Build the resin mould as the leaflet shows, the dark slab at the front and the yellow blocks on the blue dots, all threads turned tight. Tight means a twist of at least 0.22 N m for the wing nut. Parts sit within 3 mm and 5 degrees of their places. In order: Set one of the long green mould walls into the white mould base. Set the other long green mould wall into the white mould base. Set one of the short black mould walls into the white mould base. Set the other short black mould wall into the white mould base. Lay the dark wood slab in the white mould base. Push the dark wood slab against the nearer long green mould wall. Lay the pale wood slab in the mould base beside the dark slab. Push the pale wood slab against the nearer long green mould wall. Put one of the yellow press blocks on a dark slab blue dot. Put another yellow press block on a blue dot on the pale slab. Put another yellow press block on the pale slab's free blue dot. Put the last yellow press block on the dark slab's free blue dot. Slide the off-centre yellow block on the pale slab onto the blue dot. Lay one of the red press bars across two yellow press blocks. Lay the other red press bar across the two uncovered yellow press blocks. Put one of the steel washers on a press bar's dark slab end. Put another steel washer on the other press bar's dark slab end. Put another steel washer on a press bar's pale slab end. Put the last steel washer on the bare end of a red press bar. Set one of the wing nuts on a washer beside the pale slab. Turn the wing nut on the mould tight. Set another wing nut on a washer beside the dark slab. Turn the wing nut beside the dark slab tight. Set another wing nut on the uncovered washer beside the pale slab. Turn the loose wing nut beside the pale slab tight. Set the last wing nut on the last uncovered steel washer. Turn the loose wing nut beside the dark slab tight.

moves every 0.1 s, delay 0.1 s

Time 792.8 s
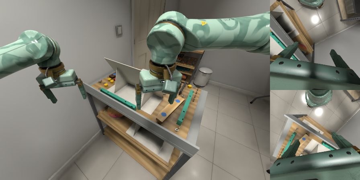C539 R516567313500600501402500479110e588513307 L428577330501600501402501479110e386538273 E488539

hold
R500500499
R497500498498502503500
R493501496495506507500e507507500 L500499499
R488501494491510511500e509510500
R484500493488515515500e514514499
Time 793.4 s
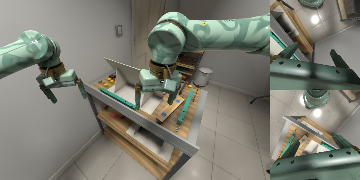C539 R514568312495600497402495482110e589514307 L428577330501600501402501479110e386538273 E488539

R479497493484519520500e517519498
R476491494479524523500e520524497
R474484498474530526500e523528495
R474476506470535528500e526528491
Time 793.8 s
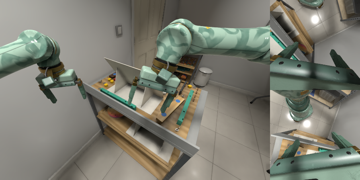C539 R506566309466592480406468513110e595521306 L428577330501600501402501479110e385538273 E488539

R477467516465540529500e527530488
R485460530460543530500e529531484
R496456546456546531500e529528480
R511457561453547532500
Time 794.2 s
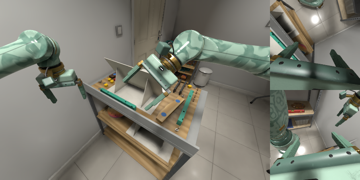C539 R496553315421556475447460575110e606533302 L428577330501600501402501479110e385538273 E488539

R529461572451548533500
R548470580450547533500
R565480583452545533500
R578492579455544533500
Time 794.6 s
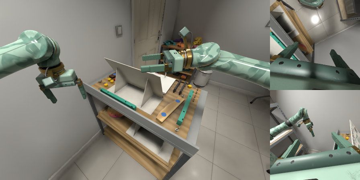C539 R507537344402508515517518597110e618543291 L428577330501600501402501479110e385538273 E488539

R587503570459542532500
R591512558464539530500
R590517545469536528500
R583519532474532525500
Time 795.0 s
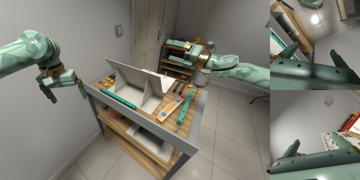C539 R541538374427493568538579548110e626546279 L428577330501600501402501479110e385538273 E488539

R573519521480528520500
R559516512485523516500
R543512506489517512500
R526508503494510507500
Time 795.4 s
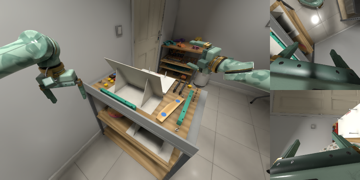C539 R571545384460501592521597508110e630546270 L428577330501600501402501479110e385538273 E488539

R512503501
R503500500499502500500
hold
R499499499500500500500
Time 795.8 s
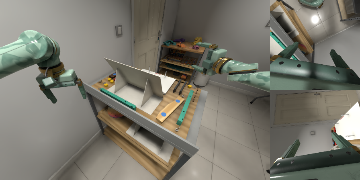C539 R578548385469505595515599500110e630545269 L428577330501600501402501479110e385538273 E488539

hold
R501500500500500501500
R502501502498503504500
R503502504495506509500
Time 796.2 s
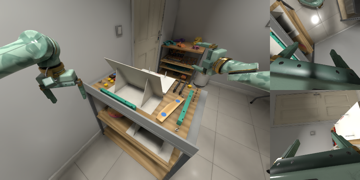C539 R578548385469505595515599500110e630545269 L428577330501600501402501479110e385538273 E488539

R505505506492508515500
R507510508489511520500
R508516508485515525500
R506522506482517528500
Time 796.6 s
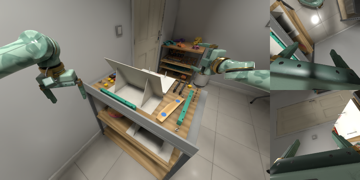C539 R580550388478510597494599488110e629546271 L428577330501600501402501479110e385538273 E488539

R503528502479519530500
R500536496476522532500
R495542489473523532500
R489545481470523530500
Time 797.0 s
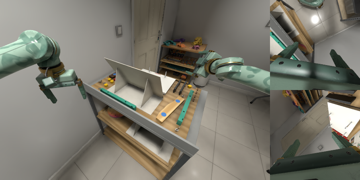C539 R582562389495534594447579469110e626549278 L428577330500600501402501479110e385538273 E488539

R484545472468523527500
R479543464466522523500e487511518
R475539457466520518500e485512519
R474533453467517514500e485511518
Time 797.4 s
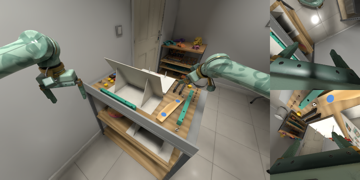C539 R576581378501571570412534466110e622552285 L428577330500600501402501479110e385538273 E488539

R475524452469514510500e485511516
R477516454471510506500e485509516
R480510458474507503500e485509515
R484505464478505501500e486509513
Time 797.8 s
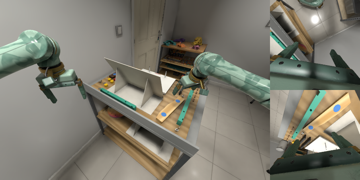C539 R565592359498595532403506476110e616557291 L428577330500600501402501479110e385538273 E488539

R487502471483502499500e488508510
R490500476487501499500e490506508
R492499482490500499500e491506507
R495499488492499499500e494503505
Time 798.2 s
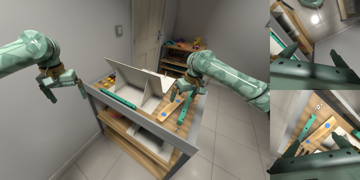C539 R559593346499600508402501480110e611560295 L428577330500600501402501479110e385538273 E488539

R497499493e496501503
R499499496498500500500e498501501
R499499498
hold
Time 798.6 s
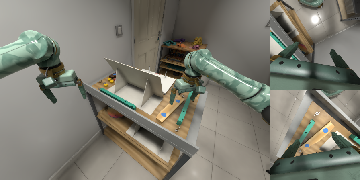C539 R558593343500600500402500479110e609561297 L428577330500600501402501479110e385538273 E488539

hold
R499500499
R493500495
R484500490
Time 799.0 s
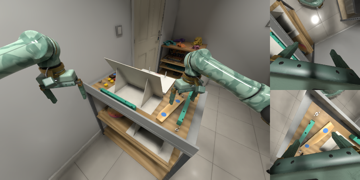C539 R557593343500600500402500479110e609561297 L428577330501600501402501479110e386538273 E488539

R471501483
R461502477
R455502475e480503516
R452503476501499501500e474505518
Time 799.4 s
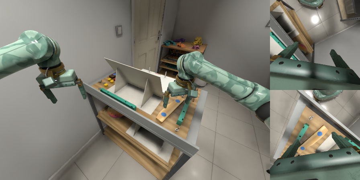C539 R546594337500600500402500479110e606561300 L428577330500600501402501479110e385538273 E488539

R449505483501496502500e467508519
R447507492502493502500e461511519
R447509505503490504500e457518516
R449511517504488505460e455524511
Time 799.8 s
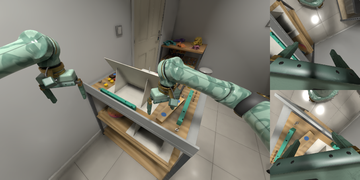C539 R525596330499600502403499474110e592564308 L428577330500600501402501479110e385538273 E488539

R454512528504486505460e455528505
R459512535505485506460e454530500
R462513540507484506466e453531496
R463513541508484505500e451528493
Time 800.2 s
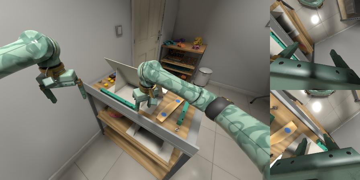C539 R506601340491599506410495456053e573574311 L428577330500600501402501479110e386538273 E488539

R464513541508484505500
R464513541508484505500
R465514541508484504500
R466513541509484504500
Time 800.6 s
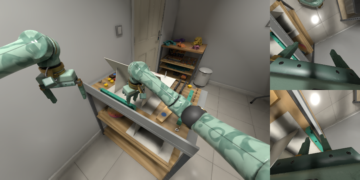C539 R490606357482598512423493436036e552582309 L428577330500600501402501479110e386538273 E488539

R470511537509486504500
R475509532508489503500
R482506524507492502500
R489504516505494501500
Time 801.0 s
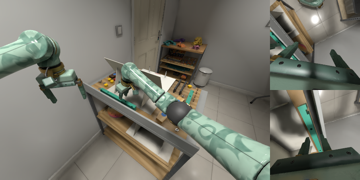C539 R476610372474595517438497422036e538575310 L428577330500600501402501479110e386538273 E488539

R495502509503497501500
hold
hold
hold
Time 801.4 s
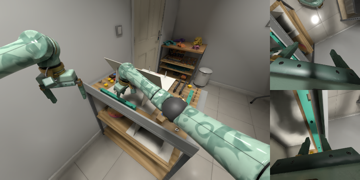C539 R473611376472594520442500419036e534572310 L428577330501600501402501479110e386538273 E488539

hold
R501508499
R500517499
R500524499500501500500
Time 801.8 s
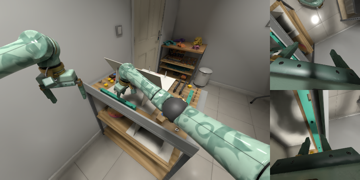C539 R473613376472594520442500419036e535572310 L428577330501600501402501479110e386538273 E488539

R500525499
R501522499
R501515499
R500507499
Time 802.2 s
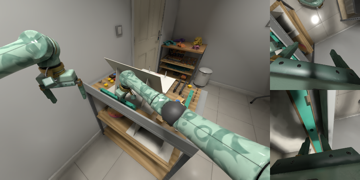C539 R473623376472594520441500419036e534575308 L428577330501600501402501479110e386538273 E488539

hold
hold
R501499500500500500464
hold
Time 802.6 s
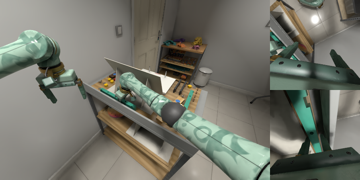C539 R473625376472594520441500419036e534576308 L428577330501600501402501479110e386538273 E488539

hold
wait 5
R500498499
hold
hold
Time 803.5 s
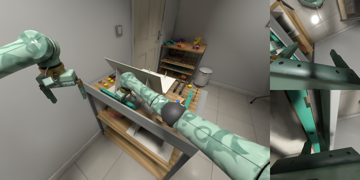C539 R473625376472594520441500419024e534576308 L428577330501600501402501479110e386538273 E488539

hold
R500490500
R501479499
R503465495
R506457489
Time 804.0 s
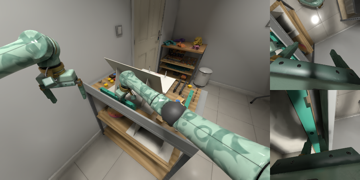C539 R473621376473594520441500419024e534575308 L428577330501600501402501479110e386538272 E488539

R512456479
R518461469e528514500
R521469461e532517498
R521475457
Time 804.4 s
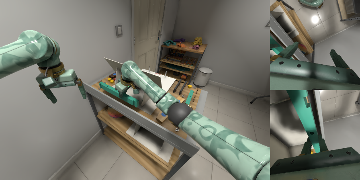C539 R478604368473594521441501419024e543579309 L428577330501600501402501479110e386538273 E488539

R517481453
R513485449
R509489446
R506492445
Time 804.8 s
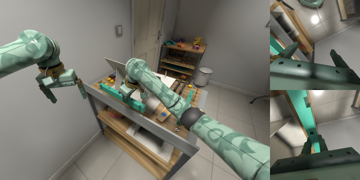C539 R485596349473594521441501419024e555583308 L428577330501600501402501479110e386538273 E488539

R503495445e519497501
R501497446499499501500e513497501
R500498451e509495502
R500499458499499500500e505493503
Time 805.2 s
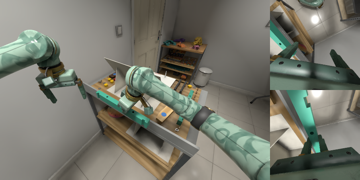C539 R487594327472594521441501419024e563582309 L428577330501600501402501479110e385538273 E488539

R500499469
R500499479
R500499490
R500499496
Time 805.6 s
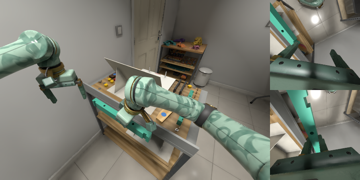C539 R487594313473594520442501419024e565579310 L428577330501600501402501479110e386538273 E488539

hold
hold
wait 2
B499498502
R500498499501500501500 B497493505
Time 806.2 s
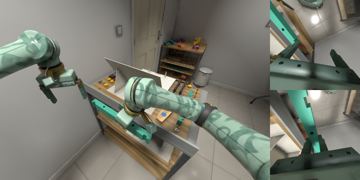C539 R487594312473594520442500419024e565579310 L428577330501600501402501479110e386538273 E488539

B495488510
B494483514
B492478517
R500499500 B490473520
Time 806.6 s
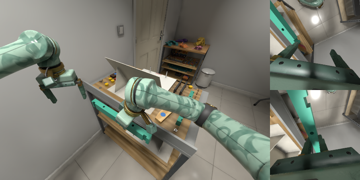C539 R487594312472594520442500419024e564579310 L428577330501600501402501479110e385538274 E488539

B488469524
L502499499 B487465528
B486461531
B485457534
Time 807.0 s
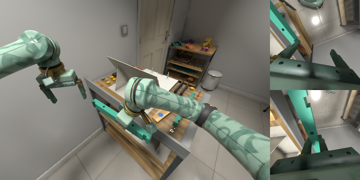C539 R487594313472594520442500419024e564579310 L428577331501600501402501479110e384538275 E488539

B484454536
B482451539
B481448541
B481446542
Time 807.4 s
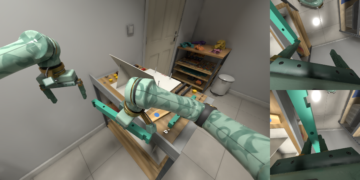C539 R487594312472594520442500419024e563579309 L428577330501600501402501479110e384538275 E488539

B481445543
B481444544
B480443545
B480442545
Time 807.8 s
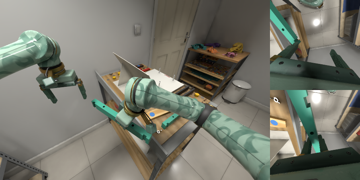C539 R487594312472594520442500419024e563579309 L428577331501600501402501479110e384538275 E488539

B480442545
B480443545
B480444544
B481446542
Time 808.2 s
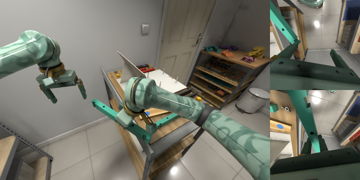C539 R487594312472594520442500419024e563579309 L428577330501600501402501479110e383538275 E488539

B482448541
B482451539
B483454537
B484457534
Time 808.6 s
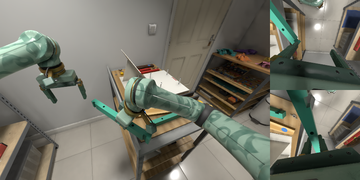C539 R487594312472594520442500419024e563579309 L428577330501600501402501479110e384538275 E488539

B486460531
B487464528
B488468525
B490472522
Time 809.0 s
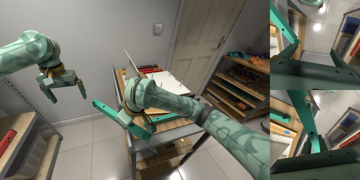C539 R487594312472594520442500419024e563579310 L428577330500600501402501479110e384538274 E488539

B492477518
B493482514
B495487510
B497492506
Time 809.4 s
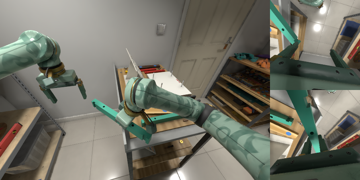C539 R487594312472594520442500419024e564579310 L428577330500600501402501479110e385538273 E488539

hold
B500496501
B500491500
B500483500
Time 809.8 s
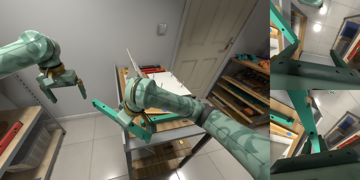C539 R487594312472594520442500419024e565579310 L428577331501600501402501479110e386538273 E488539

B500476500
B500470500
B500464500
B500458500
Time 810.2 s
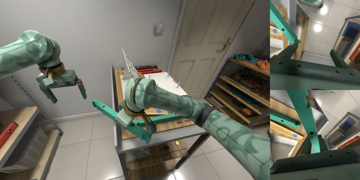C539 R487594312472594520442500419024e563579310 L428577331501600501402501479110e384538272 E488539

B500453500
B500448499
B500444499
B500440500
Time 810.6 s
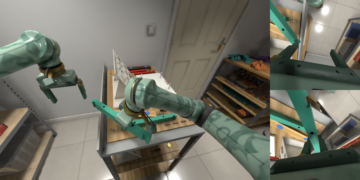C539 R487594313472594520442500419024e562579309 L428577331501600501402501479110e383538272 E488539

B500437500
B500434500
B500432500
B500431500
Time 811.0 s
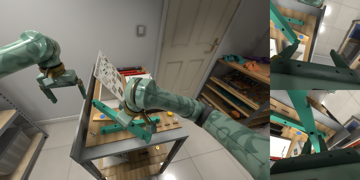C539 R487594312472594520442500419024e561579309 L428577331501600501402501479110e382538272 E488539

B500431500
B500431499
B500432499
B500433500
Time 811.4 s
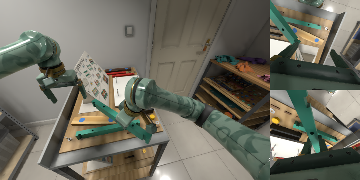C539 R487594312472594520442500419024e561579309 L428577331501600501402501479110e382538272 E488539

B500435500
B500439500
B500443500
B500446500
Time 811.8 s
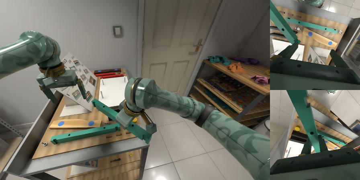C539 R487594312472594520442500419024e561579309 L428577330500600501402501479110e382538272 E488539

B500450500
B500456499
B500462499
B500468500
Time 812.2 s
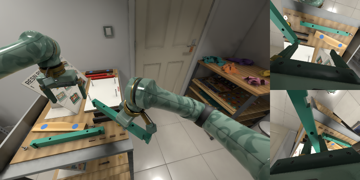C539 R487594312472594520442500419024e562579309 L428577330500600501402501479110e383538272 E488539

B500474500
B500481500
B500487500
hold
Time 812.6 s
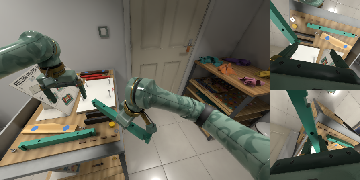C539 R487594312472594520442500419024e563579310 L428577330500600501402500479110e385538273 E488539

hold
hold
hold
hold
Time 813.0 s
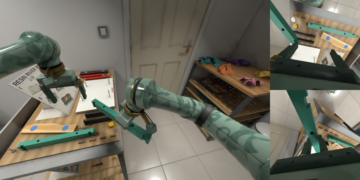C539 R487594312472594520442500419024e565579310 L428577331501600501402501479110e386538273 E488539

hold
B500498503
B500495508
B500491515
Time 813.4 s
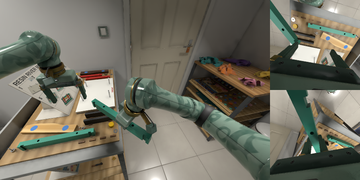C539 R487594312472594520442500419024e565579310 L428577331501600501402501479110e386538273 E488539

B500486522
B500481529
B501477536
B501473543
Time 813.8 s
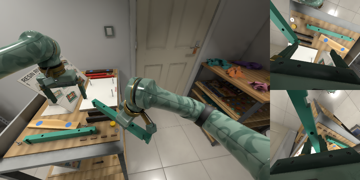C539 R487594312472594520442500419024e565579309 L428577331501600501402501479110e385538274 E488539

B501469549
B502465554
B502462559
B502459565
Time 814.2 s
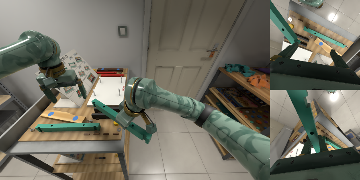C539 R487594313472594520442500419024e565579308 L428577331501600501402501479110e385538275 E488539

B502456569
B503454574
B504451577
B504449580
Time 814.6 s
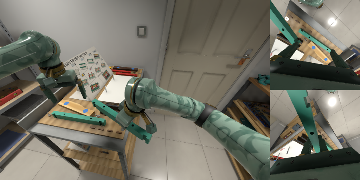C539 R487594313472594520442500419024e565579308 L428577331501600501402501479110e385538276 E488539

B504447583
B504446585
B504446586
B504445587
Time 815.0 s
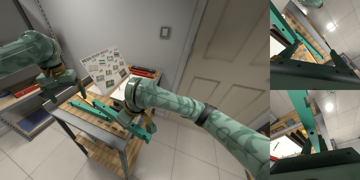C539 R487594313472594520442500419024e565579308 L428577331501600501402501479110e385538276 E488539

B504444588
B504444588
B504446586
B504447585
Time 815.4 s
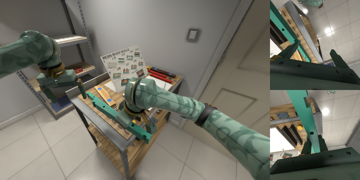C539 R487594313472594520442500419024e565579307 L428577331501600501402501479110e385538276 E488539

B504447583
B504448581
B503451577
B503454574
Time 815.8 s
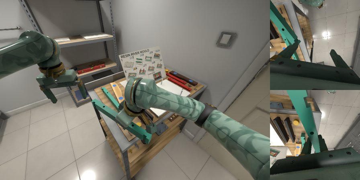C539 R487594313472594520442500419024e565579308 L428577331501600501402501479110e385538276 E488539

B503456570
B502458565
B502462560
B502466555
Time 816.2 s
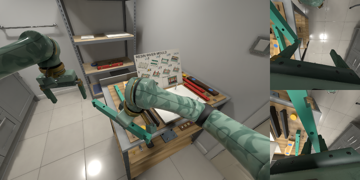C539 R487594312472594520442500419024e565579308 L428577330501600501402501479110e385538275 E488539

B501469549
B500473543
B501477536
B501481530
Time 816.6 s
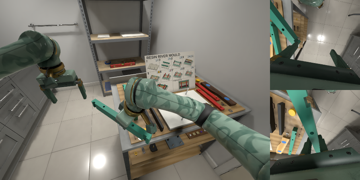C539 R487594312472594520442500419024e565579309 L428577331501600501402501479110e385538274 E488539

B500485523
B500489516
B500494509
B501496503
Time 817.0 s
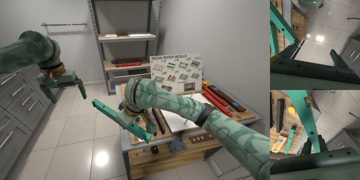C539 R487594313472594520442500419024e564579310 L428577331501600501402501479110e385538273 E488539

B503492500
B507481499
B511470500
B515460500
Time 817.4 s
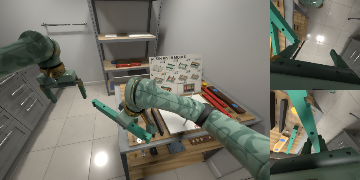C539 R487594313473594521442501419024e564579310 L428577331501600501402501479110e385538272 E488539

B518452500
B521445500
B522441500
B523438500
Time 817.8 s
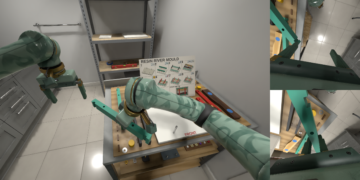C539 R487594313472594520442500419024e562579308 L428577331501600501402501479110e383538271 E488539

B523438500
B523440500
B522444500
B519449500
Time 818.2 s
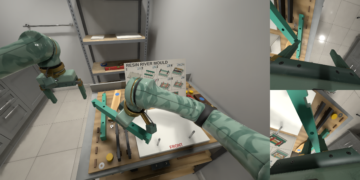C539 R487594312472594520442500419024e562579308 L428577330500600501402501479110e383538271 E488539

B516456500
B513466500
B509476500
B505487500
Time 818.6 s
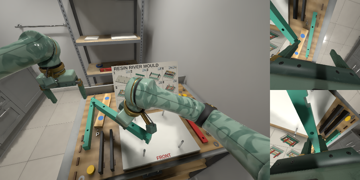C539 R487594312472594520442500419024e563579309 L428577330500600501402500479110e384538272 E488539

hold
hold
hold
hold
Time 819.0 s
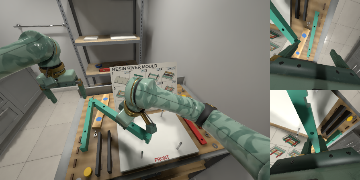C539 R487594313472594520442500419024e565579310 L428577331501600501402501479110e386538273 E488539

hold
R505499503500497500500
R511500508500493500500
R519500516500489501500
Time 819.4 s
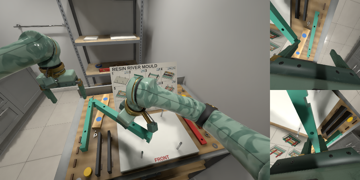C539 R488594314472594519445500417024e565580310 L428577331501600501402501479110e386538273 E488539

R524501521500486501500e520515487
R528501524501484500500e520514486
R529502525501483500500e519511488
R529501525501483500500e517508490
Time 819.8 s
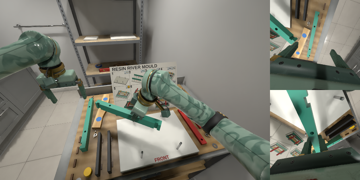C539 R498595323468594512464500407024e573585305 L428577331501600501402501479110e386538273 E488539

R530501525500482500500e518501494
R530501525500482500500e519495496
R530501525501482500500
R530501525501483501500
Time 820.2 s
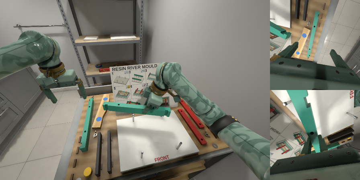C539 R511596334466594503490500400024e581586302 L428577331501600501402501479110e386538273 E488539

R529502525501483500500e513491501
R526502522500485500500
R521502517500488500500
R514502511501492501500e506494501
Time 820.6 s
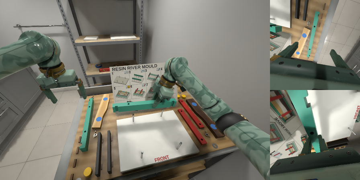C539 R522597343466594495514500401024e586583302 L428577330501600501402501479110e386538273 E488539

R509503507501495500500e506495501
Re503497501
hold
hold
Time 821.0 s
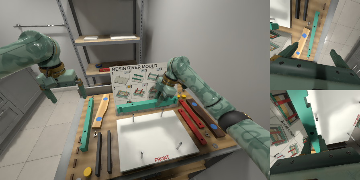C539 R526599346467594493520500402024e588581302 L428577330501600501402501479110e386538273 E488539

R500498499500500501500
hold
R500499498
R501501492
R503503487
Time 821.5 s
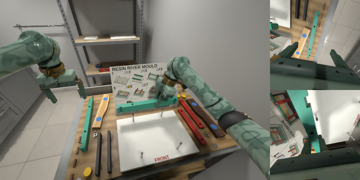C539 R526599346466594493520500402024e588581302 L428577330501600501402501479110e386538273 E488539

R503508488
R502513492
R501514496
R500512498
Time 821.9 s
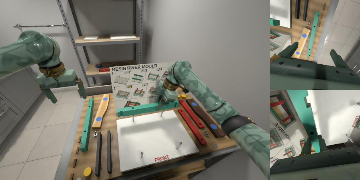C539 R526602342466594494520501402024e590584299 L428577330501600501402501479110e385538273 E488539

R500509499
R500507499
hold
R500500499
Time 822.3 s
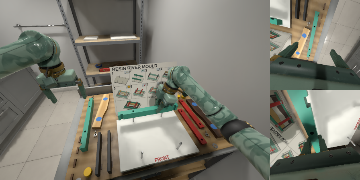C539 R527607342466594493520500402024e590587297 L428577330501600501402501479110e386538273 E488539

hold
hold
hold
R500508500e495508495
R500518500e492515491
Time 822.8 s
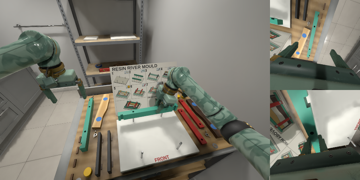C539 R527608342466594494520501402024e590587297 L428577330501600501402501479110e386538273 E488539

R500524499e492518489
R500523499e493516489
R500518499
R500511499
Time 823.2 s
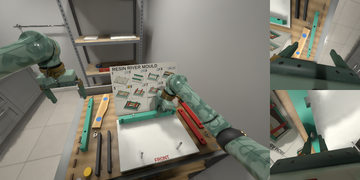C539 R527618342466594493520500402024e586594292 L428577330501600501402501479110e386538273 E488539

R500505499
hold
hold
R500502499499500500516 L501507500500500500460
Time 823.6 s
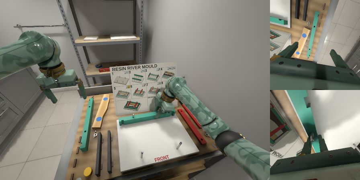C539 R526620342466594494520501402024e586596291 L428577331501600501402501479110e386538273 E488539

R500500499 L502517501500500500460
R500491500 L504529502500500500460
R502479500 L506538503500500500460
R507467500500500499500 L507544503
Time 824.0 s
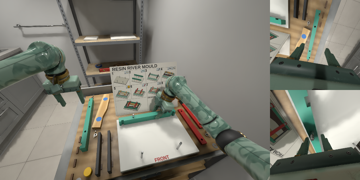C539 R527618342466594493520500402040e586595292 L429586331500600501402501479056e386542273 E488539

R516461500500500497500 L506545504500500500500
R533466501501500494500e527470508 L505541503
R548476501502500492500e532473498 L505534502
R557486500502500490500e535475491 L504524501500500501500
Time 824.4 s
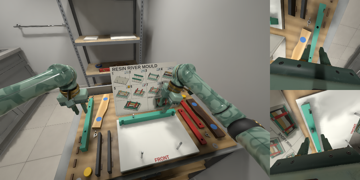C539 R536604342472596495520501402040e595584296 L431604333501600500402501479030e388553274 E488539

R560492500502500489500e536472487 L502515501
R561496501502499489500 L501507500
R559496501502499489500
R553497500501500490500
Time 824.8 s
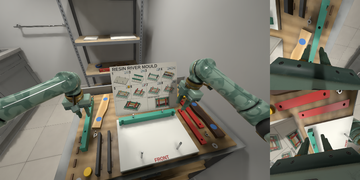C539 R561601343487599498521501402040e609574291 L432610334500600500402500479030e390558275 E488539

R546496500501500491500
R534497500501500493500
R522498500501500495500
R511499500
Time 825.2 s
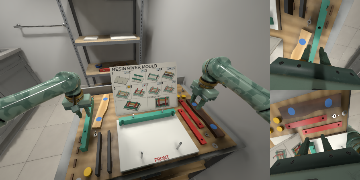C539 R578600343498600500521500402040e617568285 L432610334500600500402500479030e390558275 E488539

hold
hold
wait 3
R499500499
Re499504500
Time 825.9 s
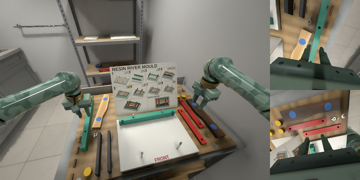C539 R580600343500600500521500402040e618567284 L432610334500600500402500479030e390558275 E488539

hold
hold
hold
L499509500
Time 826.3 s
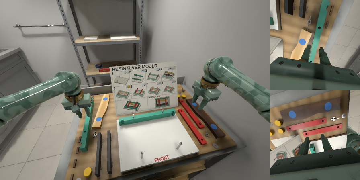C539 R580600343500600500521500402040e618568284 L432610334500600500402500479030e390558275 E488539

L498519501
L499528501500500499500
L499531500
L500526499
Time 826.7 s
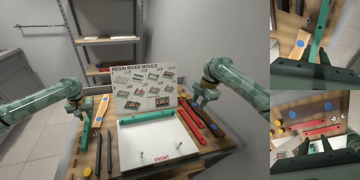C539 R580600343500600500521500402040e618568284 L432619334500600500402500479030e391562274 E488539

L500518499
L500509500
hold
hold
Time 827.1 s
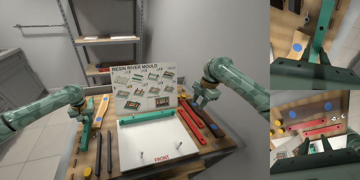C539 R580600343500600500521500402040e618568284 L431626334500600500402500479030e392566273 E488539

L500499499500500500470
hold
hold
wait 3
L500489500
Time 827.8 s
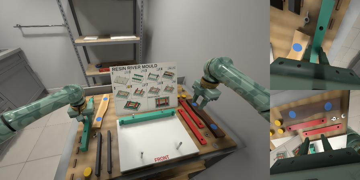C539 R580600343500600500521500402040e618568284 L431625334500600500402500479024e392566273 E488539

L500477500e498491501
L500461500
L498449499
L493444496
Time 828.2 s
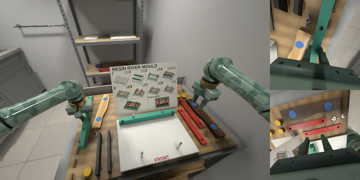C539 R580600343500600500521500402040e617568284 L431617334500600500402500479024e391563274 E488539

L488448492
L483462486500501500500
L483476480500503500500
L497486471500509500500
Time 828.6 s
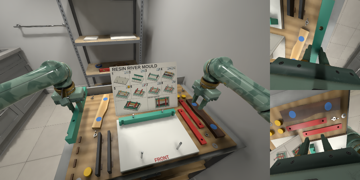C539 R580600343500600500521500402040e617568284 L427598331500600500402500480024e385551272 E488539

L514492464500514500500
L529495461500518500500
L537497462500519500500e501502501
L541498462500520500500
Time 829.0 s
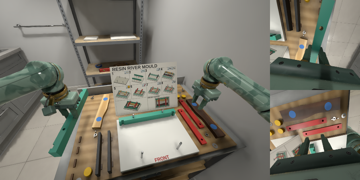C539 R580600343500600500521500402040e617568284 L431594317500600501400500497024e380548266 E488539

L542499463499520500500
L543498463499520500500
L543498463500520499500
L543499463500520499500e520502519
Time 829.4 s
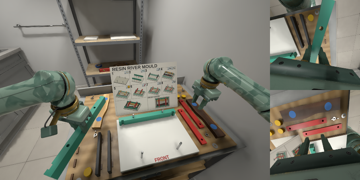C539 R580600343500600500521500402040e618568284 L448594302499600500403499526024e384548271 E488539

L543499464499520499500e527503523
L544499469499520500500
L545500475500520500500
L546500482500520499500
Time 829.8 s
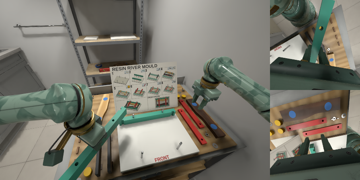C539 R580600343500600500521500402040e618568284 L466594288499600500415500552024e395548280 E488539

L546501488500520499500e545507522
L546501496500520499500e547511518
L547502503500520499500
L549502510500520499500
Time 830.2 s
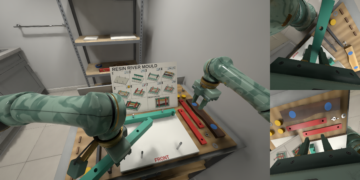C539 R580600343500600500521500402040e617568284 L484595283499600500433500575024e413550289 E488539

L550503517500520499500e549514508
L550504522501520499500e549517504
L548504523501519499500e548517500
L543503521501517499500
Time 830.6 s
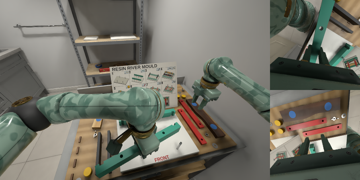C539 R580600343500600500521500402040e617568284 L505596289499600499458500591024e434555293 E488539

L536504517501514499500
L525505512501510499500
L515505508500506499500
L506502504
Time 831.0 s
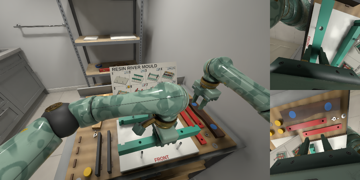C539 R580600343500600500521500402040e617568284 L520599296499600500478500597024e449560291 E488539

L502500501
hold
hold
L500499492
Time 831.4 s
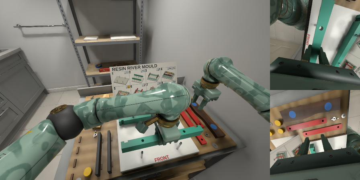C539 R580600343500600500521500402040e617568284 L521599297500600500480500598024e451561291 E488539

L500500485
L500505486
L500510491e500512497
L500513496499500500500
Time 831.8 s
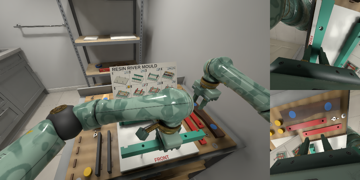C539 R580600343500600500521500402040e617568285 L522601293500600500480500598024e451561291 E488539

L500512498
L500510499
L499509499
hold
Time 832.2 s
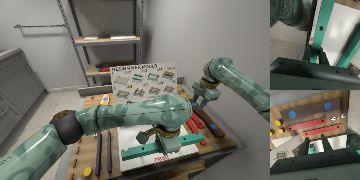C539 R580600343500600500521500402040e618568285 L522605293500600500480500598024e451565290 E488539

hold
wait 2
L499504500
L499499500
L499495500
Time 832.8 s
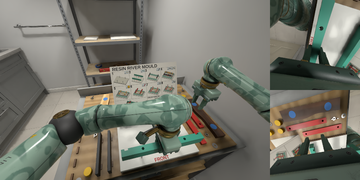C539 R580600343500600500521500402040e617568285 L522604293500600500480500598024e451565290 E488539

L500491499
hold
L500496499
hold
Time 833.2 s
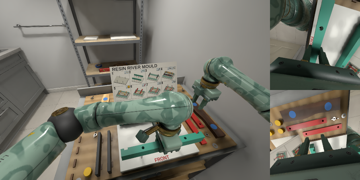C539 R580600343500600500521500402040e617568284 L522602292500600499480501598024e451563290 E488539

hold
L500503501
L500507501
L500509501
L500508500e502510497
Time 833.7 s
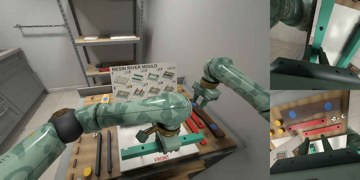C539 R580600343500600500521500402040e617568284 L521604293500600499480501598024e451564290 E488539

L500510500
L500512500
hold
L500512500499500501500
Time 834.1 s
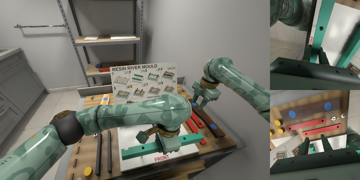C539 R580600343500600500521500402040e618568285 L522605293500600500480500598024e451566290 E488539

hold
hold
L500505500
L500499500
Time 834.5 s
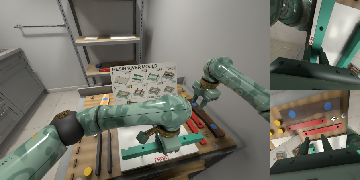C539 R580600343500600500521500402040e618568285 L522605293500600500480500598024e452566290 E488539

L500495500
L500491500
L500492499
hold
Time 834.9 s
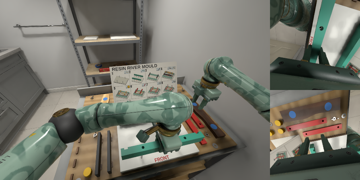C539 R580600343500600500521500402040e617568284 L522603293499600499480501598024e451564290 E488539

hold
hold
L500503501
L500508501
L500511501
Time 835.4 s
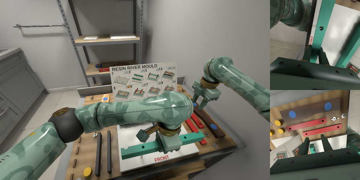C539 R580600343500600500521500402040e617568284 L522603293499600499480501598024e451564290 E488539

L500510500501500500500
L500508499e501510496
L499506499
L500504500
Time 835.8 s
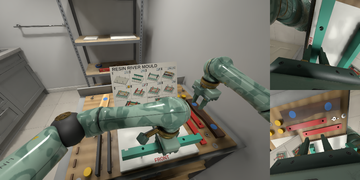C539 R580600343500600500521500402040e617568284 L522608293499600499480500598024e452568289 E488539

L500501500
hold
hold
L500508499
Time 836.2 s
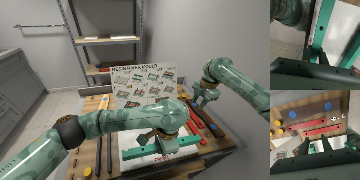C539 R580600343500600500521500402040e617568284 L522610293499600500480500598024e451569288 E488539

L500517499
L500523499
L500524499
L500519499
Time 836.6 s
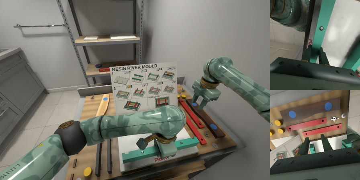C539 R580600343500600500521500402040e617568284 L522617293499600499480500598024e451574286 E488539

L500511499e501512494
L500504499
hold
hold
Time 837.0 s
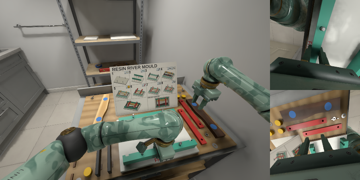C539 R580600343500600500521500402040e617568284 L522622293499600500480500598024e451579284 E488539

L500502499500500501516
hold
hold
hold
L499497500
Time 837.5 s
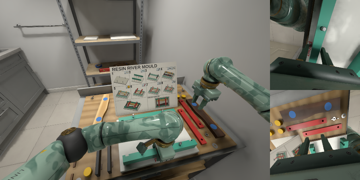C539 R580600343500600500521500402040e617568284 L522622293499600500480500598040e452579284 E488539

L500490500
L500480500
L498469500499501500500
L494462501499504500500
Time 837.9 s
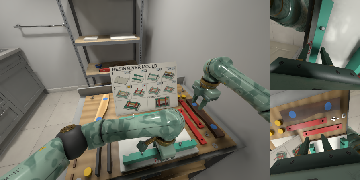C539 R580600343500600500521500402040e617568284 L522618293498600500480500598040e452576286 E488539

L487467502500508500500e489478510
L481476502500513500488e483488506
L476487502500516500500e478498503
L474494503500518500500
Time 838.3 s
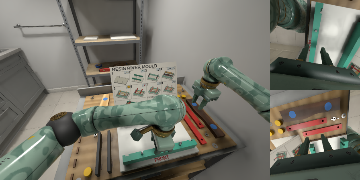C539 R580600343500600500521500402040e617568284 L517605294499600500491500600032e447567290 E488539

L473499503499519500500
L473500503499519500500
L473500502500518500500
L473500502500518500500e474500498
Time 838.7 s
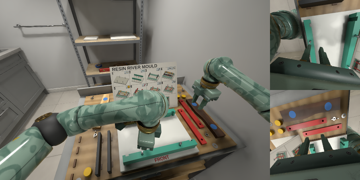C539 R580600343500600500521500402040e617568284 L506603295499600500518501598028e437569290 E488539

L473500503500519500500
L473500503500519500500e474499496
L473500502499519500500e474498496
L472499503499518500500
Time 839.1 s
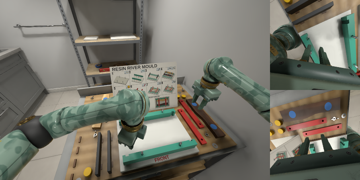C539 R580600343499600500521500402040e617568284 L494604297500600500544500590028e426569288 E488539

L473500503500518500500
L473500503500519500500e476499492
L473500503500519501500
L473500503500519500500e476498491
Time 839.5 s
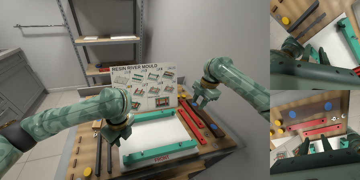C539 R580600343500600500521500402040e617568284 L483603298500600500566500575028e415570285 E488539

L473500502500519500500e476499490
L473499502500518500500
L473499503500518500500e478501488
L473501503500518500500e478500487
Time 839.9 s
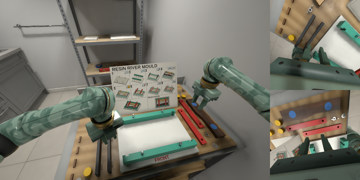C539 R580600343500600500521500402040e617568284 L472603299500600500584500554028e405570281 E488539

L473502503500518500500
L475505502500517500500
L480512501500514500500e488511485
L485518501500511501500e491511487
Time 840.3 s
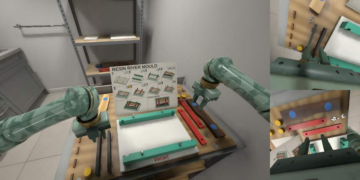C539 R580600343500600500521500402040e617568284 L461604301501600500595499530028e396572275 E488539

L492518501500506501500
L497515500500502500500
L500509500
hold
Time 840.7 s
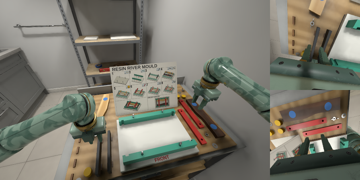C539 R580600343500600500521500402040e617568284 L456612301500600500598500520028e394577270 E488539

hold
hold
L500508499
L500517498
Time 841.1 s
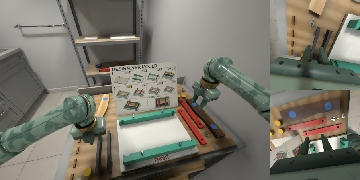C539 R580600343500600500521500402040e617568284 L457613301500600500598500521028e394578270 E488539

L500525498
L499527499
L500524499
L500516499
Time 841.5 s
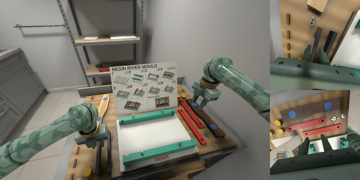C539 R580600343500600500521500402040e617568284 L456623301500600500598500521028e396585265 E488539

L500508499
hold
hold
L500499500500501500472
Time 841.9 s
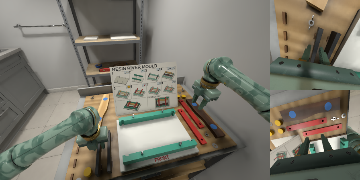C539 R580600343500600500521500402040e617568284 L456626301500600500598500521028e397589263 E488539

hold
hold
L500500499
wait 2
L500492500e500497503
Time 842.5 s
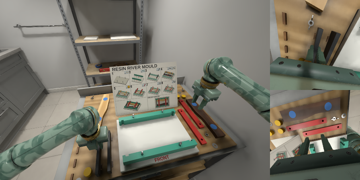C539 R580600343500600500521500402040e617568284 L456626301500600500598500520011e397588263 E488539

L500482500
L501468501
L502458501
L508453504
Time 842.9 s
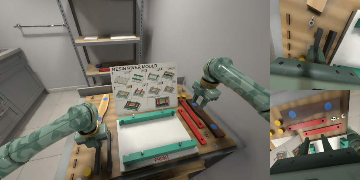C539 R580600343500600500521500402040e617568284 L457619301500600500598500520011e395583266 E488539

L517455508e509462528
L529465513500500500500e523471530
L538477518e534481529
L544490521e541491526
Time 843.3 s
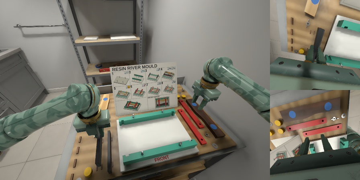C539 R580600343500600500521500402040e617568285 L463602304500600500598500520011e399568278 E488539

L544500520e544500520
L538509517e539509512
L529515512e530515505
L516516507e518516499
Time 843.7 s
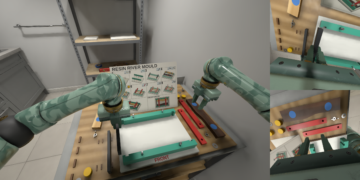C539 R580600343500600500521500402040e617568284 L481601312499600499598501520011e416567287 E488539

L506514502e508514496
L501508500
hold
hold
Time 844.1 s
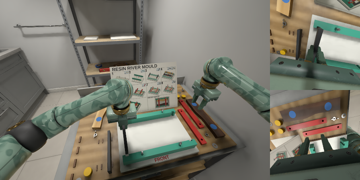C539 R580600343500600500521500402040e617568284 L485607314500600500598500520011e421572286 E488539

hold
L499505499500499500500
L499510499
L499511499
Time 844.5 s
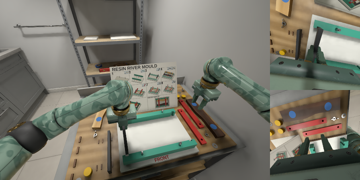C539 R580600343500600500521500402040e617568284 L485608314500600500598500520011e421573286 E488539

L499508500
hold
hold
hold
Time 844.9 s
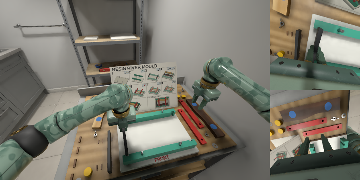C539 R580600343500600500521500402040e617568284 L485611314500600500598500521011e421576284 E488539

L500507499
L500514499
L500518499
L501518499
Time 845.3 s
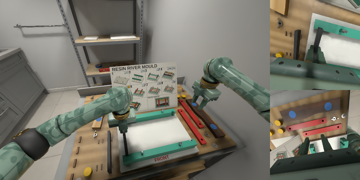C539 R580600343500600500521500402040e617568284 L485615314500600500598500521011e422578283 E488539

L501514499e504515493
L500509499
L499504500
hold
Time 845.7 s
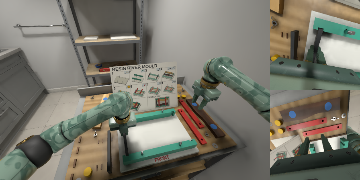C539 R580600343500600500521500402040e617568284 L485621314500600500598500520011e423584281 E488539

L500500500
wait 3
L500501499
hold
hold
R492500497500497500488 L500502500500500500515
R482500493500493500500 L500500500
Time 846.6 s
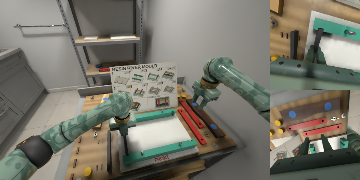C539 R580600343500600500521500402038e617568284 L485621314500600500598500520011e423584280 E488539

R469500489500488500500e495499507 L500494500
R459501486500484500500e491500511 L499483500
R453501483500481501500 L496470501
R451501482500480501500e484502518 L491463504
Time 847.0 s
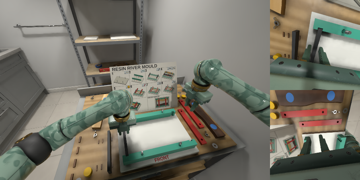C539 R566601338500600500539500408028e615568288 L485617314500600500598500521026e422582282 E488539

R451501483500481500500 L480465510
R451501483500481500500 L468473515
R450500483500481501500e475500522 L458483520
R451500482500480501500 L455491521
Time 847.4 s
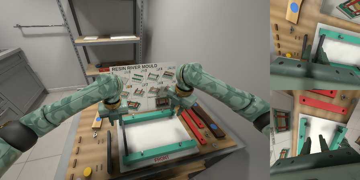C539 R545601330500600500563500423028e607569296 L475603319500600500598500520026e415570285 E488539

R451501482500480501500 L454495522e475493491
R451501482499481501500e465500522 L454496522
R451501483499481500500 L453496522
R451501483500481500500 L455497521
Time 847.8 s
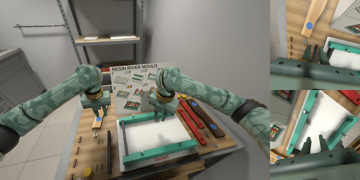C539 R524602323500600500583500444028e594569305 L455601329501600500598499520026e405567282 E488539

R451501483500480501500 L460497519
R451500483500481501500e457499514 L467498515
R452500483500481501500 L477499511
R451501482500481501500 L485499507
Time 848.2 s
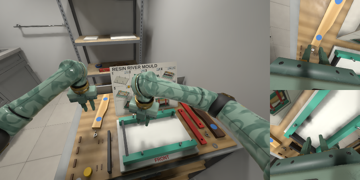C539 R504602316500600500595500469028e576569313 L440600336501600500598499520026e400567279 E488539

R451501482500480501500 L493499503
R451501483500480501500e452500501
R452502483500481501500
R453505483500482501500
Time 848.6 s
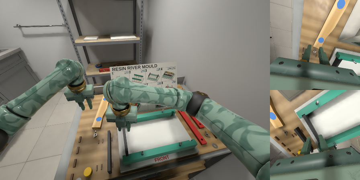C539 R483603309500600500600500498028e555569315 L437600338500600500598500520026e400567279 E488539

R459512485500484501500
R468518488500487501500
R482520493500492501500e485514490
R493517498
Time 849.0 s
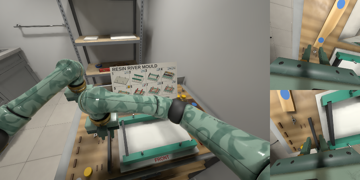C539 R467609303500600499598500519028e538573311 L437600338500600500598500520026e400567279 E488539

R500510500
hold
hold
hold
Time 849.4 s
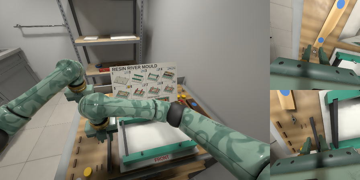C539 R467612303500600500598501520028e537576309 L437600338500600500598500520026e400567279 E488539

hold
R500508500
R500517499501500500500
R500525499
R501527499
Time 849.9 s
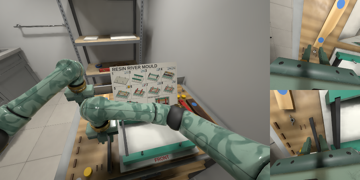C539 R467617303500600500598500520028e537579308 L437600338500600500598500520026e400567279 E488539

R501523499
R501516499
R500508499
hold
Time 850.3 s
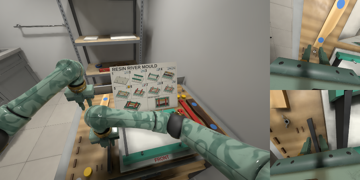C539 R467626303500600500598500520028e538586304 L437600338500600500598500520026e400567279 E488539

hold
R500499500500500500472
hold
hold
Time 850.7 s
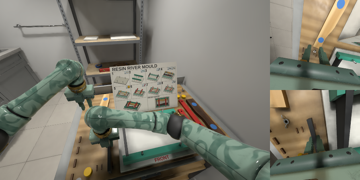C539 R467626303500600500598500520011e538586303 L437600338500600500598500520026e400567279 E488539

hold
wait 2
R500491499
R500480500e498488508
R501466501e498477514
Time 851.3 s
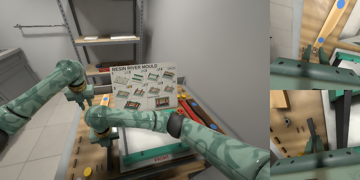C539 R467624303499600501598500520011e538586304 L437600338500600500598500520026e400567279 E488539

R504456501e500466519
R513452504e508461522
R523456507
R536468510
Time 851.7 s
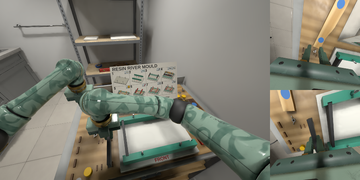C539 R470606304499600501598501520011e539573311 L437600338500600500598500520026e400567279 E488539

R546480513 L500499500
R551491514
R552497514e551501500
R553499515e552504495
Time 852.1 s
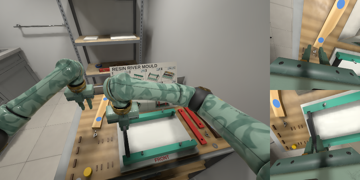C539 R489599309499600501598501520011e556565316 L437600338500600500598500520026e400567279 E488539

R553500515e552503491
R553500515e551501488
R553500514e550501485
R553500514e548501481
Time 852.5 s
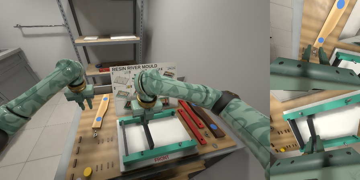C539 R511599316499600501598501520011e578567313 L437600338500600500598500520026e400567279 E488539

R553500515e546501478
R553500515
R553500515
R552501515
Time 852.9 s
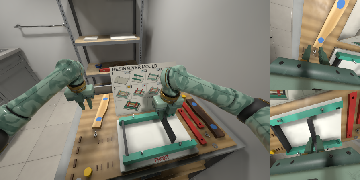C539 R532599322499600501598501520011e597567304 L437600338500600500598500520026e400567279 E488539

R551504514499500499500
R543509511e524506475
R534514509
R519516505
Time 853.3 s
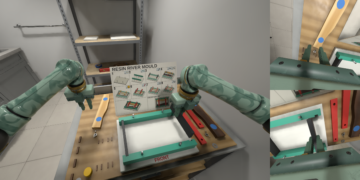C539 R552602328499600500598501520011e611567293 L437600338500600500598500520026e400567279 E488539

R508514502
R501508499
hold
hold
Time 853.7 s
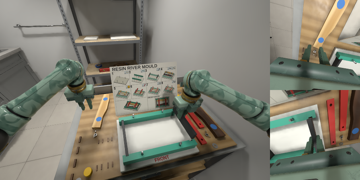C539 R555607329500600500598500520011e613571288 L437600338500600500598500520026e400567279 E488539

hold
R499505500501500500500
R499510500
R500511500501500500500
R500508500
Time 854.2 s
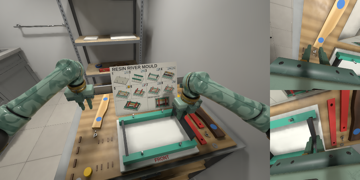C539 R555609329500600501598500520011e613573288 L437600338500600500598500520026e400567279 E488539

R500504499
R500501499
hold
hold
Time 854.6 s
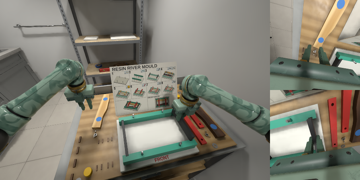C539 R555611329500600501598500520011e612574287 L437600338500600500598500520026e400567279 E488539

R500507500
R500514500
R500518499
R500517499
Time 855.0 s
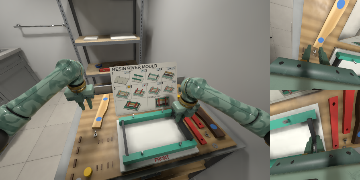C539 R555615329500600501598500520011e612576286 L437600338500600500598500520026e400567279 E488539

R500514499
R500509499
R500504499
hold
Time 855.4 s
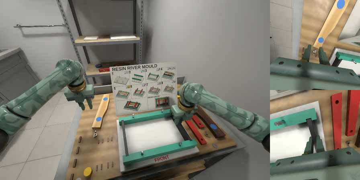C539 R555621329500600501598500520011e611580284 L437600338500600500598500520026e400567279 E488539

hold
R500500500500500500515
hold
hold
hold
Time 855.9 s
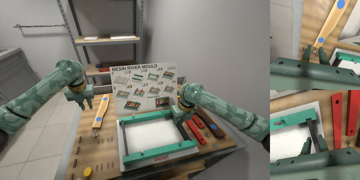C539 R555621329500600501598500520026e611580284 L437600338500600500598500520026e400567279 E488539

R500495499
R500486500
R502475501
R507465503e506480507
R517464507
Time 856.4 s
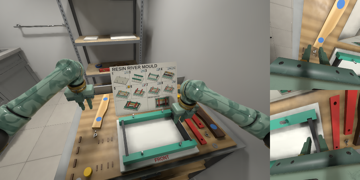C539 R555615329500600501598500520026e612576286 L437600338500600500598500520026e400567279 E488539

R531472512
R543483516500501500535
R549491519
R550497520500501500500
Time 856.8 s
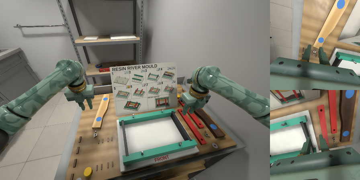C539 R567604334500600501598500520043e618568284 L437600338500600500598500520026e400567279 E488539

R550499520e508499489
R550503519500501500500
R549508519
R541516516
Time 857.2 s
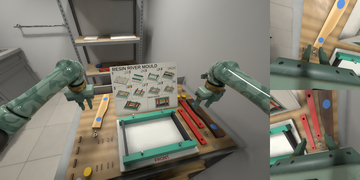C539 R588603343499600501598501519061e621566279 L437600338500600500598500520026e400567279 E488539

R529525511
R516527506
R506522502
R501513500
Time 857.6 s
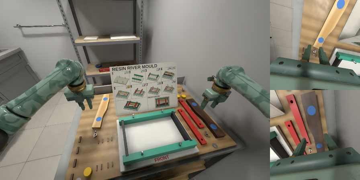C539 R601612348499600501598501518061e620571278 L437600338500600500598500520026e400567279 E488539

hold
R500501499500500500500
hold
hold
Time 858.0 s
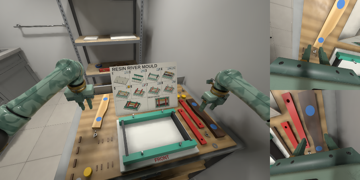C539 R602616348499600501598501518061e620573278 L437600338500600500598500520026e400567279 E488539

R499509500500501500500e495509500
R499518500
R499525500
R499527500
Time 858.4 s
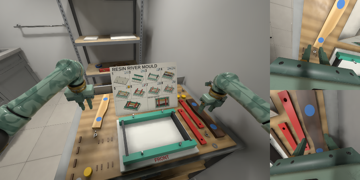C539 R601621348499600501598501517061e618576278 L437600338500600500598500520026e400567279 E488539

R500523500500500499500
R500517499
R500508499
hold
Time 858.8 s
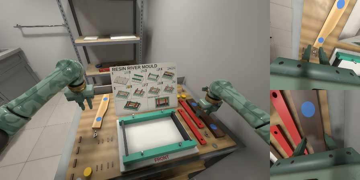C539 R601630348500600500599500517061e616581277 L437600338500600500598500520026e400567279 E488539

hold
R500499500500500500460
R500500500500500500460
R500500500500500500460
R500500500500500500490
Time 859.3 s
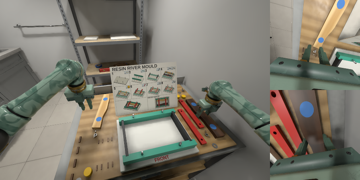C539 R601630348500600501598500517051e615581277 L437600338500600500598500520026e400567279 E488539

R500500500500500500490
R500500500500501500490
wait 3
R500500500500500500500
hold
hold
R500489500
R500477500
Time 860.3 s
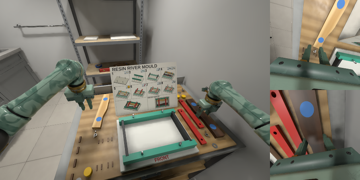C539 R601630348499600500599501517051e615581277 L437600338500600500598500520026e400567279 E488539

R499461500500501500500
R497451498500502500500
R490449495500506500500
R482455491500510500500
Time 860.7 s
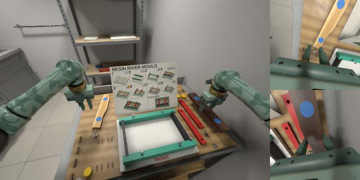C539 R600613348500600501599500515051e619573278 L437600338500600500598500520026e400567279 E488539

R474469486500515500500
R468483483500518501500
R464493482500519501500
R463497482499520500500
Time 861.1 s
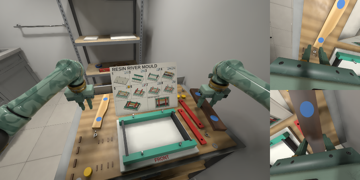C539 R589602342500600501600500493051e622564279 L437600338500600500598500520026e400567279 E488539

R464499482499520500500
R464499482500520501500
R464499481500520501500
R463499481500520500500
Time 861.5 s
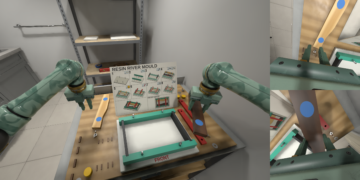C539 R574602335500600501593501464051e622563281 L437600338500600500598500520026e400567279 E488539

R463499482500519500500
R464499482500519500500
R464499482500520501500
R464499482500520501500
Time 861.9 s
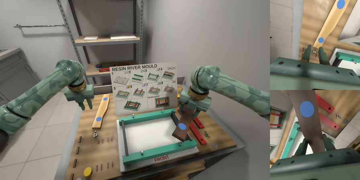C539 R559602327500600501579500439051e618563286 L437600338500600500598500520026e400567279 E488539

R464499482500520500500e483504519
R465499482500520500500e481505519
R465499483500520500500
R464499482500520501500
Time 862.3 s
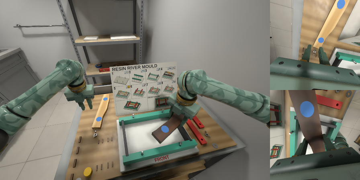C539 R544602320500600501559501419051e611564293 L437600338500600500598500520026e400567279 E488539

R464499482500520501500
R465499483500519501500
R469500484500517500500
R473501486500515500500
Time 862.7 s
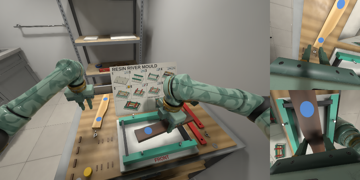C539 R529602313499600501534501406051e601563302 L437600338500600500598500520026e400567279 E488539

R481503490500510500500
R489505494500506501500
R496503497
R499500499
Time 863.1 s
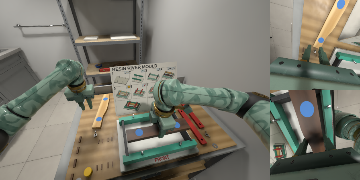C539 R522604309499600501520501402051e594563307 L437600338500600500598500520026e400567279 E488539

R500499499500500500500
hold
R500501499
R500508499
R500516498500499500500
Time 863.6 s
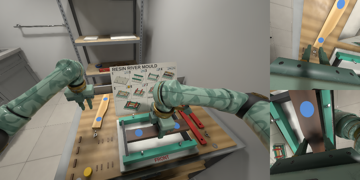C539 R522605309499600501520501402051e594564307 L437600338500600500598500520026e400567279 E488539

R500520498e501519493
R500520498e501520492
R500516498500500501500
R500510499
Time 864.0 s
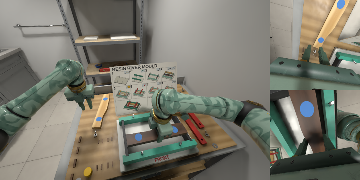C539 R522613309499600501521501402051e594571304 L437600338500600500598500520026e400567279 E488539

R501504500
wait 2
R500499499
R500500499
R500506499
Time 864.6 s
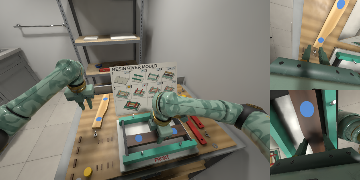C539 R522615309498600501521501402051e595573303 L437600338500600500598500520026e400567279 E488539

R500513499
R500517499
R500517500
R500513499
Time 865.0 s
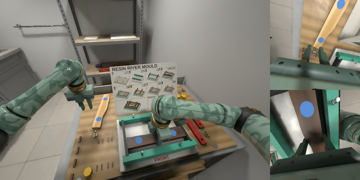C539 R522620308498600500521501402051e595576301 L437600338500600500598500520026e400567279 E488539

R500509499
hold
hold
hold
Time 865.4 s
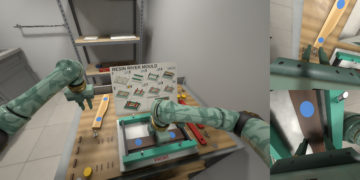C539 R522624309498600501521501402050e595579300 L437600338500600500598500520026e400567279 E488539

R500501499500500500510
R500501499500500500507
hold
R500500500
R500496500
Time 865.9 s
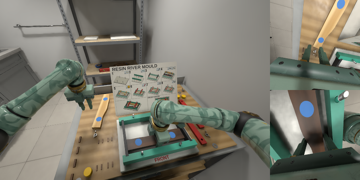C539 R522625308498600500521501402057e595579299 L437600338500600500598500520026e400567279 E488539

R500489500
R500485501
R499486505
R497490511500500500460
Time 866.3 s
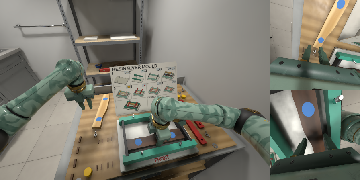C539 R522620309498600501521501402057e595577301 L437600338500600500598500520026e400567279 E488539

R494495518500500500460
R494499520500500500474e490503504
R495500516
R497500510
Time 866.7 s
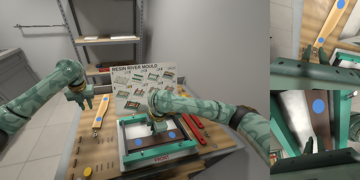C539 R520619316498600500521501402014e592575303 L437600338500600500598500520026e400567279 E488539

hold
hold
hold
R501499499500500500486
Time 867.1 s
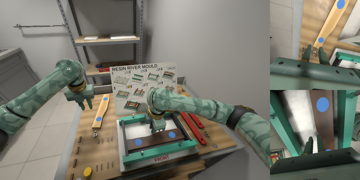C539 R519619318498600500521501402014e591576304 L437600338500600500598500520026e400567279 E488539

hold
hold
R500500500
R500504500
R500511499
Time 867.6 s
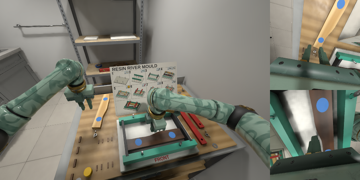C539 R519619318498600500521501402000e591576304 L437600338500600500598500520026e400567279 E488539

R501512496
R502508490
R503502486
R503500485
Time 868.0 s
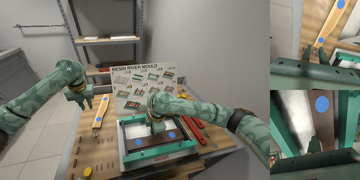C539 R520623316498600500521501402000e591578302 L437600338500600500598500520026e400567279 E488539

R502500488
hold
hold
hold
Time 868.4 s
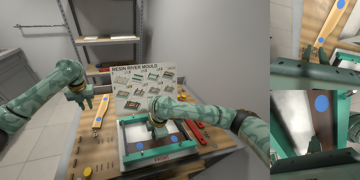C539 R520623312498600501521501402000e593578301 L437600338500600500598500520026e400567279 E488539

R500491500
R500482500
R500470500
R500462500
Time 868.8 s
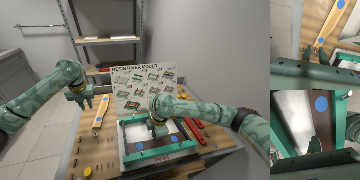C539 R520619312498600500521501402000e593576302 L437600338500600500598500520026e400567279 E488539

R500460500e498474512
R500465500500500499500
R500475499
R500483499
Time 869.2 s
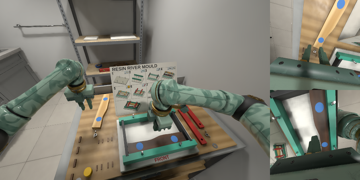C539 R521604312498600501521501402000e592565307 L437600338500600500598500520026e400567279 E488539

R501492499
hold
R500500500
hold
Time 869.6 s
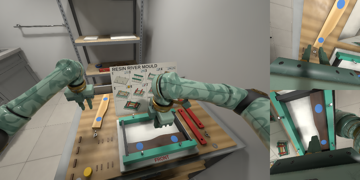C539 R521600312499600501521501402000e592561309 L437600338500600500598500520026e400567279 E488539

hold
B503497500
B509491499
B514486498
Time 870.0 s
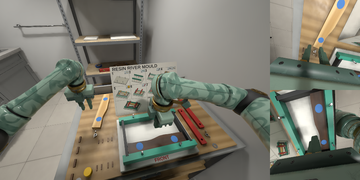C539 R521600312499600501521501402000e593561309 L437600338500600500598500520026e400567279 E488539

B517483498
B518483498
B515485499
B510490499
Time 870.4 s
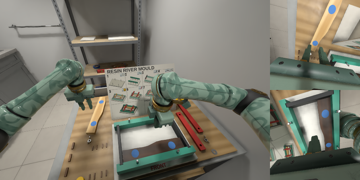C539 R521600312499600501521501402000e592561309 L437600338500600500598500520026e399567279 E488539

hold
hold
hold
R500499499
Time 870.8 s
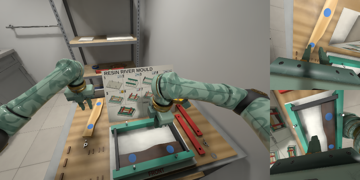C539 R521600312499600501521501402000e592561309 L437600338500600500598500520026e400567279 E488539

hold
hold
hold
L500505503500502500540
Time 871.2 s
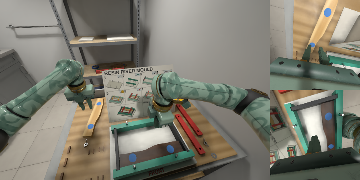C539 R521600312499600501521501402000e592561309 L437600338500600500598500520026e400567279 E488539

L501511509500505500540
L501519516500508500534
L501524520501510500500
L501526519501510500500
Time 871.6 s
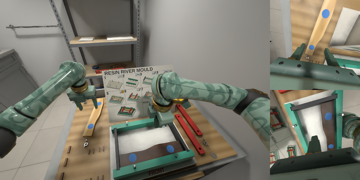C539 R521600312499600501521501402000e592561309 L437604342500600500599500514066e404570280 E488539

L501523516501509500500
L501517511501506500500
L501512507501504500500
hold
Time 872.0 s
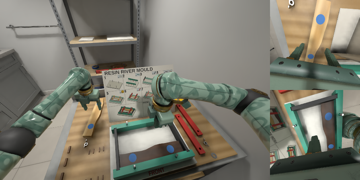C539 R521600312499600501521501402000e592561309 L437614348501600500600499502071e412575282 E488539

L500501501
hold
hold
L500508499500499500500
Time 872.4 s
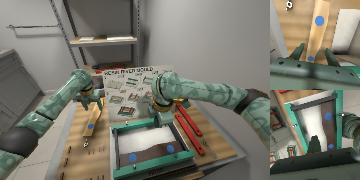C539 R521600312499600501521501402000e592561309 L437616350501600501600499500071e413576282 E488539

L500517499
L500525499
L500527500
L500523499
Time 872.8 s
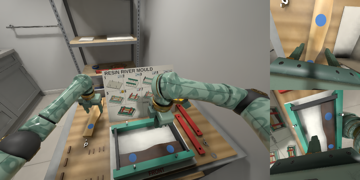C539 R521600312499600501521501402000e592561309 L437623349501600500600499501071e414578281 E488539

L500516499
L500508500500500500500
hold
hold
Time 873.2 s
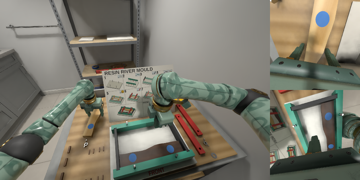C539 R521600312499600501521501402000e592561309 L437630350501600500600499501071e416581280 E488539

L500499499500500500460
L500499499500500500460
L500499499500500500460
L500499500500500501490
L500499500500500500490
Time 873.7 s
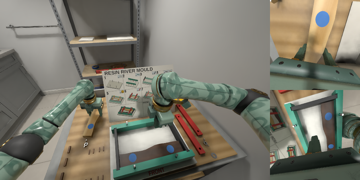C539 R521600312499600501521501402000e592561309 L437629349501600500600499501054e416581280 E488539

L500499500500500500490
hold
L500499499
hold
R501500500 L500498499
R506500506 L500489500
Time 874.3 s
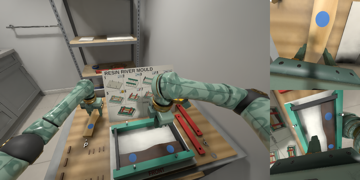C539 R521600312499600501521501402000e592561309 L437629349500600500600500501054e416581280 E488539

R512499514 L500478500
R521499524 L499463499
R527500532 L497451497
R532500538 L488448490
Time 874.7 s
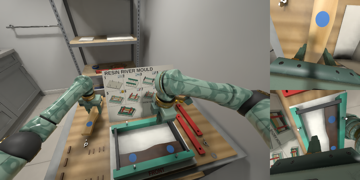C539 R525600317499600501521501402000e596561306 L437621349500600500600500501054e414578281 E488539

R534500540 L478453481500500500500
R534500540e511504491 L468467472e453480483
R533499540e506505494 L462479465
R533499541 L460489460499501499500
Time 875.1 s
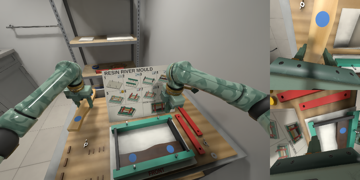C539 R539600334499600500521501402000e603562302 L429603342500600501600500501054e401570278 E488539

R534499541 L463493459499503500500
R534500541 L475495461499506500500
R534500541 L492496464499509500500
R534500541 L515497472499513500500
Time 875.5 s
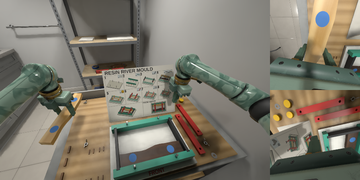C539 R553600352498600500521500402000e604563301 L415600326500600501600500496054e383568264 E488539

R534499542 L534498479499517500500e499495502
R533499542 L546499486499519499500e509496513
R532499540501500499500 L551500491499520499500
R529499536 L554500493500520499500
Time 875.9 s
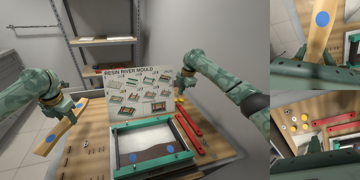C539 R567600369498600500521500402000e598563305 L426599317500600501597500474054e382566264 E488539

R524499530 L554500495500520500500
R517499522 L554500496500520500500
R511499514 L554501497500519499500e531498525
R505498507 L554501497500519499500e534499524
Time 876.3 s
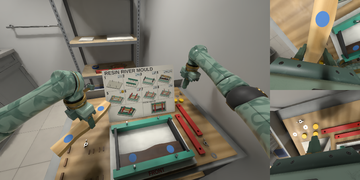C539 R578600382499600500521500402000e589559311 L449600315500600500585500447054e393567274 E488539

L554501498500519499500e539503522
L554501499501520499500e543506520
L553501499501520500500e543501518
L553501498500519500500e543497516
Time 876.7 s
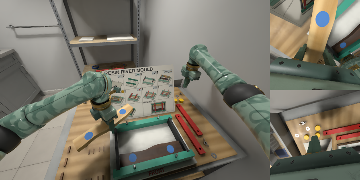C539 R579599384499600501521501402000e587558312 L471601314500600500567500425054e409568284 E488539

L554500499500519499500
L554501499501520499500
L552502499501519499500
L547502499500517499500e543501503
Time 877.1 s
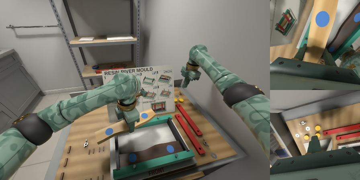C539 R579600384499600501521501402000e587558312 L494602314500600500543500409054e429567289 E488539

L539503499500514499500e535498501
L526504499501510499500
L515505499501506499500
L506503500
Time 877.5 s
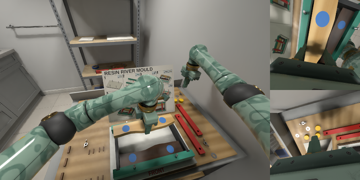C539 R579600384499600501521501402000e587558312 L510603313500600500523500403054e444568290 E488539

L502500500500500500500
hold
hold
L499508500
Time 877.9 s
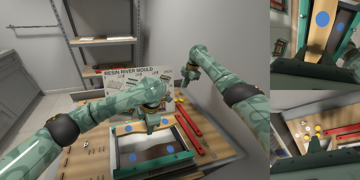C539 R579600384499600501521501402000e587558312 L512604313500600500521500402054e446569289 E488539

L500517500
L500522499
L500521499
L499516500
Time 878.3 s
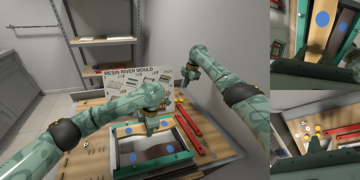C539 R579600384499600501521501402000e587558312 L512610313500600500521500402054e446573287 E488539

L500510500
L500504499
hold
hold
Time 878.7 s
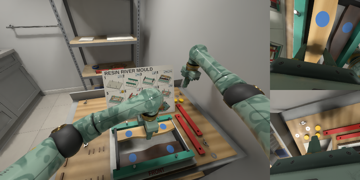C539 R579600384499600501521501402000e587558312 L512616313500600500521500402054e447577286 E488539

hold
L500506500
L500513500
L500517499
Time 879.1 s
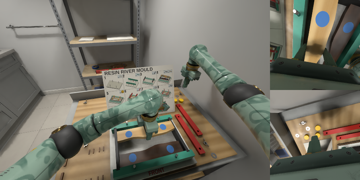C539 R579600384499600501521501402000e587558312 L512617314500600500521500402054e447578285 E488539

L500517499
L500514499
L500509499
Le502505497
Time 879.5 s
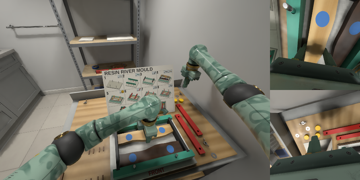C539 R579600384499600501521501402000e587558312 L512624314500600500521500402054e447582283 E488539

hold
hold
L500501500500500500510
L500501500500500500507
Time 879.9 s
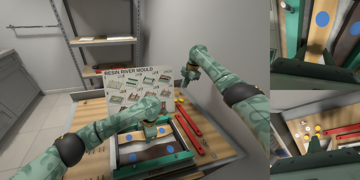C539 R579600384499600501521501402000e587558312 L512624313500600500521500402054e448583282 E488539

hold
L500499499
L500498499
L499493499
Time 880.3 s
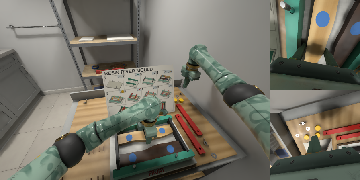C539 R579600384499600501521501402000e587558312 L512625313500600500521500402061e448584282 E488539

L500487499
L501485497
L502488492500500500460
L503493483500500500460
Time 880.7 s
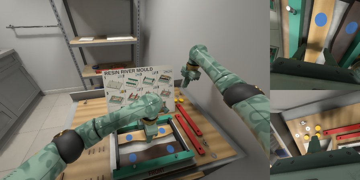C539 R579600384499600501521501402000e587558312 L512620313500600500521500402061e447581283 E488539

L504497477500500501461
L504499479
L503500485
L501500493
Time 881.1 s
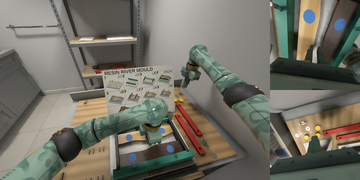C539 R579600384499600501521501402000e587558312 L514619305499600501521501402014e446580284 E488539

L500500497
hold
L500499499500500500486
hold
hold
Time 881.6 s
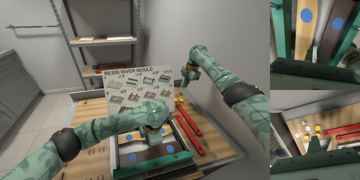C539 R579600384499600501521501402000e587558312 L514619303499600500521500402013e446580284 E488539

hold
L500504500
L500510500
L499512503
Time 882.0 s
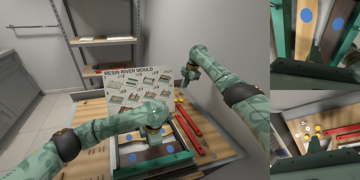C539 R579600384499600501521501402000e587558312 L514620304499600500521500402000e446580284 E488539

L498508508
L497503512e502505497
L497500513
R500500500 L498500511
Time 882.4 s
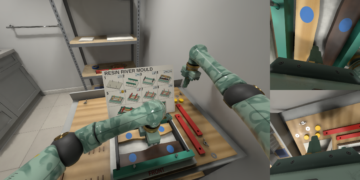C539 R579600384499600501521501402000e587558312 L513623307500600500521500402000e447583282 E488539

hold
L499499501
hold
hold
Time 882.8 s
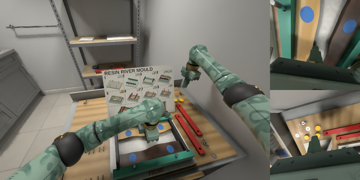C539 R579600384499600501521501402000e587558312 L512623309499600500521500402000e447583282 E488539

R498501499500502501539 L500490500
R496504498501505503500 L499478499
R495508497501508506500 L495464497
R493510496502511507500 L487457494
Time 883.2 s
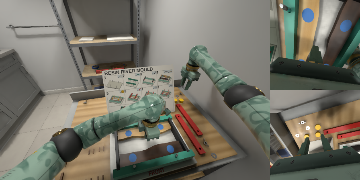C539 R578601383496600502517502401039e588559311 L512617309500600500521500402000e446580284 E488539

R491511496502513508500 L473462488
R490512496501514509500 L459472482
R490513496501514510500 L450484478
R490513496501514510500 L447492476499500500500e445496492
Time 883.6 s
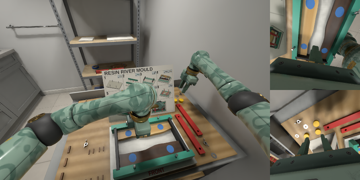C539 R575606382485599505497505400039e592563308 L500603304500600501521501402000e434568290 E488539

R491513495500514510500 L446496476
R491512496500513510500 L447496476499500500500
R492511497500511509500 L452496478
R494509497499509507500 L458497480
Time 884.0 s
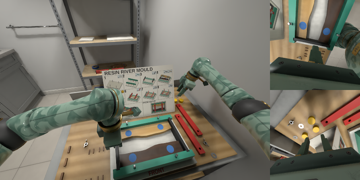C539 R571612381472596510477503403039e596569304 L478601294501600501521501402000e411567285 E488539

R496507497499506505500 L469498486
R497505498500504503500 L479499490
R499503499 L490500495
hold
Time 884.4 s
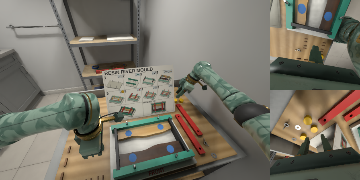C539 R569615380467594511469501405039e597571302 L466600289501600501521501402000e397565278 E488539

hold
R500499500
R500500500
R499508500
R498517500500500501500
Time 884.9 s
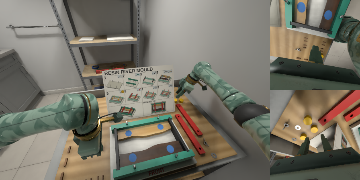C539 R569615380467594512469501405039e597572302 L466600289500600500521500402000e397565278 E488539

R498524500
R499526500
R499523499
R500516499
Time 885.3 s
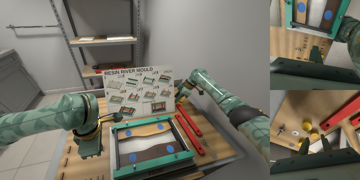C539 R568625380466593511469500405039e595575302 L466600289500600500521500402000e397565278 E488539

R501508499
hold
hold
R500499500500500500461
hold
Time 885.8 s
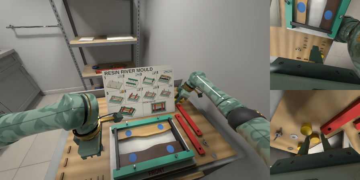C539 R568629380466593511469500405039e594577301 L466600289500600500521500402000e397565278 E488539

hold
hold
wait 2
R500489500
R500478500
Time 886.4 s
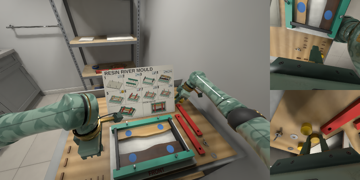C539 R568629380466593511469500405029e594577301 L466600289500600500521500402000e397565278 E488539

R500463499
R500454497500498500500
R501451492500495499500
R503457485499491499500
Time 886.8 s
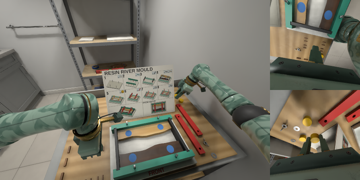C539 R568615380466593511470501405029e597572302 L466600289500600500521500402000e397565278 E488539

R505471478499487499500
R505484473499483499500
R506494469499482500500
R506498468499481500500
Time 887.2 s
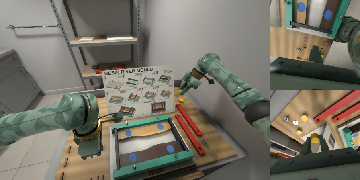C539 R570602372467594506487501401029e604567299 L466600289500600500521500402000e397565278 E488539

R506499468499481500500
R505500469499481500500
R503500469499481500500
R501500470499481500500
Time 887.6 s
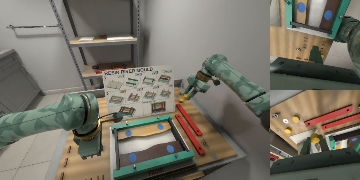C539 R573601359467595497513501401029e611567293 L466600289500600500521500402000e397565278 E488539

R498500471500481500500e510501488
R495500471500481500500e508502489
R492500472500481500500
R490500473500481500500
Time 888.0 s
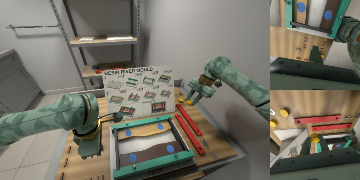C539 R572601347470595489540502408029e616566287 L466600289500600500521500402000e397565278 E488539

R488500474501481499500
R485500475501481499500
R483500476501481499500
R482500476501482499500
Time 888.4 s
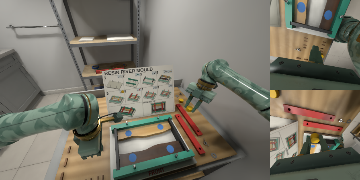C539 R567602336476596483563502422029e618566285 L466601289500600500521500402000e397565278 E488539

R482499476501482499500
R482499477500481499500
R482499477500481499500
R482499477500482499500
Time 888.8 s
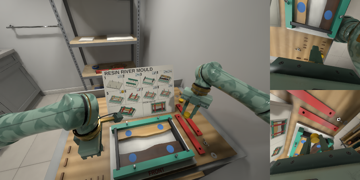C539 R559602326483596479582502442029e617567286 L466601289500600500521500402000e397565278 E488539

R482499476499482499500
R482500476499482499500e494498509
R482500476498482500500e493496510
R482499477498481500500e492495512
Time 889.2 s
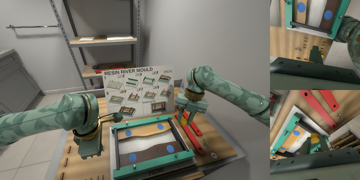C539 R552602316491597475594500466029e614567289 L466600289500600500521500402000e397565278 E488539

R482499477498481501500e490496513
R482499477497482501500e490495513
R482499476497482501500e488494514
R483499477497482500500e486495515
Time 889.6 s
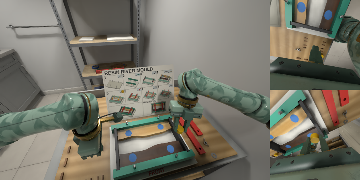C539 R544602307498596471600499493029e611564294 L466600289500600500521500402000e397565278 E488539

R484500479497484501500e486498513
R487500483497488501500e489499510
R491502488498492501500e491499507
R495503493499495500500e494499505
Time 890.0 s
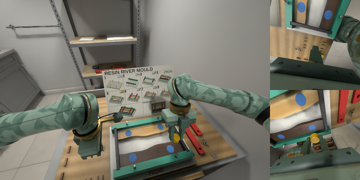C539 R538602298505595468599500516029e605563300 L466600289500600500521500402000e397565278 E488539

R497502497499497500500e497499503
hold
R500499499
hold
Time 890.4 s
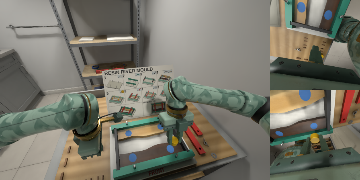C539 R536603296507594467598500521029e603563301 L466600289500600500521500402000e397565278 E488539

R500501500
R500507500501500500500
R500514500
R501522500
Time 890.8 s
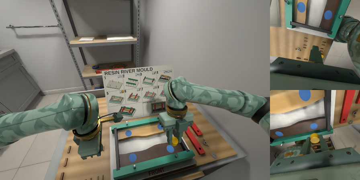C539 R536604296507594467598500521029e603564301 L466600289500600500521500402000e397565278 E488539

R501527500501500501500
R500526500
R500521499501500500500
R500515500
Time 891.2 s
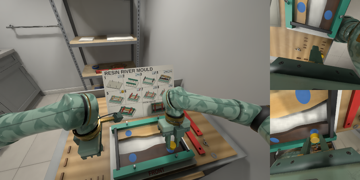C539 R536614296506594468598501521029e604571298 L466600289500600500521500402000e397565278 E488539

R500509500
R500504500
R500501499
hold
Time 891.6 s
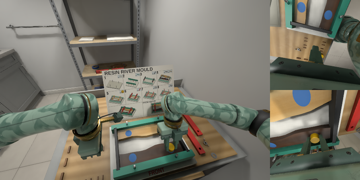C539 R536619297506595468598501521029e603573297 L466600289500600500521500402000e397565278 E488539

hold
R500501499500500500512
hold
hold
hold
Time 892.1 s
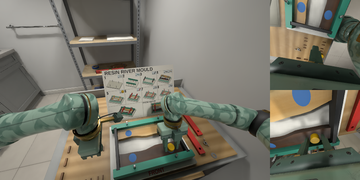C539 R536619296506595468598500521041e603574296 L466600289500600500521500402000e397565278 E488539

R500493500
R500484500
R498472504502500501500
R494462510504500501500
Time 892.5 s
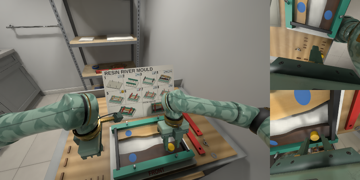C539 R536615297506595468598501521041e603572297 L466600289500600500521500402000e397565278 E488539

R486460522508500502500
R478467536513500502500e480484520
R478476547515501503500
R484483554516503503500
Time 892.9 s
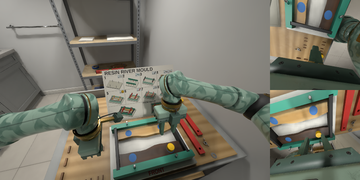C539 R530600308503598482598500521041e599562304 L466600289500600500521500402000e397565278 E488539

R499489556514505503500
R515493554510507502500
R529496549506509501505
R538498545503510500500e514504490
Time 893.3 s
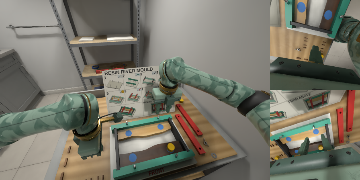C539 R531595330499600498599501513041e596561307 L466600289500600500521500402000e397565278 E488539

R542500542502510500500
R544502540501510499500
R545501540501510499500
R544501539501510499500
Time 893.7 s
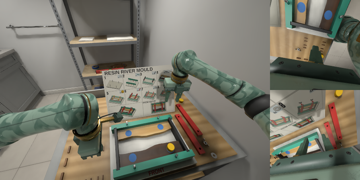C539 R548595348499600500600501499046e601562303 L466600289500600500521500402000e397565278 E488539

R544501539500510500500
R544501539500511500500
R544501540501511499500
R543503539501510499500
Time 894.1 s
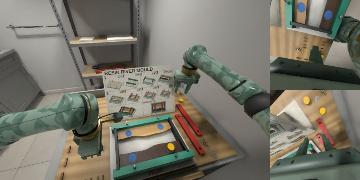C539 R566595365498600500599502484046e601561303 L466600289500600500521500402000e397565278 E488539

R538506535501509499500
R531509528501508499500
R521515519501506499500
R510521509501504499500
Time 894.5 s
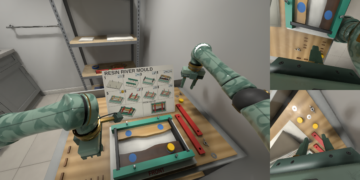C539 R580597378498600500596502472046e594560308 L466600289500600500521500402000e397565278 E488539

R502529502
R499537499
R499536498
R500527499
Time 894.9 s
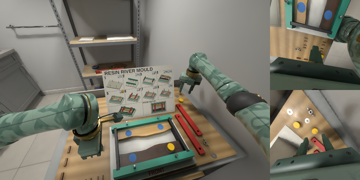C539 R580610380499600500595501469046e591564308 L466600289500600500521500402000e397565278 E488539

R500515499
hold
hold
R501499500
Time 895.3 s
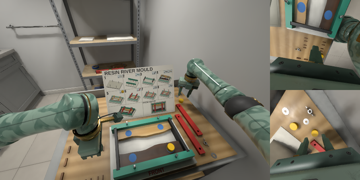C539 R580616380499600501595501470046e591568307 L466600289500600500521500402000e397565278 E488539

hold
hold
R499508499
R499517499
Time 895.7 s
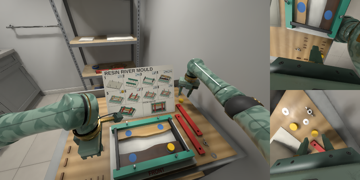C539 R580616380499600501595501469046e591568308 L466600289500600500521500402000e397565278 E488539

R499524499
R499526500
R500523499
R500515499
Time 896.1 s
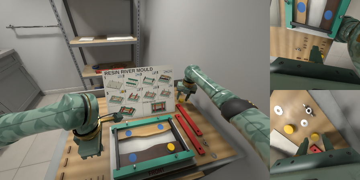C539 R580626380499600500595501469046e589571307 L466600289500600500521500402000e397565278 E488539

R500508499
hold
hold
R500499500500500499460
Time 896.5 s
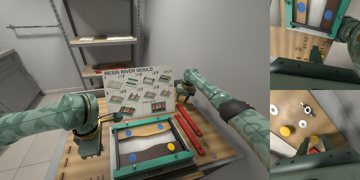C539 R580630380499600501595501469046e588572307 L466600289500600500521500402000e397565278 E488539

R500499500500500499460
R500499500500500500468
hold
hold
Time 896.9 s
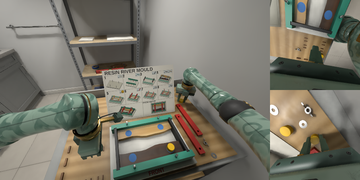C539 R580630380499600501595501469029e587572307 L466600289500600500521500402000e397565278 E488539

hold
R500490499
R500479499
R499464499
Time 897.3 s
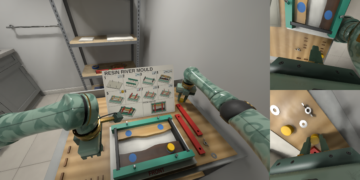C539 R580627380500600501595501469029e588572307 L466600289500600500521500402000e397565278 E488539

R497455497
R490452489500497500500
R482456480500494500500
R473468470500492500500
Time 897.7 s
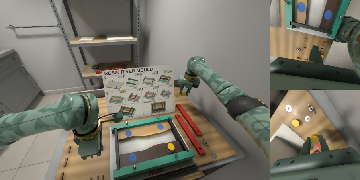C539 R577609377500600502596501472029e593568306 L466600289500600500521500402000e397565278 E488539

R467482463499490501500
R464494458498489501500
R463498457498489501500
R462500457498489501500
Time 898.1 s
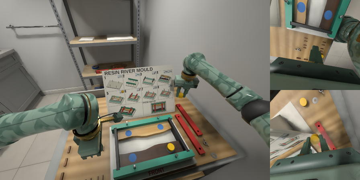C539 R564602362500600502599500486029e601567302 L466600289500600500521500402000e397565278 E488539

R462500457499489501500
R462500457499489500500
R463500457499489500500
R463500457499488501500e494503503
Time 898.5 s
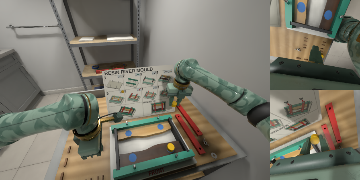C539 R549602344500600502600500502029e604567299 L466600289500600500521500402000e397565278 E488539

R463500458499489501500e491504505
R468500463499490500500e489503507
R473501470499492500500
R481502479499495501500
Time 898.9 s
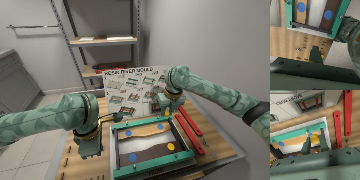C539 R535603328500600502599500517029e601568301 L466600289500600500521500402000e397565278 E488539

R489502487499497501500
R495501493
hold
hold
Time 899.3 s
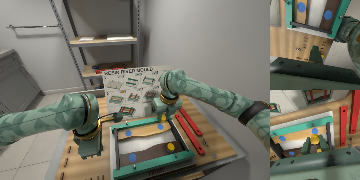C539 R531604323499600501598501521029e598569303 L466600289500600500521500402000e397565278 E488539

hold
R500507500
R500514500
R500523499
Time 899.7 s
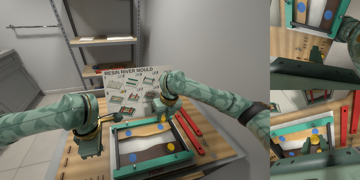C539 R531606324499600500598501521029e598570302 L466600289500600500521500402000e397565278 E488539

R500527499
R500526499
R500521499501500500500
R500515499
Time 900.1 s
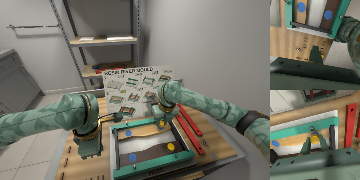C539 R530616324499600500598501520029e597577299 L466600289500600500521500402000e397565278 E488539

R500510499e498511494
hold
hold
hold
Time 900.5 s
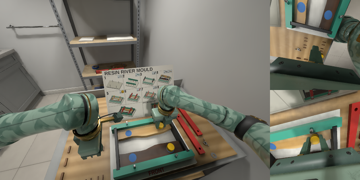C539 R530619324499600501598501520029e597581297 L466600289500600500521500402000e397565278 E488539

R500501500500500500511
hold
hold
hold
R500494499
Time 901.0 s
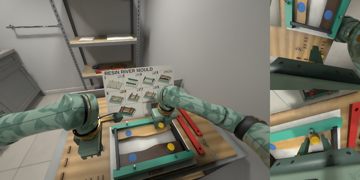C539 R530620324499600501598501520040e597581297 L466601289500600500521500402000e397565278 E488539

R500485499
R502475502
R506466508
R515465517
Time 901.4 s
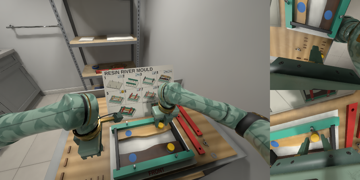C539 R531614324499600501598501521040e598577299 L466600289500600500521500402000e397565278 E488539

R525473529
R532484538
R535492542e506499496
R537496543
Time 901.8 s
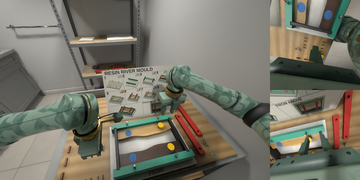C539 R540603335499600501598501521040e602568300 L466600289500600500521500402000e397565278 E488539

R537498542
R536498542
R536498543
R536498544
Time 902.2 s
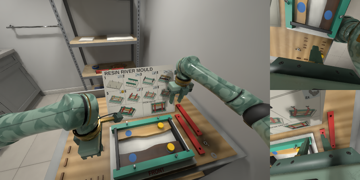C539 R555602353499600500598501521040e602569300 L466601289500600500521500402000e397565278 E488539

R537498544
R536497542
R534497540
R529498535
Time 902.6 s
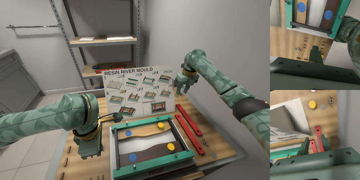C539 R570601371498600500598502521040e595567305 L466601289500600500521500402000e397565278 E488539

R522499528
R513499519501500499500
R504499510501501499500
R498501505501505499500
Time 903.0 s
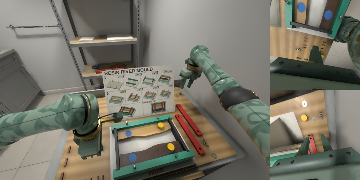C539 R580600383498600500598502521040e585561312 L466601289500600500521500402000e397565278 E488539

R496502503502509500500
R496502502502514501500
R496503502502517502500
R496503502502518502506
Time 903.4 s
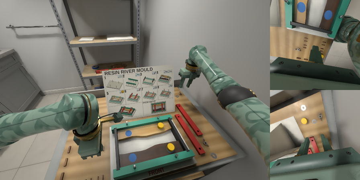C539 R579601385498600502600502508040e584561312 L466601289500600500521500402000e397565278 E488539

R496503503501519502500
R497503503501519502500
R496503503501519502500
R497503503501519502500
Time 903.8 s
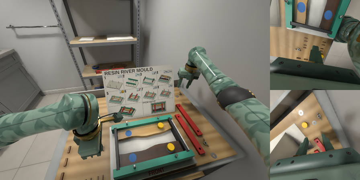C539 R577602386495600504598505481046e584562312 L466601289500600500521500402000e397565278 E488539

R496503503501519503500
R496503502501519503500
R497503502501519503500
R497503503501519503500
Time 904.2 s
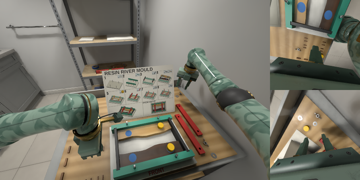C539 R575604387493599507589510455046e584563312 L466601289500600500521500402000e397565278 E488539

R497503503501519503500
R496503503501518503500
R497503503500518504500
R497503503500518504500
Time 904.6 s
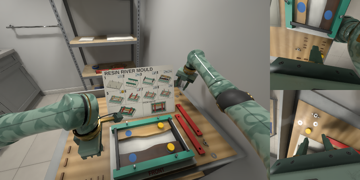C539 R574605389491599510572514432046e584564312 L466601289500600500521500402000e397565278 E488539

R497503503500519503500
R496503503500519503500
R496503502500519504500
R497503502500518504500
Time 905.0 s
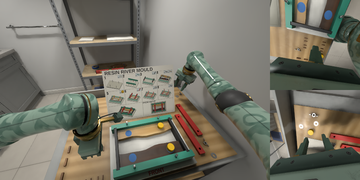C539 R573607390488599513550517415046e583565312 L466601289500600500521500402000e397565278 E488539

R497503503500518504500
R497503503500519505500
R497503503499519505500
R497503503499518505500
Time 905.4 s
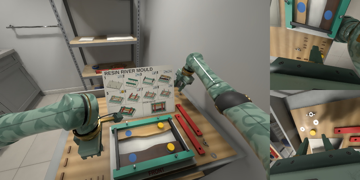C539 R571608392486598516524519405046e583566311 L466601289500600500521500402000e397565278 E488539

R496503503499518505500
R497503502499518505500
R497503503499518505500
R497503503499518505500
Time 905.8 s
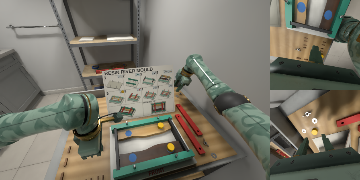C539 R570610393482597518497518402046e583567311 L466601289500600500521500402000e397565278 E488539

R497502503499519505500
R497502502498519505500
R496503503498518505500
R496503503498518505500
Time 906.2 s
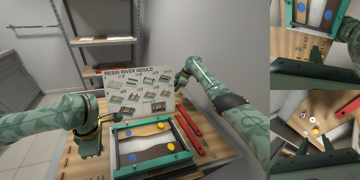C539 R569611394481596521469514406046e582568311 L466601289500600500521500402000e397565278 E488539

R497503503499518506500
R497503502499518506500
R497503502498518506500
R496503503498516506500
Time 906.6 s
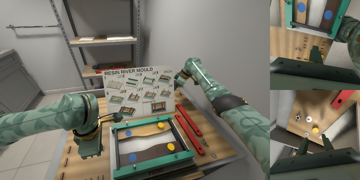C539 R567613396478595524445508417046e582569311 L466601289500600500521500402000e397565278 E488539

R497503503498514505500
R498502502499511504500
R499502501499507502500
R500502500500504501500
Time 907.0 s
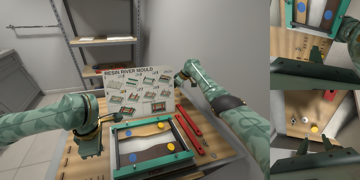C539 R566614397476594525428501430046e581570311 L466601289500600500521500402000e397565278 E488539

hold
hold
hold
hold
R499508499
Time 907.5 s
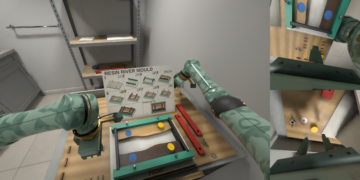C539 R566615397476593526426500433046e581570310 L466601289500600500521500402000e397565278 E488539

R498517499
R498525499
R499527499
R500523499
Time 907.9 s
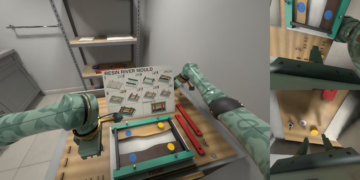C539 R565621397476594526426500433046e580572310 L466601289500600500521500402000e397565278 E488539

R501515499
R500507500
hold
hold
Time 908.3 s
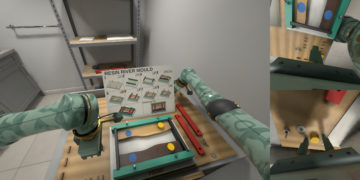C539 R565629397476594526426500433046e578574310 L466601289500600500521500402000e397565278 E488539

R500499499500500500460
R500500499500500500460
R500500499500500500465
hold
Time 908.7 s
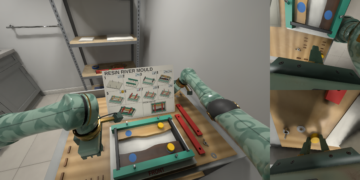C539 R565629397476594526426500433029e578574310 L466601289500600500521500402000e397565278 E488539

hold
hold
R500491500
R501481500
R503467498
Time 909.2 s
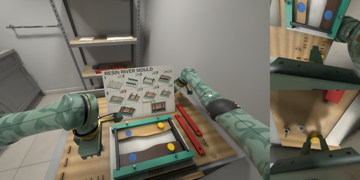C539 R565626397476594526426500433028e578574310 L466601289500600500521500402000e397565278 E488539

R506458493
R513455487
R519458481
R521464479
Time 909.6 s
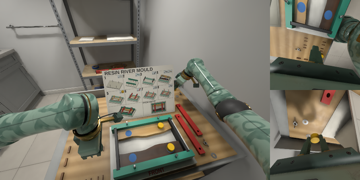C539 R569610394477593527426500433028e585572308 L466601289500600500521500402000e397565278 E488539

R519472481
R514480486
R510487490
R505494494
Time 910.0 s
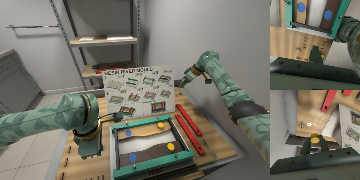C539 R576599387476593526426500433028e595572304 L466601289500600500521500402000e397565278 E488539

R502498498
hold
hold
hold
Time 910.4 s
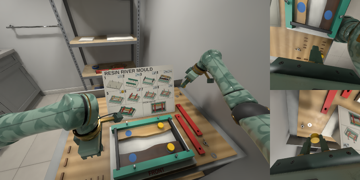C539 R577598386476594526426500433028e596571303 L466601289500600500521500402000e397565278 E488539

B495505500
B487514500
R498498497500500500500 B479523499
B472530499
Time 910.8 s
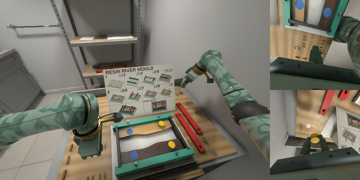C539 R577599386476594526426499433028e596571303 L466601289500600500521500402000e397565278 E488539

R499498498 B467535500
B464538500
B465537499
B469533499
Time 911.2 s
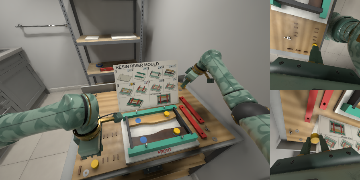C539 R577599386476594526426500433028e598571305 L466601289500600500521500402000e398565280 E488539

B475527500
B483519500
B492509500
hold
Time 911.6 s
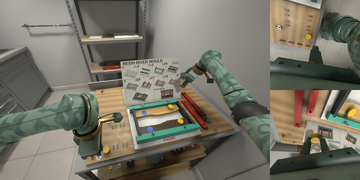C539 R577598386476594526426500433028e597571304 L466601289500600501521501402000e398565279 E488539

hold
hold
hold
hold
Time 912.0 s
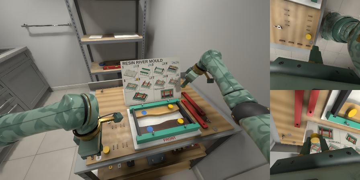C539 R577599386476594526426499433028e596571303 L466601289500600500521500402000e397565278 E488539

hold
hold
hold
hold
R491500494500501500500
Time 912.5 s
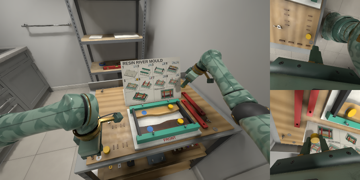C539 R577598386476594526426500433028e596571303 L466601289500600500521500402000e397565278 E488539

R481501488500502500500
R468501481500503500500
R458501476500504500500
R452502472500504500500
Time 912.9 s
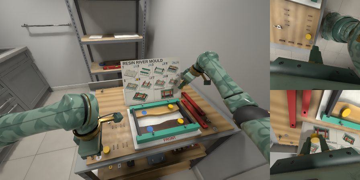C539 R570599381477594527424500435028e597574300 L466601289500600500521500402000e397565278 E488539

R450502470499504501500
R450502470499504501500
R450502470500505501500e490509501
R449502471500505501500e486509504
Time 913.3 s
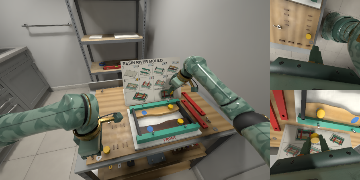C539 R550600370479594528420500440028e597578298 L466601289500600500521500402000e397565278 E488539

R449502471500504500500e483507507
R449502471500504500500e480505509
R451501471500504501500e478504509
R456501473499504501500e478503509
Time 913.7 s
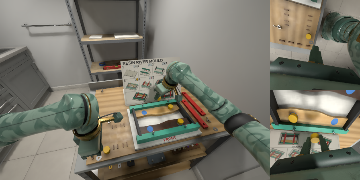C539 R528601357481593530416500446028e591581300 L466600289500600500521500402000e397565278 E488539

R463502478500504501500
R473502484500503500500
R483502490
R493501495
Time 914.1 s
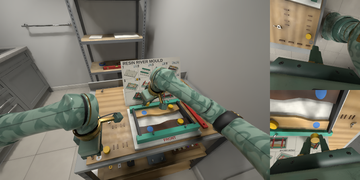C539 R513602348482593531413500450028e583582304 L466600289500600500521500402000e397565278 E488539

R498500498
hold
hold
R500507500
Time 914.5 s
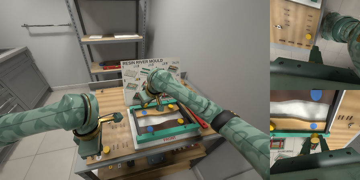C539 R511602347482594531413500451028e581582304 L466600289500600500521500402000e397565278 E488539

R500514500
R500522499
R500527499
R500526499500500500500
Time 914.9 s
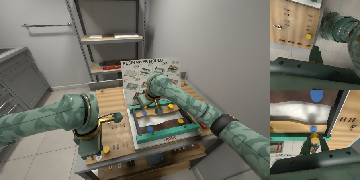C539 R511609347482594530413500451028e581586302 L466600289500600500521500402000e397565278 E488539

R500521499e498514490
R500514499e498510492
R500510499
hold
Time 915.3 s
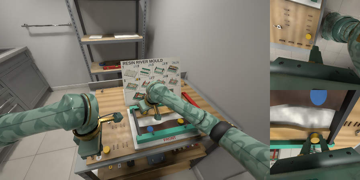C539 R511618347482594530413499451028e581591298 L466600289500600500521500402000e397565278 E488539

hold
hold
R500501500499500500512 L500502502500497500540
R500499500 L500506504500494500540
R500492500500500500500 L499510506500490500537
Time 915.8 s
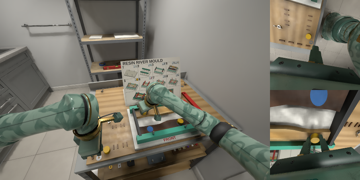C539 R511618347482594530413499451029e581592298 L466601290500600500522500403009e397565278 E488539

R501482500 L499513508500486500500
R505471499500498499500 L498515510500484500500
R512465498499496498500 L498516511500483500500
R526469497498491496500 L499516511501483500500
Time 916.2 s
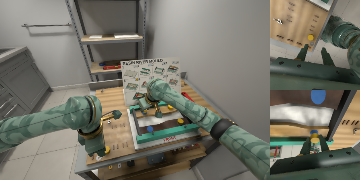C539 R511612347482594530414499450033e582588300 L465606293500600500540500408046e397569277 E488539

R540477496497487494500e529480500 L499516510501483500500
R548486495497484493500e533484493 L500515509500485500500
R549492494496483492500e534486488 L499513508500488500500
R549494494496483493500e533486485 L499511505501492500500
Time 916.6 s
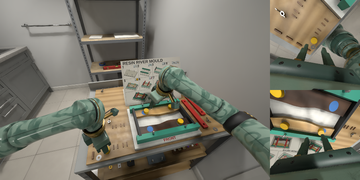C539 R526601345485596525423504436041e593579301 L465613297500600500561500420046e397573275 E488539

R549494494496483493500e531487484 L499509502501495500500
R550495493496483493500e530487483 L500505500
R549496494495483494500e528487482
R549495494495483494500e526486482 L500500500500500500500
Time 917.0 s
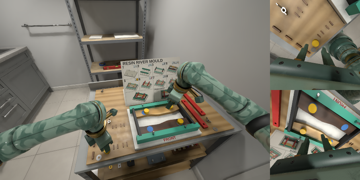C539 R546599343489598516442507419041e606574294 L465617299500600501567500426046e398575274 E488539

R549494494495484494500e523486482
R549495494495483495500e521487482
R547495494495484496500e519487482
R542495494496485496500e516488485
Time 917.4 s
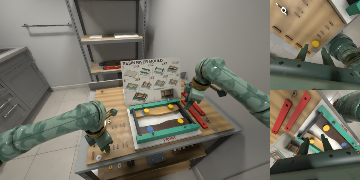C539 R567598341494600508464505407041e616569286 L465617299501600501567500426046e398576274 E488539

R535495495496488496500e512490488
R526497497497491497500
R517498498498494499500 L500499500
R508499498
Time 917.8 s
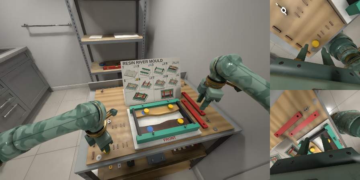C539 R582596339498600502482501402041e621565281 L465617299501600501567500426046e398576274 E488539

hold
hold
hold
L501508499
L501516498
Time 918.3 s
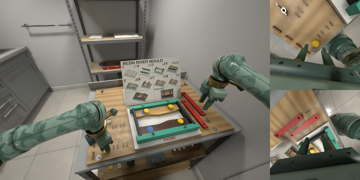C539 R584596338498600501485500401041e622564280 L465617299500600501567500426046e398576274 E488539

L501524498
L500526498e505523488
L500522498e505520489
L500516499
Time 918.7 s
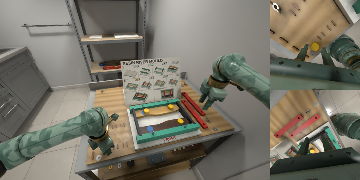C539 R584596338498600501485501401041e622564280 L465626299500600500567500426046e399583270 E488539

L500508500
hold
hold
L500499500500500500460
L500499500500500500460
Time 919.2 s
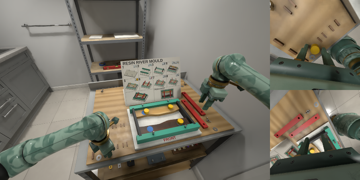C539 R584596338498600501485501401041e622564280 L465630299500600501567500426046e400586268 E488539

L500499499500500500460
L500500499500500500490
L500500500500500500490
L500500500500500500490
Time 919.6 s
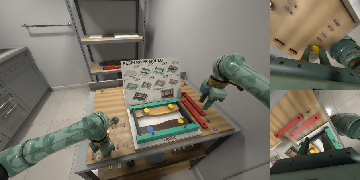C539 R584596338498600501485501401041e622564280 L465630299500600500567500426029e400586268 E488539

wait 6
L501500500
hold
hold
L500500500
hold
L500498500
L500491500
L500480500
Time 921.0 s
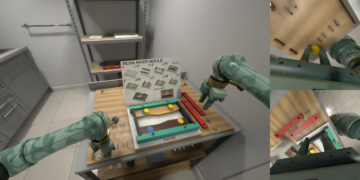C539 R584596338498600501485501401041e622564280 L465630299500600500567500426028e400586268 E488539

L501465500
L502454501500498500500
L509452504500495500500
L516457507499491500500
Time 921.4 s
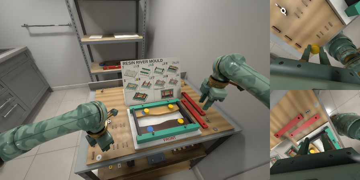C539 R584596338498600501485501401041e622564280 L466614299501600501569500427028e398576274 E488539

L524470510499486500500e520472523
L530483512500483500500e528482521
L533493513500481500500e531489518
L533497514501481500500e531492515
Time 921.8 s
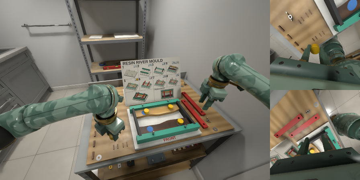C539 R584596338498600501485501401041e622564280 L477603304500600500582500443028e406563284 E488539

L533499514501481500500
L533500513501481499500
L534500513501481499500
L534500513500481499500
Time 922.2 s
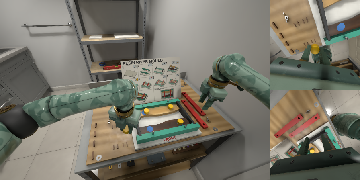C539 R584596338498600501485501401041e622564280 L491603309500600500595500468028e420559290 E488539

L533500514500481500500
L533500514501481500500
L533500513501481500500
L532500513501481499500
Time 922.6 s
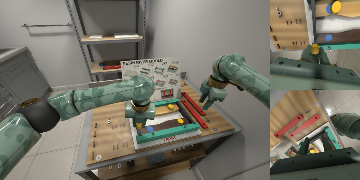C539 R584596338498600501485501401041e622564280 L505603315500600500600500495028e434556293 E488539

L528500512501483499500
L523501510501487499500
L516502506501491500500
L510503504501494500500
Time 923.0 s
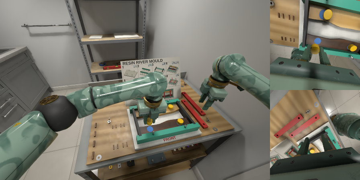C539 R584596338498600501485501401041e622564280 L516604320500600500598500518028e447554293 E488539

L504502502
hold
hold
hold
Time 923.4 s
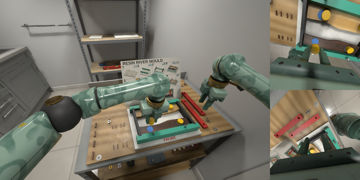C539 R584596338498600501485501401041e622564280 L518604321500600501598500521028e451554292 E488539

L500506499
L501514499499500500500
L501522499
L501526499500500499500
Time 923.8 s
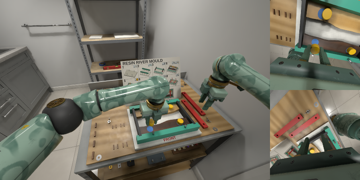C539 R584596338498600501485501401041e622564280 L518608320500600500598500521028e451556292 E488539

L500525498
R500499500 L499521499
L500514500500500500500
L500509499
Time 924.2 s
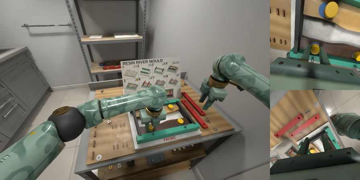C539 R584596339498600501485501401041e622564280 L518618320501600500598499521028e451562291 E488539

L500504499
hold
hold
L500501499500500500511
hold
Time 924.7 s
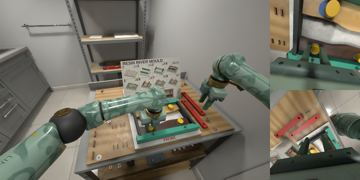C539 R584596339498600501485501401041e622564280 L518620320501600500598499521028e451564290 E488539

hold
L500500500
L500498500
L500491500
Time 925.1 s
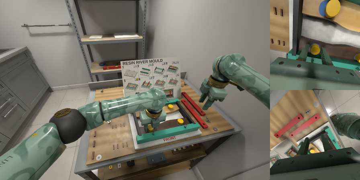C539 R584596339498600501485501401041e622564280 L518620320501600500598499521040e451564290 E488539

L500482501
L499478505502502500500
L498479511504504500500
L497484522507507500500
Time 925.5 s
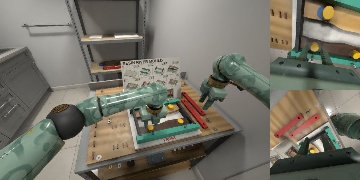C539 R584596339498600501485501401041e622564280 L518613322501600502598499519040e451560291 E488539

L497488533510510500504
L496492538512512500500
L496495539513512501500
L496496536512511501500
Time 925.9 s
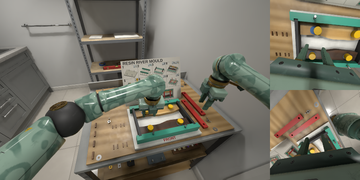C539 R584596339498600501485501401041e622564280 L516609335502599516600497505044e452558291 E488539

L498497530511509501500
L498497522508507501500
L499498515505505501500
L499499507503502500500
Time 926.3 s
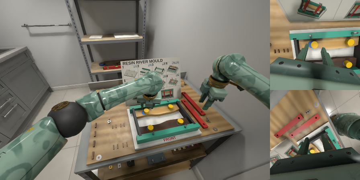C539 R584596339498600501485501401041e622564280 L515607347503596528600499492044e453558291 E488539

hold
hold
hold
L500507500
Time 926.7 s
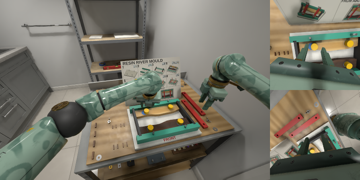C539 R584596339498600501485501401041e622564280 L515607348503595530600499491044e453558291 E488539

L500514500
L500520499
L500521499501500500500
L500519499
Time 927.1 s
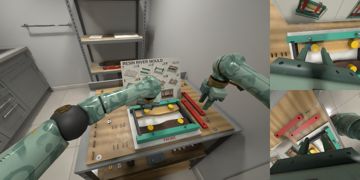C539 R584596339498600501485501401041e622564280 L515614348503595530600499491044e454561290 E488539

L500513499
L500506499
hold
hold
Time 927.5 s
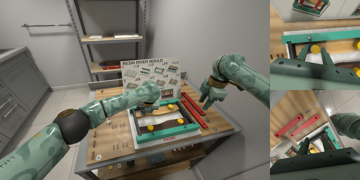C539 R584596339498600501485501401041e622564280 L515619348503595530600499491044e454564290 E488539

L500499500500500500460
L500499500500500500460
L500499500500500500470
hold
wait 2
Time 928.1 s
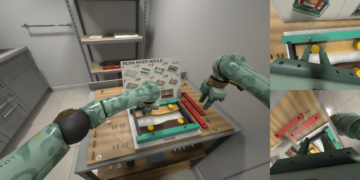C539 R584596339498600501485501401041e622564280 L515619348503595530600500491028e454564290 E488539

L499496499
L497494499
L493496498
L490500497
L492504497
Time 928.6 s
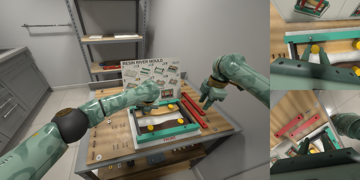C539 R584596339498600501485501401041e622564280 L514617348503595530600499491028e452563290 E488539

L497506499
L500504499
hold
hold
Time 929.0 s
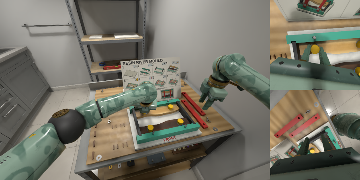C539 R584596339498600501485501401041e622564280 L512619347503595530600500491028e450565290 E488539

hold
L500501500500500500512
hold
hold
hold
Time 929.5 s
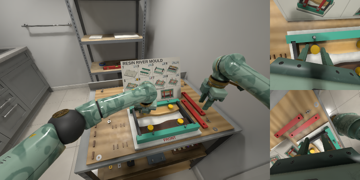C539 R584596339498600501485500401041e622564280 L512619347503595530600499491040e450565290 E488539

R501500501500502499500 L500495499
R502501504500505499500 L500487499
R504502508500509500500 L498478499
R507502512500514500500 L495470497499500500500
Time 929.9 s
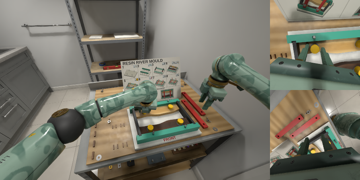C539 R584596339499600501481500402041e621564280 L512617347503595530600500491040e450564290 E488539

R509503515500517500500 L487468491496500500500
R509504516500518500500 L475473483493500501500
R508504517500519500500 L465481476491500501500
R509503517500520499500 L459489472490500501500
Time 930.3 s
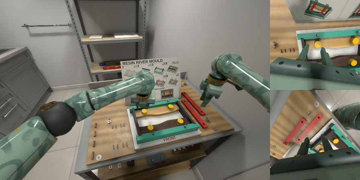C539 R587598345498600500460500408041e619565283 L507605344503597526600499491040e443558292 E488539

R509503517501519499500 L457493470489500501500
R509504517501519500500 L458496469489500501500
R509504517501519500500e490505510 L461497472489500501500
R509504517500519499500 L466497476490500502500
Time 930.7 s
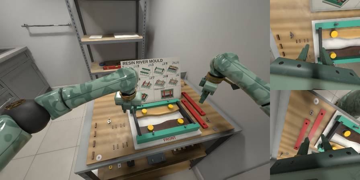C539 R591599353498600501436499423041e617565287 L490601332502599513600499491040e425556292 E488539

R509503517500519499500 L474498481492500501500
R510503517500519500500 L482499486495500501500
R510504517501519500500 L489500491497500501500
R510504517501519499500
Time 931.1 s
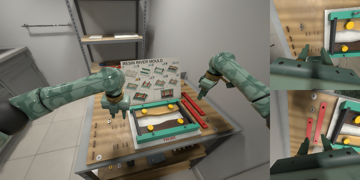C539 R595601360498600500417499444041e612566292 L479601324501600502600499491040e414554289 E488539

R509507516500519499500 L499500499499500500500
R508512515500517500500
R507520512501514500500
R505527509501510499500 L500499499
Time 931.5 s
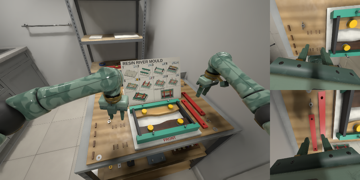C539 R599605368498600500405498469041e607566297 L477601323501600501600499491040e413554289 E488539

R503529505501506499500
R501523502
R500514499
R500505499
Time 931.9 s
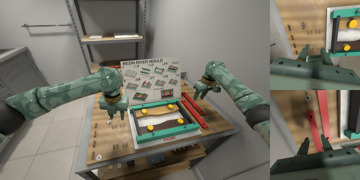C539 R600616370499600501402499479041e604570298 L477601323501600501600499491040e413554289 E488539

hold
hold
hold
R499508500
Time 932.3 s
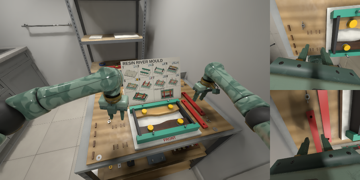C539 R600617370499600501402499479041e604571297 L477601323501600501600499491040e413554289 E488539

R499517501
R499524501
R500526500
R499522499
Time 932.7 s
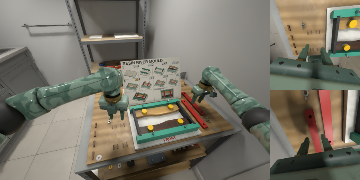C539 R600625371499600501402499479041e602573298 L477601323501600501600499491040e413554289 E488539

R500515499
R500507500
hold
hold
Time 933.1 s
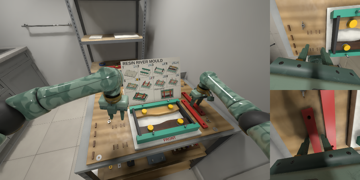C539 R600631371499600501402499479041e601575297 L477601323501600501600499491040e413554289 E488539

R500499500500500500460
hold
hold
hold
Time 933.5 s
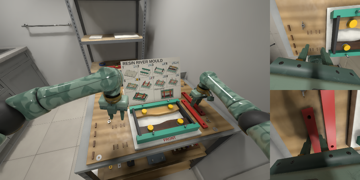C539 R600631371499600501402499479028e600575298 L477601323501600501600499491040e413554289 E488539

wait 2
R500490499
R500479499
R499464499
R497453498
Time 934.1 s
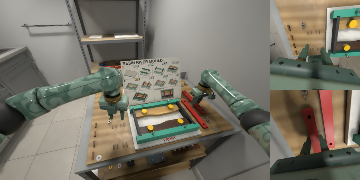C539 R600625371499600501402499479028e601574297 L477601323501600501600499491040e413554289 E488539

R489450491
R480454484
R470467475
R463480468
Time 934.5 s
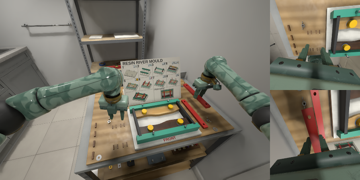C539 R594606366500600502402500479028e607569296 L477601323501600501600499491040e413554289 E488539

R459491463
R458497462e512500488
R457499463
R458500464
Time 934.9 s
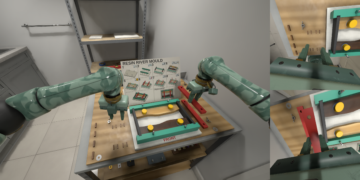C539 R577603351500600502402500478028e613566290 L477600323501600501600499491040e413554289 E488539

R464500468
R470501473
R479503482
R487504489
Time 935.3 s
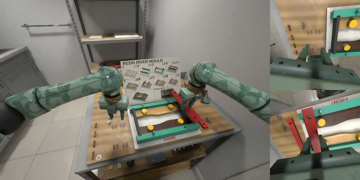C539 R564603339500600501402500478028e615566289 L477600323501600501600500491040e413554289 E488539

hold
R498500498500500501500
hold
hold
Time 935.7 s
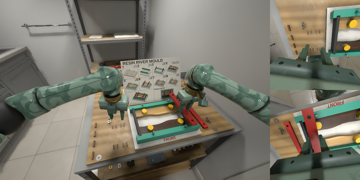C539 R561605337499600500402499478028e614566289 L477600323501600501600499491040e413554289 E488539

R493499499
R486500498501500499500
R487505498
R492511498e494512500
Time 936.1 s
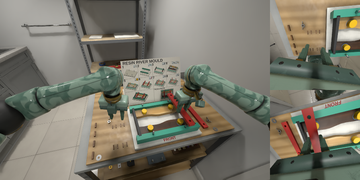C539 R558605337499600501402500478028e613567291 L477600323501600501600499491040e413554289 E488539

R497514498
R499513499
R500509499
R500507499
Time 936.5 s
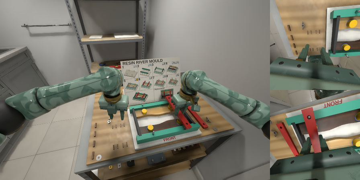C539 R556611337499600501402499479028e611571290 L477600323501600501600499491040e413554289 E488539

hold
hold
hold
R500502500
R500504500
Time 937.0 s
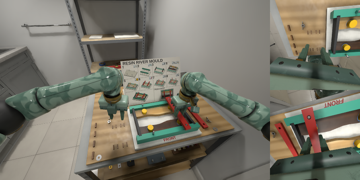C539 R557613337499600501402500479028e611572290 L477600323501600501600499491040e413554289 E488539

R500505499
R500504499
hold
hold
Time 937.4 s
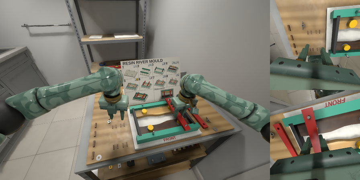C539 R557615337499600501402500478028e611574289 L477600323501600501600499491040e413554289 E488539

hold
R500501499500500500514
hold
hold
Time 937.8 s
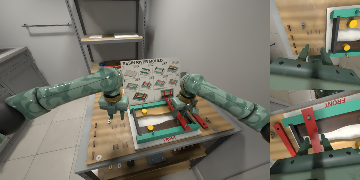C539 R557615337499600501402499478042e611574289 L477600323501600501600499491040e413554289 E488539

hold
R500495500
R500487500
R502479501
R506475502
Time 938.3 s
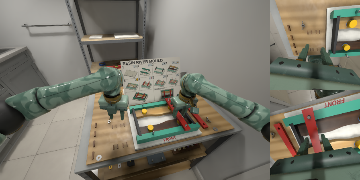C539 R557613337499600501402499479042e611572289 L477600323501600501600499491040e413554289 E488539

R517477505
R532483510
R543490514500500500503e514492487
R549496516e513495486
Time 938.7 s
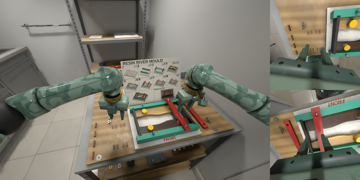C539 R564604339499600501402499478042e615566289 L477600323501600501600499491040e413554289 E488539

R550503516e511498486
R549509516500500500500e508501488
R540517512e504506491
R527526508
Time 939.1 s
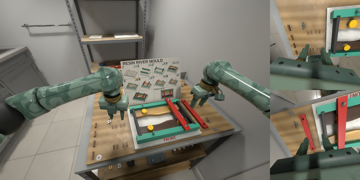C539 R584605346499600501402499478045e619565283 L477600323501600501600499491040e413554289 E488539

R514527504
R505522501
R501513500
hold
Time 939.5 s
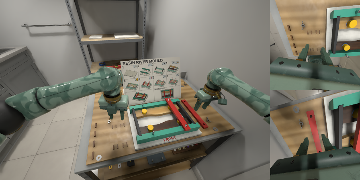C539 R592615349499600501402499478045e619569281 L477600323501600501600499491040e413554289 E488539

R499501499
hold
hold
R500508500
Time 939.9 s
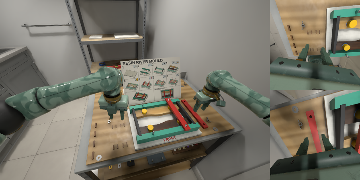C539 R592617349499600501402499478045e619570281 L477600323501600501600499491040e413554289 E488539

R500517500
R499524500
R500526500
R500523500
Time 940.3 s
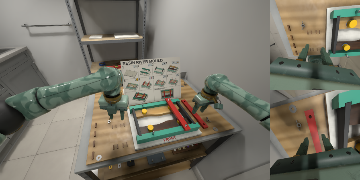C539 R592623349499600501402499478045e618572280 L477600323501600501600499491040e413554289 E488539

R500516500
R500508499
hold
hold
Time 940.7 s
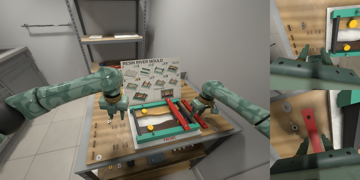C539 R592630349499600501402499479045e617576280 L477600323501600501600499491040e413554289 E488539

R500499500500500500460
R500499500500500500460
R500499500500500500469
hold
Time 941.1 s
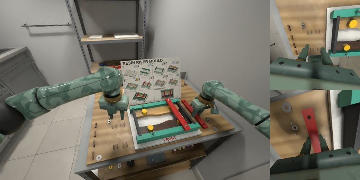C539 R592630349499600501402499479028e617576280 L477600323501600501600499491040e413554289 E488539

hold
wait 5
R500489500
R500478500
R498463500e505486503
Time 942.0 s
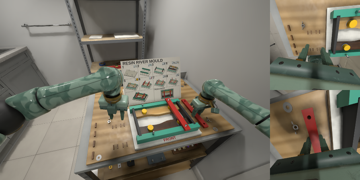C539 R592628349499600501402499478028e617575280 L477600323501600501600499491040e413554289 E488539

R496453499e505482505
R486449496
R474454493
R461468489
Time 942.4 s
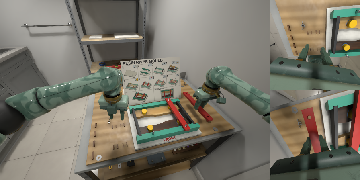C539 R588610348499600501402499478028e619568282 L477600323501600501600500491040e413554289 E488539

R452481487
R447491485
R445496485
R445499484e480508520
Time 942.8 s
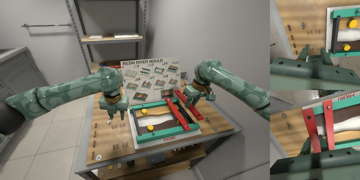C539 R568603342500600501402500479028e616565288 L477601323501600501600500491040e413554289 E488539

R445499484e477508521
R446499484e474506522
R446499485
R446499484
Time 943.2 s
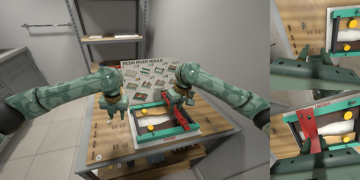C539 R546603336499600501402500478028e607567297 L477600323501600501600500491040e413554289 E488539

R448499485
R454500487e468503518
R463501489e472505513
R475502492
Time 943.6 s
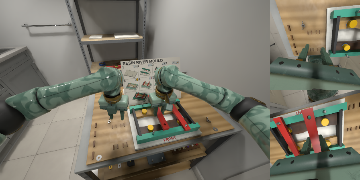C539 R525603330499600500402499478028e593568306 L477601323501600501600500491040e413554289 E488539

R486502495
R494501498
hold
R500499500501500500500
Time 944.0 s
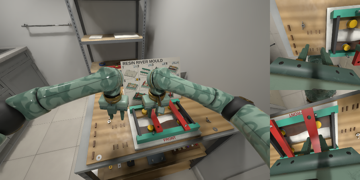C539 R520604329499600500402499478028e587569308 L477601323501600501600499491040e413554289 E488539

hold
hold
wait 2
R493499497
R487501495
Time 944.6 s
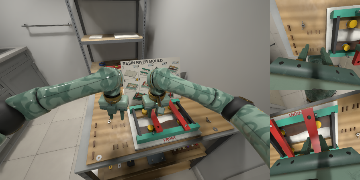C539 R520604329499600501402499478028e587569308 L477601323501600501600499491040e413554289 E488539

R488507496
R493512497
R497514498
R499512498
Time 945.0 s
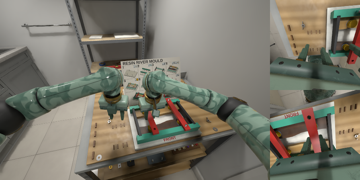C539 R515607328499600501402500478028e584571309 L477601323501600501600499491040e413554289 E488539

R500509499e499512496
R500507499
hold
R500500500
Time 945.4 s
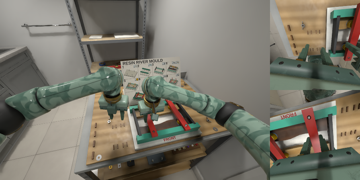C539 R515612327499600501402499478028e583576307 L477600323501600501600499491040e413554289 E488539

hold
hold
R500501499
R500504499
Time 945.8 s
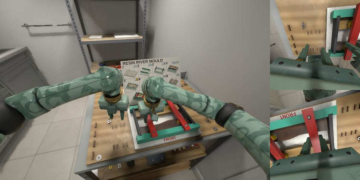C539 R515612327499600501402499478028e583576307 L477600323501600501600499491040e413553289 E488539

R500505499
R501504500
R500502500
hold
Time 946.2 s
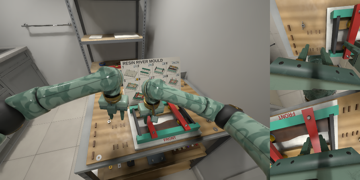C539 R515614327499600501402499478028e583577306 L477600323501600501600499491040e413554289 E488539

R500500499
hold
R500500499500500500514 L499500500
L494500504
R500500500 L487499510
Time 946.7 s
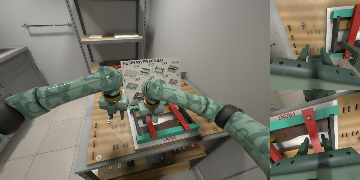C539 R515614327499600501402499478042e583578306 L477600323501600501600499491040e413554289 E488539

R500500500 L478499518
L472500523
L471500523
R500498500 L475500520
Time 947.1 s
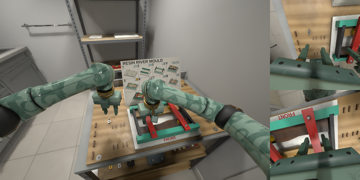C539 R515615327499600501402499478042e583578306 L468600331501600501600499491040e410554288 E488539

R501490500 L481500515
R500481499 L488499510
R496476497500498500500 L494499504
R490476493500495500500
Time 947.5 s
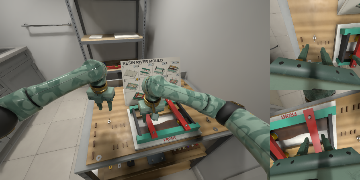C539 R515610327499600501402499478042e584575308 L460600337501600501600499491040e408555287 E488539

R479482487500490500500e481489510
R469488482500485500500e472496510
R464495478500482500500e466500509
R463498478500481500500e465502507
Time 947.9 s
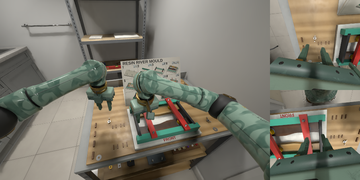C539 R505603321499600501407500462042e577570312 L460600337501600501600499491040e408555287 E488539

R463499477500481500500e463504504 L500499500
R463499477500481500500
R462499477500481500500e463497502
R462500477500481500500e463496501
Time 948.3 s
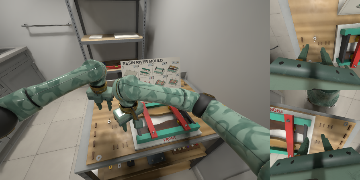C539 R490603312500600501422500438042e561570314 L460600337501600501600499491040e408555287 E488539

R463500477500481501500e462500498
R463500477500481501500e461504494
R463499478500481501500e461501492
R463500477500481500500e462497492
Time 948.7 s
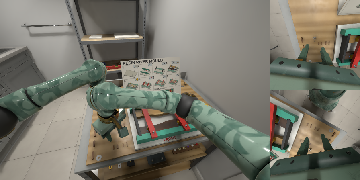C539 R474603302499600501442500419042e545570314 L460600337501600501600499491040e408555287 E488539

R464504477500482500500
R466511479500483501500
R474521484500487501500
R484528489500491501500
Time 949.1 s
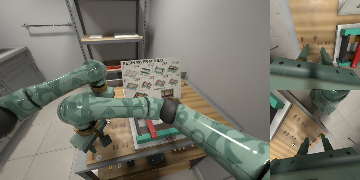C539 R459606294499600501464500407042e529571309 L460600337501600501600499491040e408555287 E488539

R493526494e496517489
R498519498
R500510500501500500500
hold
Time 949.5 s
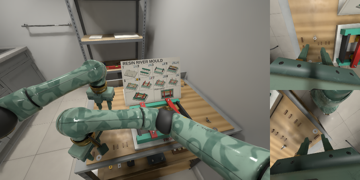C539 R456616292499600500470500405042e526578304 L460600337501600501600499491040e408555287 E488539

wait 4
R501500499
hold
hold
hold
R501506499
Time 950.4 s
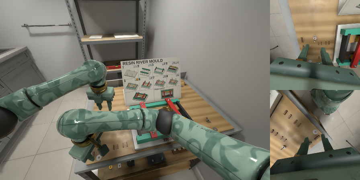C539 R456617292499600501470501405042e526579304 L460601337501600501600499491040e408555287 E488539

R501514498
R501522498
R500526498
R500524498
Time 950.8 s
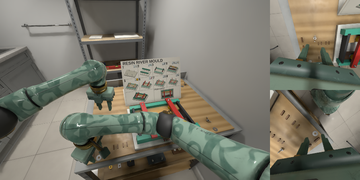C539 R456622291499600501470501405042e527582302 L460600337501600501600499491040e408555287 E488539

R501518499e503516490
R501512500
R500508500
R500504500
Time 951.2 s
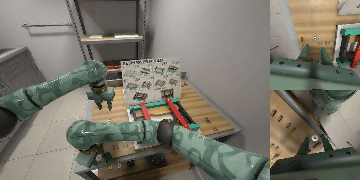C539 R456630291499600501470501405042e528589297 L460600337501600501600499491040e408555287 E488539

R500502499
hold
hold
R500501499500500500460
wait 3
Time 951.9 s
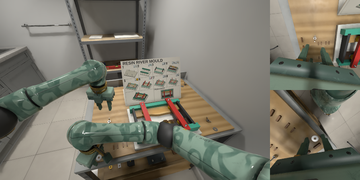C539 R456631291499600501470501405042e528589297 L460600337501600501600499491040e408555287 E488539

hold
hold
hold
hold
hold
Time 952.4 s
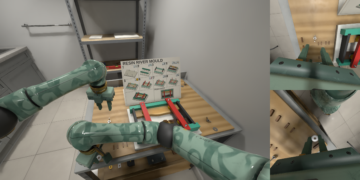C539 R456631291499600501470500405022e528589297 L460600337501600501600499491040e408555287 E488539

R501491500
R501480500
R501465501
R503455501499499500500
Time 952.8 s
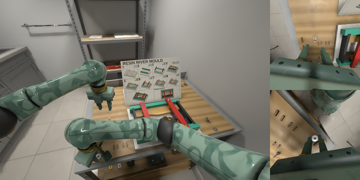C539 R457625291499600501470501405022e528587299 L460600337501600501600499491040e408555287 E488539

R512451504499497500500e505464523
R523455507500494500500e516467523
R536467511500491499500e529476522
R546479514499489499500e541486519
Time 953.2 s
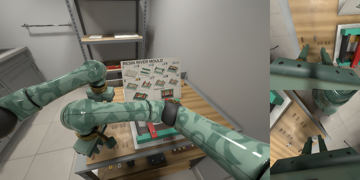C539 R463607293498600502476501403022e531573308 L460601337501600501600499491040e408555287 E488539

R551490516499488499500e549496514
R553496517500487499500
R554499516500487499500e555497506
R554500516500486499500
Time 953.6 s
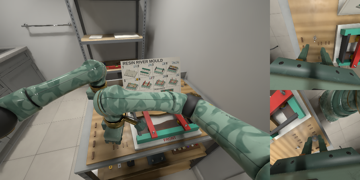C539 R484603300498600501493501400022e550570314 L460600337501600501600499491040e408555287 E488539

R554500516500486499500
R553500515499487499500
R547499514500489499500
R540499512500490499500
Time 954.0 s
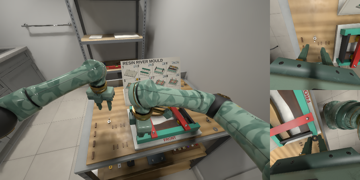C539 R506602307498600501512501401022e573570313 L460600337501600501600499491040e408555287 E488539

R529500509500493499500
R520500506500495499500
R510500503
hold
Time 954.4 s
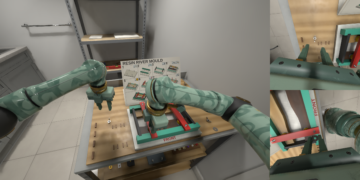C539 R517602310499600501521501402022e586570309 L460600337501600501600499491040e408555287 E488539

hold
hold
R503506500
R506512500
R506515500
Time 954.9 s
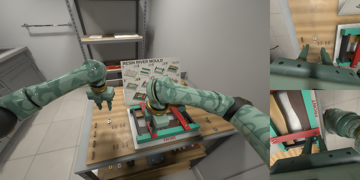C539 R517603310499600501522501402022e587571308 L460600337501600501600499491040e408555287 E488539

R503514500
R500512500
R500509499
R500507499
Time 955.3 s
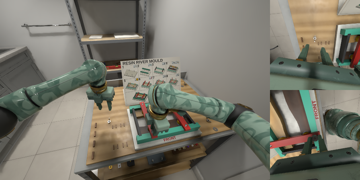C539 R519609311499600501521501402022e589575305 L460600337501600501600499491040e408555287 E488539

R500506499
R500504500
hold
hold
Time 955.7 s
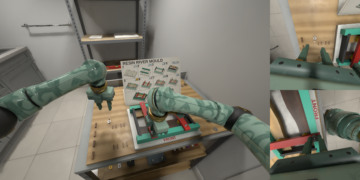C539 R519612311499600501522501402022e589578304 L460600337501600501600499491040e408555287 E488539

R500501500500500500511
hold
hold
hold
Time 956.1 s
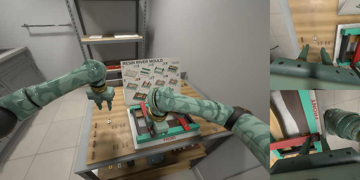C539 R519612311499600501521501402032e589578304 L460600337501600501600499491040e408555287 E488539

R500497500
R500490500
R500481499
R500475499
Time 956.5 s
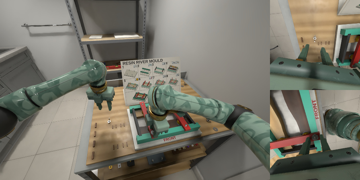C539 R519609311499600501521501402033e589576305 L460600337501600501600499491040e408555287 E488539

R500475500
R500481500
R500489499
R501495499
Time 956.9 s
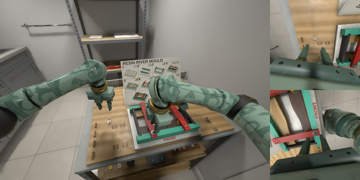C539 R519600311499600501522501402033e589567308 L460600337501600501600499491040e408555287 E488539

hold
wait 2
B500500498
B501499491
B502497480
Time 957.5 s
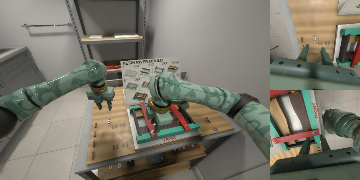C539 R519600311499600501522501402033e589566309 L460600337501600501600499491040e408555287 E488539

B504496468
R501500500 B505495458
B506493449
B506492441
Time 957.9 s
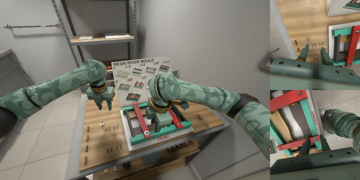C539 R519600311499600501522501402033e589566309 L460600337501600501600499491040e408555287 E488539

B507491434
B508490427
B508490422
B508489419
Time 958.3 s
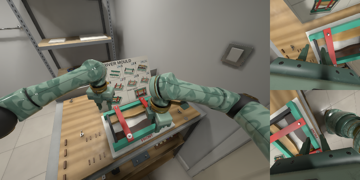C539 R519600311499600501522501402033e589566309 L460600337501600501600499491040e408555287 E488539

B509489418
B509489418
B509489419
B508489422
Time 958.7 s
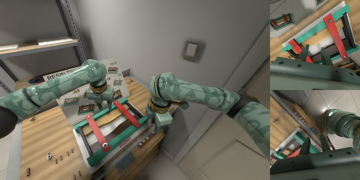C539 R519600311499600501522501402033e589566309 L460600337501600501600499491040e408555287 E488539

B508490426
B507491431
B507492438
B506493447
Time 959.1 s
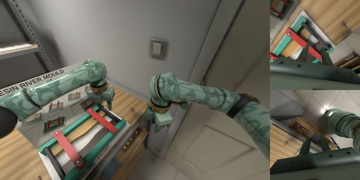C539 R519600311499600501522501402033e589566309 L460600337501600501600500491040e408555287 E488539

B505494456
B503496465
B502497476
B502498487
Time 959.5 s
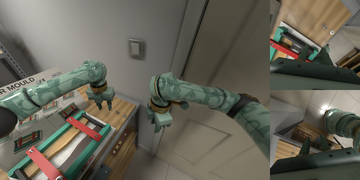C539 R519600311499600501522501402033e589566309 L460600337500600501600500491040e408555286 E488539

hold
hold
hold
hold
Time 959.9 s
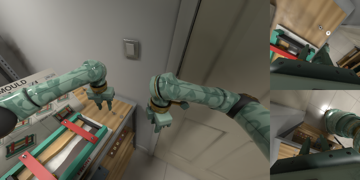C539 R519600311499600501522501402033e589566309 L460600337501600501600499491040e408555286 E488539

hold
hold
hold
E502500
E518503
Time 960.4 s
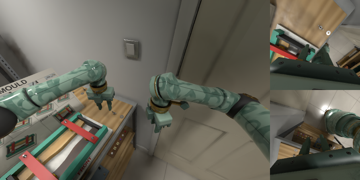C539 R519600311499600501522501402033e589566309 L460600337501600501600499491040e408555287 E488539

E548509
E582515
E607519
E616521
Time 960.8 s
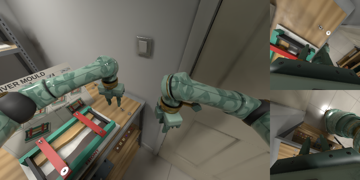C540 R531599307499600501507501400033e600566294 L477600342501600501597499476040e418554300 E496541

E606519
E578514
hold
hold
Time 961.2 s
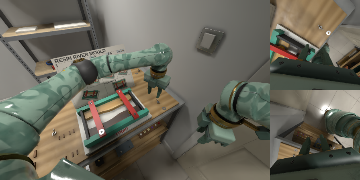C545 R561598285500600501463501407033e618564244 L528598341501600500577499436040e456553328 E522545

hold
hold
hold
hold
hold
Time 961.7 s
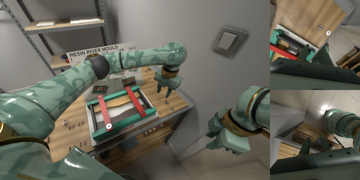C546 R565597281500600501456501410033e618564236 L535598338501600500572499431040e463553331 E526546

L507505498500501500496
L517511497500503500500
L529518495500504500500
L536524493501505500500
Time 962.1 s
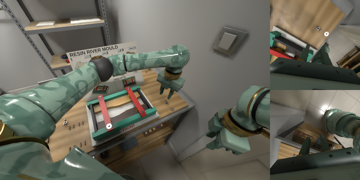C546 R565597281500600501456501410033e618564236 L540601338501600500571499429036e466554330 E526546

L536526493501506500500
L532523494501506500500
L523518496
L513513497500502500500
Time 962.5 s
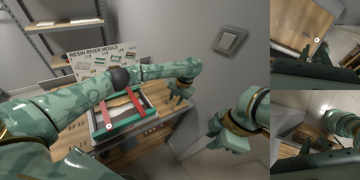C546 R564597281500600501456501410033e618564236 L554611335500600500565500424036e481559322 E526546

L505507499
hold
L500500500501500499500
hold
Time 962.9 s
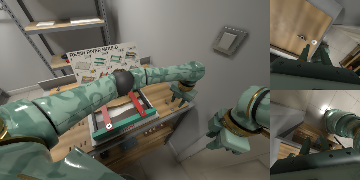C546 R565597281500600501456501410033e618564236 L556614335500600500564500423036e485561319 E526546

hold
L499506500
L498514501
L497522501
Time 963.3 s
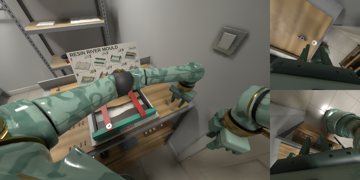C546 R565597281500600501456501410033e618564236 L556616335500600501564501423036e485561319 E526546

L497525501
L498524500
L499518499
L499512499
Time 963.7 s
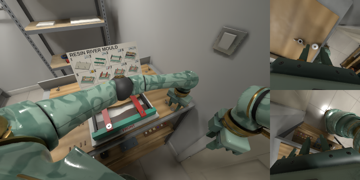C546 R565597281500600501456501410033e618564236 L555626336500600501564501423036e485566317 E526546

L500508500
L500504500
hold
hold
L500501499500500500464
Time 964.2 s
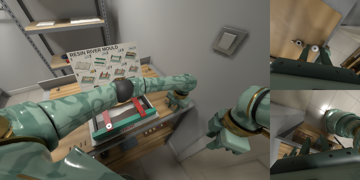C546 R565597281500600501456501410033e618564236 L555628336501600501564500423036e485568317 E526546

hold
hold
hold
hold
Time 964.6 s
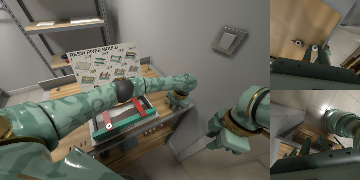C546 R565597281500600501456501410033e618564236 L555628336501600501564500423021e485568317 E526546

hold
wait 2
L499491501
L499480501
L499465500
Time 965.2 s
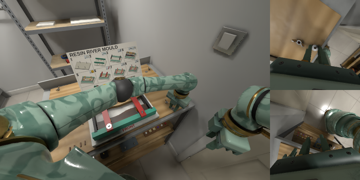C546 R564597281500600501456501410033e618564236 L555626336501600501564500423021e485568317 E526546

L497455499500499500500
L489451495500498500500
L479454492499497501500e477475520
L466465487499495501500
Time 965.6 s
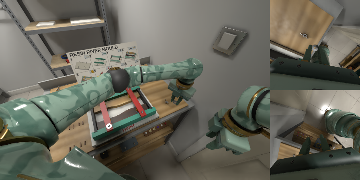C546 R564597281500600501456501410033e618564236 L552608334501600502565500424021e481561322 E526546

L456478482499493501500
L450490479499492501500
L448496479499492501500
L448499479499492501500
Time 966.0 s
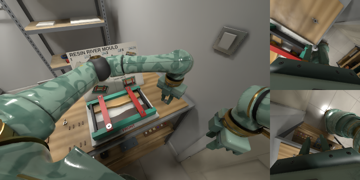C546 R564597281500600501456501410033e618564236 L534600327501600502572500431021e464554331 E526546

L449499479499492501500
L454499481499492501500
L461499484499493501500
L471499488
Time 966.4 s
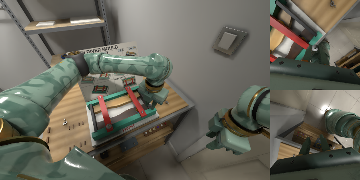C546 R565597281500600501456501410033e618564236 L514600319501600502580500440021e445552334 E526546

L481500492499497501500
L491500495
L497500498
hold
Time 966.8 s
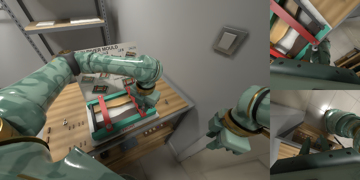C546 R565597281500600501456501410033e618564236 L508600317500600501582500443021e438551334 E526546

hold
L499507502
L499514504
L499516503
L499514502
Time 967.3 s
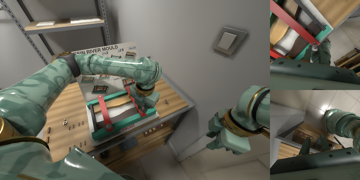C546 R564597281500600501456501410033e618564236 L507603318500600500582500443021e437553334 E526546

L499512500
L500510499
L500508500
L500506500
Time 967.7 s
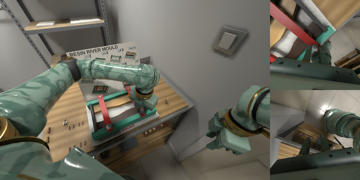C546 R564597281500600501456501410033e618564236 L507608318500600501582500443021e436557333 E526546

hold
L500501499
hold
hold
L500501499500500500511
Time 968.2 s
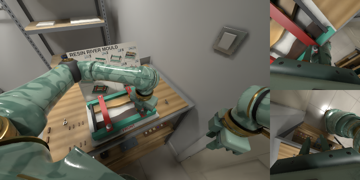C546 R565597281500600501456501410033e618564236 L507609318500600501582500443021e436558333 E526546

hold
hold
hold
L500497499
L500490500
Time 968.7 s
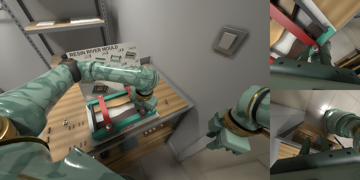C546 R564597281500600501456501410033e618564236 L507609318501600501582500443032e436558333 E526546

L500481500
L500475500
L500475499
L499481499
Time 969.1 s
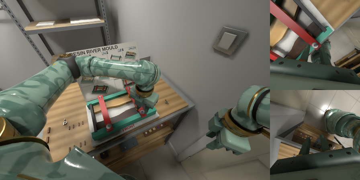C546 R564597281500600501456501410033e618564236 L507603318500600501582500443032e436553334 E526546

L499489500
L500495500
hold
L500500499
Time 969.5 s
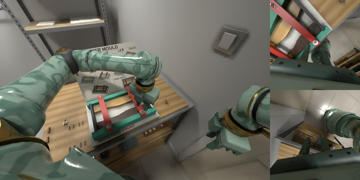C546 R564597281500600501456501410033e618564236 L507597318500600501582500443032e437549334 E526546

hold
B500500503
B500502513
B500504528
B499506542
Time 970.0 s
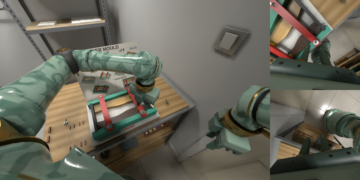C546 R564597281500600501456501410033e618564236 L507597318500600501582500443032e436549334 E526546

B499507554
B499508564
B499509571
B498510575
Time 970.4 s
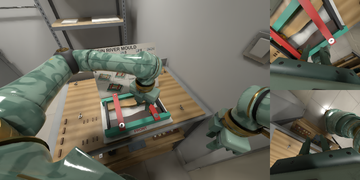C546 R564597281500600501456501410033e618564236 L507597318500600501582500443032e437549334 E526546

B498510576
B498510574
B499509568
B499508559
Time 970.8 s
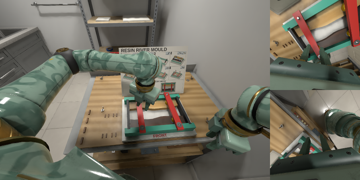C546 R565597281500600501456501410033e618564236 L507598318500600501582500443032e437549334 E526546

B499506549
B499505536
B500503521
B501500510
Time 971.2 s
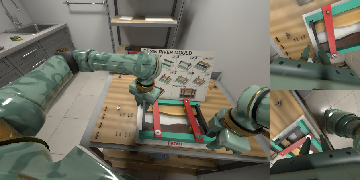C546 R565597281500600501456501410033e619564236 L507598318501600500582500443032e437549334 E526546

B504496512
B509492525
B515489541
B520486553
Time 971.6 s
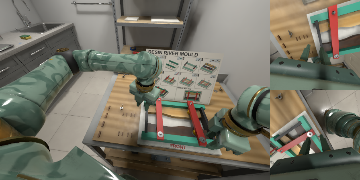C546 R565597281500600501456501410033e618564237 L507597318500600501582500443032e437549335 E526546

B523484560
B523483563
B523483562
B521484557
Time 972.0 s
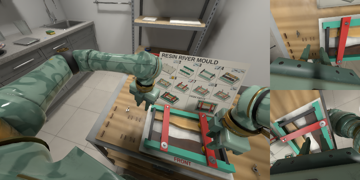C546 R564597281500600501456501410033e618564236 L507598318500600501582500443032e436549334 E526546

B517487547
B512491534
B506495518
hold
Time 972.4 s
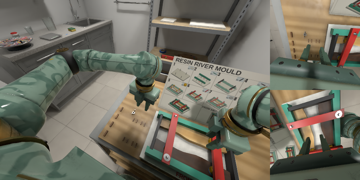C546 R564597281500600501456501410033e618564236 L507598318500600500582500443032e436549334 E526546

hold
hold
hold
R501500500
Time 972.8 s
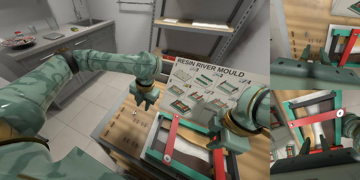C546 R564597281500600501456501410033e618564236 L507598318500600501582500443032e437549334 E526546

R509499501500502500500
R519499503500504500500
R533500507500507500500
R544500510500509500500
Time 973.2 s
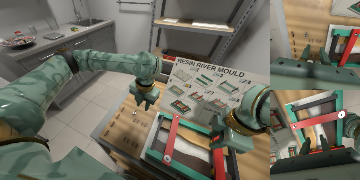C546 R568597282500600501454501411033e620563234 L507598318500600501582500443032e437549334 E526546

R550500510500510500500e508501478
R552500510500511500500e506502481
R553499511500511499500e504501485
R554499511500511499500
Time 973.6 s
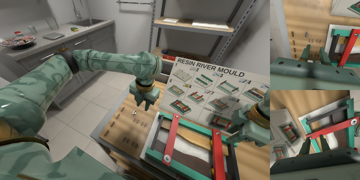C546 R588597286499600501442500419033e623564225 L507597318500600501582500443032e437549334 E526546

R554499511500511499500
R553500511501511499500
R554500512501511499500
R554500512500511499500e498502507
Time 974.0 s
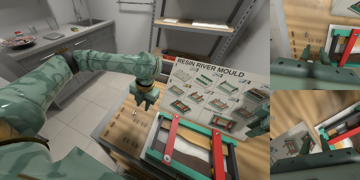C546 R611597291499600501429500429033e624563222 L507598318500600501582500443032e437549334 E526546

R553499512500512499500e496502513
R553499512500512499500
R553498512501511499500
R552499512501510499500
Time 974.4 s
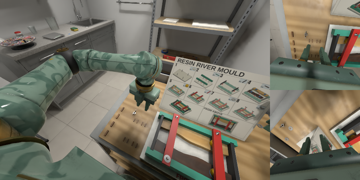C546 R633597296499600500418499442033e622563227 L507597318500600501582500443032e437549334 E526546

R547499510501510499500
R539499509500509499500
R527499506500506498500
R517499505500503498500
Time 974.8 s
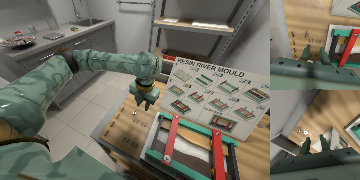C546 R653597300498600501411499454033e619559238 L507598318500600501582500443032e437549334 E526546

R509499503
hold
hold
hold
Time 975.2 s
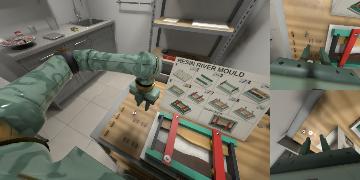C546 R658597301499600501410500457033e617555242 L507598318500600501582500443032e437549334 E526546

R500498500
hold
Re502504500 L500498500e500500502
Re503508499 Le501501503
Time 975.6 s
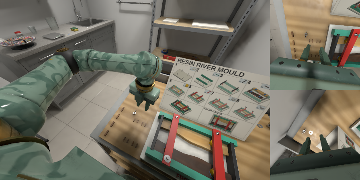C546 R658597302500600501410500457033e617555242 L507598318500600501582500443032e437549334 E526546

R500499500500501500500e505511499 Le501503504
R500497500e506511499 Le501503505
Re507513499 Le502504506
Re507513500 Le502504506
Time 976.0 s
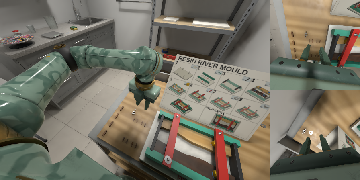C546 R657592300500600501410500457033e618554240 L506592316501600501582500443032e436545334 E526546

Re507513500 Le502504506
Re508513500 Le503504506
Re509512500 Le503504507
Re509512500 Le503505507
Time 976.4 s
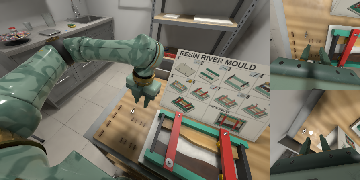C546 R656583296500600501410501457033e620552237 L505584313500600501582500443032e436539333 E526546

R500499500e509510500 Le503505506
Re508508500 Le503504505
Re507507499 Le502504505
R499500500e506506499 L500500500e502504504
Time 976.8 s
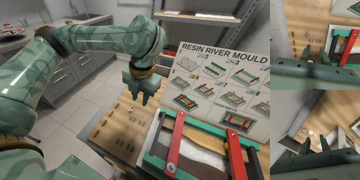C546 R653574292500600501410500457033e622547232 L503574309500600501582500443032e435531332 E526546

Re505505499 Le502504503
R500500500e504503500 Le502503503
Re502504500
hold
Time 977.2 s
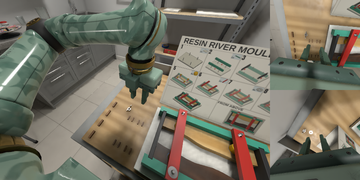C546 R652568289500600501410500457033e623543229 L501568306500600501582500443032e434526330 E526546

hold
hold
hold
L500501500
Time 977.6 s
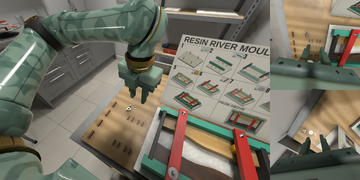C546 R652567289500600501410500457033e623542229 L501567306500600501582500443032e434526330 E526546

hold
E493499
E471496
E437492
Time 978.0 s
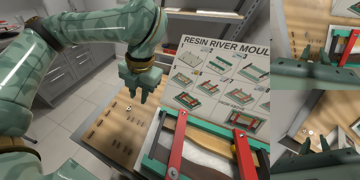C546 R652567290500600501410500457033e623542230 L501568306500600501582500443032e434526330 E526546

E405489
E384486
E383486
E402488
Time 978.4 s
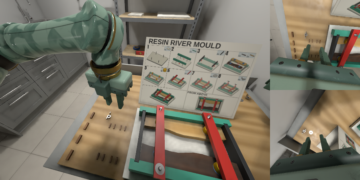C543 R625568335500600501428500430033e616543269 L477568302500600501596500472032e406527304 E507544

E436492
hold
hold
hold
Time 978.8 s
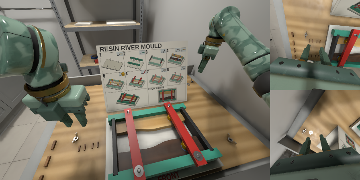C541 R583568371499600501455500410033e597544306 L454569291500600501600500506032e386527269 E488541

hold
hold
hold
R497502504502502502508
R494506511503504504500e494505503
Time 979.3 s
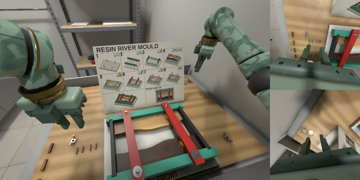C541 R581569372499600501457500410033e596544307 L453569290500600501600500507032e386527267 E487541

R491511519505507505500e491506505
R487513526507510507500
R485515530508512509500
R484515532509512509500
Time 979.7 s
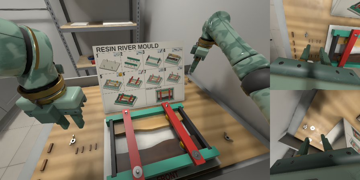C541 R577572379492599507448502415041e592546309 L453569290500600501600500507032e386527267 E487541

R485516532509512510500
R485516531508512510500
R486515527507510509500
R488512523506508508500
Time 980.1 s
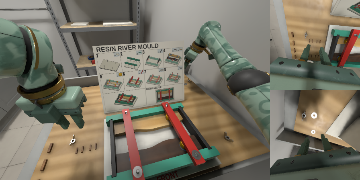C541 R571579393480596520434502425041e584548312 L453569290500600501600500507032e386527267 E487541

R493510516504506506500
R496507510503504504500
R498504504
R499501501
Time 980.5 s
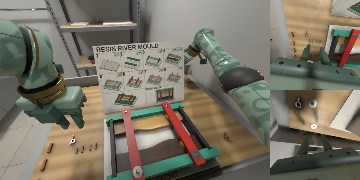C541 R567584400474593527427500431041e580548314 L453569290500600501600500507032e386527267 E487541

hold
hold
hold
hold
R500506499
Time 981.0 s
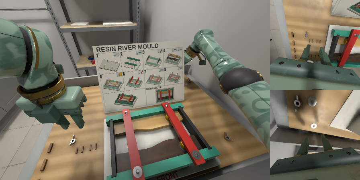C541 R567584401474592528427500432041e580548314 L453569290500600501600500507032e386527267 E487541

R499514499
R499521498500501500500
R499524498
R500523499
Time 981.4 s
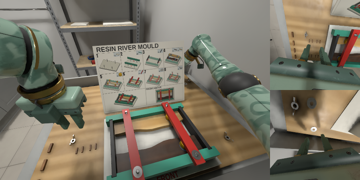C541 R567591400474592528426500432041e580551313 L453569290500600501600500507032e386527267 E487541

R500518499
R500512499
R500507499
R500504499
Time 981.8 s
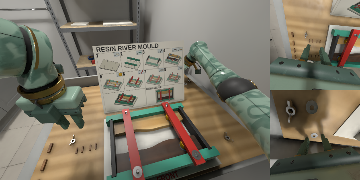C541 R567598400474592528426500432041e581556312 L453569290500600501600500507032e386527267 E487541

hold
hold
R500502500
R500503500
hold
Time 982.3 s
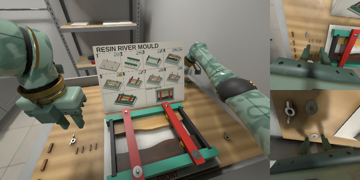C541 R567598400474592528426500432040e581556313 L453569290500600501600500507032e386527267 E487541

hold
R500502499500500500460
hold
hold
R501502500
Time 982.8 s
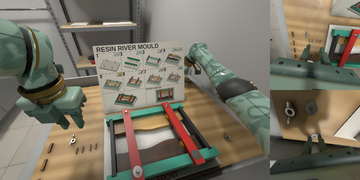C541 R566598400473592529426500432021e581557312 L453569290500600501600500507032e386527267 E487541

hold
hold
R501493500
R501482500
R500468498500498499500
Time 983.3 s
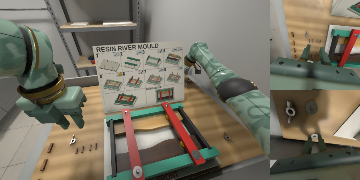C541 R567596400474592528426500432021e581556312 L453569290500600500600500507032e386527267 E487541

R500461494499495499500
R502464488499491499500
R503472482499487499500
R505481479499484499500
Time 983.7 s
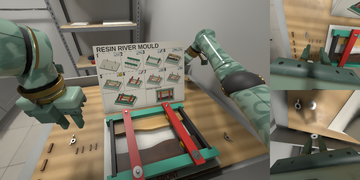C541 R567582397473593526433501426021e582551313 L453569290500600501600500507032e386527267 E487541

R505486477498483499500
R504489476498482499500
R505490476499482499500
R504491477499482500500
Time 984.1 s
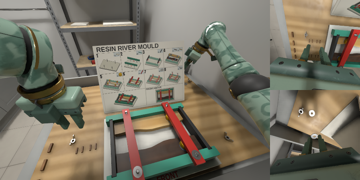C541 R569577387469594517453501412021e588551311 L453569290500600501600500507032e386527267 E487541

R504490477499482501500
R504490476499482501500
R505490476499482501500
R505490477499483501500
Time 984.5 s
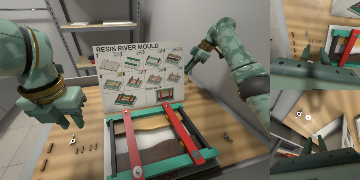C541 R571572378466594509477501403021e594552308 L453569290500600501600500507032e386527267 E487541

R504490477500483502500e518492491
R503491479500485502500e518490490
R504492482500487502500e515490491
R503494487500490502500e510493494
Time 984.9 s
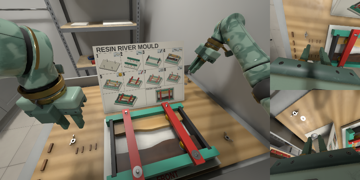C541 R573569369463593501500501400021e601550304 L453569290500600501600500507032e386527267 E487541

R501496492500494502500e507495496
R501498496499497501500
hold
hold
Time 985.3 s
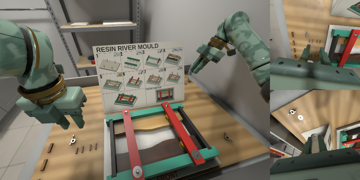C541 R574568367462592498508501400021e604547302 L453569290500600501600500507032e386527267 E487541

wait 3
R499500499
hold
hold
R500499499
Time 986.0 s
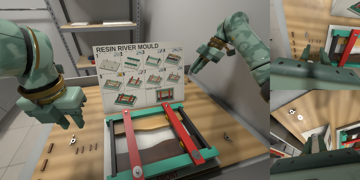C541 R573568366462592497508500400021e604547302 L453569290500600501600500507032e386527267 E487541

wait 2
R500500499 L500500499
Re499499498 Le500499499
Re498497498 Le500498497
R500500499e497495497 L500500499e500498496
Re496494496 Le501499496
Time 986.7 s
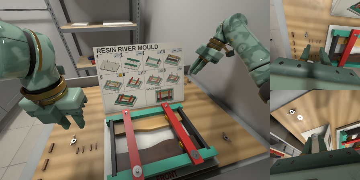C541 R573570367462592497508500400021e603548302 L453571291500600501600500507032e386529267 E487541

Re496492496 L500501500e501497495
Re495491495 Le501496495
Re495490495 Le501496494
Re495489495 Le502496493
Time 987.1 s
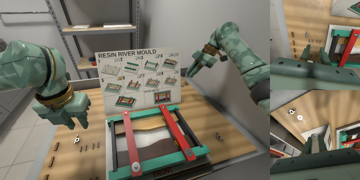C541 R572577371462592497508500400021e600552305 L452578294500600500600500507032e385534269 E487541

Re494489495 L500500499e502496493
Re494488495 Le502496493
R501499499e494488495 Le502496493
Re494488495 L500500499e502495493
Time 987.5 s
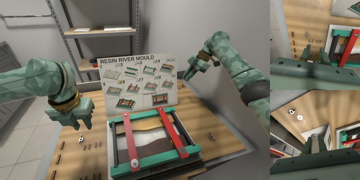C541 R571586375461592497508500400021e597556307 L451587299500600500600500507032e385542271 E487541

Re495489496 L500499499e502495494
Re496491497 Le502496495
R500499499e497493498 L500499499e501498496
Re498495498 Le501498497
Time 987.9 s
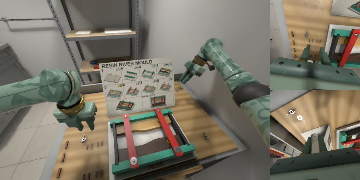C541 R571594378462592497508500400021e594559309 L451595302500600500600500507032e385547272 E487541

hold
hold
hold
R500498500
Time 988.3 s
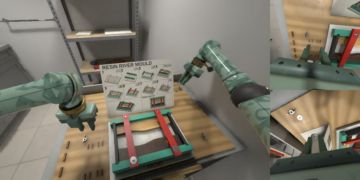C541 R570595379462592498507500400021e593560309 L451597303500600501600500507032e385549272 E487541

hold
R500498499
R499499492501501500500
R497499483501502500500
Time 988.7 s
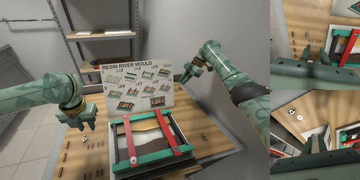C541 R570595379462592498507500400021e593560309 L451597303500600501600500507032e385549272 E487541

R493499470500505500500
R489499459500507500500
R481500453499507500500
R475499452499508501500
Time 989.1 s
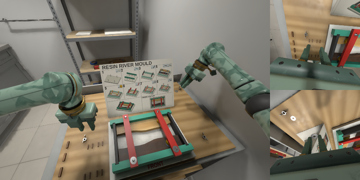C541 R568595368463593502501502400021e605565299 L450597303500600501600500507032e385549271 E487541

R468500456499508501500
R464500460499508501500
R459501466499508500500
R455501471499508500500
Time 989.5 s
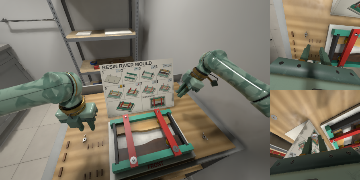C541 R555596350463593506489502401021e615565289 L450597303500600501600500507032e385549272 E487541

R452501475500508501500
R452501477500508501500
R457501480500507501500e481512514
R463500484500505501500
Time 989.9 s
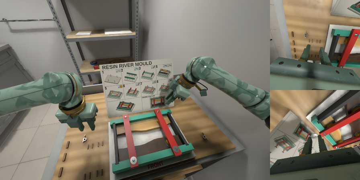C541 R536597339464593510477501403021e612568292 L451597303500600501600500507032e385549272 E487541

R473501489500504500500
R482500492
R491499495500501501500
hold
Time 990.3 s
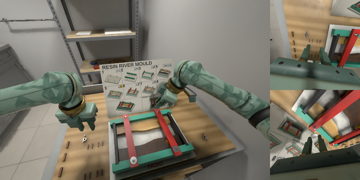C541 R524597334465593512471501404021e605571297 L451596303500600501600500507032e385548272 E487541

hold
hold
R503507499
R506514498
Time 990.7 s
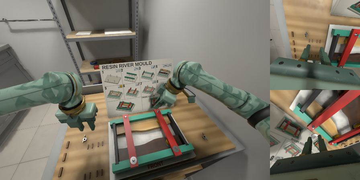C541 R523597333464592512471501404021e605571297 L451596303500600501600500507032e385548272 E487541

R506517498
R503515499
R501512499
R500509499
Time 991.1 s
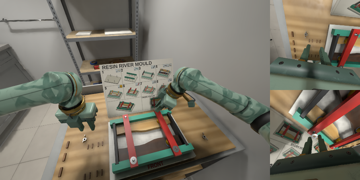C541 R525603333464592512471501404021e607574294 L450596303500600501600500507032e385549272 E487541

R500508499
R500507500
hold
hold
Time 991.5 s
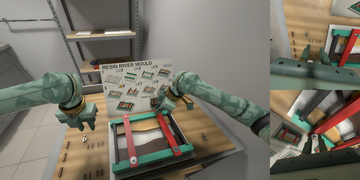C541 R525607333464592512471501404021e607575292 L451596303500600501600500507032e385548272 E487541

R501501500500500499511
hold
hold
hold
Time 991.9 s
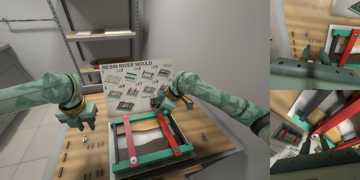C541 R525607333464593512471501404032e607575293 L451596303500600501600500507032e385549272 E487541

R500499499
R500491499
R500482499
R501477500501498499500
R504477500501496498500
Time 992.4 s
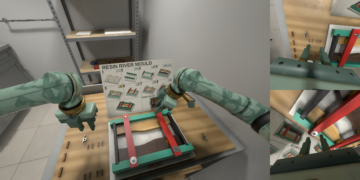C541 R525602333464593512471501404032e607573294 L451596303500600501600500507032e385548272 E487541

R509483501502491496500
R513490502503487494500
R515495503503485492500
R516498503502484491500
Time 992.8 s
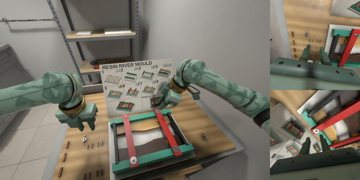C541 R530596334469595510485506401032e607568296 L451596303500600501600500507032e385548272 E487541

R517499502502483491500
R517500502502483491500e500498501
R517500502502483492500
R517500502501482492500
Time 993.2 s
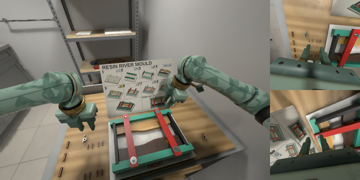C541 R537596335480598507511510401032e608566297 L451596303500600501600500507032e385549272 E487541

R517499503500482492500
R517499503500483492500
R517499504500483492500
R518499506500482493500
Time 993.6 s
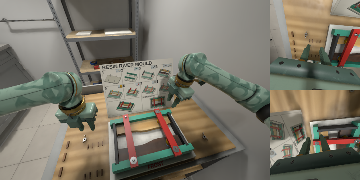C541 R544596336490599504537508407032e608564297 L451596303500600501600500507032e385549272 E487541

R519499510501482494500
R520499513501482494500
R521500517501481495500
R521499521502481496500
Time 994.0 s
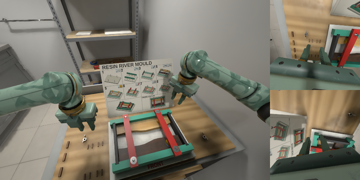C541 R552596341498600503560504420032e608563297 L451596303500600501600500507032e385549272 E487541

R522500524503481497500e496510500
R522500526503481497500
R522500528503481498500e495506502
R521499530503481498500e494503503
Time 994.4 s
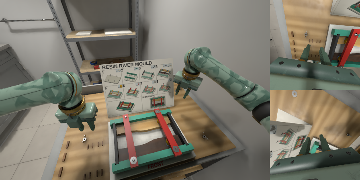C541 R561596351501600506580503440032e607566297 L451596303500600501600500507032e385548272 E487541

R520499531504481498500
R518501531504481498500
R517501532504482498500
R515501533504482498500
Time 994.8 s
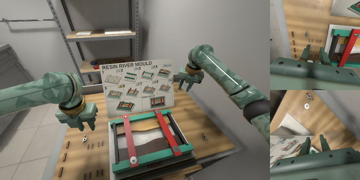C541 R569596365501599511594503465032e603569299 L450597303500600501600500507032e385549272 E487541

R512501533504481498500
R509502534505481499500
R507503535505481499500
R505505536505481499500
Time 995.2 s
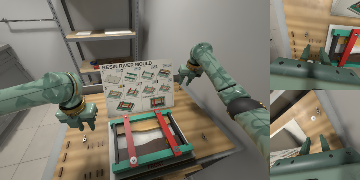C541 R574597379499599516600503491032e594572304 L451597303500600501600500507032e385549272 E487541

R504508536505482499500
R503513533505484500500
R502521526505487500500
R502528518504491499500
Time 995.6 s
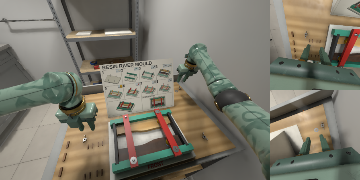C541 R576602393494598520599502517032e584568311 L451597303500600501600500507032e385549272 E487541

R502526510
R500518504502499500500
R499508501
R500502500
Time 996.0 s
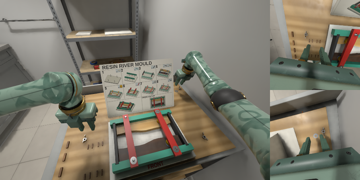C541 R576612396494597522597501523032e581567312 L451597303500600501600500507032e385549271 E487541

hold
hold
R500506500
R499514500
R499521500
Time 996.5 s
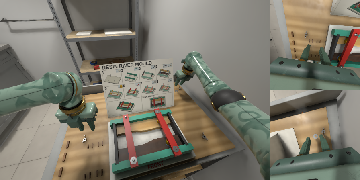C541 R576613396494597522597501522032e581568312 L451597303500600501600500507032e385549272 E487541

R499525500
R500523500500500499500
R500518500
R500512500
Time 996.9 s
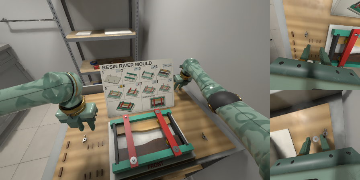C541 R576623397494597522597501522032e579570312 L450597303500600501600500507032e385549272 E487541

R500507499
R500503499
hold
hold
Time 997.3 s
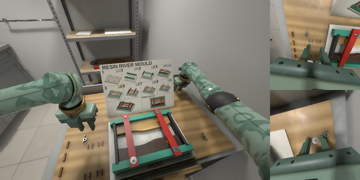C541 R576626397494597522597500523032e578571312 L451597303500600501600500507032e385549272 E487541

R500501500500500500468
hold
hold
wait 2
R500491499
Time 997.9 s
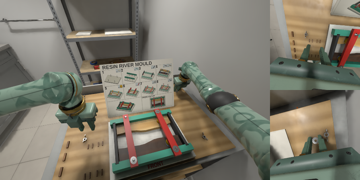C541 R576626397494597522597501523021e578571312 L451597303500600501600500507032e385549272 E487541

R500481499
R498467494
R495460487
R490461475
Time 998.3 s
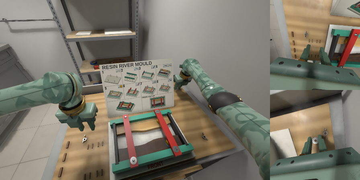C541 R575619396494597523597500522021e580571311 L451597303500600501600500507032e385549271 E487541

R486466464
R484473455
R483477452
R482480451
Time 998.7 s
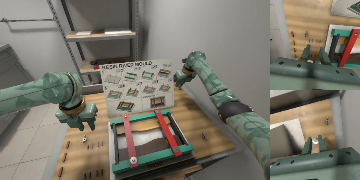C541 R570605382495597524597500522021e590578303 L451597303500600501600500507032e385549271 E487541

R481481452
R478483452498499501500
R474484453498498501500
R469488456498496501500
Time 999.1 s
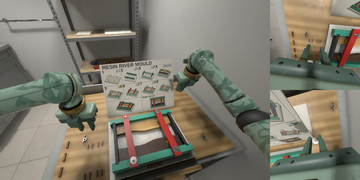C541 R562597363495597524597500523021e601577296 L450597303500600501600500507032e385549272 E487541

R463491459498494501500
R457494465499493501500
R453497470499492500500
R449501475499490500500e476502518
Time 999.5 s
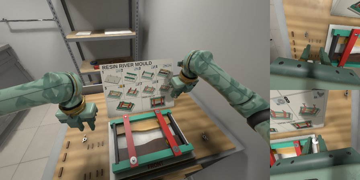C541 R548593346493597522595500530021e605572296 L451597303500600501600500507032e385549272 E487541

R447503479499489501500e469506519
R447504481499489501500e465507519
R448504482500489500500e465502519
R447504482500489500500e465498519
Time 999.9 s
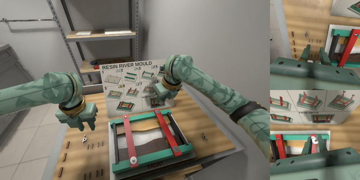C541 R526594337490597520590500544021e593573304 L451597303500600501600500507032e385549272 E487541

R448504482500489501500
R448504482500489501500
R449504482501489501500
R454504484501490501500e459508505
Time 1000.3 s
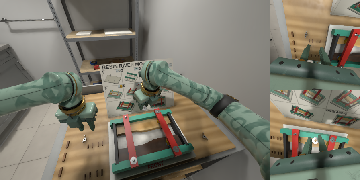C541 R505596329487598518582500557021e577573311 L451596303500600501600500507032e385548272 E487541

R461503486500492501500e464509501
R472502490500494501500
R482501493500496501500
R492500496
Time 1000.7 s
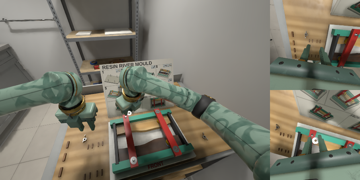C541 R488598324485597517574500567021e562576312 L451596303500600501600500507032e385548272 E487541

R498500499
hold
hold
R497506502
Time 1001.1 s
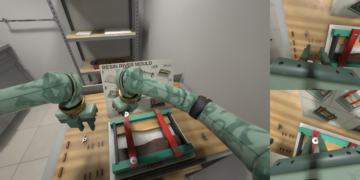C541 R486598323484597516573501568021e560576312 L451596303500600501600500507032e385549272 E487541

R495512504
R496515503
R499514501
R500512500
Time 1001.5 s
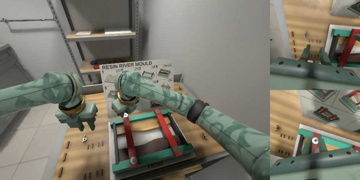C541 R484603324484597516573501568021e559580310 L451596303500600501600500507032e385549271 E487541

R500509500
R500507499
R500506499
R500504499
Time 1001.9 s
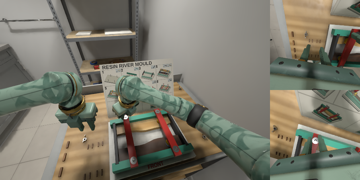C541 R484607324484597516573501568021e559584308 L451596303500600501600500507032e385549272 E487541

hold
hold
R500500500500500500511
Re499504498
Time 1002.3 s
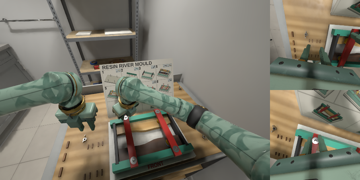C541 R484607324484597517573501568022e559585308 L451596303500600501600500507032e385549272 E487541

hold
R500500499
R500495499
R500486499
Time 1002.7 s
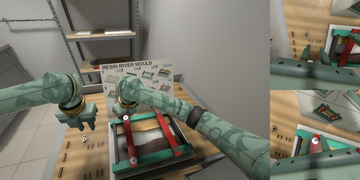C541 R484607324484597516573501568032e558585307 L451596303500600501600500507032e385548272 E487541

R503478501500499500500
R508476503500497499500
R520479506500493498500
R536484510499488496500e533479507
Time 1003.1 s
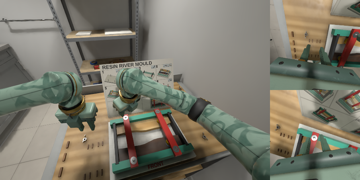C541 R487599325484597516571500570032e560579311 L451596303500600501600500507032e385548272 E487541

R548489513499484495500
R553493515499482494500
R554496515498481494500e544489493
R553497514498481495500
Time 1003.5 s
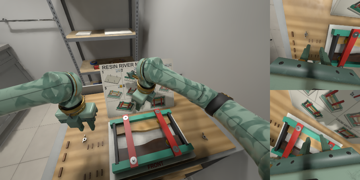C541 R506595331488598512553496585032e575572312 L451596303500600501600500507032e385549272 E487541

R554496515498482495500
R554497515498482495500e537488487
R553496515498482495500
R553496515497482495500
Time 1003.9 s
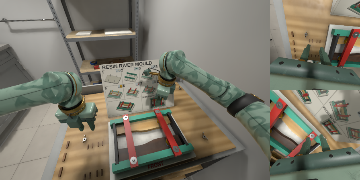C541 R529593337492599507528495596032e592568307 L451596303500600501600500507032e385548271 E487541

R554497517497484496500
R553499519498487496500
R548500521499493496500
R540502522500502497500
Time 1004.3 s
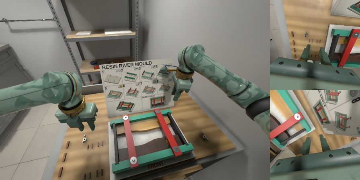C541 R551592345497600503507497600032e603565301 L451596303500600501600500507032e385548272 E487541

R530505523502509498500
R520506522503515499500e496508499
R513507520503518499500e493509502
R510506520504519499500
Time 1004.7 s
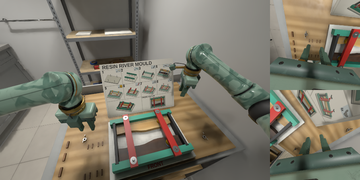C541 R562595354499600505521496598032e605567299 L450596303500600501600500507032e385549272 E487541

R508507520504519500500
R509506520504519501500
R509507519504519501500
R509506519504519501500
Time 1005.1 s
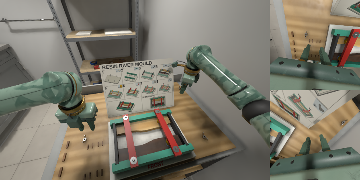C541 R567597363500600509547492588032e602569300 L451596303500600501600500507032e385548272 E487541

R509506519504519501500
R509506519504519501500
R510506519504519501500
R510506519504519502500
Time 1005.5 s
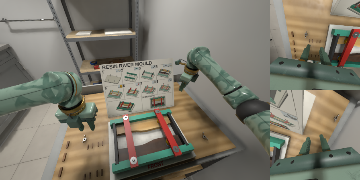C541 R571600371501599513570490571032e599571301 L451596303500600501600500507032e385548272 E487541

R509506519505519502500
R509506519505519502500
R509506519505519502500
R510505520504519503500
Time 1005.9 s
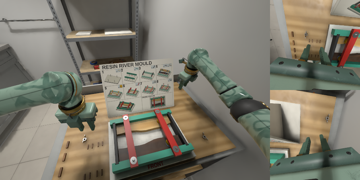C541 R575603379502598518587489548032e596572303 L451596303500600501600500507032e385548272 E487541

R509506520504518503500
R510506519505518503500
R509505519505519503500
R510505519505519503500
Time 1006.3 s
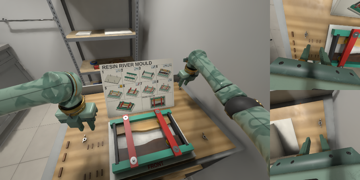C541 R579606387503597523597492523032e592571306 L451596303500600501600500507032e385548271 E487541

R509506520505518504500
R509506519505518504500
R509505518504517504500
R507505516504515503500
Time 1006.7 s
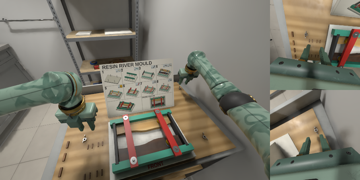C541 R583609396504596527600497496032e588569309 L451596303500600501600500507032e385548271 E487541

R506505512504511502500
R503506508503507502500
R502504504501504501500
hold
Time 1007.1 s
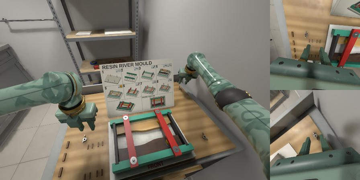C541 R585612400504595530598501482032e584566311 L451596303500600501600500507032e385548272 E487541

R500500500
hold
hold
R499507500
R498516500
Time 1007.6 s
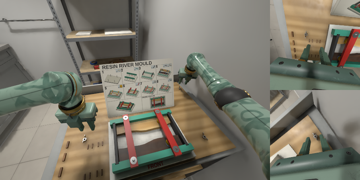C541 R585612401505595529598501481032e583566312 L451596303500600501600500507032e385548272 E487541

R498524500
R500527499
R500523499501500501500
R500515499
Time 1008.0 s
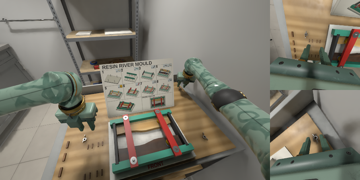C541 R585621401505596529598501481032e581568312 L451596303500600501600500507032e385548271 E487541

R500507499
R500502500
hold
R500499500500500500468
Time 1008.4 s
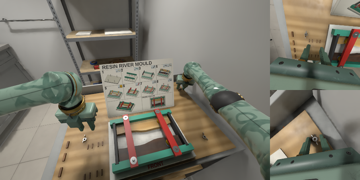C541 R585626401504595530598502481032e580569311 L451596303500600501600500507032e385548272 E487541

hold
hold
hold
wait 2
R500490499
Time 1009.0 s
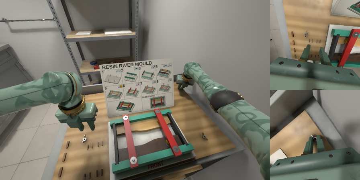C541 R585626401504595530598502481014e580569312 L451596303500600501600500507032e385548272 E487541

R500479499
R499466494
R497457486
R496457473
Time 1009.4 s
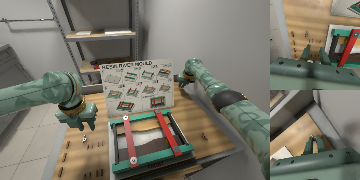C541 R585618400504595530598502481014e584569310 L451596303500600501600500507032e385548271 E487541

R494463462
R491470454499499500500
R486476452
R478482452498497500500
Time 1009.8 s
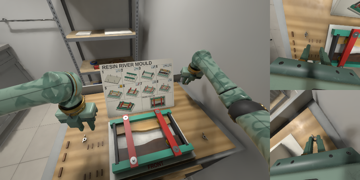C541 R582602386504595531598501481014e597574302 L451596303500600501600500507032e385548271 E487541

R471487453498494500500
R465492456498492501500
R461496459498491501500
R457499461498491501500
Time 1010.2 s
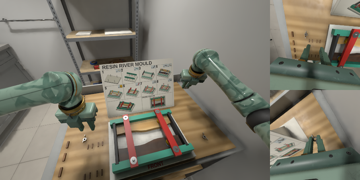C541 R571596367503595531599501489014e606574294 L451596303500600501600500507032e385548272 E487541

R456501462499490500500
R455502463499490501500e494503503
R455502464499490501500e490504506
R454502464499490501500e488503509
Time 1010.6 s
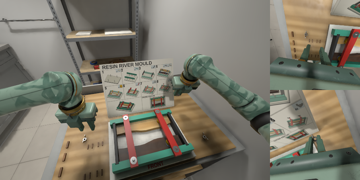C541 R553596351499595530600501502014e607574294 L451596303500600501600500507032e385548272 E487541

R455501465500490500500e486502512
R460501468500491500500
R466500472500492501500
R475500479500494501500
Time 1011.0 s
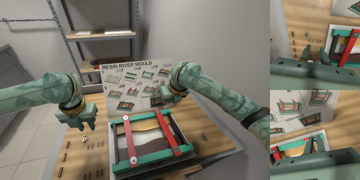C541 R535597337495595530599500516014e601574298 L451596303500600501600500507032e385548272 E487541

R483500486499496501500
R492500493499498500500
hold
hold
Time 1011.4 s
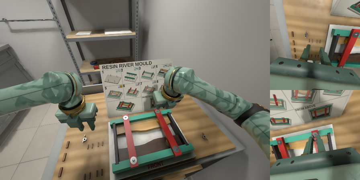C541 R528597331492595529598501522014e597574301 L451596303500600501600500507032e385548272 E487541

R499506504
R498513507
R498516506
R499514502e496517491
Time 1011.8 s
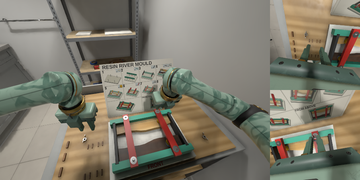C541 R527600332493595529598501522014e596576300 L451596303500600501600500507032e385548272 E487541

R500511500e497514492
R500508499501500500500
hold
hold
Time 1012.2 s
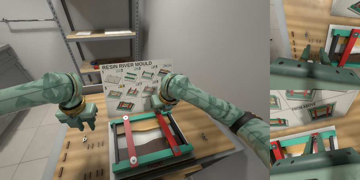C541 R527605333492595530598501522014e595582298 L450597303500600501600500507032e385549272 E487541

R500500500
hold
R500500500500500500526
hold
hold
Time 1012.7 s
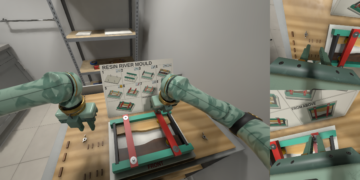C541 R527605333492595530598501522016e595582297 L451597303500600501600500507032e385549272 E487541

hold
R500499499499499500500
R499497499496495499500
R498495498492490498500
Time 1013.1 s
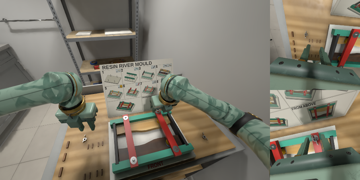C541 R527605333492595529597501523040e595582297 L451597303500600501600500507032e385549272 E487541

R498495498490488497500
R498496498490488496500
R499497498490488496500
R499498497490488496500
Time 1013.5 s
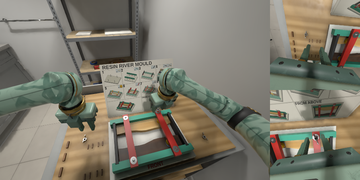C541 R526604332493598516593500537040e593578301 L451597303500600501600500507032e385549272 E487541

R499500497491488495500
R500501496492489495500e495485511
R501501488494493497500
R502500480
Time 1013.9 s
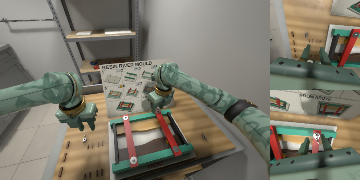C541 R526604331499600502585500553040e591573305 L451596303500600501600500507032e385548272 E487541

R496499480
R487500486
R479500497500500500500
R478500507
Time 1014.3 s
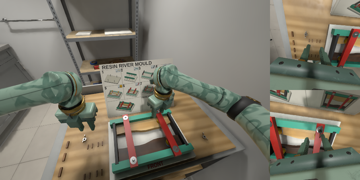C541 R524604325500600500584500555041e591571306 L450596303500600501600500507032e385548272 E487541

R483500517
R491500523
R503500522
R513500515e509496498
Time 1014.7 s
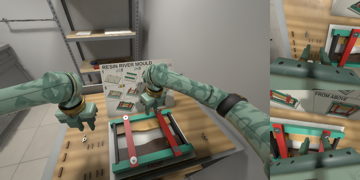C541 R518604330500600500584500555040e584571310 L451596303500600501600500507032e385548272 E487541

R520500503
R522499493
R518500483
R510500476
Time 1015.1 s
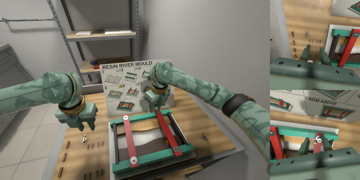C541 R524604332499600500584501555040e590570307 L451596302500600501600500507032e385548271 E487541

R499500477
R488499483
R481500495
R478500505
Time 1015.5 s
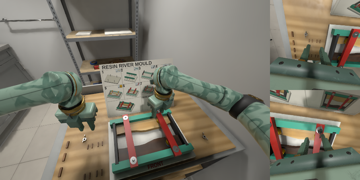C541 R524604325500600501584500555041e592569306 L450596303500600501600500507032e385548271 E487541

R482500516
R489500522
R501499522
R512499516
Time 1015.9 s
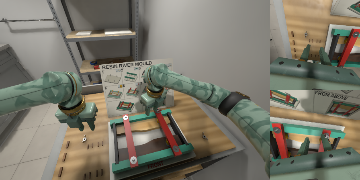C541 R518604330500600500584500555040e585569310 L451596303500600501600500507032e385548272 E487541

R520499505e513504492
R522500495
R519500485
R511500477
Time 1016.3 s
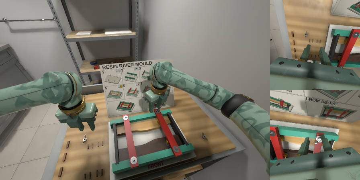C541 R524604333499600500584501555040e589570307 L451596303500600501600500507032e385548271 E487541

R500500476
R489500481
R481500493
R478500503
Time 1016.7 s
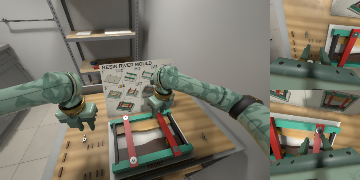C541 R524605325500600501584500555041e592570306 L450596303500600501600500507032e385548272 E487541

R482499515
R488500522
R499500523
R510500517
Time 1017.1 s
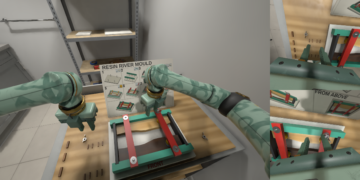C541 R518605329500600500584500555040e585570310 L451596303500600501600500507032e385548272 E487541

R519500506
R522500497
R519500486
R513500478e516501491
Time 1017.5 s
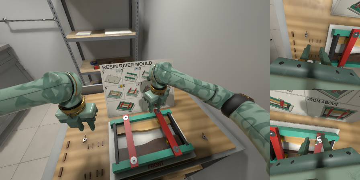C541 R523605333499600500584500555040e589570308 L451596303500600501600500507032e385548271 E487541

R502499476
R491499481
R482500492
R478500501
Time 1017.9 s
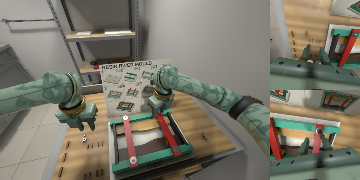C541 R525605325500600501584500555041e592570306 L450596303500600501600500507032e385549272 E487541

R480500512
R487500520
R498500523
R508500519
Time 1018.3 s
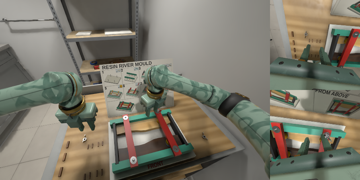C541 R518605329500600500584500555040e585570310 L451596303500600501600500507032e385549272 E487541

R518500508
R522499498
R520499487e520501490
R515500480e517501491
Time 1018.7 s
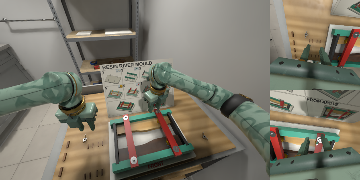C541 R523605333499600500584501555040e589570308 L451596303500600501600500507032e385549272 E487541

R508500483e510500494
R503500494
R501502508
R501504516499500500492
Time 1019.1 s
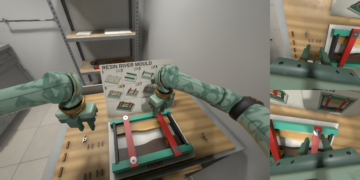C541 R527605328499600500584500555040e593571305 L450596303500600501600500507032e385549272 E487541

R501504513
R500503505
hold
R500500499
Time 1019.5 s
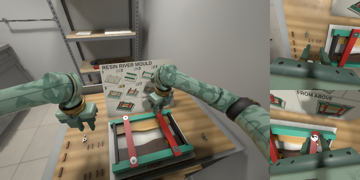C541 R527607332499600499584501555032e592572305 L451597303500600501600500507032e385549271 E487541

R500500499501500500468
hold
hold
hold
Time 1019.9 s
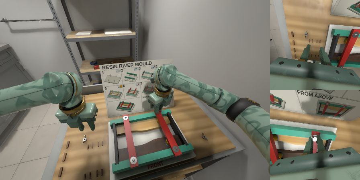C541 R527607332499600500584500555014e592572305 L451597303500600501600500507032e385549272 E487541

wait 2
R500499499500514500500
R500499499500528499500
R500499499500534499500
R500499499500534500500
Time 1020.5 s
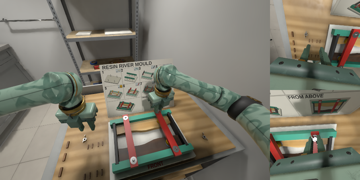C541 R527607332500600500595500532014e593570306 L450597303500600501600500507032e385549272 E487541

R500499499500534500500e502495501
R500499500500534500500
R500499500501535499500
R500499500501533499500
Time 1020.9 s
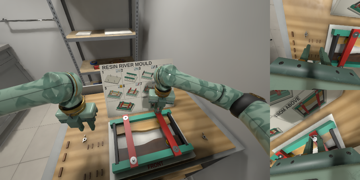C541 R527607332499600500599501484014e594568306 L450597303500600501600500507032e385549272 E487541

R500499500500522500500
hold
hold
hold
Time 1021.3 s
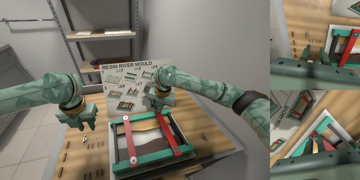C541 R527607332499600500592501461015e594565307 L451597303500600501600500507032e385549272 E487541

hold
R500499500500507499500
R500499500500511499500
R500499500500509500500
R500499500500505500500
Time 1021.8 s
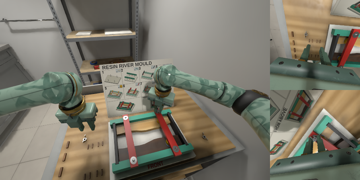C541 R527607332500600500589500453015e594565307 L450597303500600501600500507032e385549272 E487541

hold
hold
R500499500500502500517
hold
hold
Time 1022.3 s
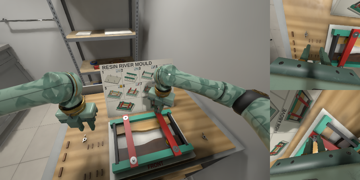C541 R527607332500600500588500452016e594564307 L450597303500600501600500507032e385549272 E487541

hold
R500499499
R500493499
R500485500
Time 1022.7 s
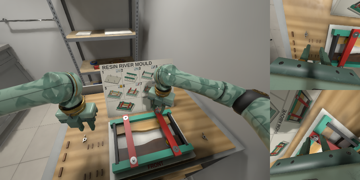C541 R527607333500600500587500451032e594564307 L451597303500600501600500507032e385549272 E487541

R501478502
R501476505
R502477516501500500500
R503480527
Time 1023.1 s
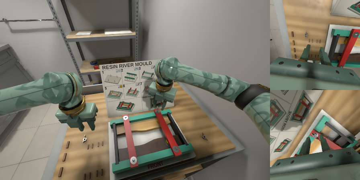C541 R527599334500600500587500451032e594559309 L451597303500600501600500507032e385549272 E487541

R503484531
R503488529501500501500
R502492521
R502495514
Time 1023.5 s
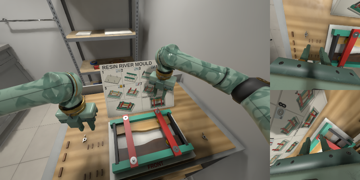C541 R528592345499600501587501451032e591555311 L451597303500600501600500507032e385549271 E487541

hold
R500499502
hold
hold
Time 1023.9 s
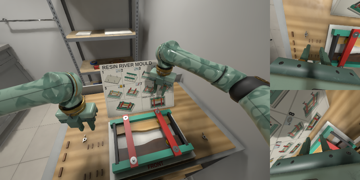C541 R529591349499600501587502451032e590554312 L451597303500600501600500507032e385549272 E487541

B500500499
B497502492
B492507479
B487513464
B483517450
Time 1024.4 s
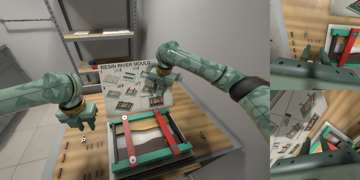C541 R529591349499600501587502451032e590554311 L450597302500600500600500507032e385549271 E487541

B479521439
B476524431
B474525426
B474526425
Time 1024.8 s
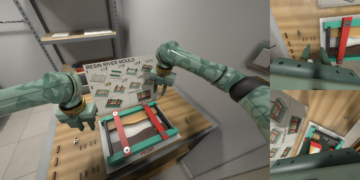C541 R529591349499600501587502451032e590554312 L450597303500600500600500507032e385549271 E487541

B475525427
B478523433
R500500500 B481519443
B484515455
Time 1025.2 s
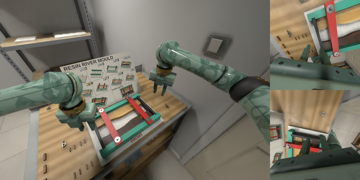C541 R529591349499600502587502451032e590554312 L451597303500600501600500507032e385549272 E487541

B489510469
B494505484
hold
hold
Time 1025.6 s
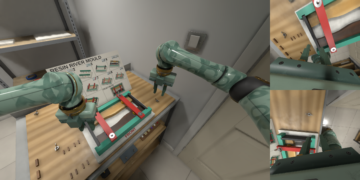C541 R529591349499600502587502451032e590555312 L451597303500600501600500507032e385549272 E487541

hold
hold
L490500497500497500500
L478501495500493500500
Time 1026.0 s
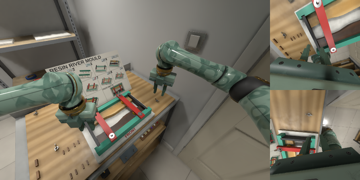C541 R529591349499600501587502451032e590554312 L451597303500600501600500507032e385549272 E487541

L463503492500488500500
L453504490500484500500
L446504489500481500500
L444504489500481500500
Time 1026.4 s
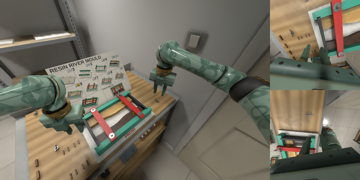C541 R529591349499600501587502451032e590554312 L437598300500600501597500523032e376549261 E487541

L445509489500481500500
L449515489500483500500
L460524491500487501500
L474530494500491501500
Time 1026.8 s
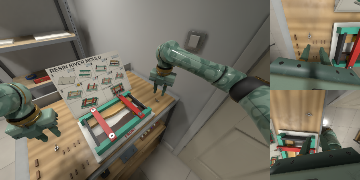C541 R529591349499600501587502451032e590554312 L414602296501600501588499548032e366549241 E487541

L488528497
L496520499500499500500
L500510499
hold
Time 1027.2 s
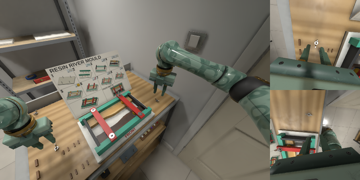C541 R529591349499600501587502451032e590554312 L407613294501600501583499555032e364553235 E487541

hold
L501499500
hold
hold
L502507500
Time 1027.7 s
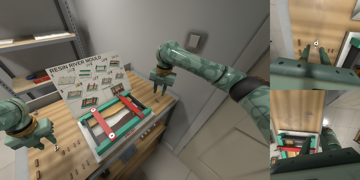C541 R529591349499600501587502451032e590554312 L407614294500600501584499555032e364554235 E487541

L504516501500501500500
L504524501
L502526501
L501522500
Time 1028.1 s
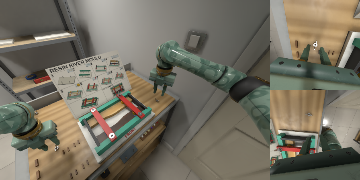C541 R529591349499600501587502451032e590554312 L408620295500600501584499554032e365556236 E487541

L500516499
L500508499
hold
hold
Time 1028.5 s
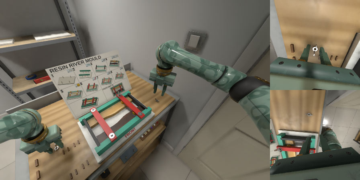C541 R529591349499600501587502451032e590554312 L408627295500600501584499554032e366560237 E487541

L500499500500500500468
hold
hold
hold
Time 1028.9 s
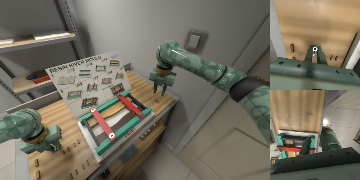C541 R529591349499600501587502451032e590554312 L408627295500600501584499554015e366560237 E487541

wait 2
L500490500
L501479500
L502465500
L504456500500501500500
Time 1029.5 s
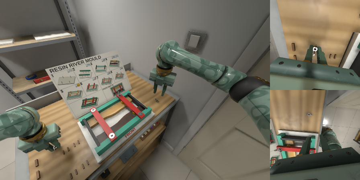C541 R529591349499600501587502451032e590554312 L408623295500600501584499554015e366558237 E487541

L513453501500503500500
L526456501499504500500
L539468502499506500500
L549481503500508500500
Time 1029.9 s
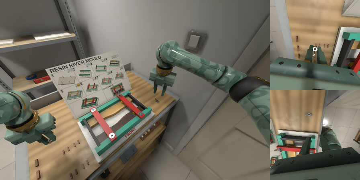C541 R529591349499600501587502451032e590554312 L414605295501600501586499551015e366551240 E487541

L554491503500509500500
L555496503500509500500
L555498503500509499500
L555499503500509499500
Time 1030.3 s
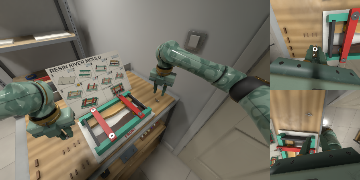C541 R529591349499600501587502451032e590554312 L435599297500600501591500541015e374549258 E487541

L555498503500509499500
L554498502500509500500
L549499502501508499500
L542499502501507499500
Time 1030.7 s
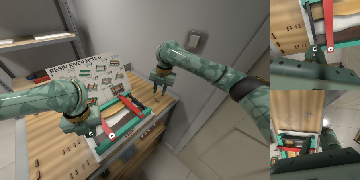C541 R529591349499600501587502451032e590554312 L458599298500600500596500528015e389548275 E487541

L530499501500505499500
L519499500500503500500
L509499500
hold
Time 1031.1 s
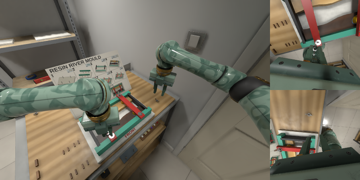C541 R529591349499600501587502451032e590554312 L472599298500600500598500521015e401548283 E487541

hold
hold
hold
L502506504
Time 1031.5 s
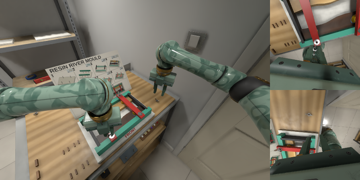C541 R529591349499600501587502451032e590554312 L472599298500600501598500521015e402548284 E487541

L503513507
L502516506
L501514503
L500511500
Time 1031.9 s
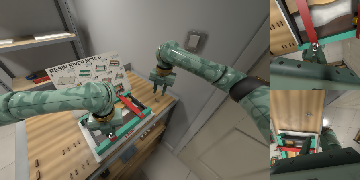C541 R529591349499600501587502451032e590554312 L473604301500600500598500521015e403551284 E487541

L500508499
L500505499
hold
hold
L500502499500500500525
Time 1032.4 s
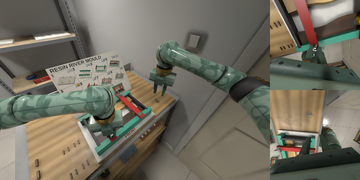C541 R529591349499600501587502451032e590554312 L473606301500600501598500521015e403554284 E487541

hold
hold
L500499500
L498496500
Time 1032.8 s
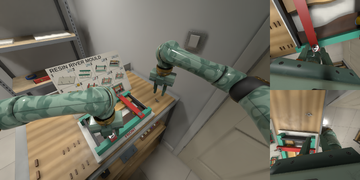C541 R529591349499600501587502451032e590554312 L473607301500600501598500521040e403554283 E487541

L495492499500501500500
L493491493
L493495483499501500500
L491499481
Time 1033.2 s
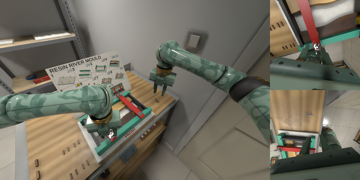C541 R529591349499600501587502451032e590554312 L471604299500600501598500520040e401552283 E487541

L485500487
L482500498
L481500509
L486500519e494505495
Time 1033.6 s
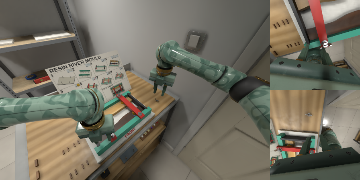C541 R529591349499600501587502451032e590554312 L465604295500600500598500519040e395552279 E487541

L495500525
L506500523
L515500515
L519499502
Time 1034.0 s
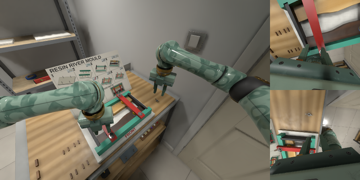C541 R529591349499600501587502451032e590554312 L465605304500600499598500519039e396554279 E487541

L519499490
L515500481
L506500475
L496499475
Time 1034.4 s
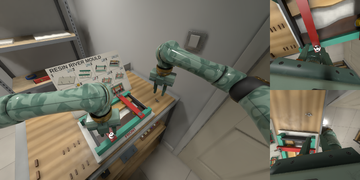C541 R529591349499600501587502451032e590554312 L471605300500600500598500519040e401553282 E487541

L486499482
L481500495
L480501508
L485501518
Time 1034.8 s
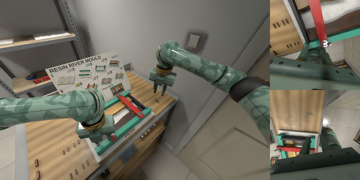C541 R529591349499600501587502451032e590554312 L465605295500600500598500519040e395552279 E487541

L494500524
L504500524
L514500517
L519500504e516503510
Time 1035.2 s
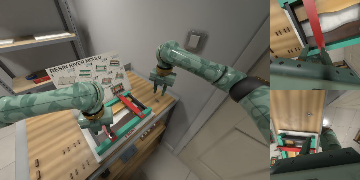C541 R529591349499600501587502451032e590554312 L465605304500600499598500519039e396553279 E487541

L519499492
L515499481
L507499475
L497500474
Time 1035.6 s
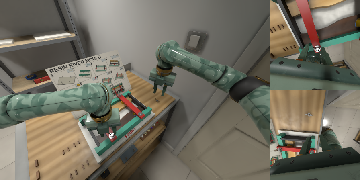C541 R529591349499600501587502451032e590554311 L471605300500600500598500519040e401553282 E487541

L487500481
L481500494
L480500506
L484500516
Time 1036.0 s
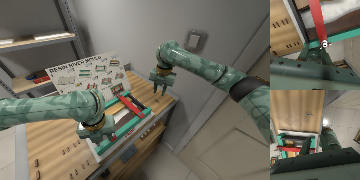C541 R529591349499600501587502451032e590554312 L466605295500600500598500519040e396553279 E487541

L492500523
L502500525
L513500519
L519500506
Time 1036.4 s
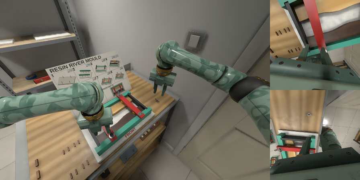C541 R529591349499600501587502451032e590554312 L464605304500600499598500519040e395553279 E487541

L520499493
L516499483
L509499476e501502500
L499500474
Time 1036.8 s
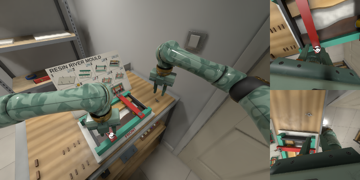C541 R529591349499600501587502451032e590554312 L471605301500600500598500519040e401552282 E487541

L488500479
L482500491
L480500504
L483500515
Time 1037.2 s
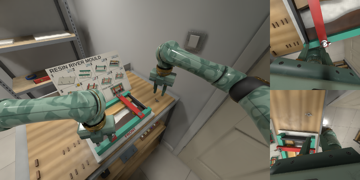C541 R529591349499600501587502451032e590555312 L466605295500600500598500519040e396553280 E487541

L491500523
L501500524
L511500520
L518500508
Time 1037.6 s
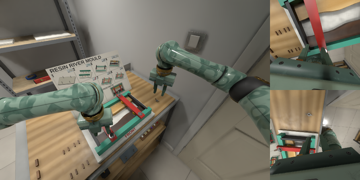C541 R529591349499600501587502451032e590555312 L464606303500600499598500519040e395554279 E487541

L520500496
L517499485
L510499476
L504500476
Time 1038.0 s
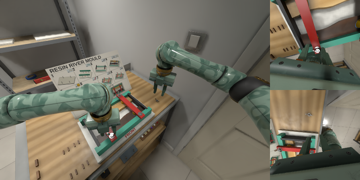C541 R529591349499600501587502451032e590554312 L471606301500600500598500519040e401553282 E487541

hold
L502501500
L506503512
L507504514500500500492
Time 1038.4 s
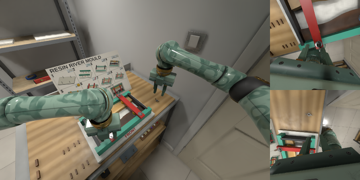C541 R529591349499600501587502451032e590555312 L472606298500600500598500519040e401553282 E487541

L504503508
L501502501
hold
hold
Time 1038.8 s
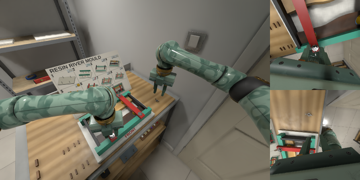C541 R529591349499600501587502451032e590555312 L473608301500600500598500519032e403554284 E487541

hold
L500500500500500500468
hold
hold
hold
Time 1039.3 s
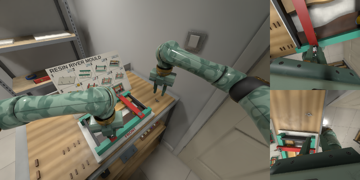C541 R529591349499600501587502451032e590555312 L473608301500600500598500519014e403554283 E487541

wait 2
L500499500500514500500
L500499500500528500500e500512498
L500499500500534500500
L500499500500534499500
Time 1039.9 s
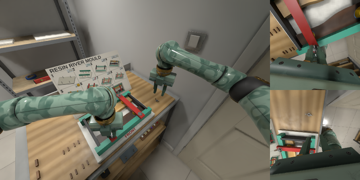C541 R529591349499600501587502451032e590554312 L473608301500600500600500500014e403556283 E487541

L500499499500534499500
L500499499500535500500
L500499499500535500500
L500499500500533500500
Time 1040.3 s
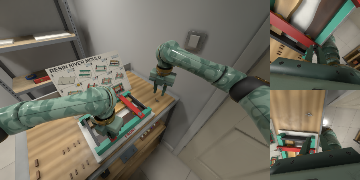C541 R529591349499600501587502451032e590554312 L473608301500600500588500453014e404561282 E487541

L500499500500522500500
hold
hold
hold
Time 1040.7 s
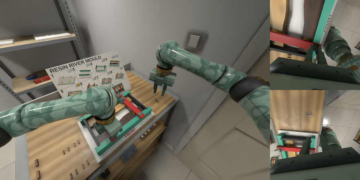C541 R529591349499600501587502451032e590554312 L473608301500600500570500429015e404563282 E487541

L500499500500507500500
L500499500500511500500
L500499500500510500500e501507498
hold
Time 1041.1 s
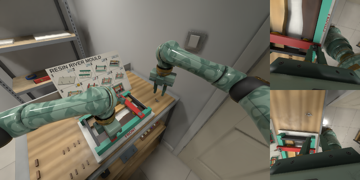C541 R529591349499600501587502451032e590554312 L473608301500600500566500424015e404564282 E487541

hold
hold
L500499500500502500517
hold
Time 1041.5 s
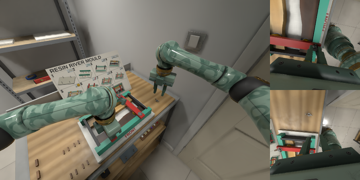C541 R529591349499600501587502451032e590555312 L473608301500600500563500422015e405565281 E487541

hold
L500500499
L500495499
L500486499
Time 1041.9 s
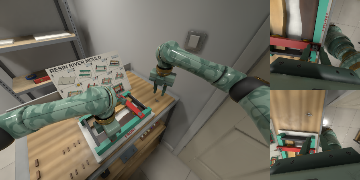C541 R529591349499600501587502451032e590555312 L473607301500600500562500421032e405565281 E487541

L498480500501499500500
L494478501501498500500
L483481505501495500500
L468486511502491501500
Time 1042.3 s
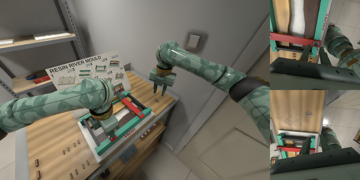C541 R529591349499600501587502451032e590555312 L471599302500600501563501423032e403559283 E487541

L456493515503488501500
L450498516503486501500
L448501516503486500500
L447501517504486500500
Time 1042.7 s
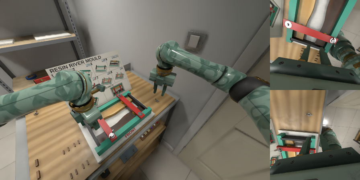C541 R529591349499600501587502451032e590555312 L453597308499600504576504435032e391556276 E487541

L447501518504485501500e474506473
L448501517504485501500
L448501517504485501500
L448501517504486500500
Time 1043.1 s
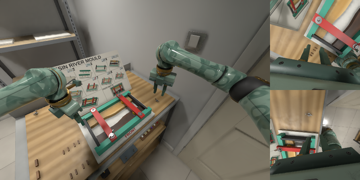C541 R529591349499600501587502451032e590554312 L431597315498600510588507453032e380557264 E487541

L448501517504486500500
L448501517505486500500
L449501517505485500500
L449501517505485499500
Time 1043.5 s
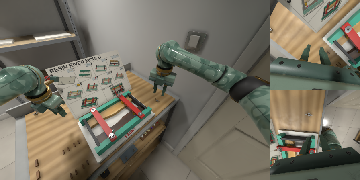C541 R529591349499600501587502451032e590554312 L409598323496599515596508473032e374558255 E487541

L448501517505486499500
L448502517505486499500
L449502517504486499500
L449501517505486499500
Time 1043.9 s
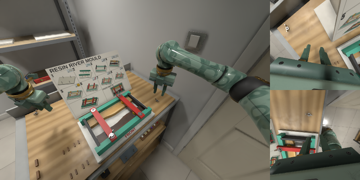C541 R529591349499600501587502451032e590554312 L387599330494598520600507494032e372559251 E487541

L449500518505486498500
L449501518505486498500
L450504518505486498500
L451509518505486498500
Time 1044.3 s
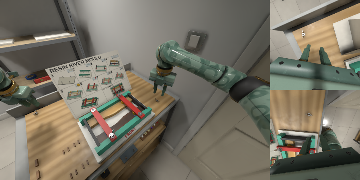C541 R529591349499600502587502451032e590554312 L365599338493597524599503515032e373559252 E487541

L459517515505488499500
L472525510504492500500
L485527506502496500500
L495521503
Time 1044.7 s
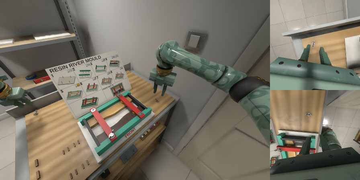C541 R529591349499600501587502451032e590554312 L349608343492596528596500530032e376560258 E487541

L501513502
hold
hold
hold
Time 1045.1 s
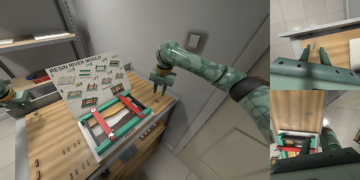C541 R529591349499600501587502451032e590554312 L349612343491596528595500530032e378562260 E487541

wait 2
L500508500501500500500
L500517500
L500524499
L500526500
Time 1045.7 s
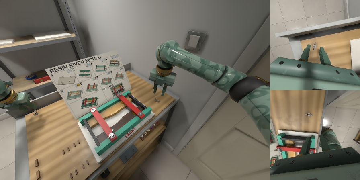C541 R529591349499600501587502451032e590554312 L348616344491595529595500530032e379564260 E487541

L501522499
L501516499
hold
L500502500
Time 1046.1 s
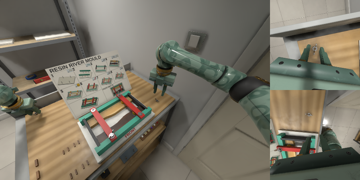C541 R529591349499600501587502451032e590554312 L349625343491595529595499530032e381567260 E487541

hold
L500499500500500500468
L500499499
hold
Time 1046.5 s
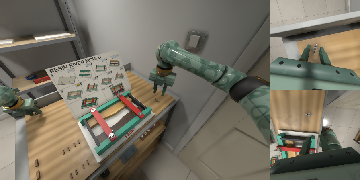C541 R529591349499600501587502451032e590554312 L349626344491595529595499530021e381568261 E487541

hold
hold
hold
L500490500
L500477500
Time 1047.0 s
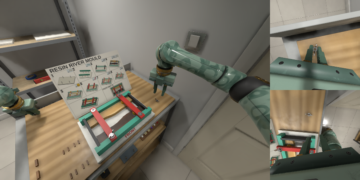C541 R529591349499600501587502451032e590554312 L349626343491595529595499530015e381568260 E487541

L502461500
L506452499
L517450498500501500500
L531456497
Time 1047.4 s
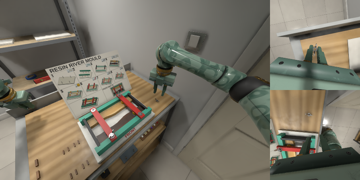C541 R529591349499600501587502451032e590554312 L350609343491595529595500530015e378563259 E487541

L545470495500502500500e490492488
L553484494
L558494493499502499500
L559498494499502499500
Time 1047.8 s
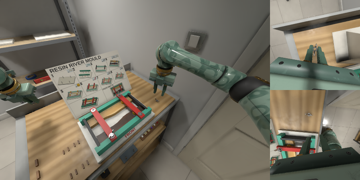C541 R529591349499600501587502451032e590554312 L369598341491595530596500528015e374560254 E487541

L560499494499502499500
L560499494500502499500
L560499493500502499500
L560500494
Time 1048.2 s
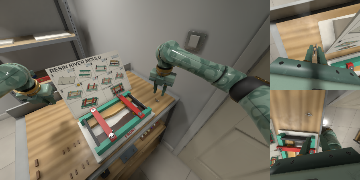C541 R529591349499600501587502451032e590554312 L393598339492595530597500525015e374561255 E487541

L560499494500502500500
L560499494
L559499493499502499500
L557499494499502499500
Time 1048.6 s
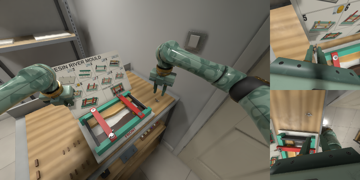C541 R529591349499600501587502451032e590554312 L418598336493595530597500523015e379562261 E487541

L552499494500502500500
L545498495500502500500
L533498496
L522499498
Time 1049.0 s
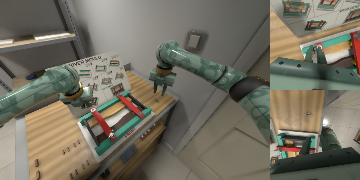C541 R529591349499600501587502451032e590554312 L439598334494595529598500520015e387561271 E487541

L511500498
hold
hold
hold
hold
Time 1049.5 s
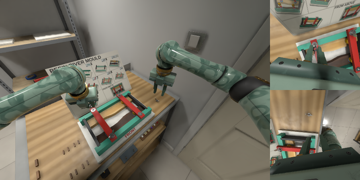C541 R529591349499600501587502451032e590554312 L443598334494595529598500520015e390560274 E487541

L499506504
L498513507501500500500
L499516506
L500514502
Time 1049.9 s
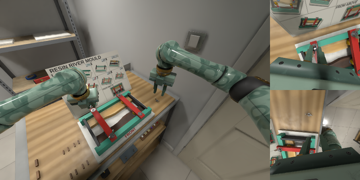C541 R529591349499600501587502451032e590554312 L442601336494595530598500520015e391562273 E487541

L500511500
L500508499
hold
L500501499
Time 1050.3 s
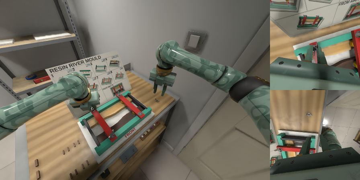C541 R529591349499600501587502451032e590554312 L442606336494595530598500520015e392566273 E487541

hold
hold
L500501499500500500525
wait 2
L500499500
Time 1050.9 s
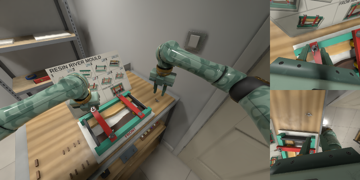C541 R529591349499600501587502451032e590554312 L442606336494595530598500520040e392566272 E487541

L501497500497500499500
L502494500491500498500
L503492500487500498500
L503494499486501498500
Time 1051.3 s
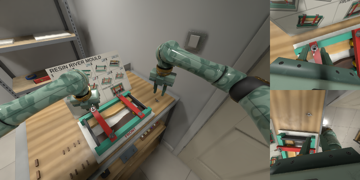C541 R529591349499600501587502451032e590554312 L443605336496597522598500520040e393565274 E487541

L503497499486501497500
L502500499486500497500
L503501504490500498500
L505500514495500499500
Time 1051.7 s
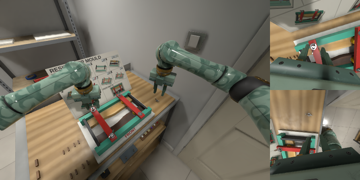C541 R529591349499600501587502451032e590554312 L444604336500600502598500520040e397560279 E487541

L509500518
L515499513
L518499501
L519499489
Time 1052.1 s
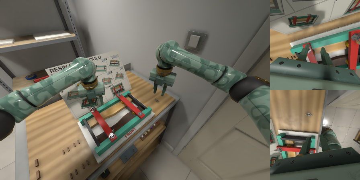C541 R529591349499600501587502451032e590554312 L448604342500600499598500520040e405559284 E487541

L514499480
L505500474
L495500476
L485500484
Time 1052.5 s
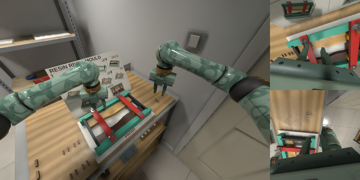C541 R529591349499600501587502451032e590554312 L452604334500600500598500519040e403559282 E487541

L481500497
L480500509
L485500518
L494500524
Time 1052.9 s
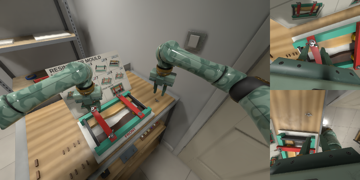C541 R529591349499600501587502451032e590554312 L445604334501600500598499520040e398559280 E487541

L505500523
L515499515
L519499503
L520499491
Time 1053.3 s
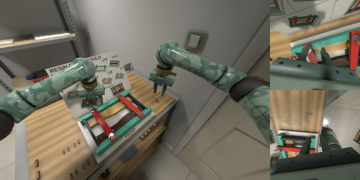C541 R529591349499600501587502451032e590554312 L448604342500600500598500520041e405559283 E487541

L516499481
L507499475e487505492
L496500475
L486500483
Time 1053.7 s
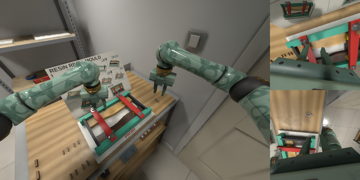C541 R529591349499600501587502451032e590554312 L453604334500600500598500520040e404559283 E487541

L481500495
L480500507
L484500517
L492500523
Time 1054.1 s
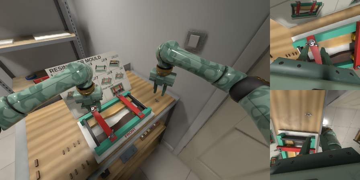C541 R529591349499600501587502451032e590554312 L446604334501600500598499520040e398560279 E487541

L503500524
L513500517
L519500505
L520499492
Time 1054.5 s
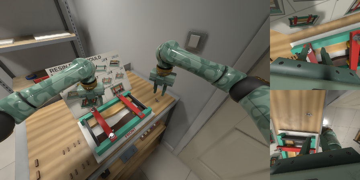C541 R529591349499600501587502451032e590554312 L448605342500600499598500520041e405560283 E487541

L517499482
L508499476
L499499475
L488500481
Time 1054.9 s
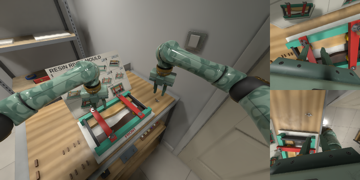C541 R529591349499600501587502451032e590554312 L453605335500600501598500520040e404560283 E487541

L481500493
L479501505
L483500515
L491500523
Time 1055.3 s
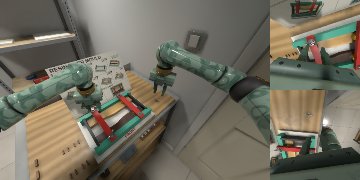C541 R529591349499600501587502451032e590554312 L446605333501600500598499520039e398560279 E487541

L502500525
L512500518
L518499506
L520499494
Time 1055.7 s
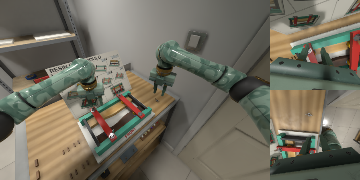C541 R529591349499600501587502451032e590554312 L447605341500600499598500520041e404560283 E487541

L518499484
L511499476
L501499475
L490499479
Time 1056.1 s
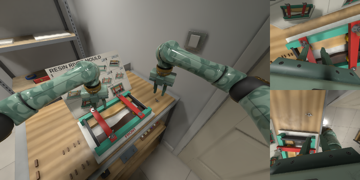C541 R529591349499600501587502451032e590554312 L453605335500600501598500519040e404560283 E487541

L483500490
L480501503
L483501514
L489500522
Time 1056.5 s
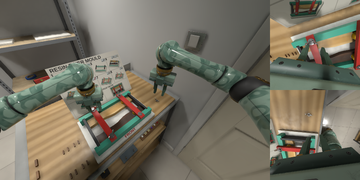C541 R529591349499600501587502451032e590554312 L446605333501600500598499520039e398560279 E487541

L496499522
hold
L498501498
L494503486
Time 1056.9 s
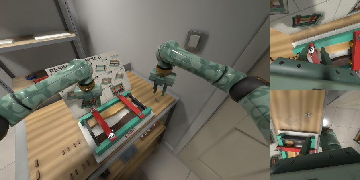C541 R529591349499600501587502451032e590554312 L444605339500600500598500520040e402560281 E487541

L493504485500500500492
L496504491500500500500
hold
L501501500
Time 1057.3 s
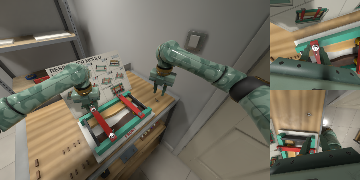C541 R529591349499600501587502451032e590554312 L442607335500600500598500520032e398561279 E487541

hold
L500499499500500500468
L500499499
hold
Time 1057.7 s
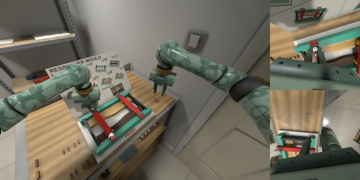C541 R529591349499600501587502451032e590554312 L443607335500600500598500520014e398561279 E487541

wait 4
L500499499500514500500
L500499499500528500500
L500499499500534500500
L500499499500534500500e504511499
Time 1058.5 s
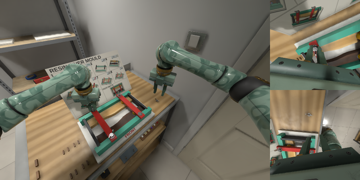C541 R529591349499600501587502451032e590554312 L443607335500600500600500501014e398562278 E487541

L500499499500534500500
L500499499500534500500
L500499500500535499500
L500499500500533499500
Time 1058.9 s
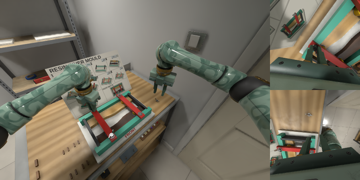C541 R529591349499600501587502451032e590554312 L443607335500600500589500454014e400566278 E487541

L500499499500521500500
L500499499500509500500
hold
hold
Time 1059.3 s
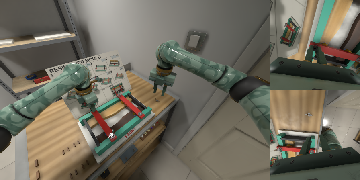C541 R529591349499600501587502451032e590554312 L443607335500600500571500430015e400568278 E487541

L500499499500502500517
hold
hold
hold
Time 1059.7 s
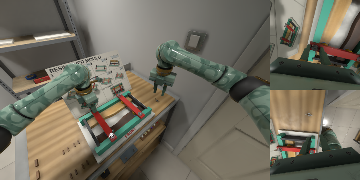C541 R529591349499600501587502451032e590554312 L443607335500600500570500429032e400568278 E487541

L500498500
R501501501500497500500 L500491500
R501504503500493500500 L500482499
R502507506500488500500 L499478495
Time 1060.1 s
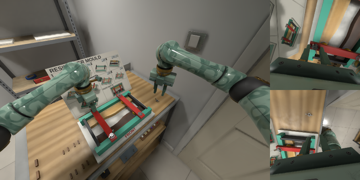C541 R529592349499600501589502454032e590555312 L443605335500600500570500428032e400567278 E487541

R503509509500484500500 L497478489
R504510510500481500500 L493483475
R503510510500480500500 L489489461
R503511510500480500500 L487494451
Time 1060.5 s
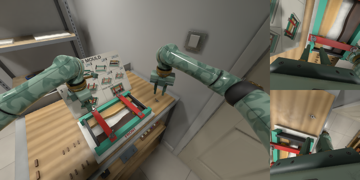C541 R530596353499600501597501476032e588559311 L441597328500600501569500428032e395561277 E487541

R503511510501481500500 L486498447
R504511510501481500500 L486500446
R504511510500481500500 L487501447
R504511510500481500500 L488501452e477501468
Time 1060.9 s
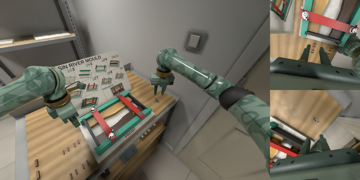C541 R532600358499600501600501504032e586564311 L435596307500600501570501428032e381559264 E487541

R503510511500480500500 L490500460e481501471
R504511511501480500500 L492500471500500500500e487499478
R504511511501481500500 L495500480
R504512510500481500500 L498500490
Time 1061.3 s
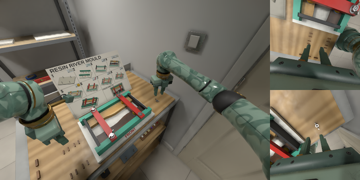C541 R533606363498600500595501532032e582569311 L431597292500600502570501428032e373559253 E487541

R503511510500481500500e489512499
R503511509501483500500 L500500499
R502511507501486500500
R502510505500490500500
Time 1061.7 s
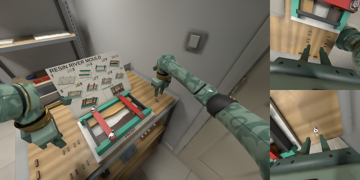C541 R535610367498600500583501555032e578573310 L430597290500600501570501428032e372559251 E487541

R501510503500494500500
R501506501
hold
hold
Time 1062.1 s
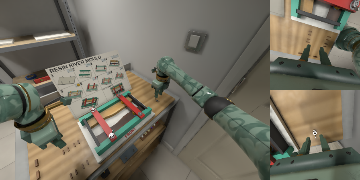C541 R535614368498600500579501561032e576576310 L430597290500600501570501428032e371558251 E487541

hold
R499508499500501500500
R499516499
R499523499501501500500
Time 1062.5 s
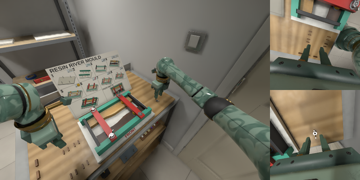C541 R535616368499600500579501561032e576576310 L430597290500600501570501428032e371558251 E487541

R500525499501501500500
R500522499
R500515500
R500507500
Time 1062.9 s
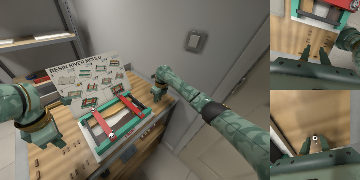C541 R535625368498600500580501560032e575581307 L430597290500600501570501428032e371559251 E487541

hold
hold
R500500499500500500468
hold
hold
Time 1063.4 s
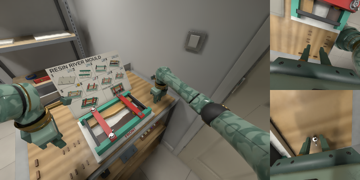C541 R535627368498600501580501560018e575582307 L430597290500600501570501428032e371559251 E487541

hold
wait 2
R500490500
R500479500
R500465499
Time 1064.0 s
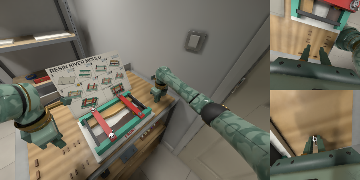C541 R534626368498600501580501560015e575581307 L430597290500600501570501428032e371558251 E487541

R498456497500499500500
R493452490500496500500
R486455481499492500500
R479467471499487500500
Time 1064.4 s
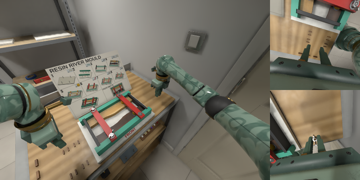C541 R533609366498600501579500562015e578574310 L430597290500600501570501428032e371559251 E487541

R473480463499483500500e508484504
R470491458499482500500
R470496457499482500500
R469498457499481501500
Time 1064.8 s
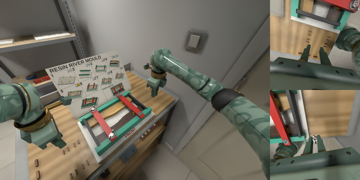C541 R523599352499600501563500577015e581567312 L430596290500600501570500428032e371558251 E487541

R469499458499481501500
R473499462499483500500
R477499468499486500500
R483499476499490500500
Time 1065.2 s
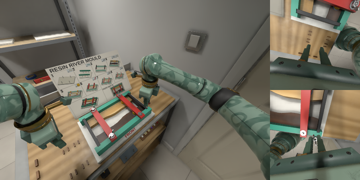C541 R511599336499600501541500591015e577567313 L430596290500600501570501428032e371558251 E487541

R489499484500494500500
R495499492500497501500
hold
hold
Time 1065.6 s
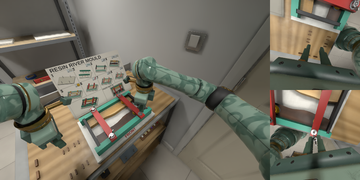C541 R506598328499600501532500595015e575567314 L430596290500600501570501428032e372558251 E487541

hold
R496506500
R493512501500500499500
R494515501 L500500500
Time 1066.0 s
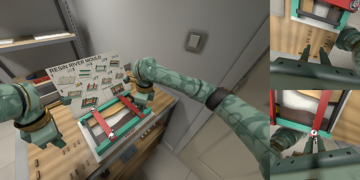C541 R506599329498600500532500595015e574568314 L430596290500600501570501428032e371558251 E487541

R497514500
R500511499
R500507499
R500504499
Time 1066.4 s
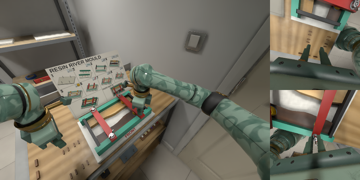C541 R504605329499600500532500595015e572572313 L430596290500600501570501428032e371558251 E487541

R500501500
hold
hold
R499500500500500500525
hold
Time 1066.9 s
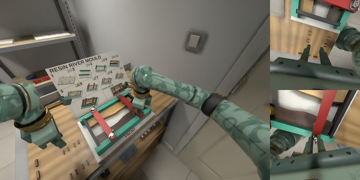C541 R504606329499600500532500595015e572573312 L430596290500600501570501428032e371558251 E487541

hold
hold
R500497498
R499492495500499499500
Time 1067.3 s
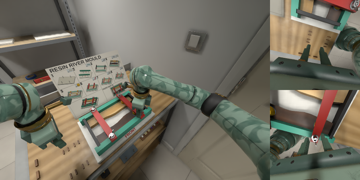C541 R504606329499600500532500595040e572573312 L430596290500600501570501428032e372558251 E487541

R503491490
R511495485
R513499482
R505500480
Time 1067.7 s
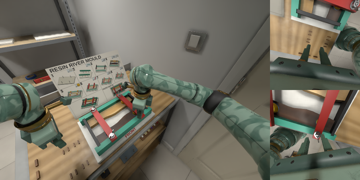C541 R506604325500600500531500595040e574570313 L430596290500600501570501428032e372558251 E487541

R492500483
R480499488
R476499497
R476500507
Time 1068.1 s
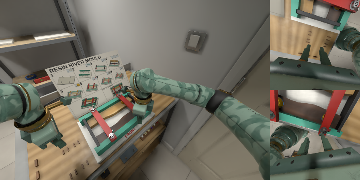C541 R504604319500600500531500595040e573569313 L430596290500600501570501428032e371558251 E487541

R483500516
R494500520
R508499518
R518499512
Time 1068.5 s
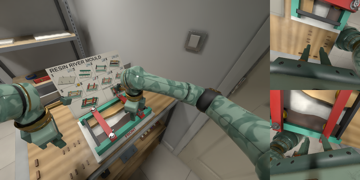C541 R497604324500600499531500595039e566569315 L430596290500600501570501428032e372558251 E487541

R523500503e521504494
R524500493e523503494
R519500484e519501495
R508500479
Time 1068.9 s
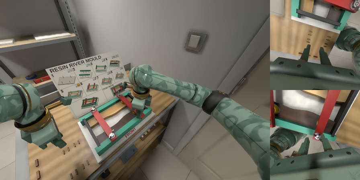C541 R505604326500600500531500595040e574571313 L430597290500600501570500428032e372559251 E487541

R494500481
R482500486
R476500495
R476500506
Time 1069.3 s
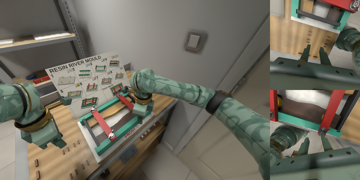C541 R504604319500600501531499595040e573570313 L430597290500600501570501428032e371559251 E487541

R482500514
R492500520
R505499518
R517499513
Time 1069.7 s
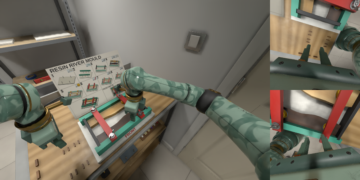C541 R497605324500600500531500595039e566570314 L430597290500600501570501428032e372559251 E487541

R523500504
R525500494
R520500485
R509500479e510501497
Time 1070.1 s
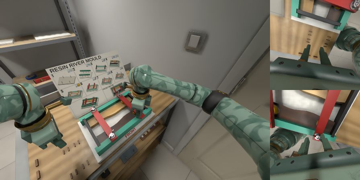C541 R505605326500600500531500595040e574570313 L430597290500600501570500428032e372559251 E487541

R496500480e497501500
R484500485e485500504
R477499494
R475500505
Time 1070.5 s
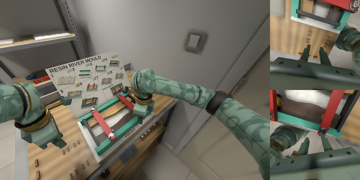C541 R504605319500600501531499595040e574571313 L430597290500600501570501428032e371559251 E487541

R480500513
R491500519
R504499518
R515499514
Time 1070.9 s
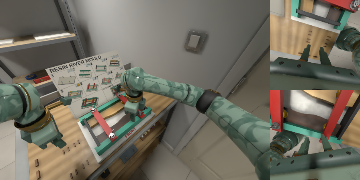C541 R497605324500600500531500595039e566570314 L430597290500600501570501428032e372558251 E487541

R522500506
R525500496
R521500486
R512500480
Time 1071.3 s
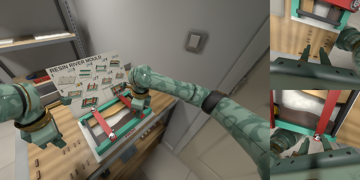C541 R504605326500600500531500595040e573571313 L430597290500600501570500428032e372559251 E487541

R498500480
R486500484e487501503
R478499492e478502504
R475500503
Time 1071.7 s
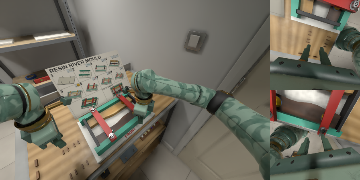C541 R505605319500600501531499595041e574570313 L430596290500600501570501428032e371558251 E487541

R479499512
R488500519
R502500519
R514500515
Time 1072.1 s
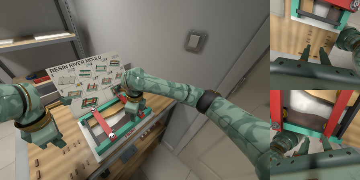C541 R497605323500600500531500595039e566571314 L430597290500600501570501428032e372559251 E487541

R522500507
R525500497
R521500492
R511499494
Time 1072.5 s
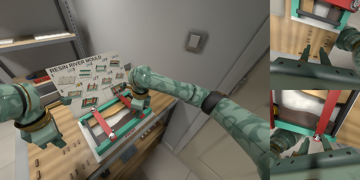C541 R504605326500600500531500595040e573571313 L430597290500600501570500428032e372559251 E487541

R500501501
R491503511
R490504512500500500492
R495503507500500500500
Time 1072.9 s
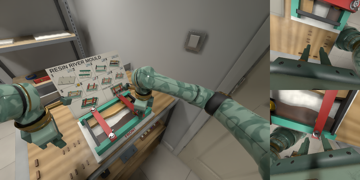C541 R505606327500600500531500595040e574572313 L430597290500600501570501428032e372559251 E487541

R499502501
R500501500
hold
hold
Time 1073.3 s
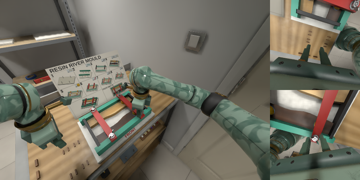C541 R504607329500600500531500595032e572573313 L430597290500600501570501428032e371559251 E487541

R500499499500500500468
hold
hold
hold
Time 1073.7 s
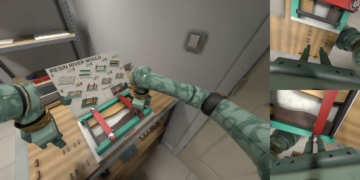C541 R504607329500600500531500595014e572573313 L430597290500600501570501428032e371559251 E487541

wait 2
R501500500500514500500e501500500
R501500500500528500500
R501500500500534500500
R501500500500534500500
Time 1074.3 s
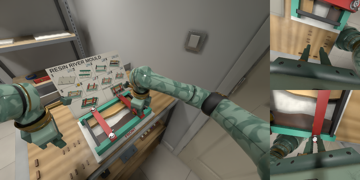C541 R504607329500600500549500587014e572572313 L430597290500600501570501428032e372559251 E487541

R501500499500534499500
R500500499501535499500
R500500500501535499500
R500500500500532500500e502494501
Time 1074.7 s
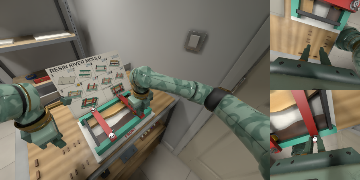C541 R504607329500600500584500554014e574567314 L430597290500600501570501428032e371559251 E487541

R500500500500521500500
hold
R500500500500503500500
hold
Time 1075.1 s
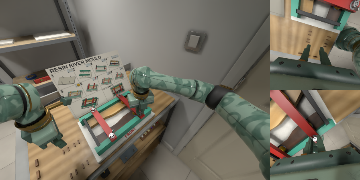C541 R504607329500600500596500527015e574565315 L430597290500600501570501428032e371559251 E487541

R500500500500501500517
hold
hold
hold
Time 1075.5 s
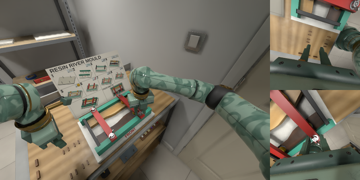C541 R504607329500600500596500527032e574565315 L430597290500600501570501428032e372559251 E487541

R501498499
R500491499
R500483499
R502477497
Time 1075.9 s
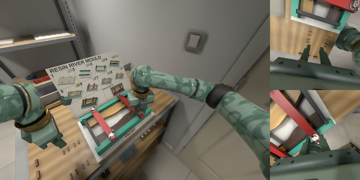C541 R504605329500600500597500526032e574564315 L430597290500600501570501428032e371559251 E487541

R506477493
R515479483
R524483474
R526488471
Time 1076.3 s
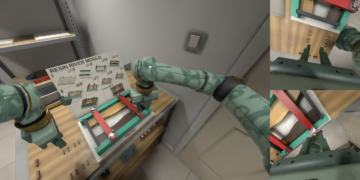C541 R508596324500600500597500526032e578557316 L430597290500600501570500428032e372559251 E487541

R524493473
R518496479
R512498486
R506499493
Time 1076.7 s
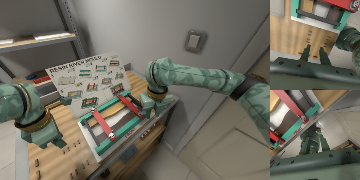C541 R517594314500600501597500526032e588553313 L430597290500600501570501428032e371559251 E487541

hold
hold
hold
hold
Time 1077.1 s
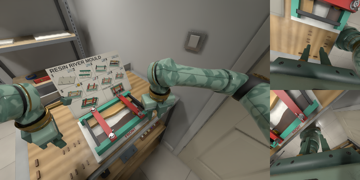C541 R518593313500600500597500526032e589553313 L430597290500600501570501428032e372559251 E487541

hold
hold
hold
hold
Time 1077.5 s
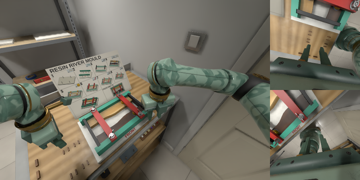C541 R518593313500600500597500526032e589552313 L430597290500600501570501428032e372559251 E487541

done
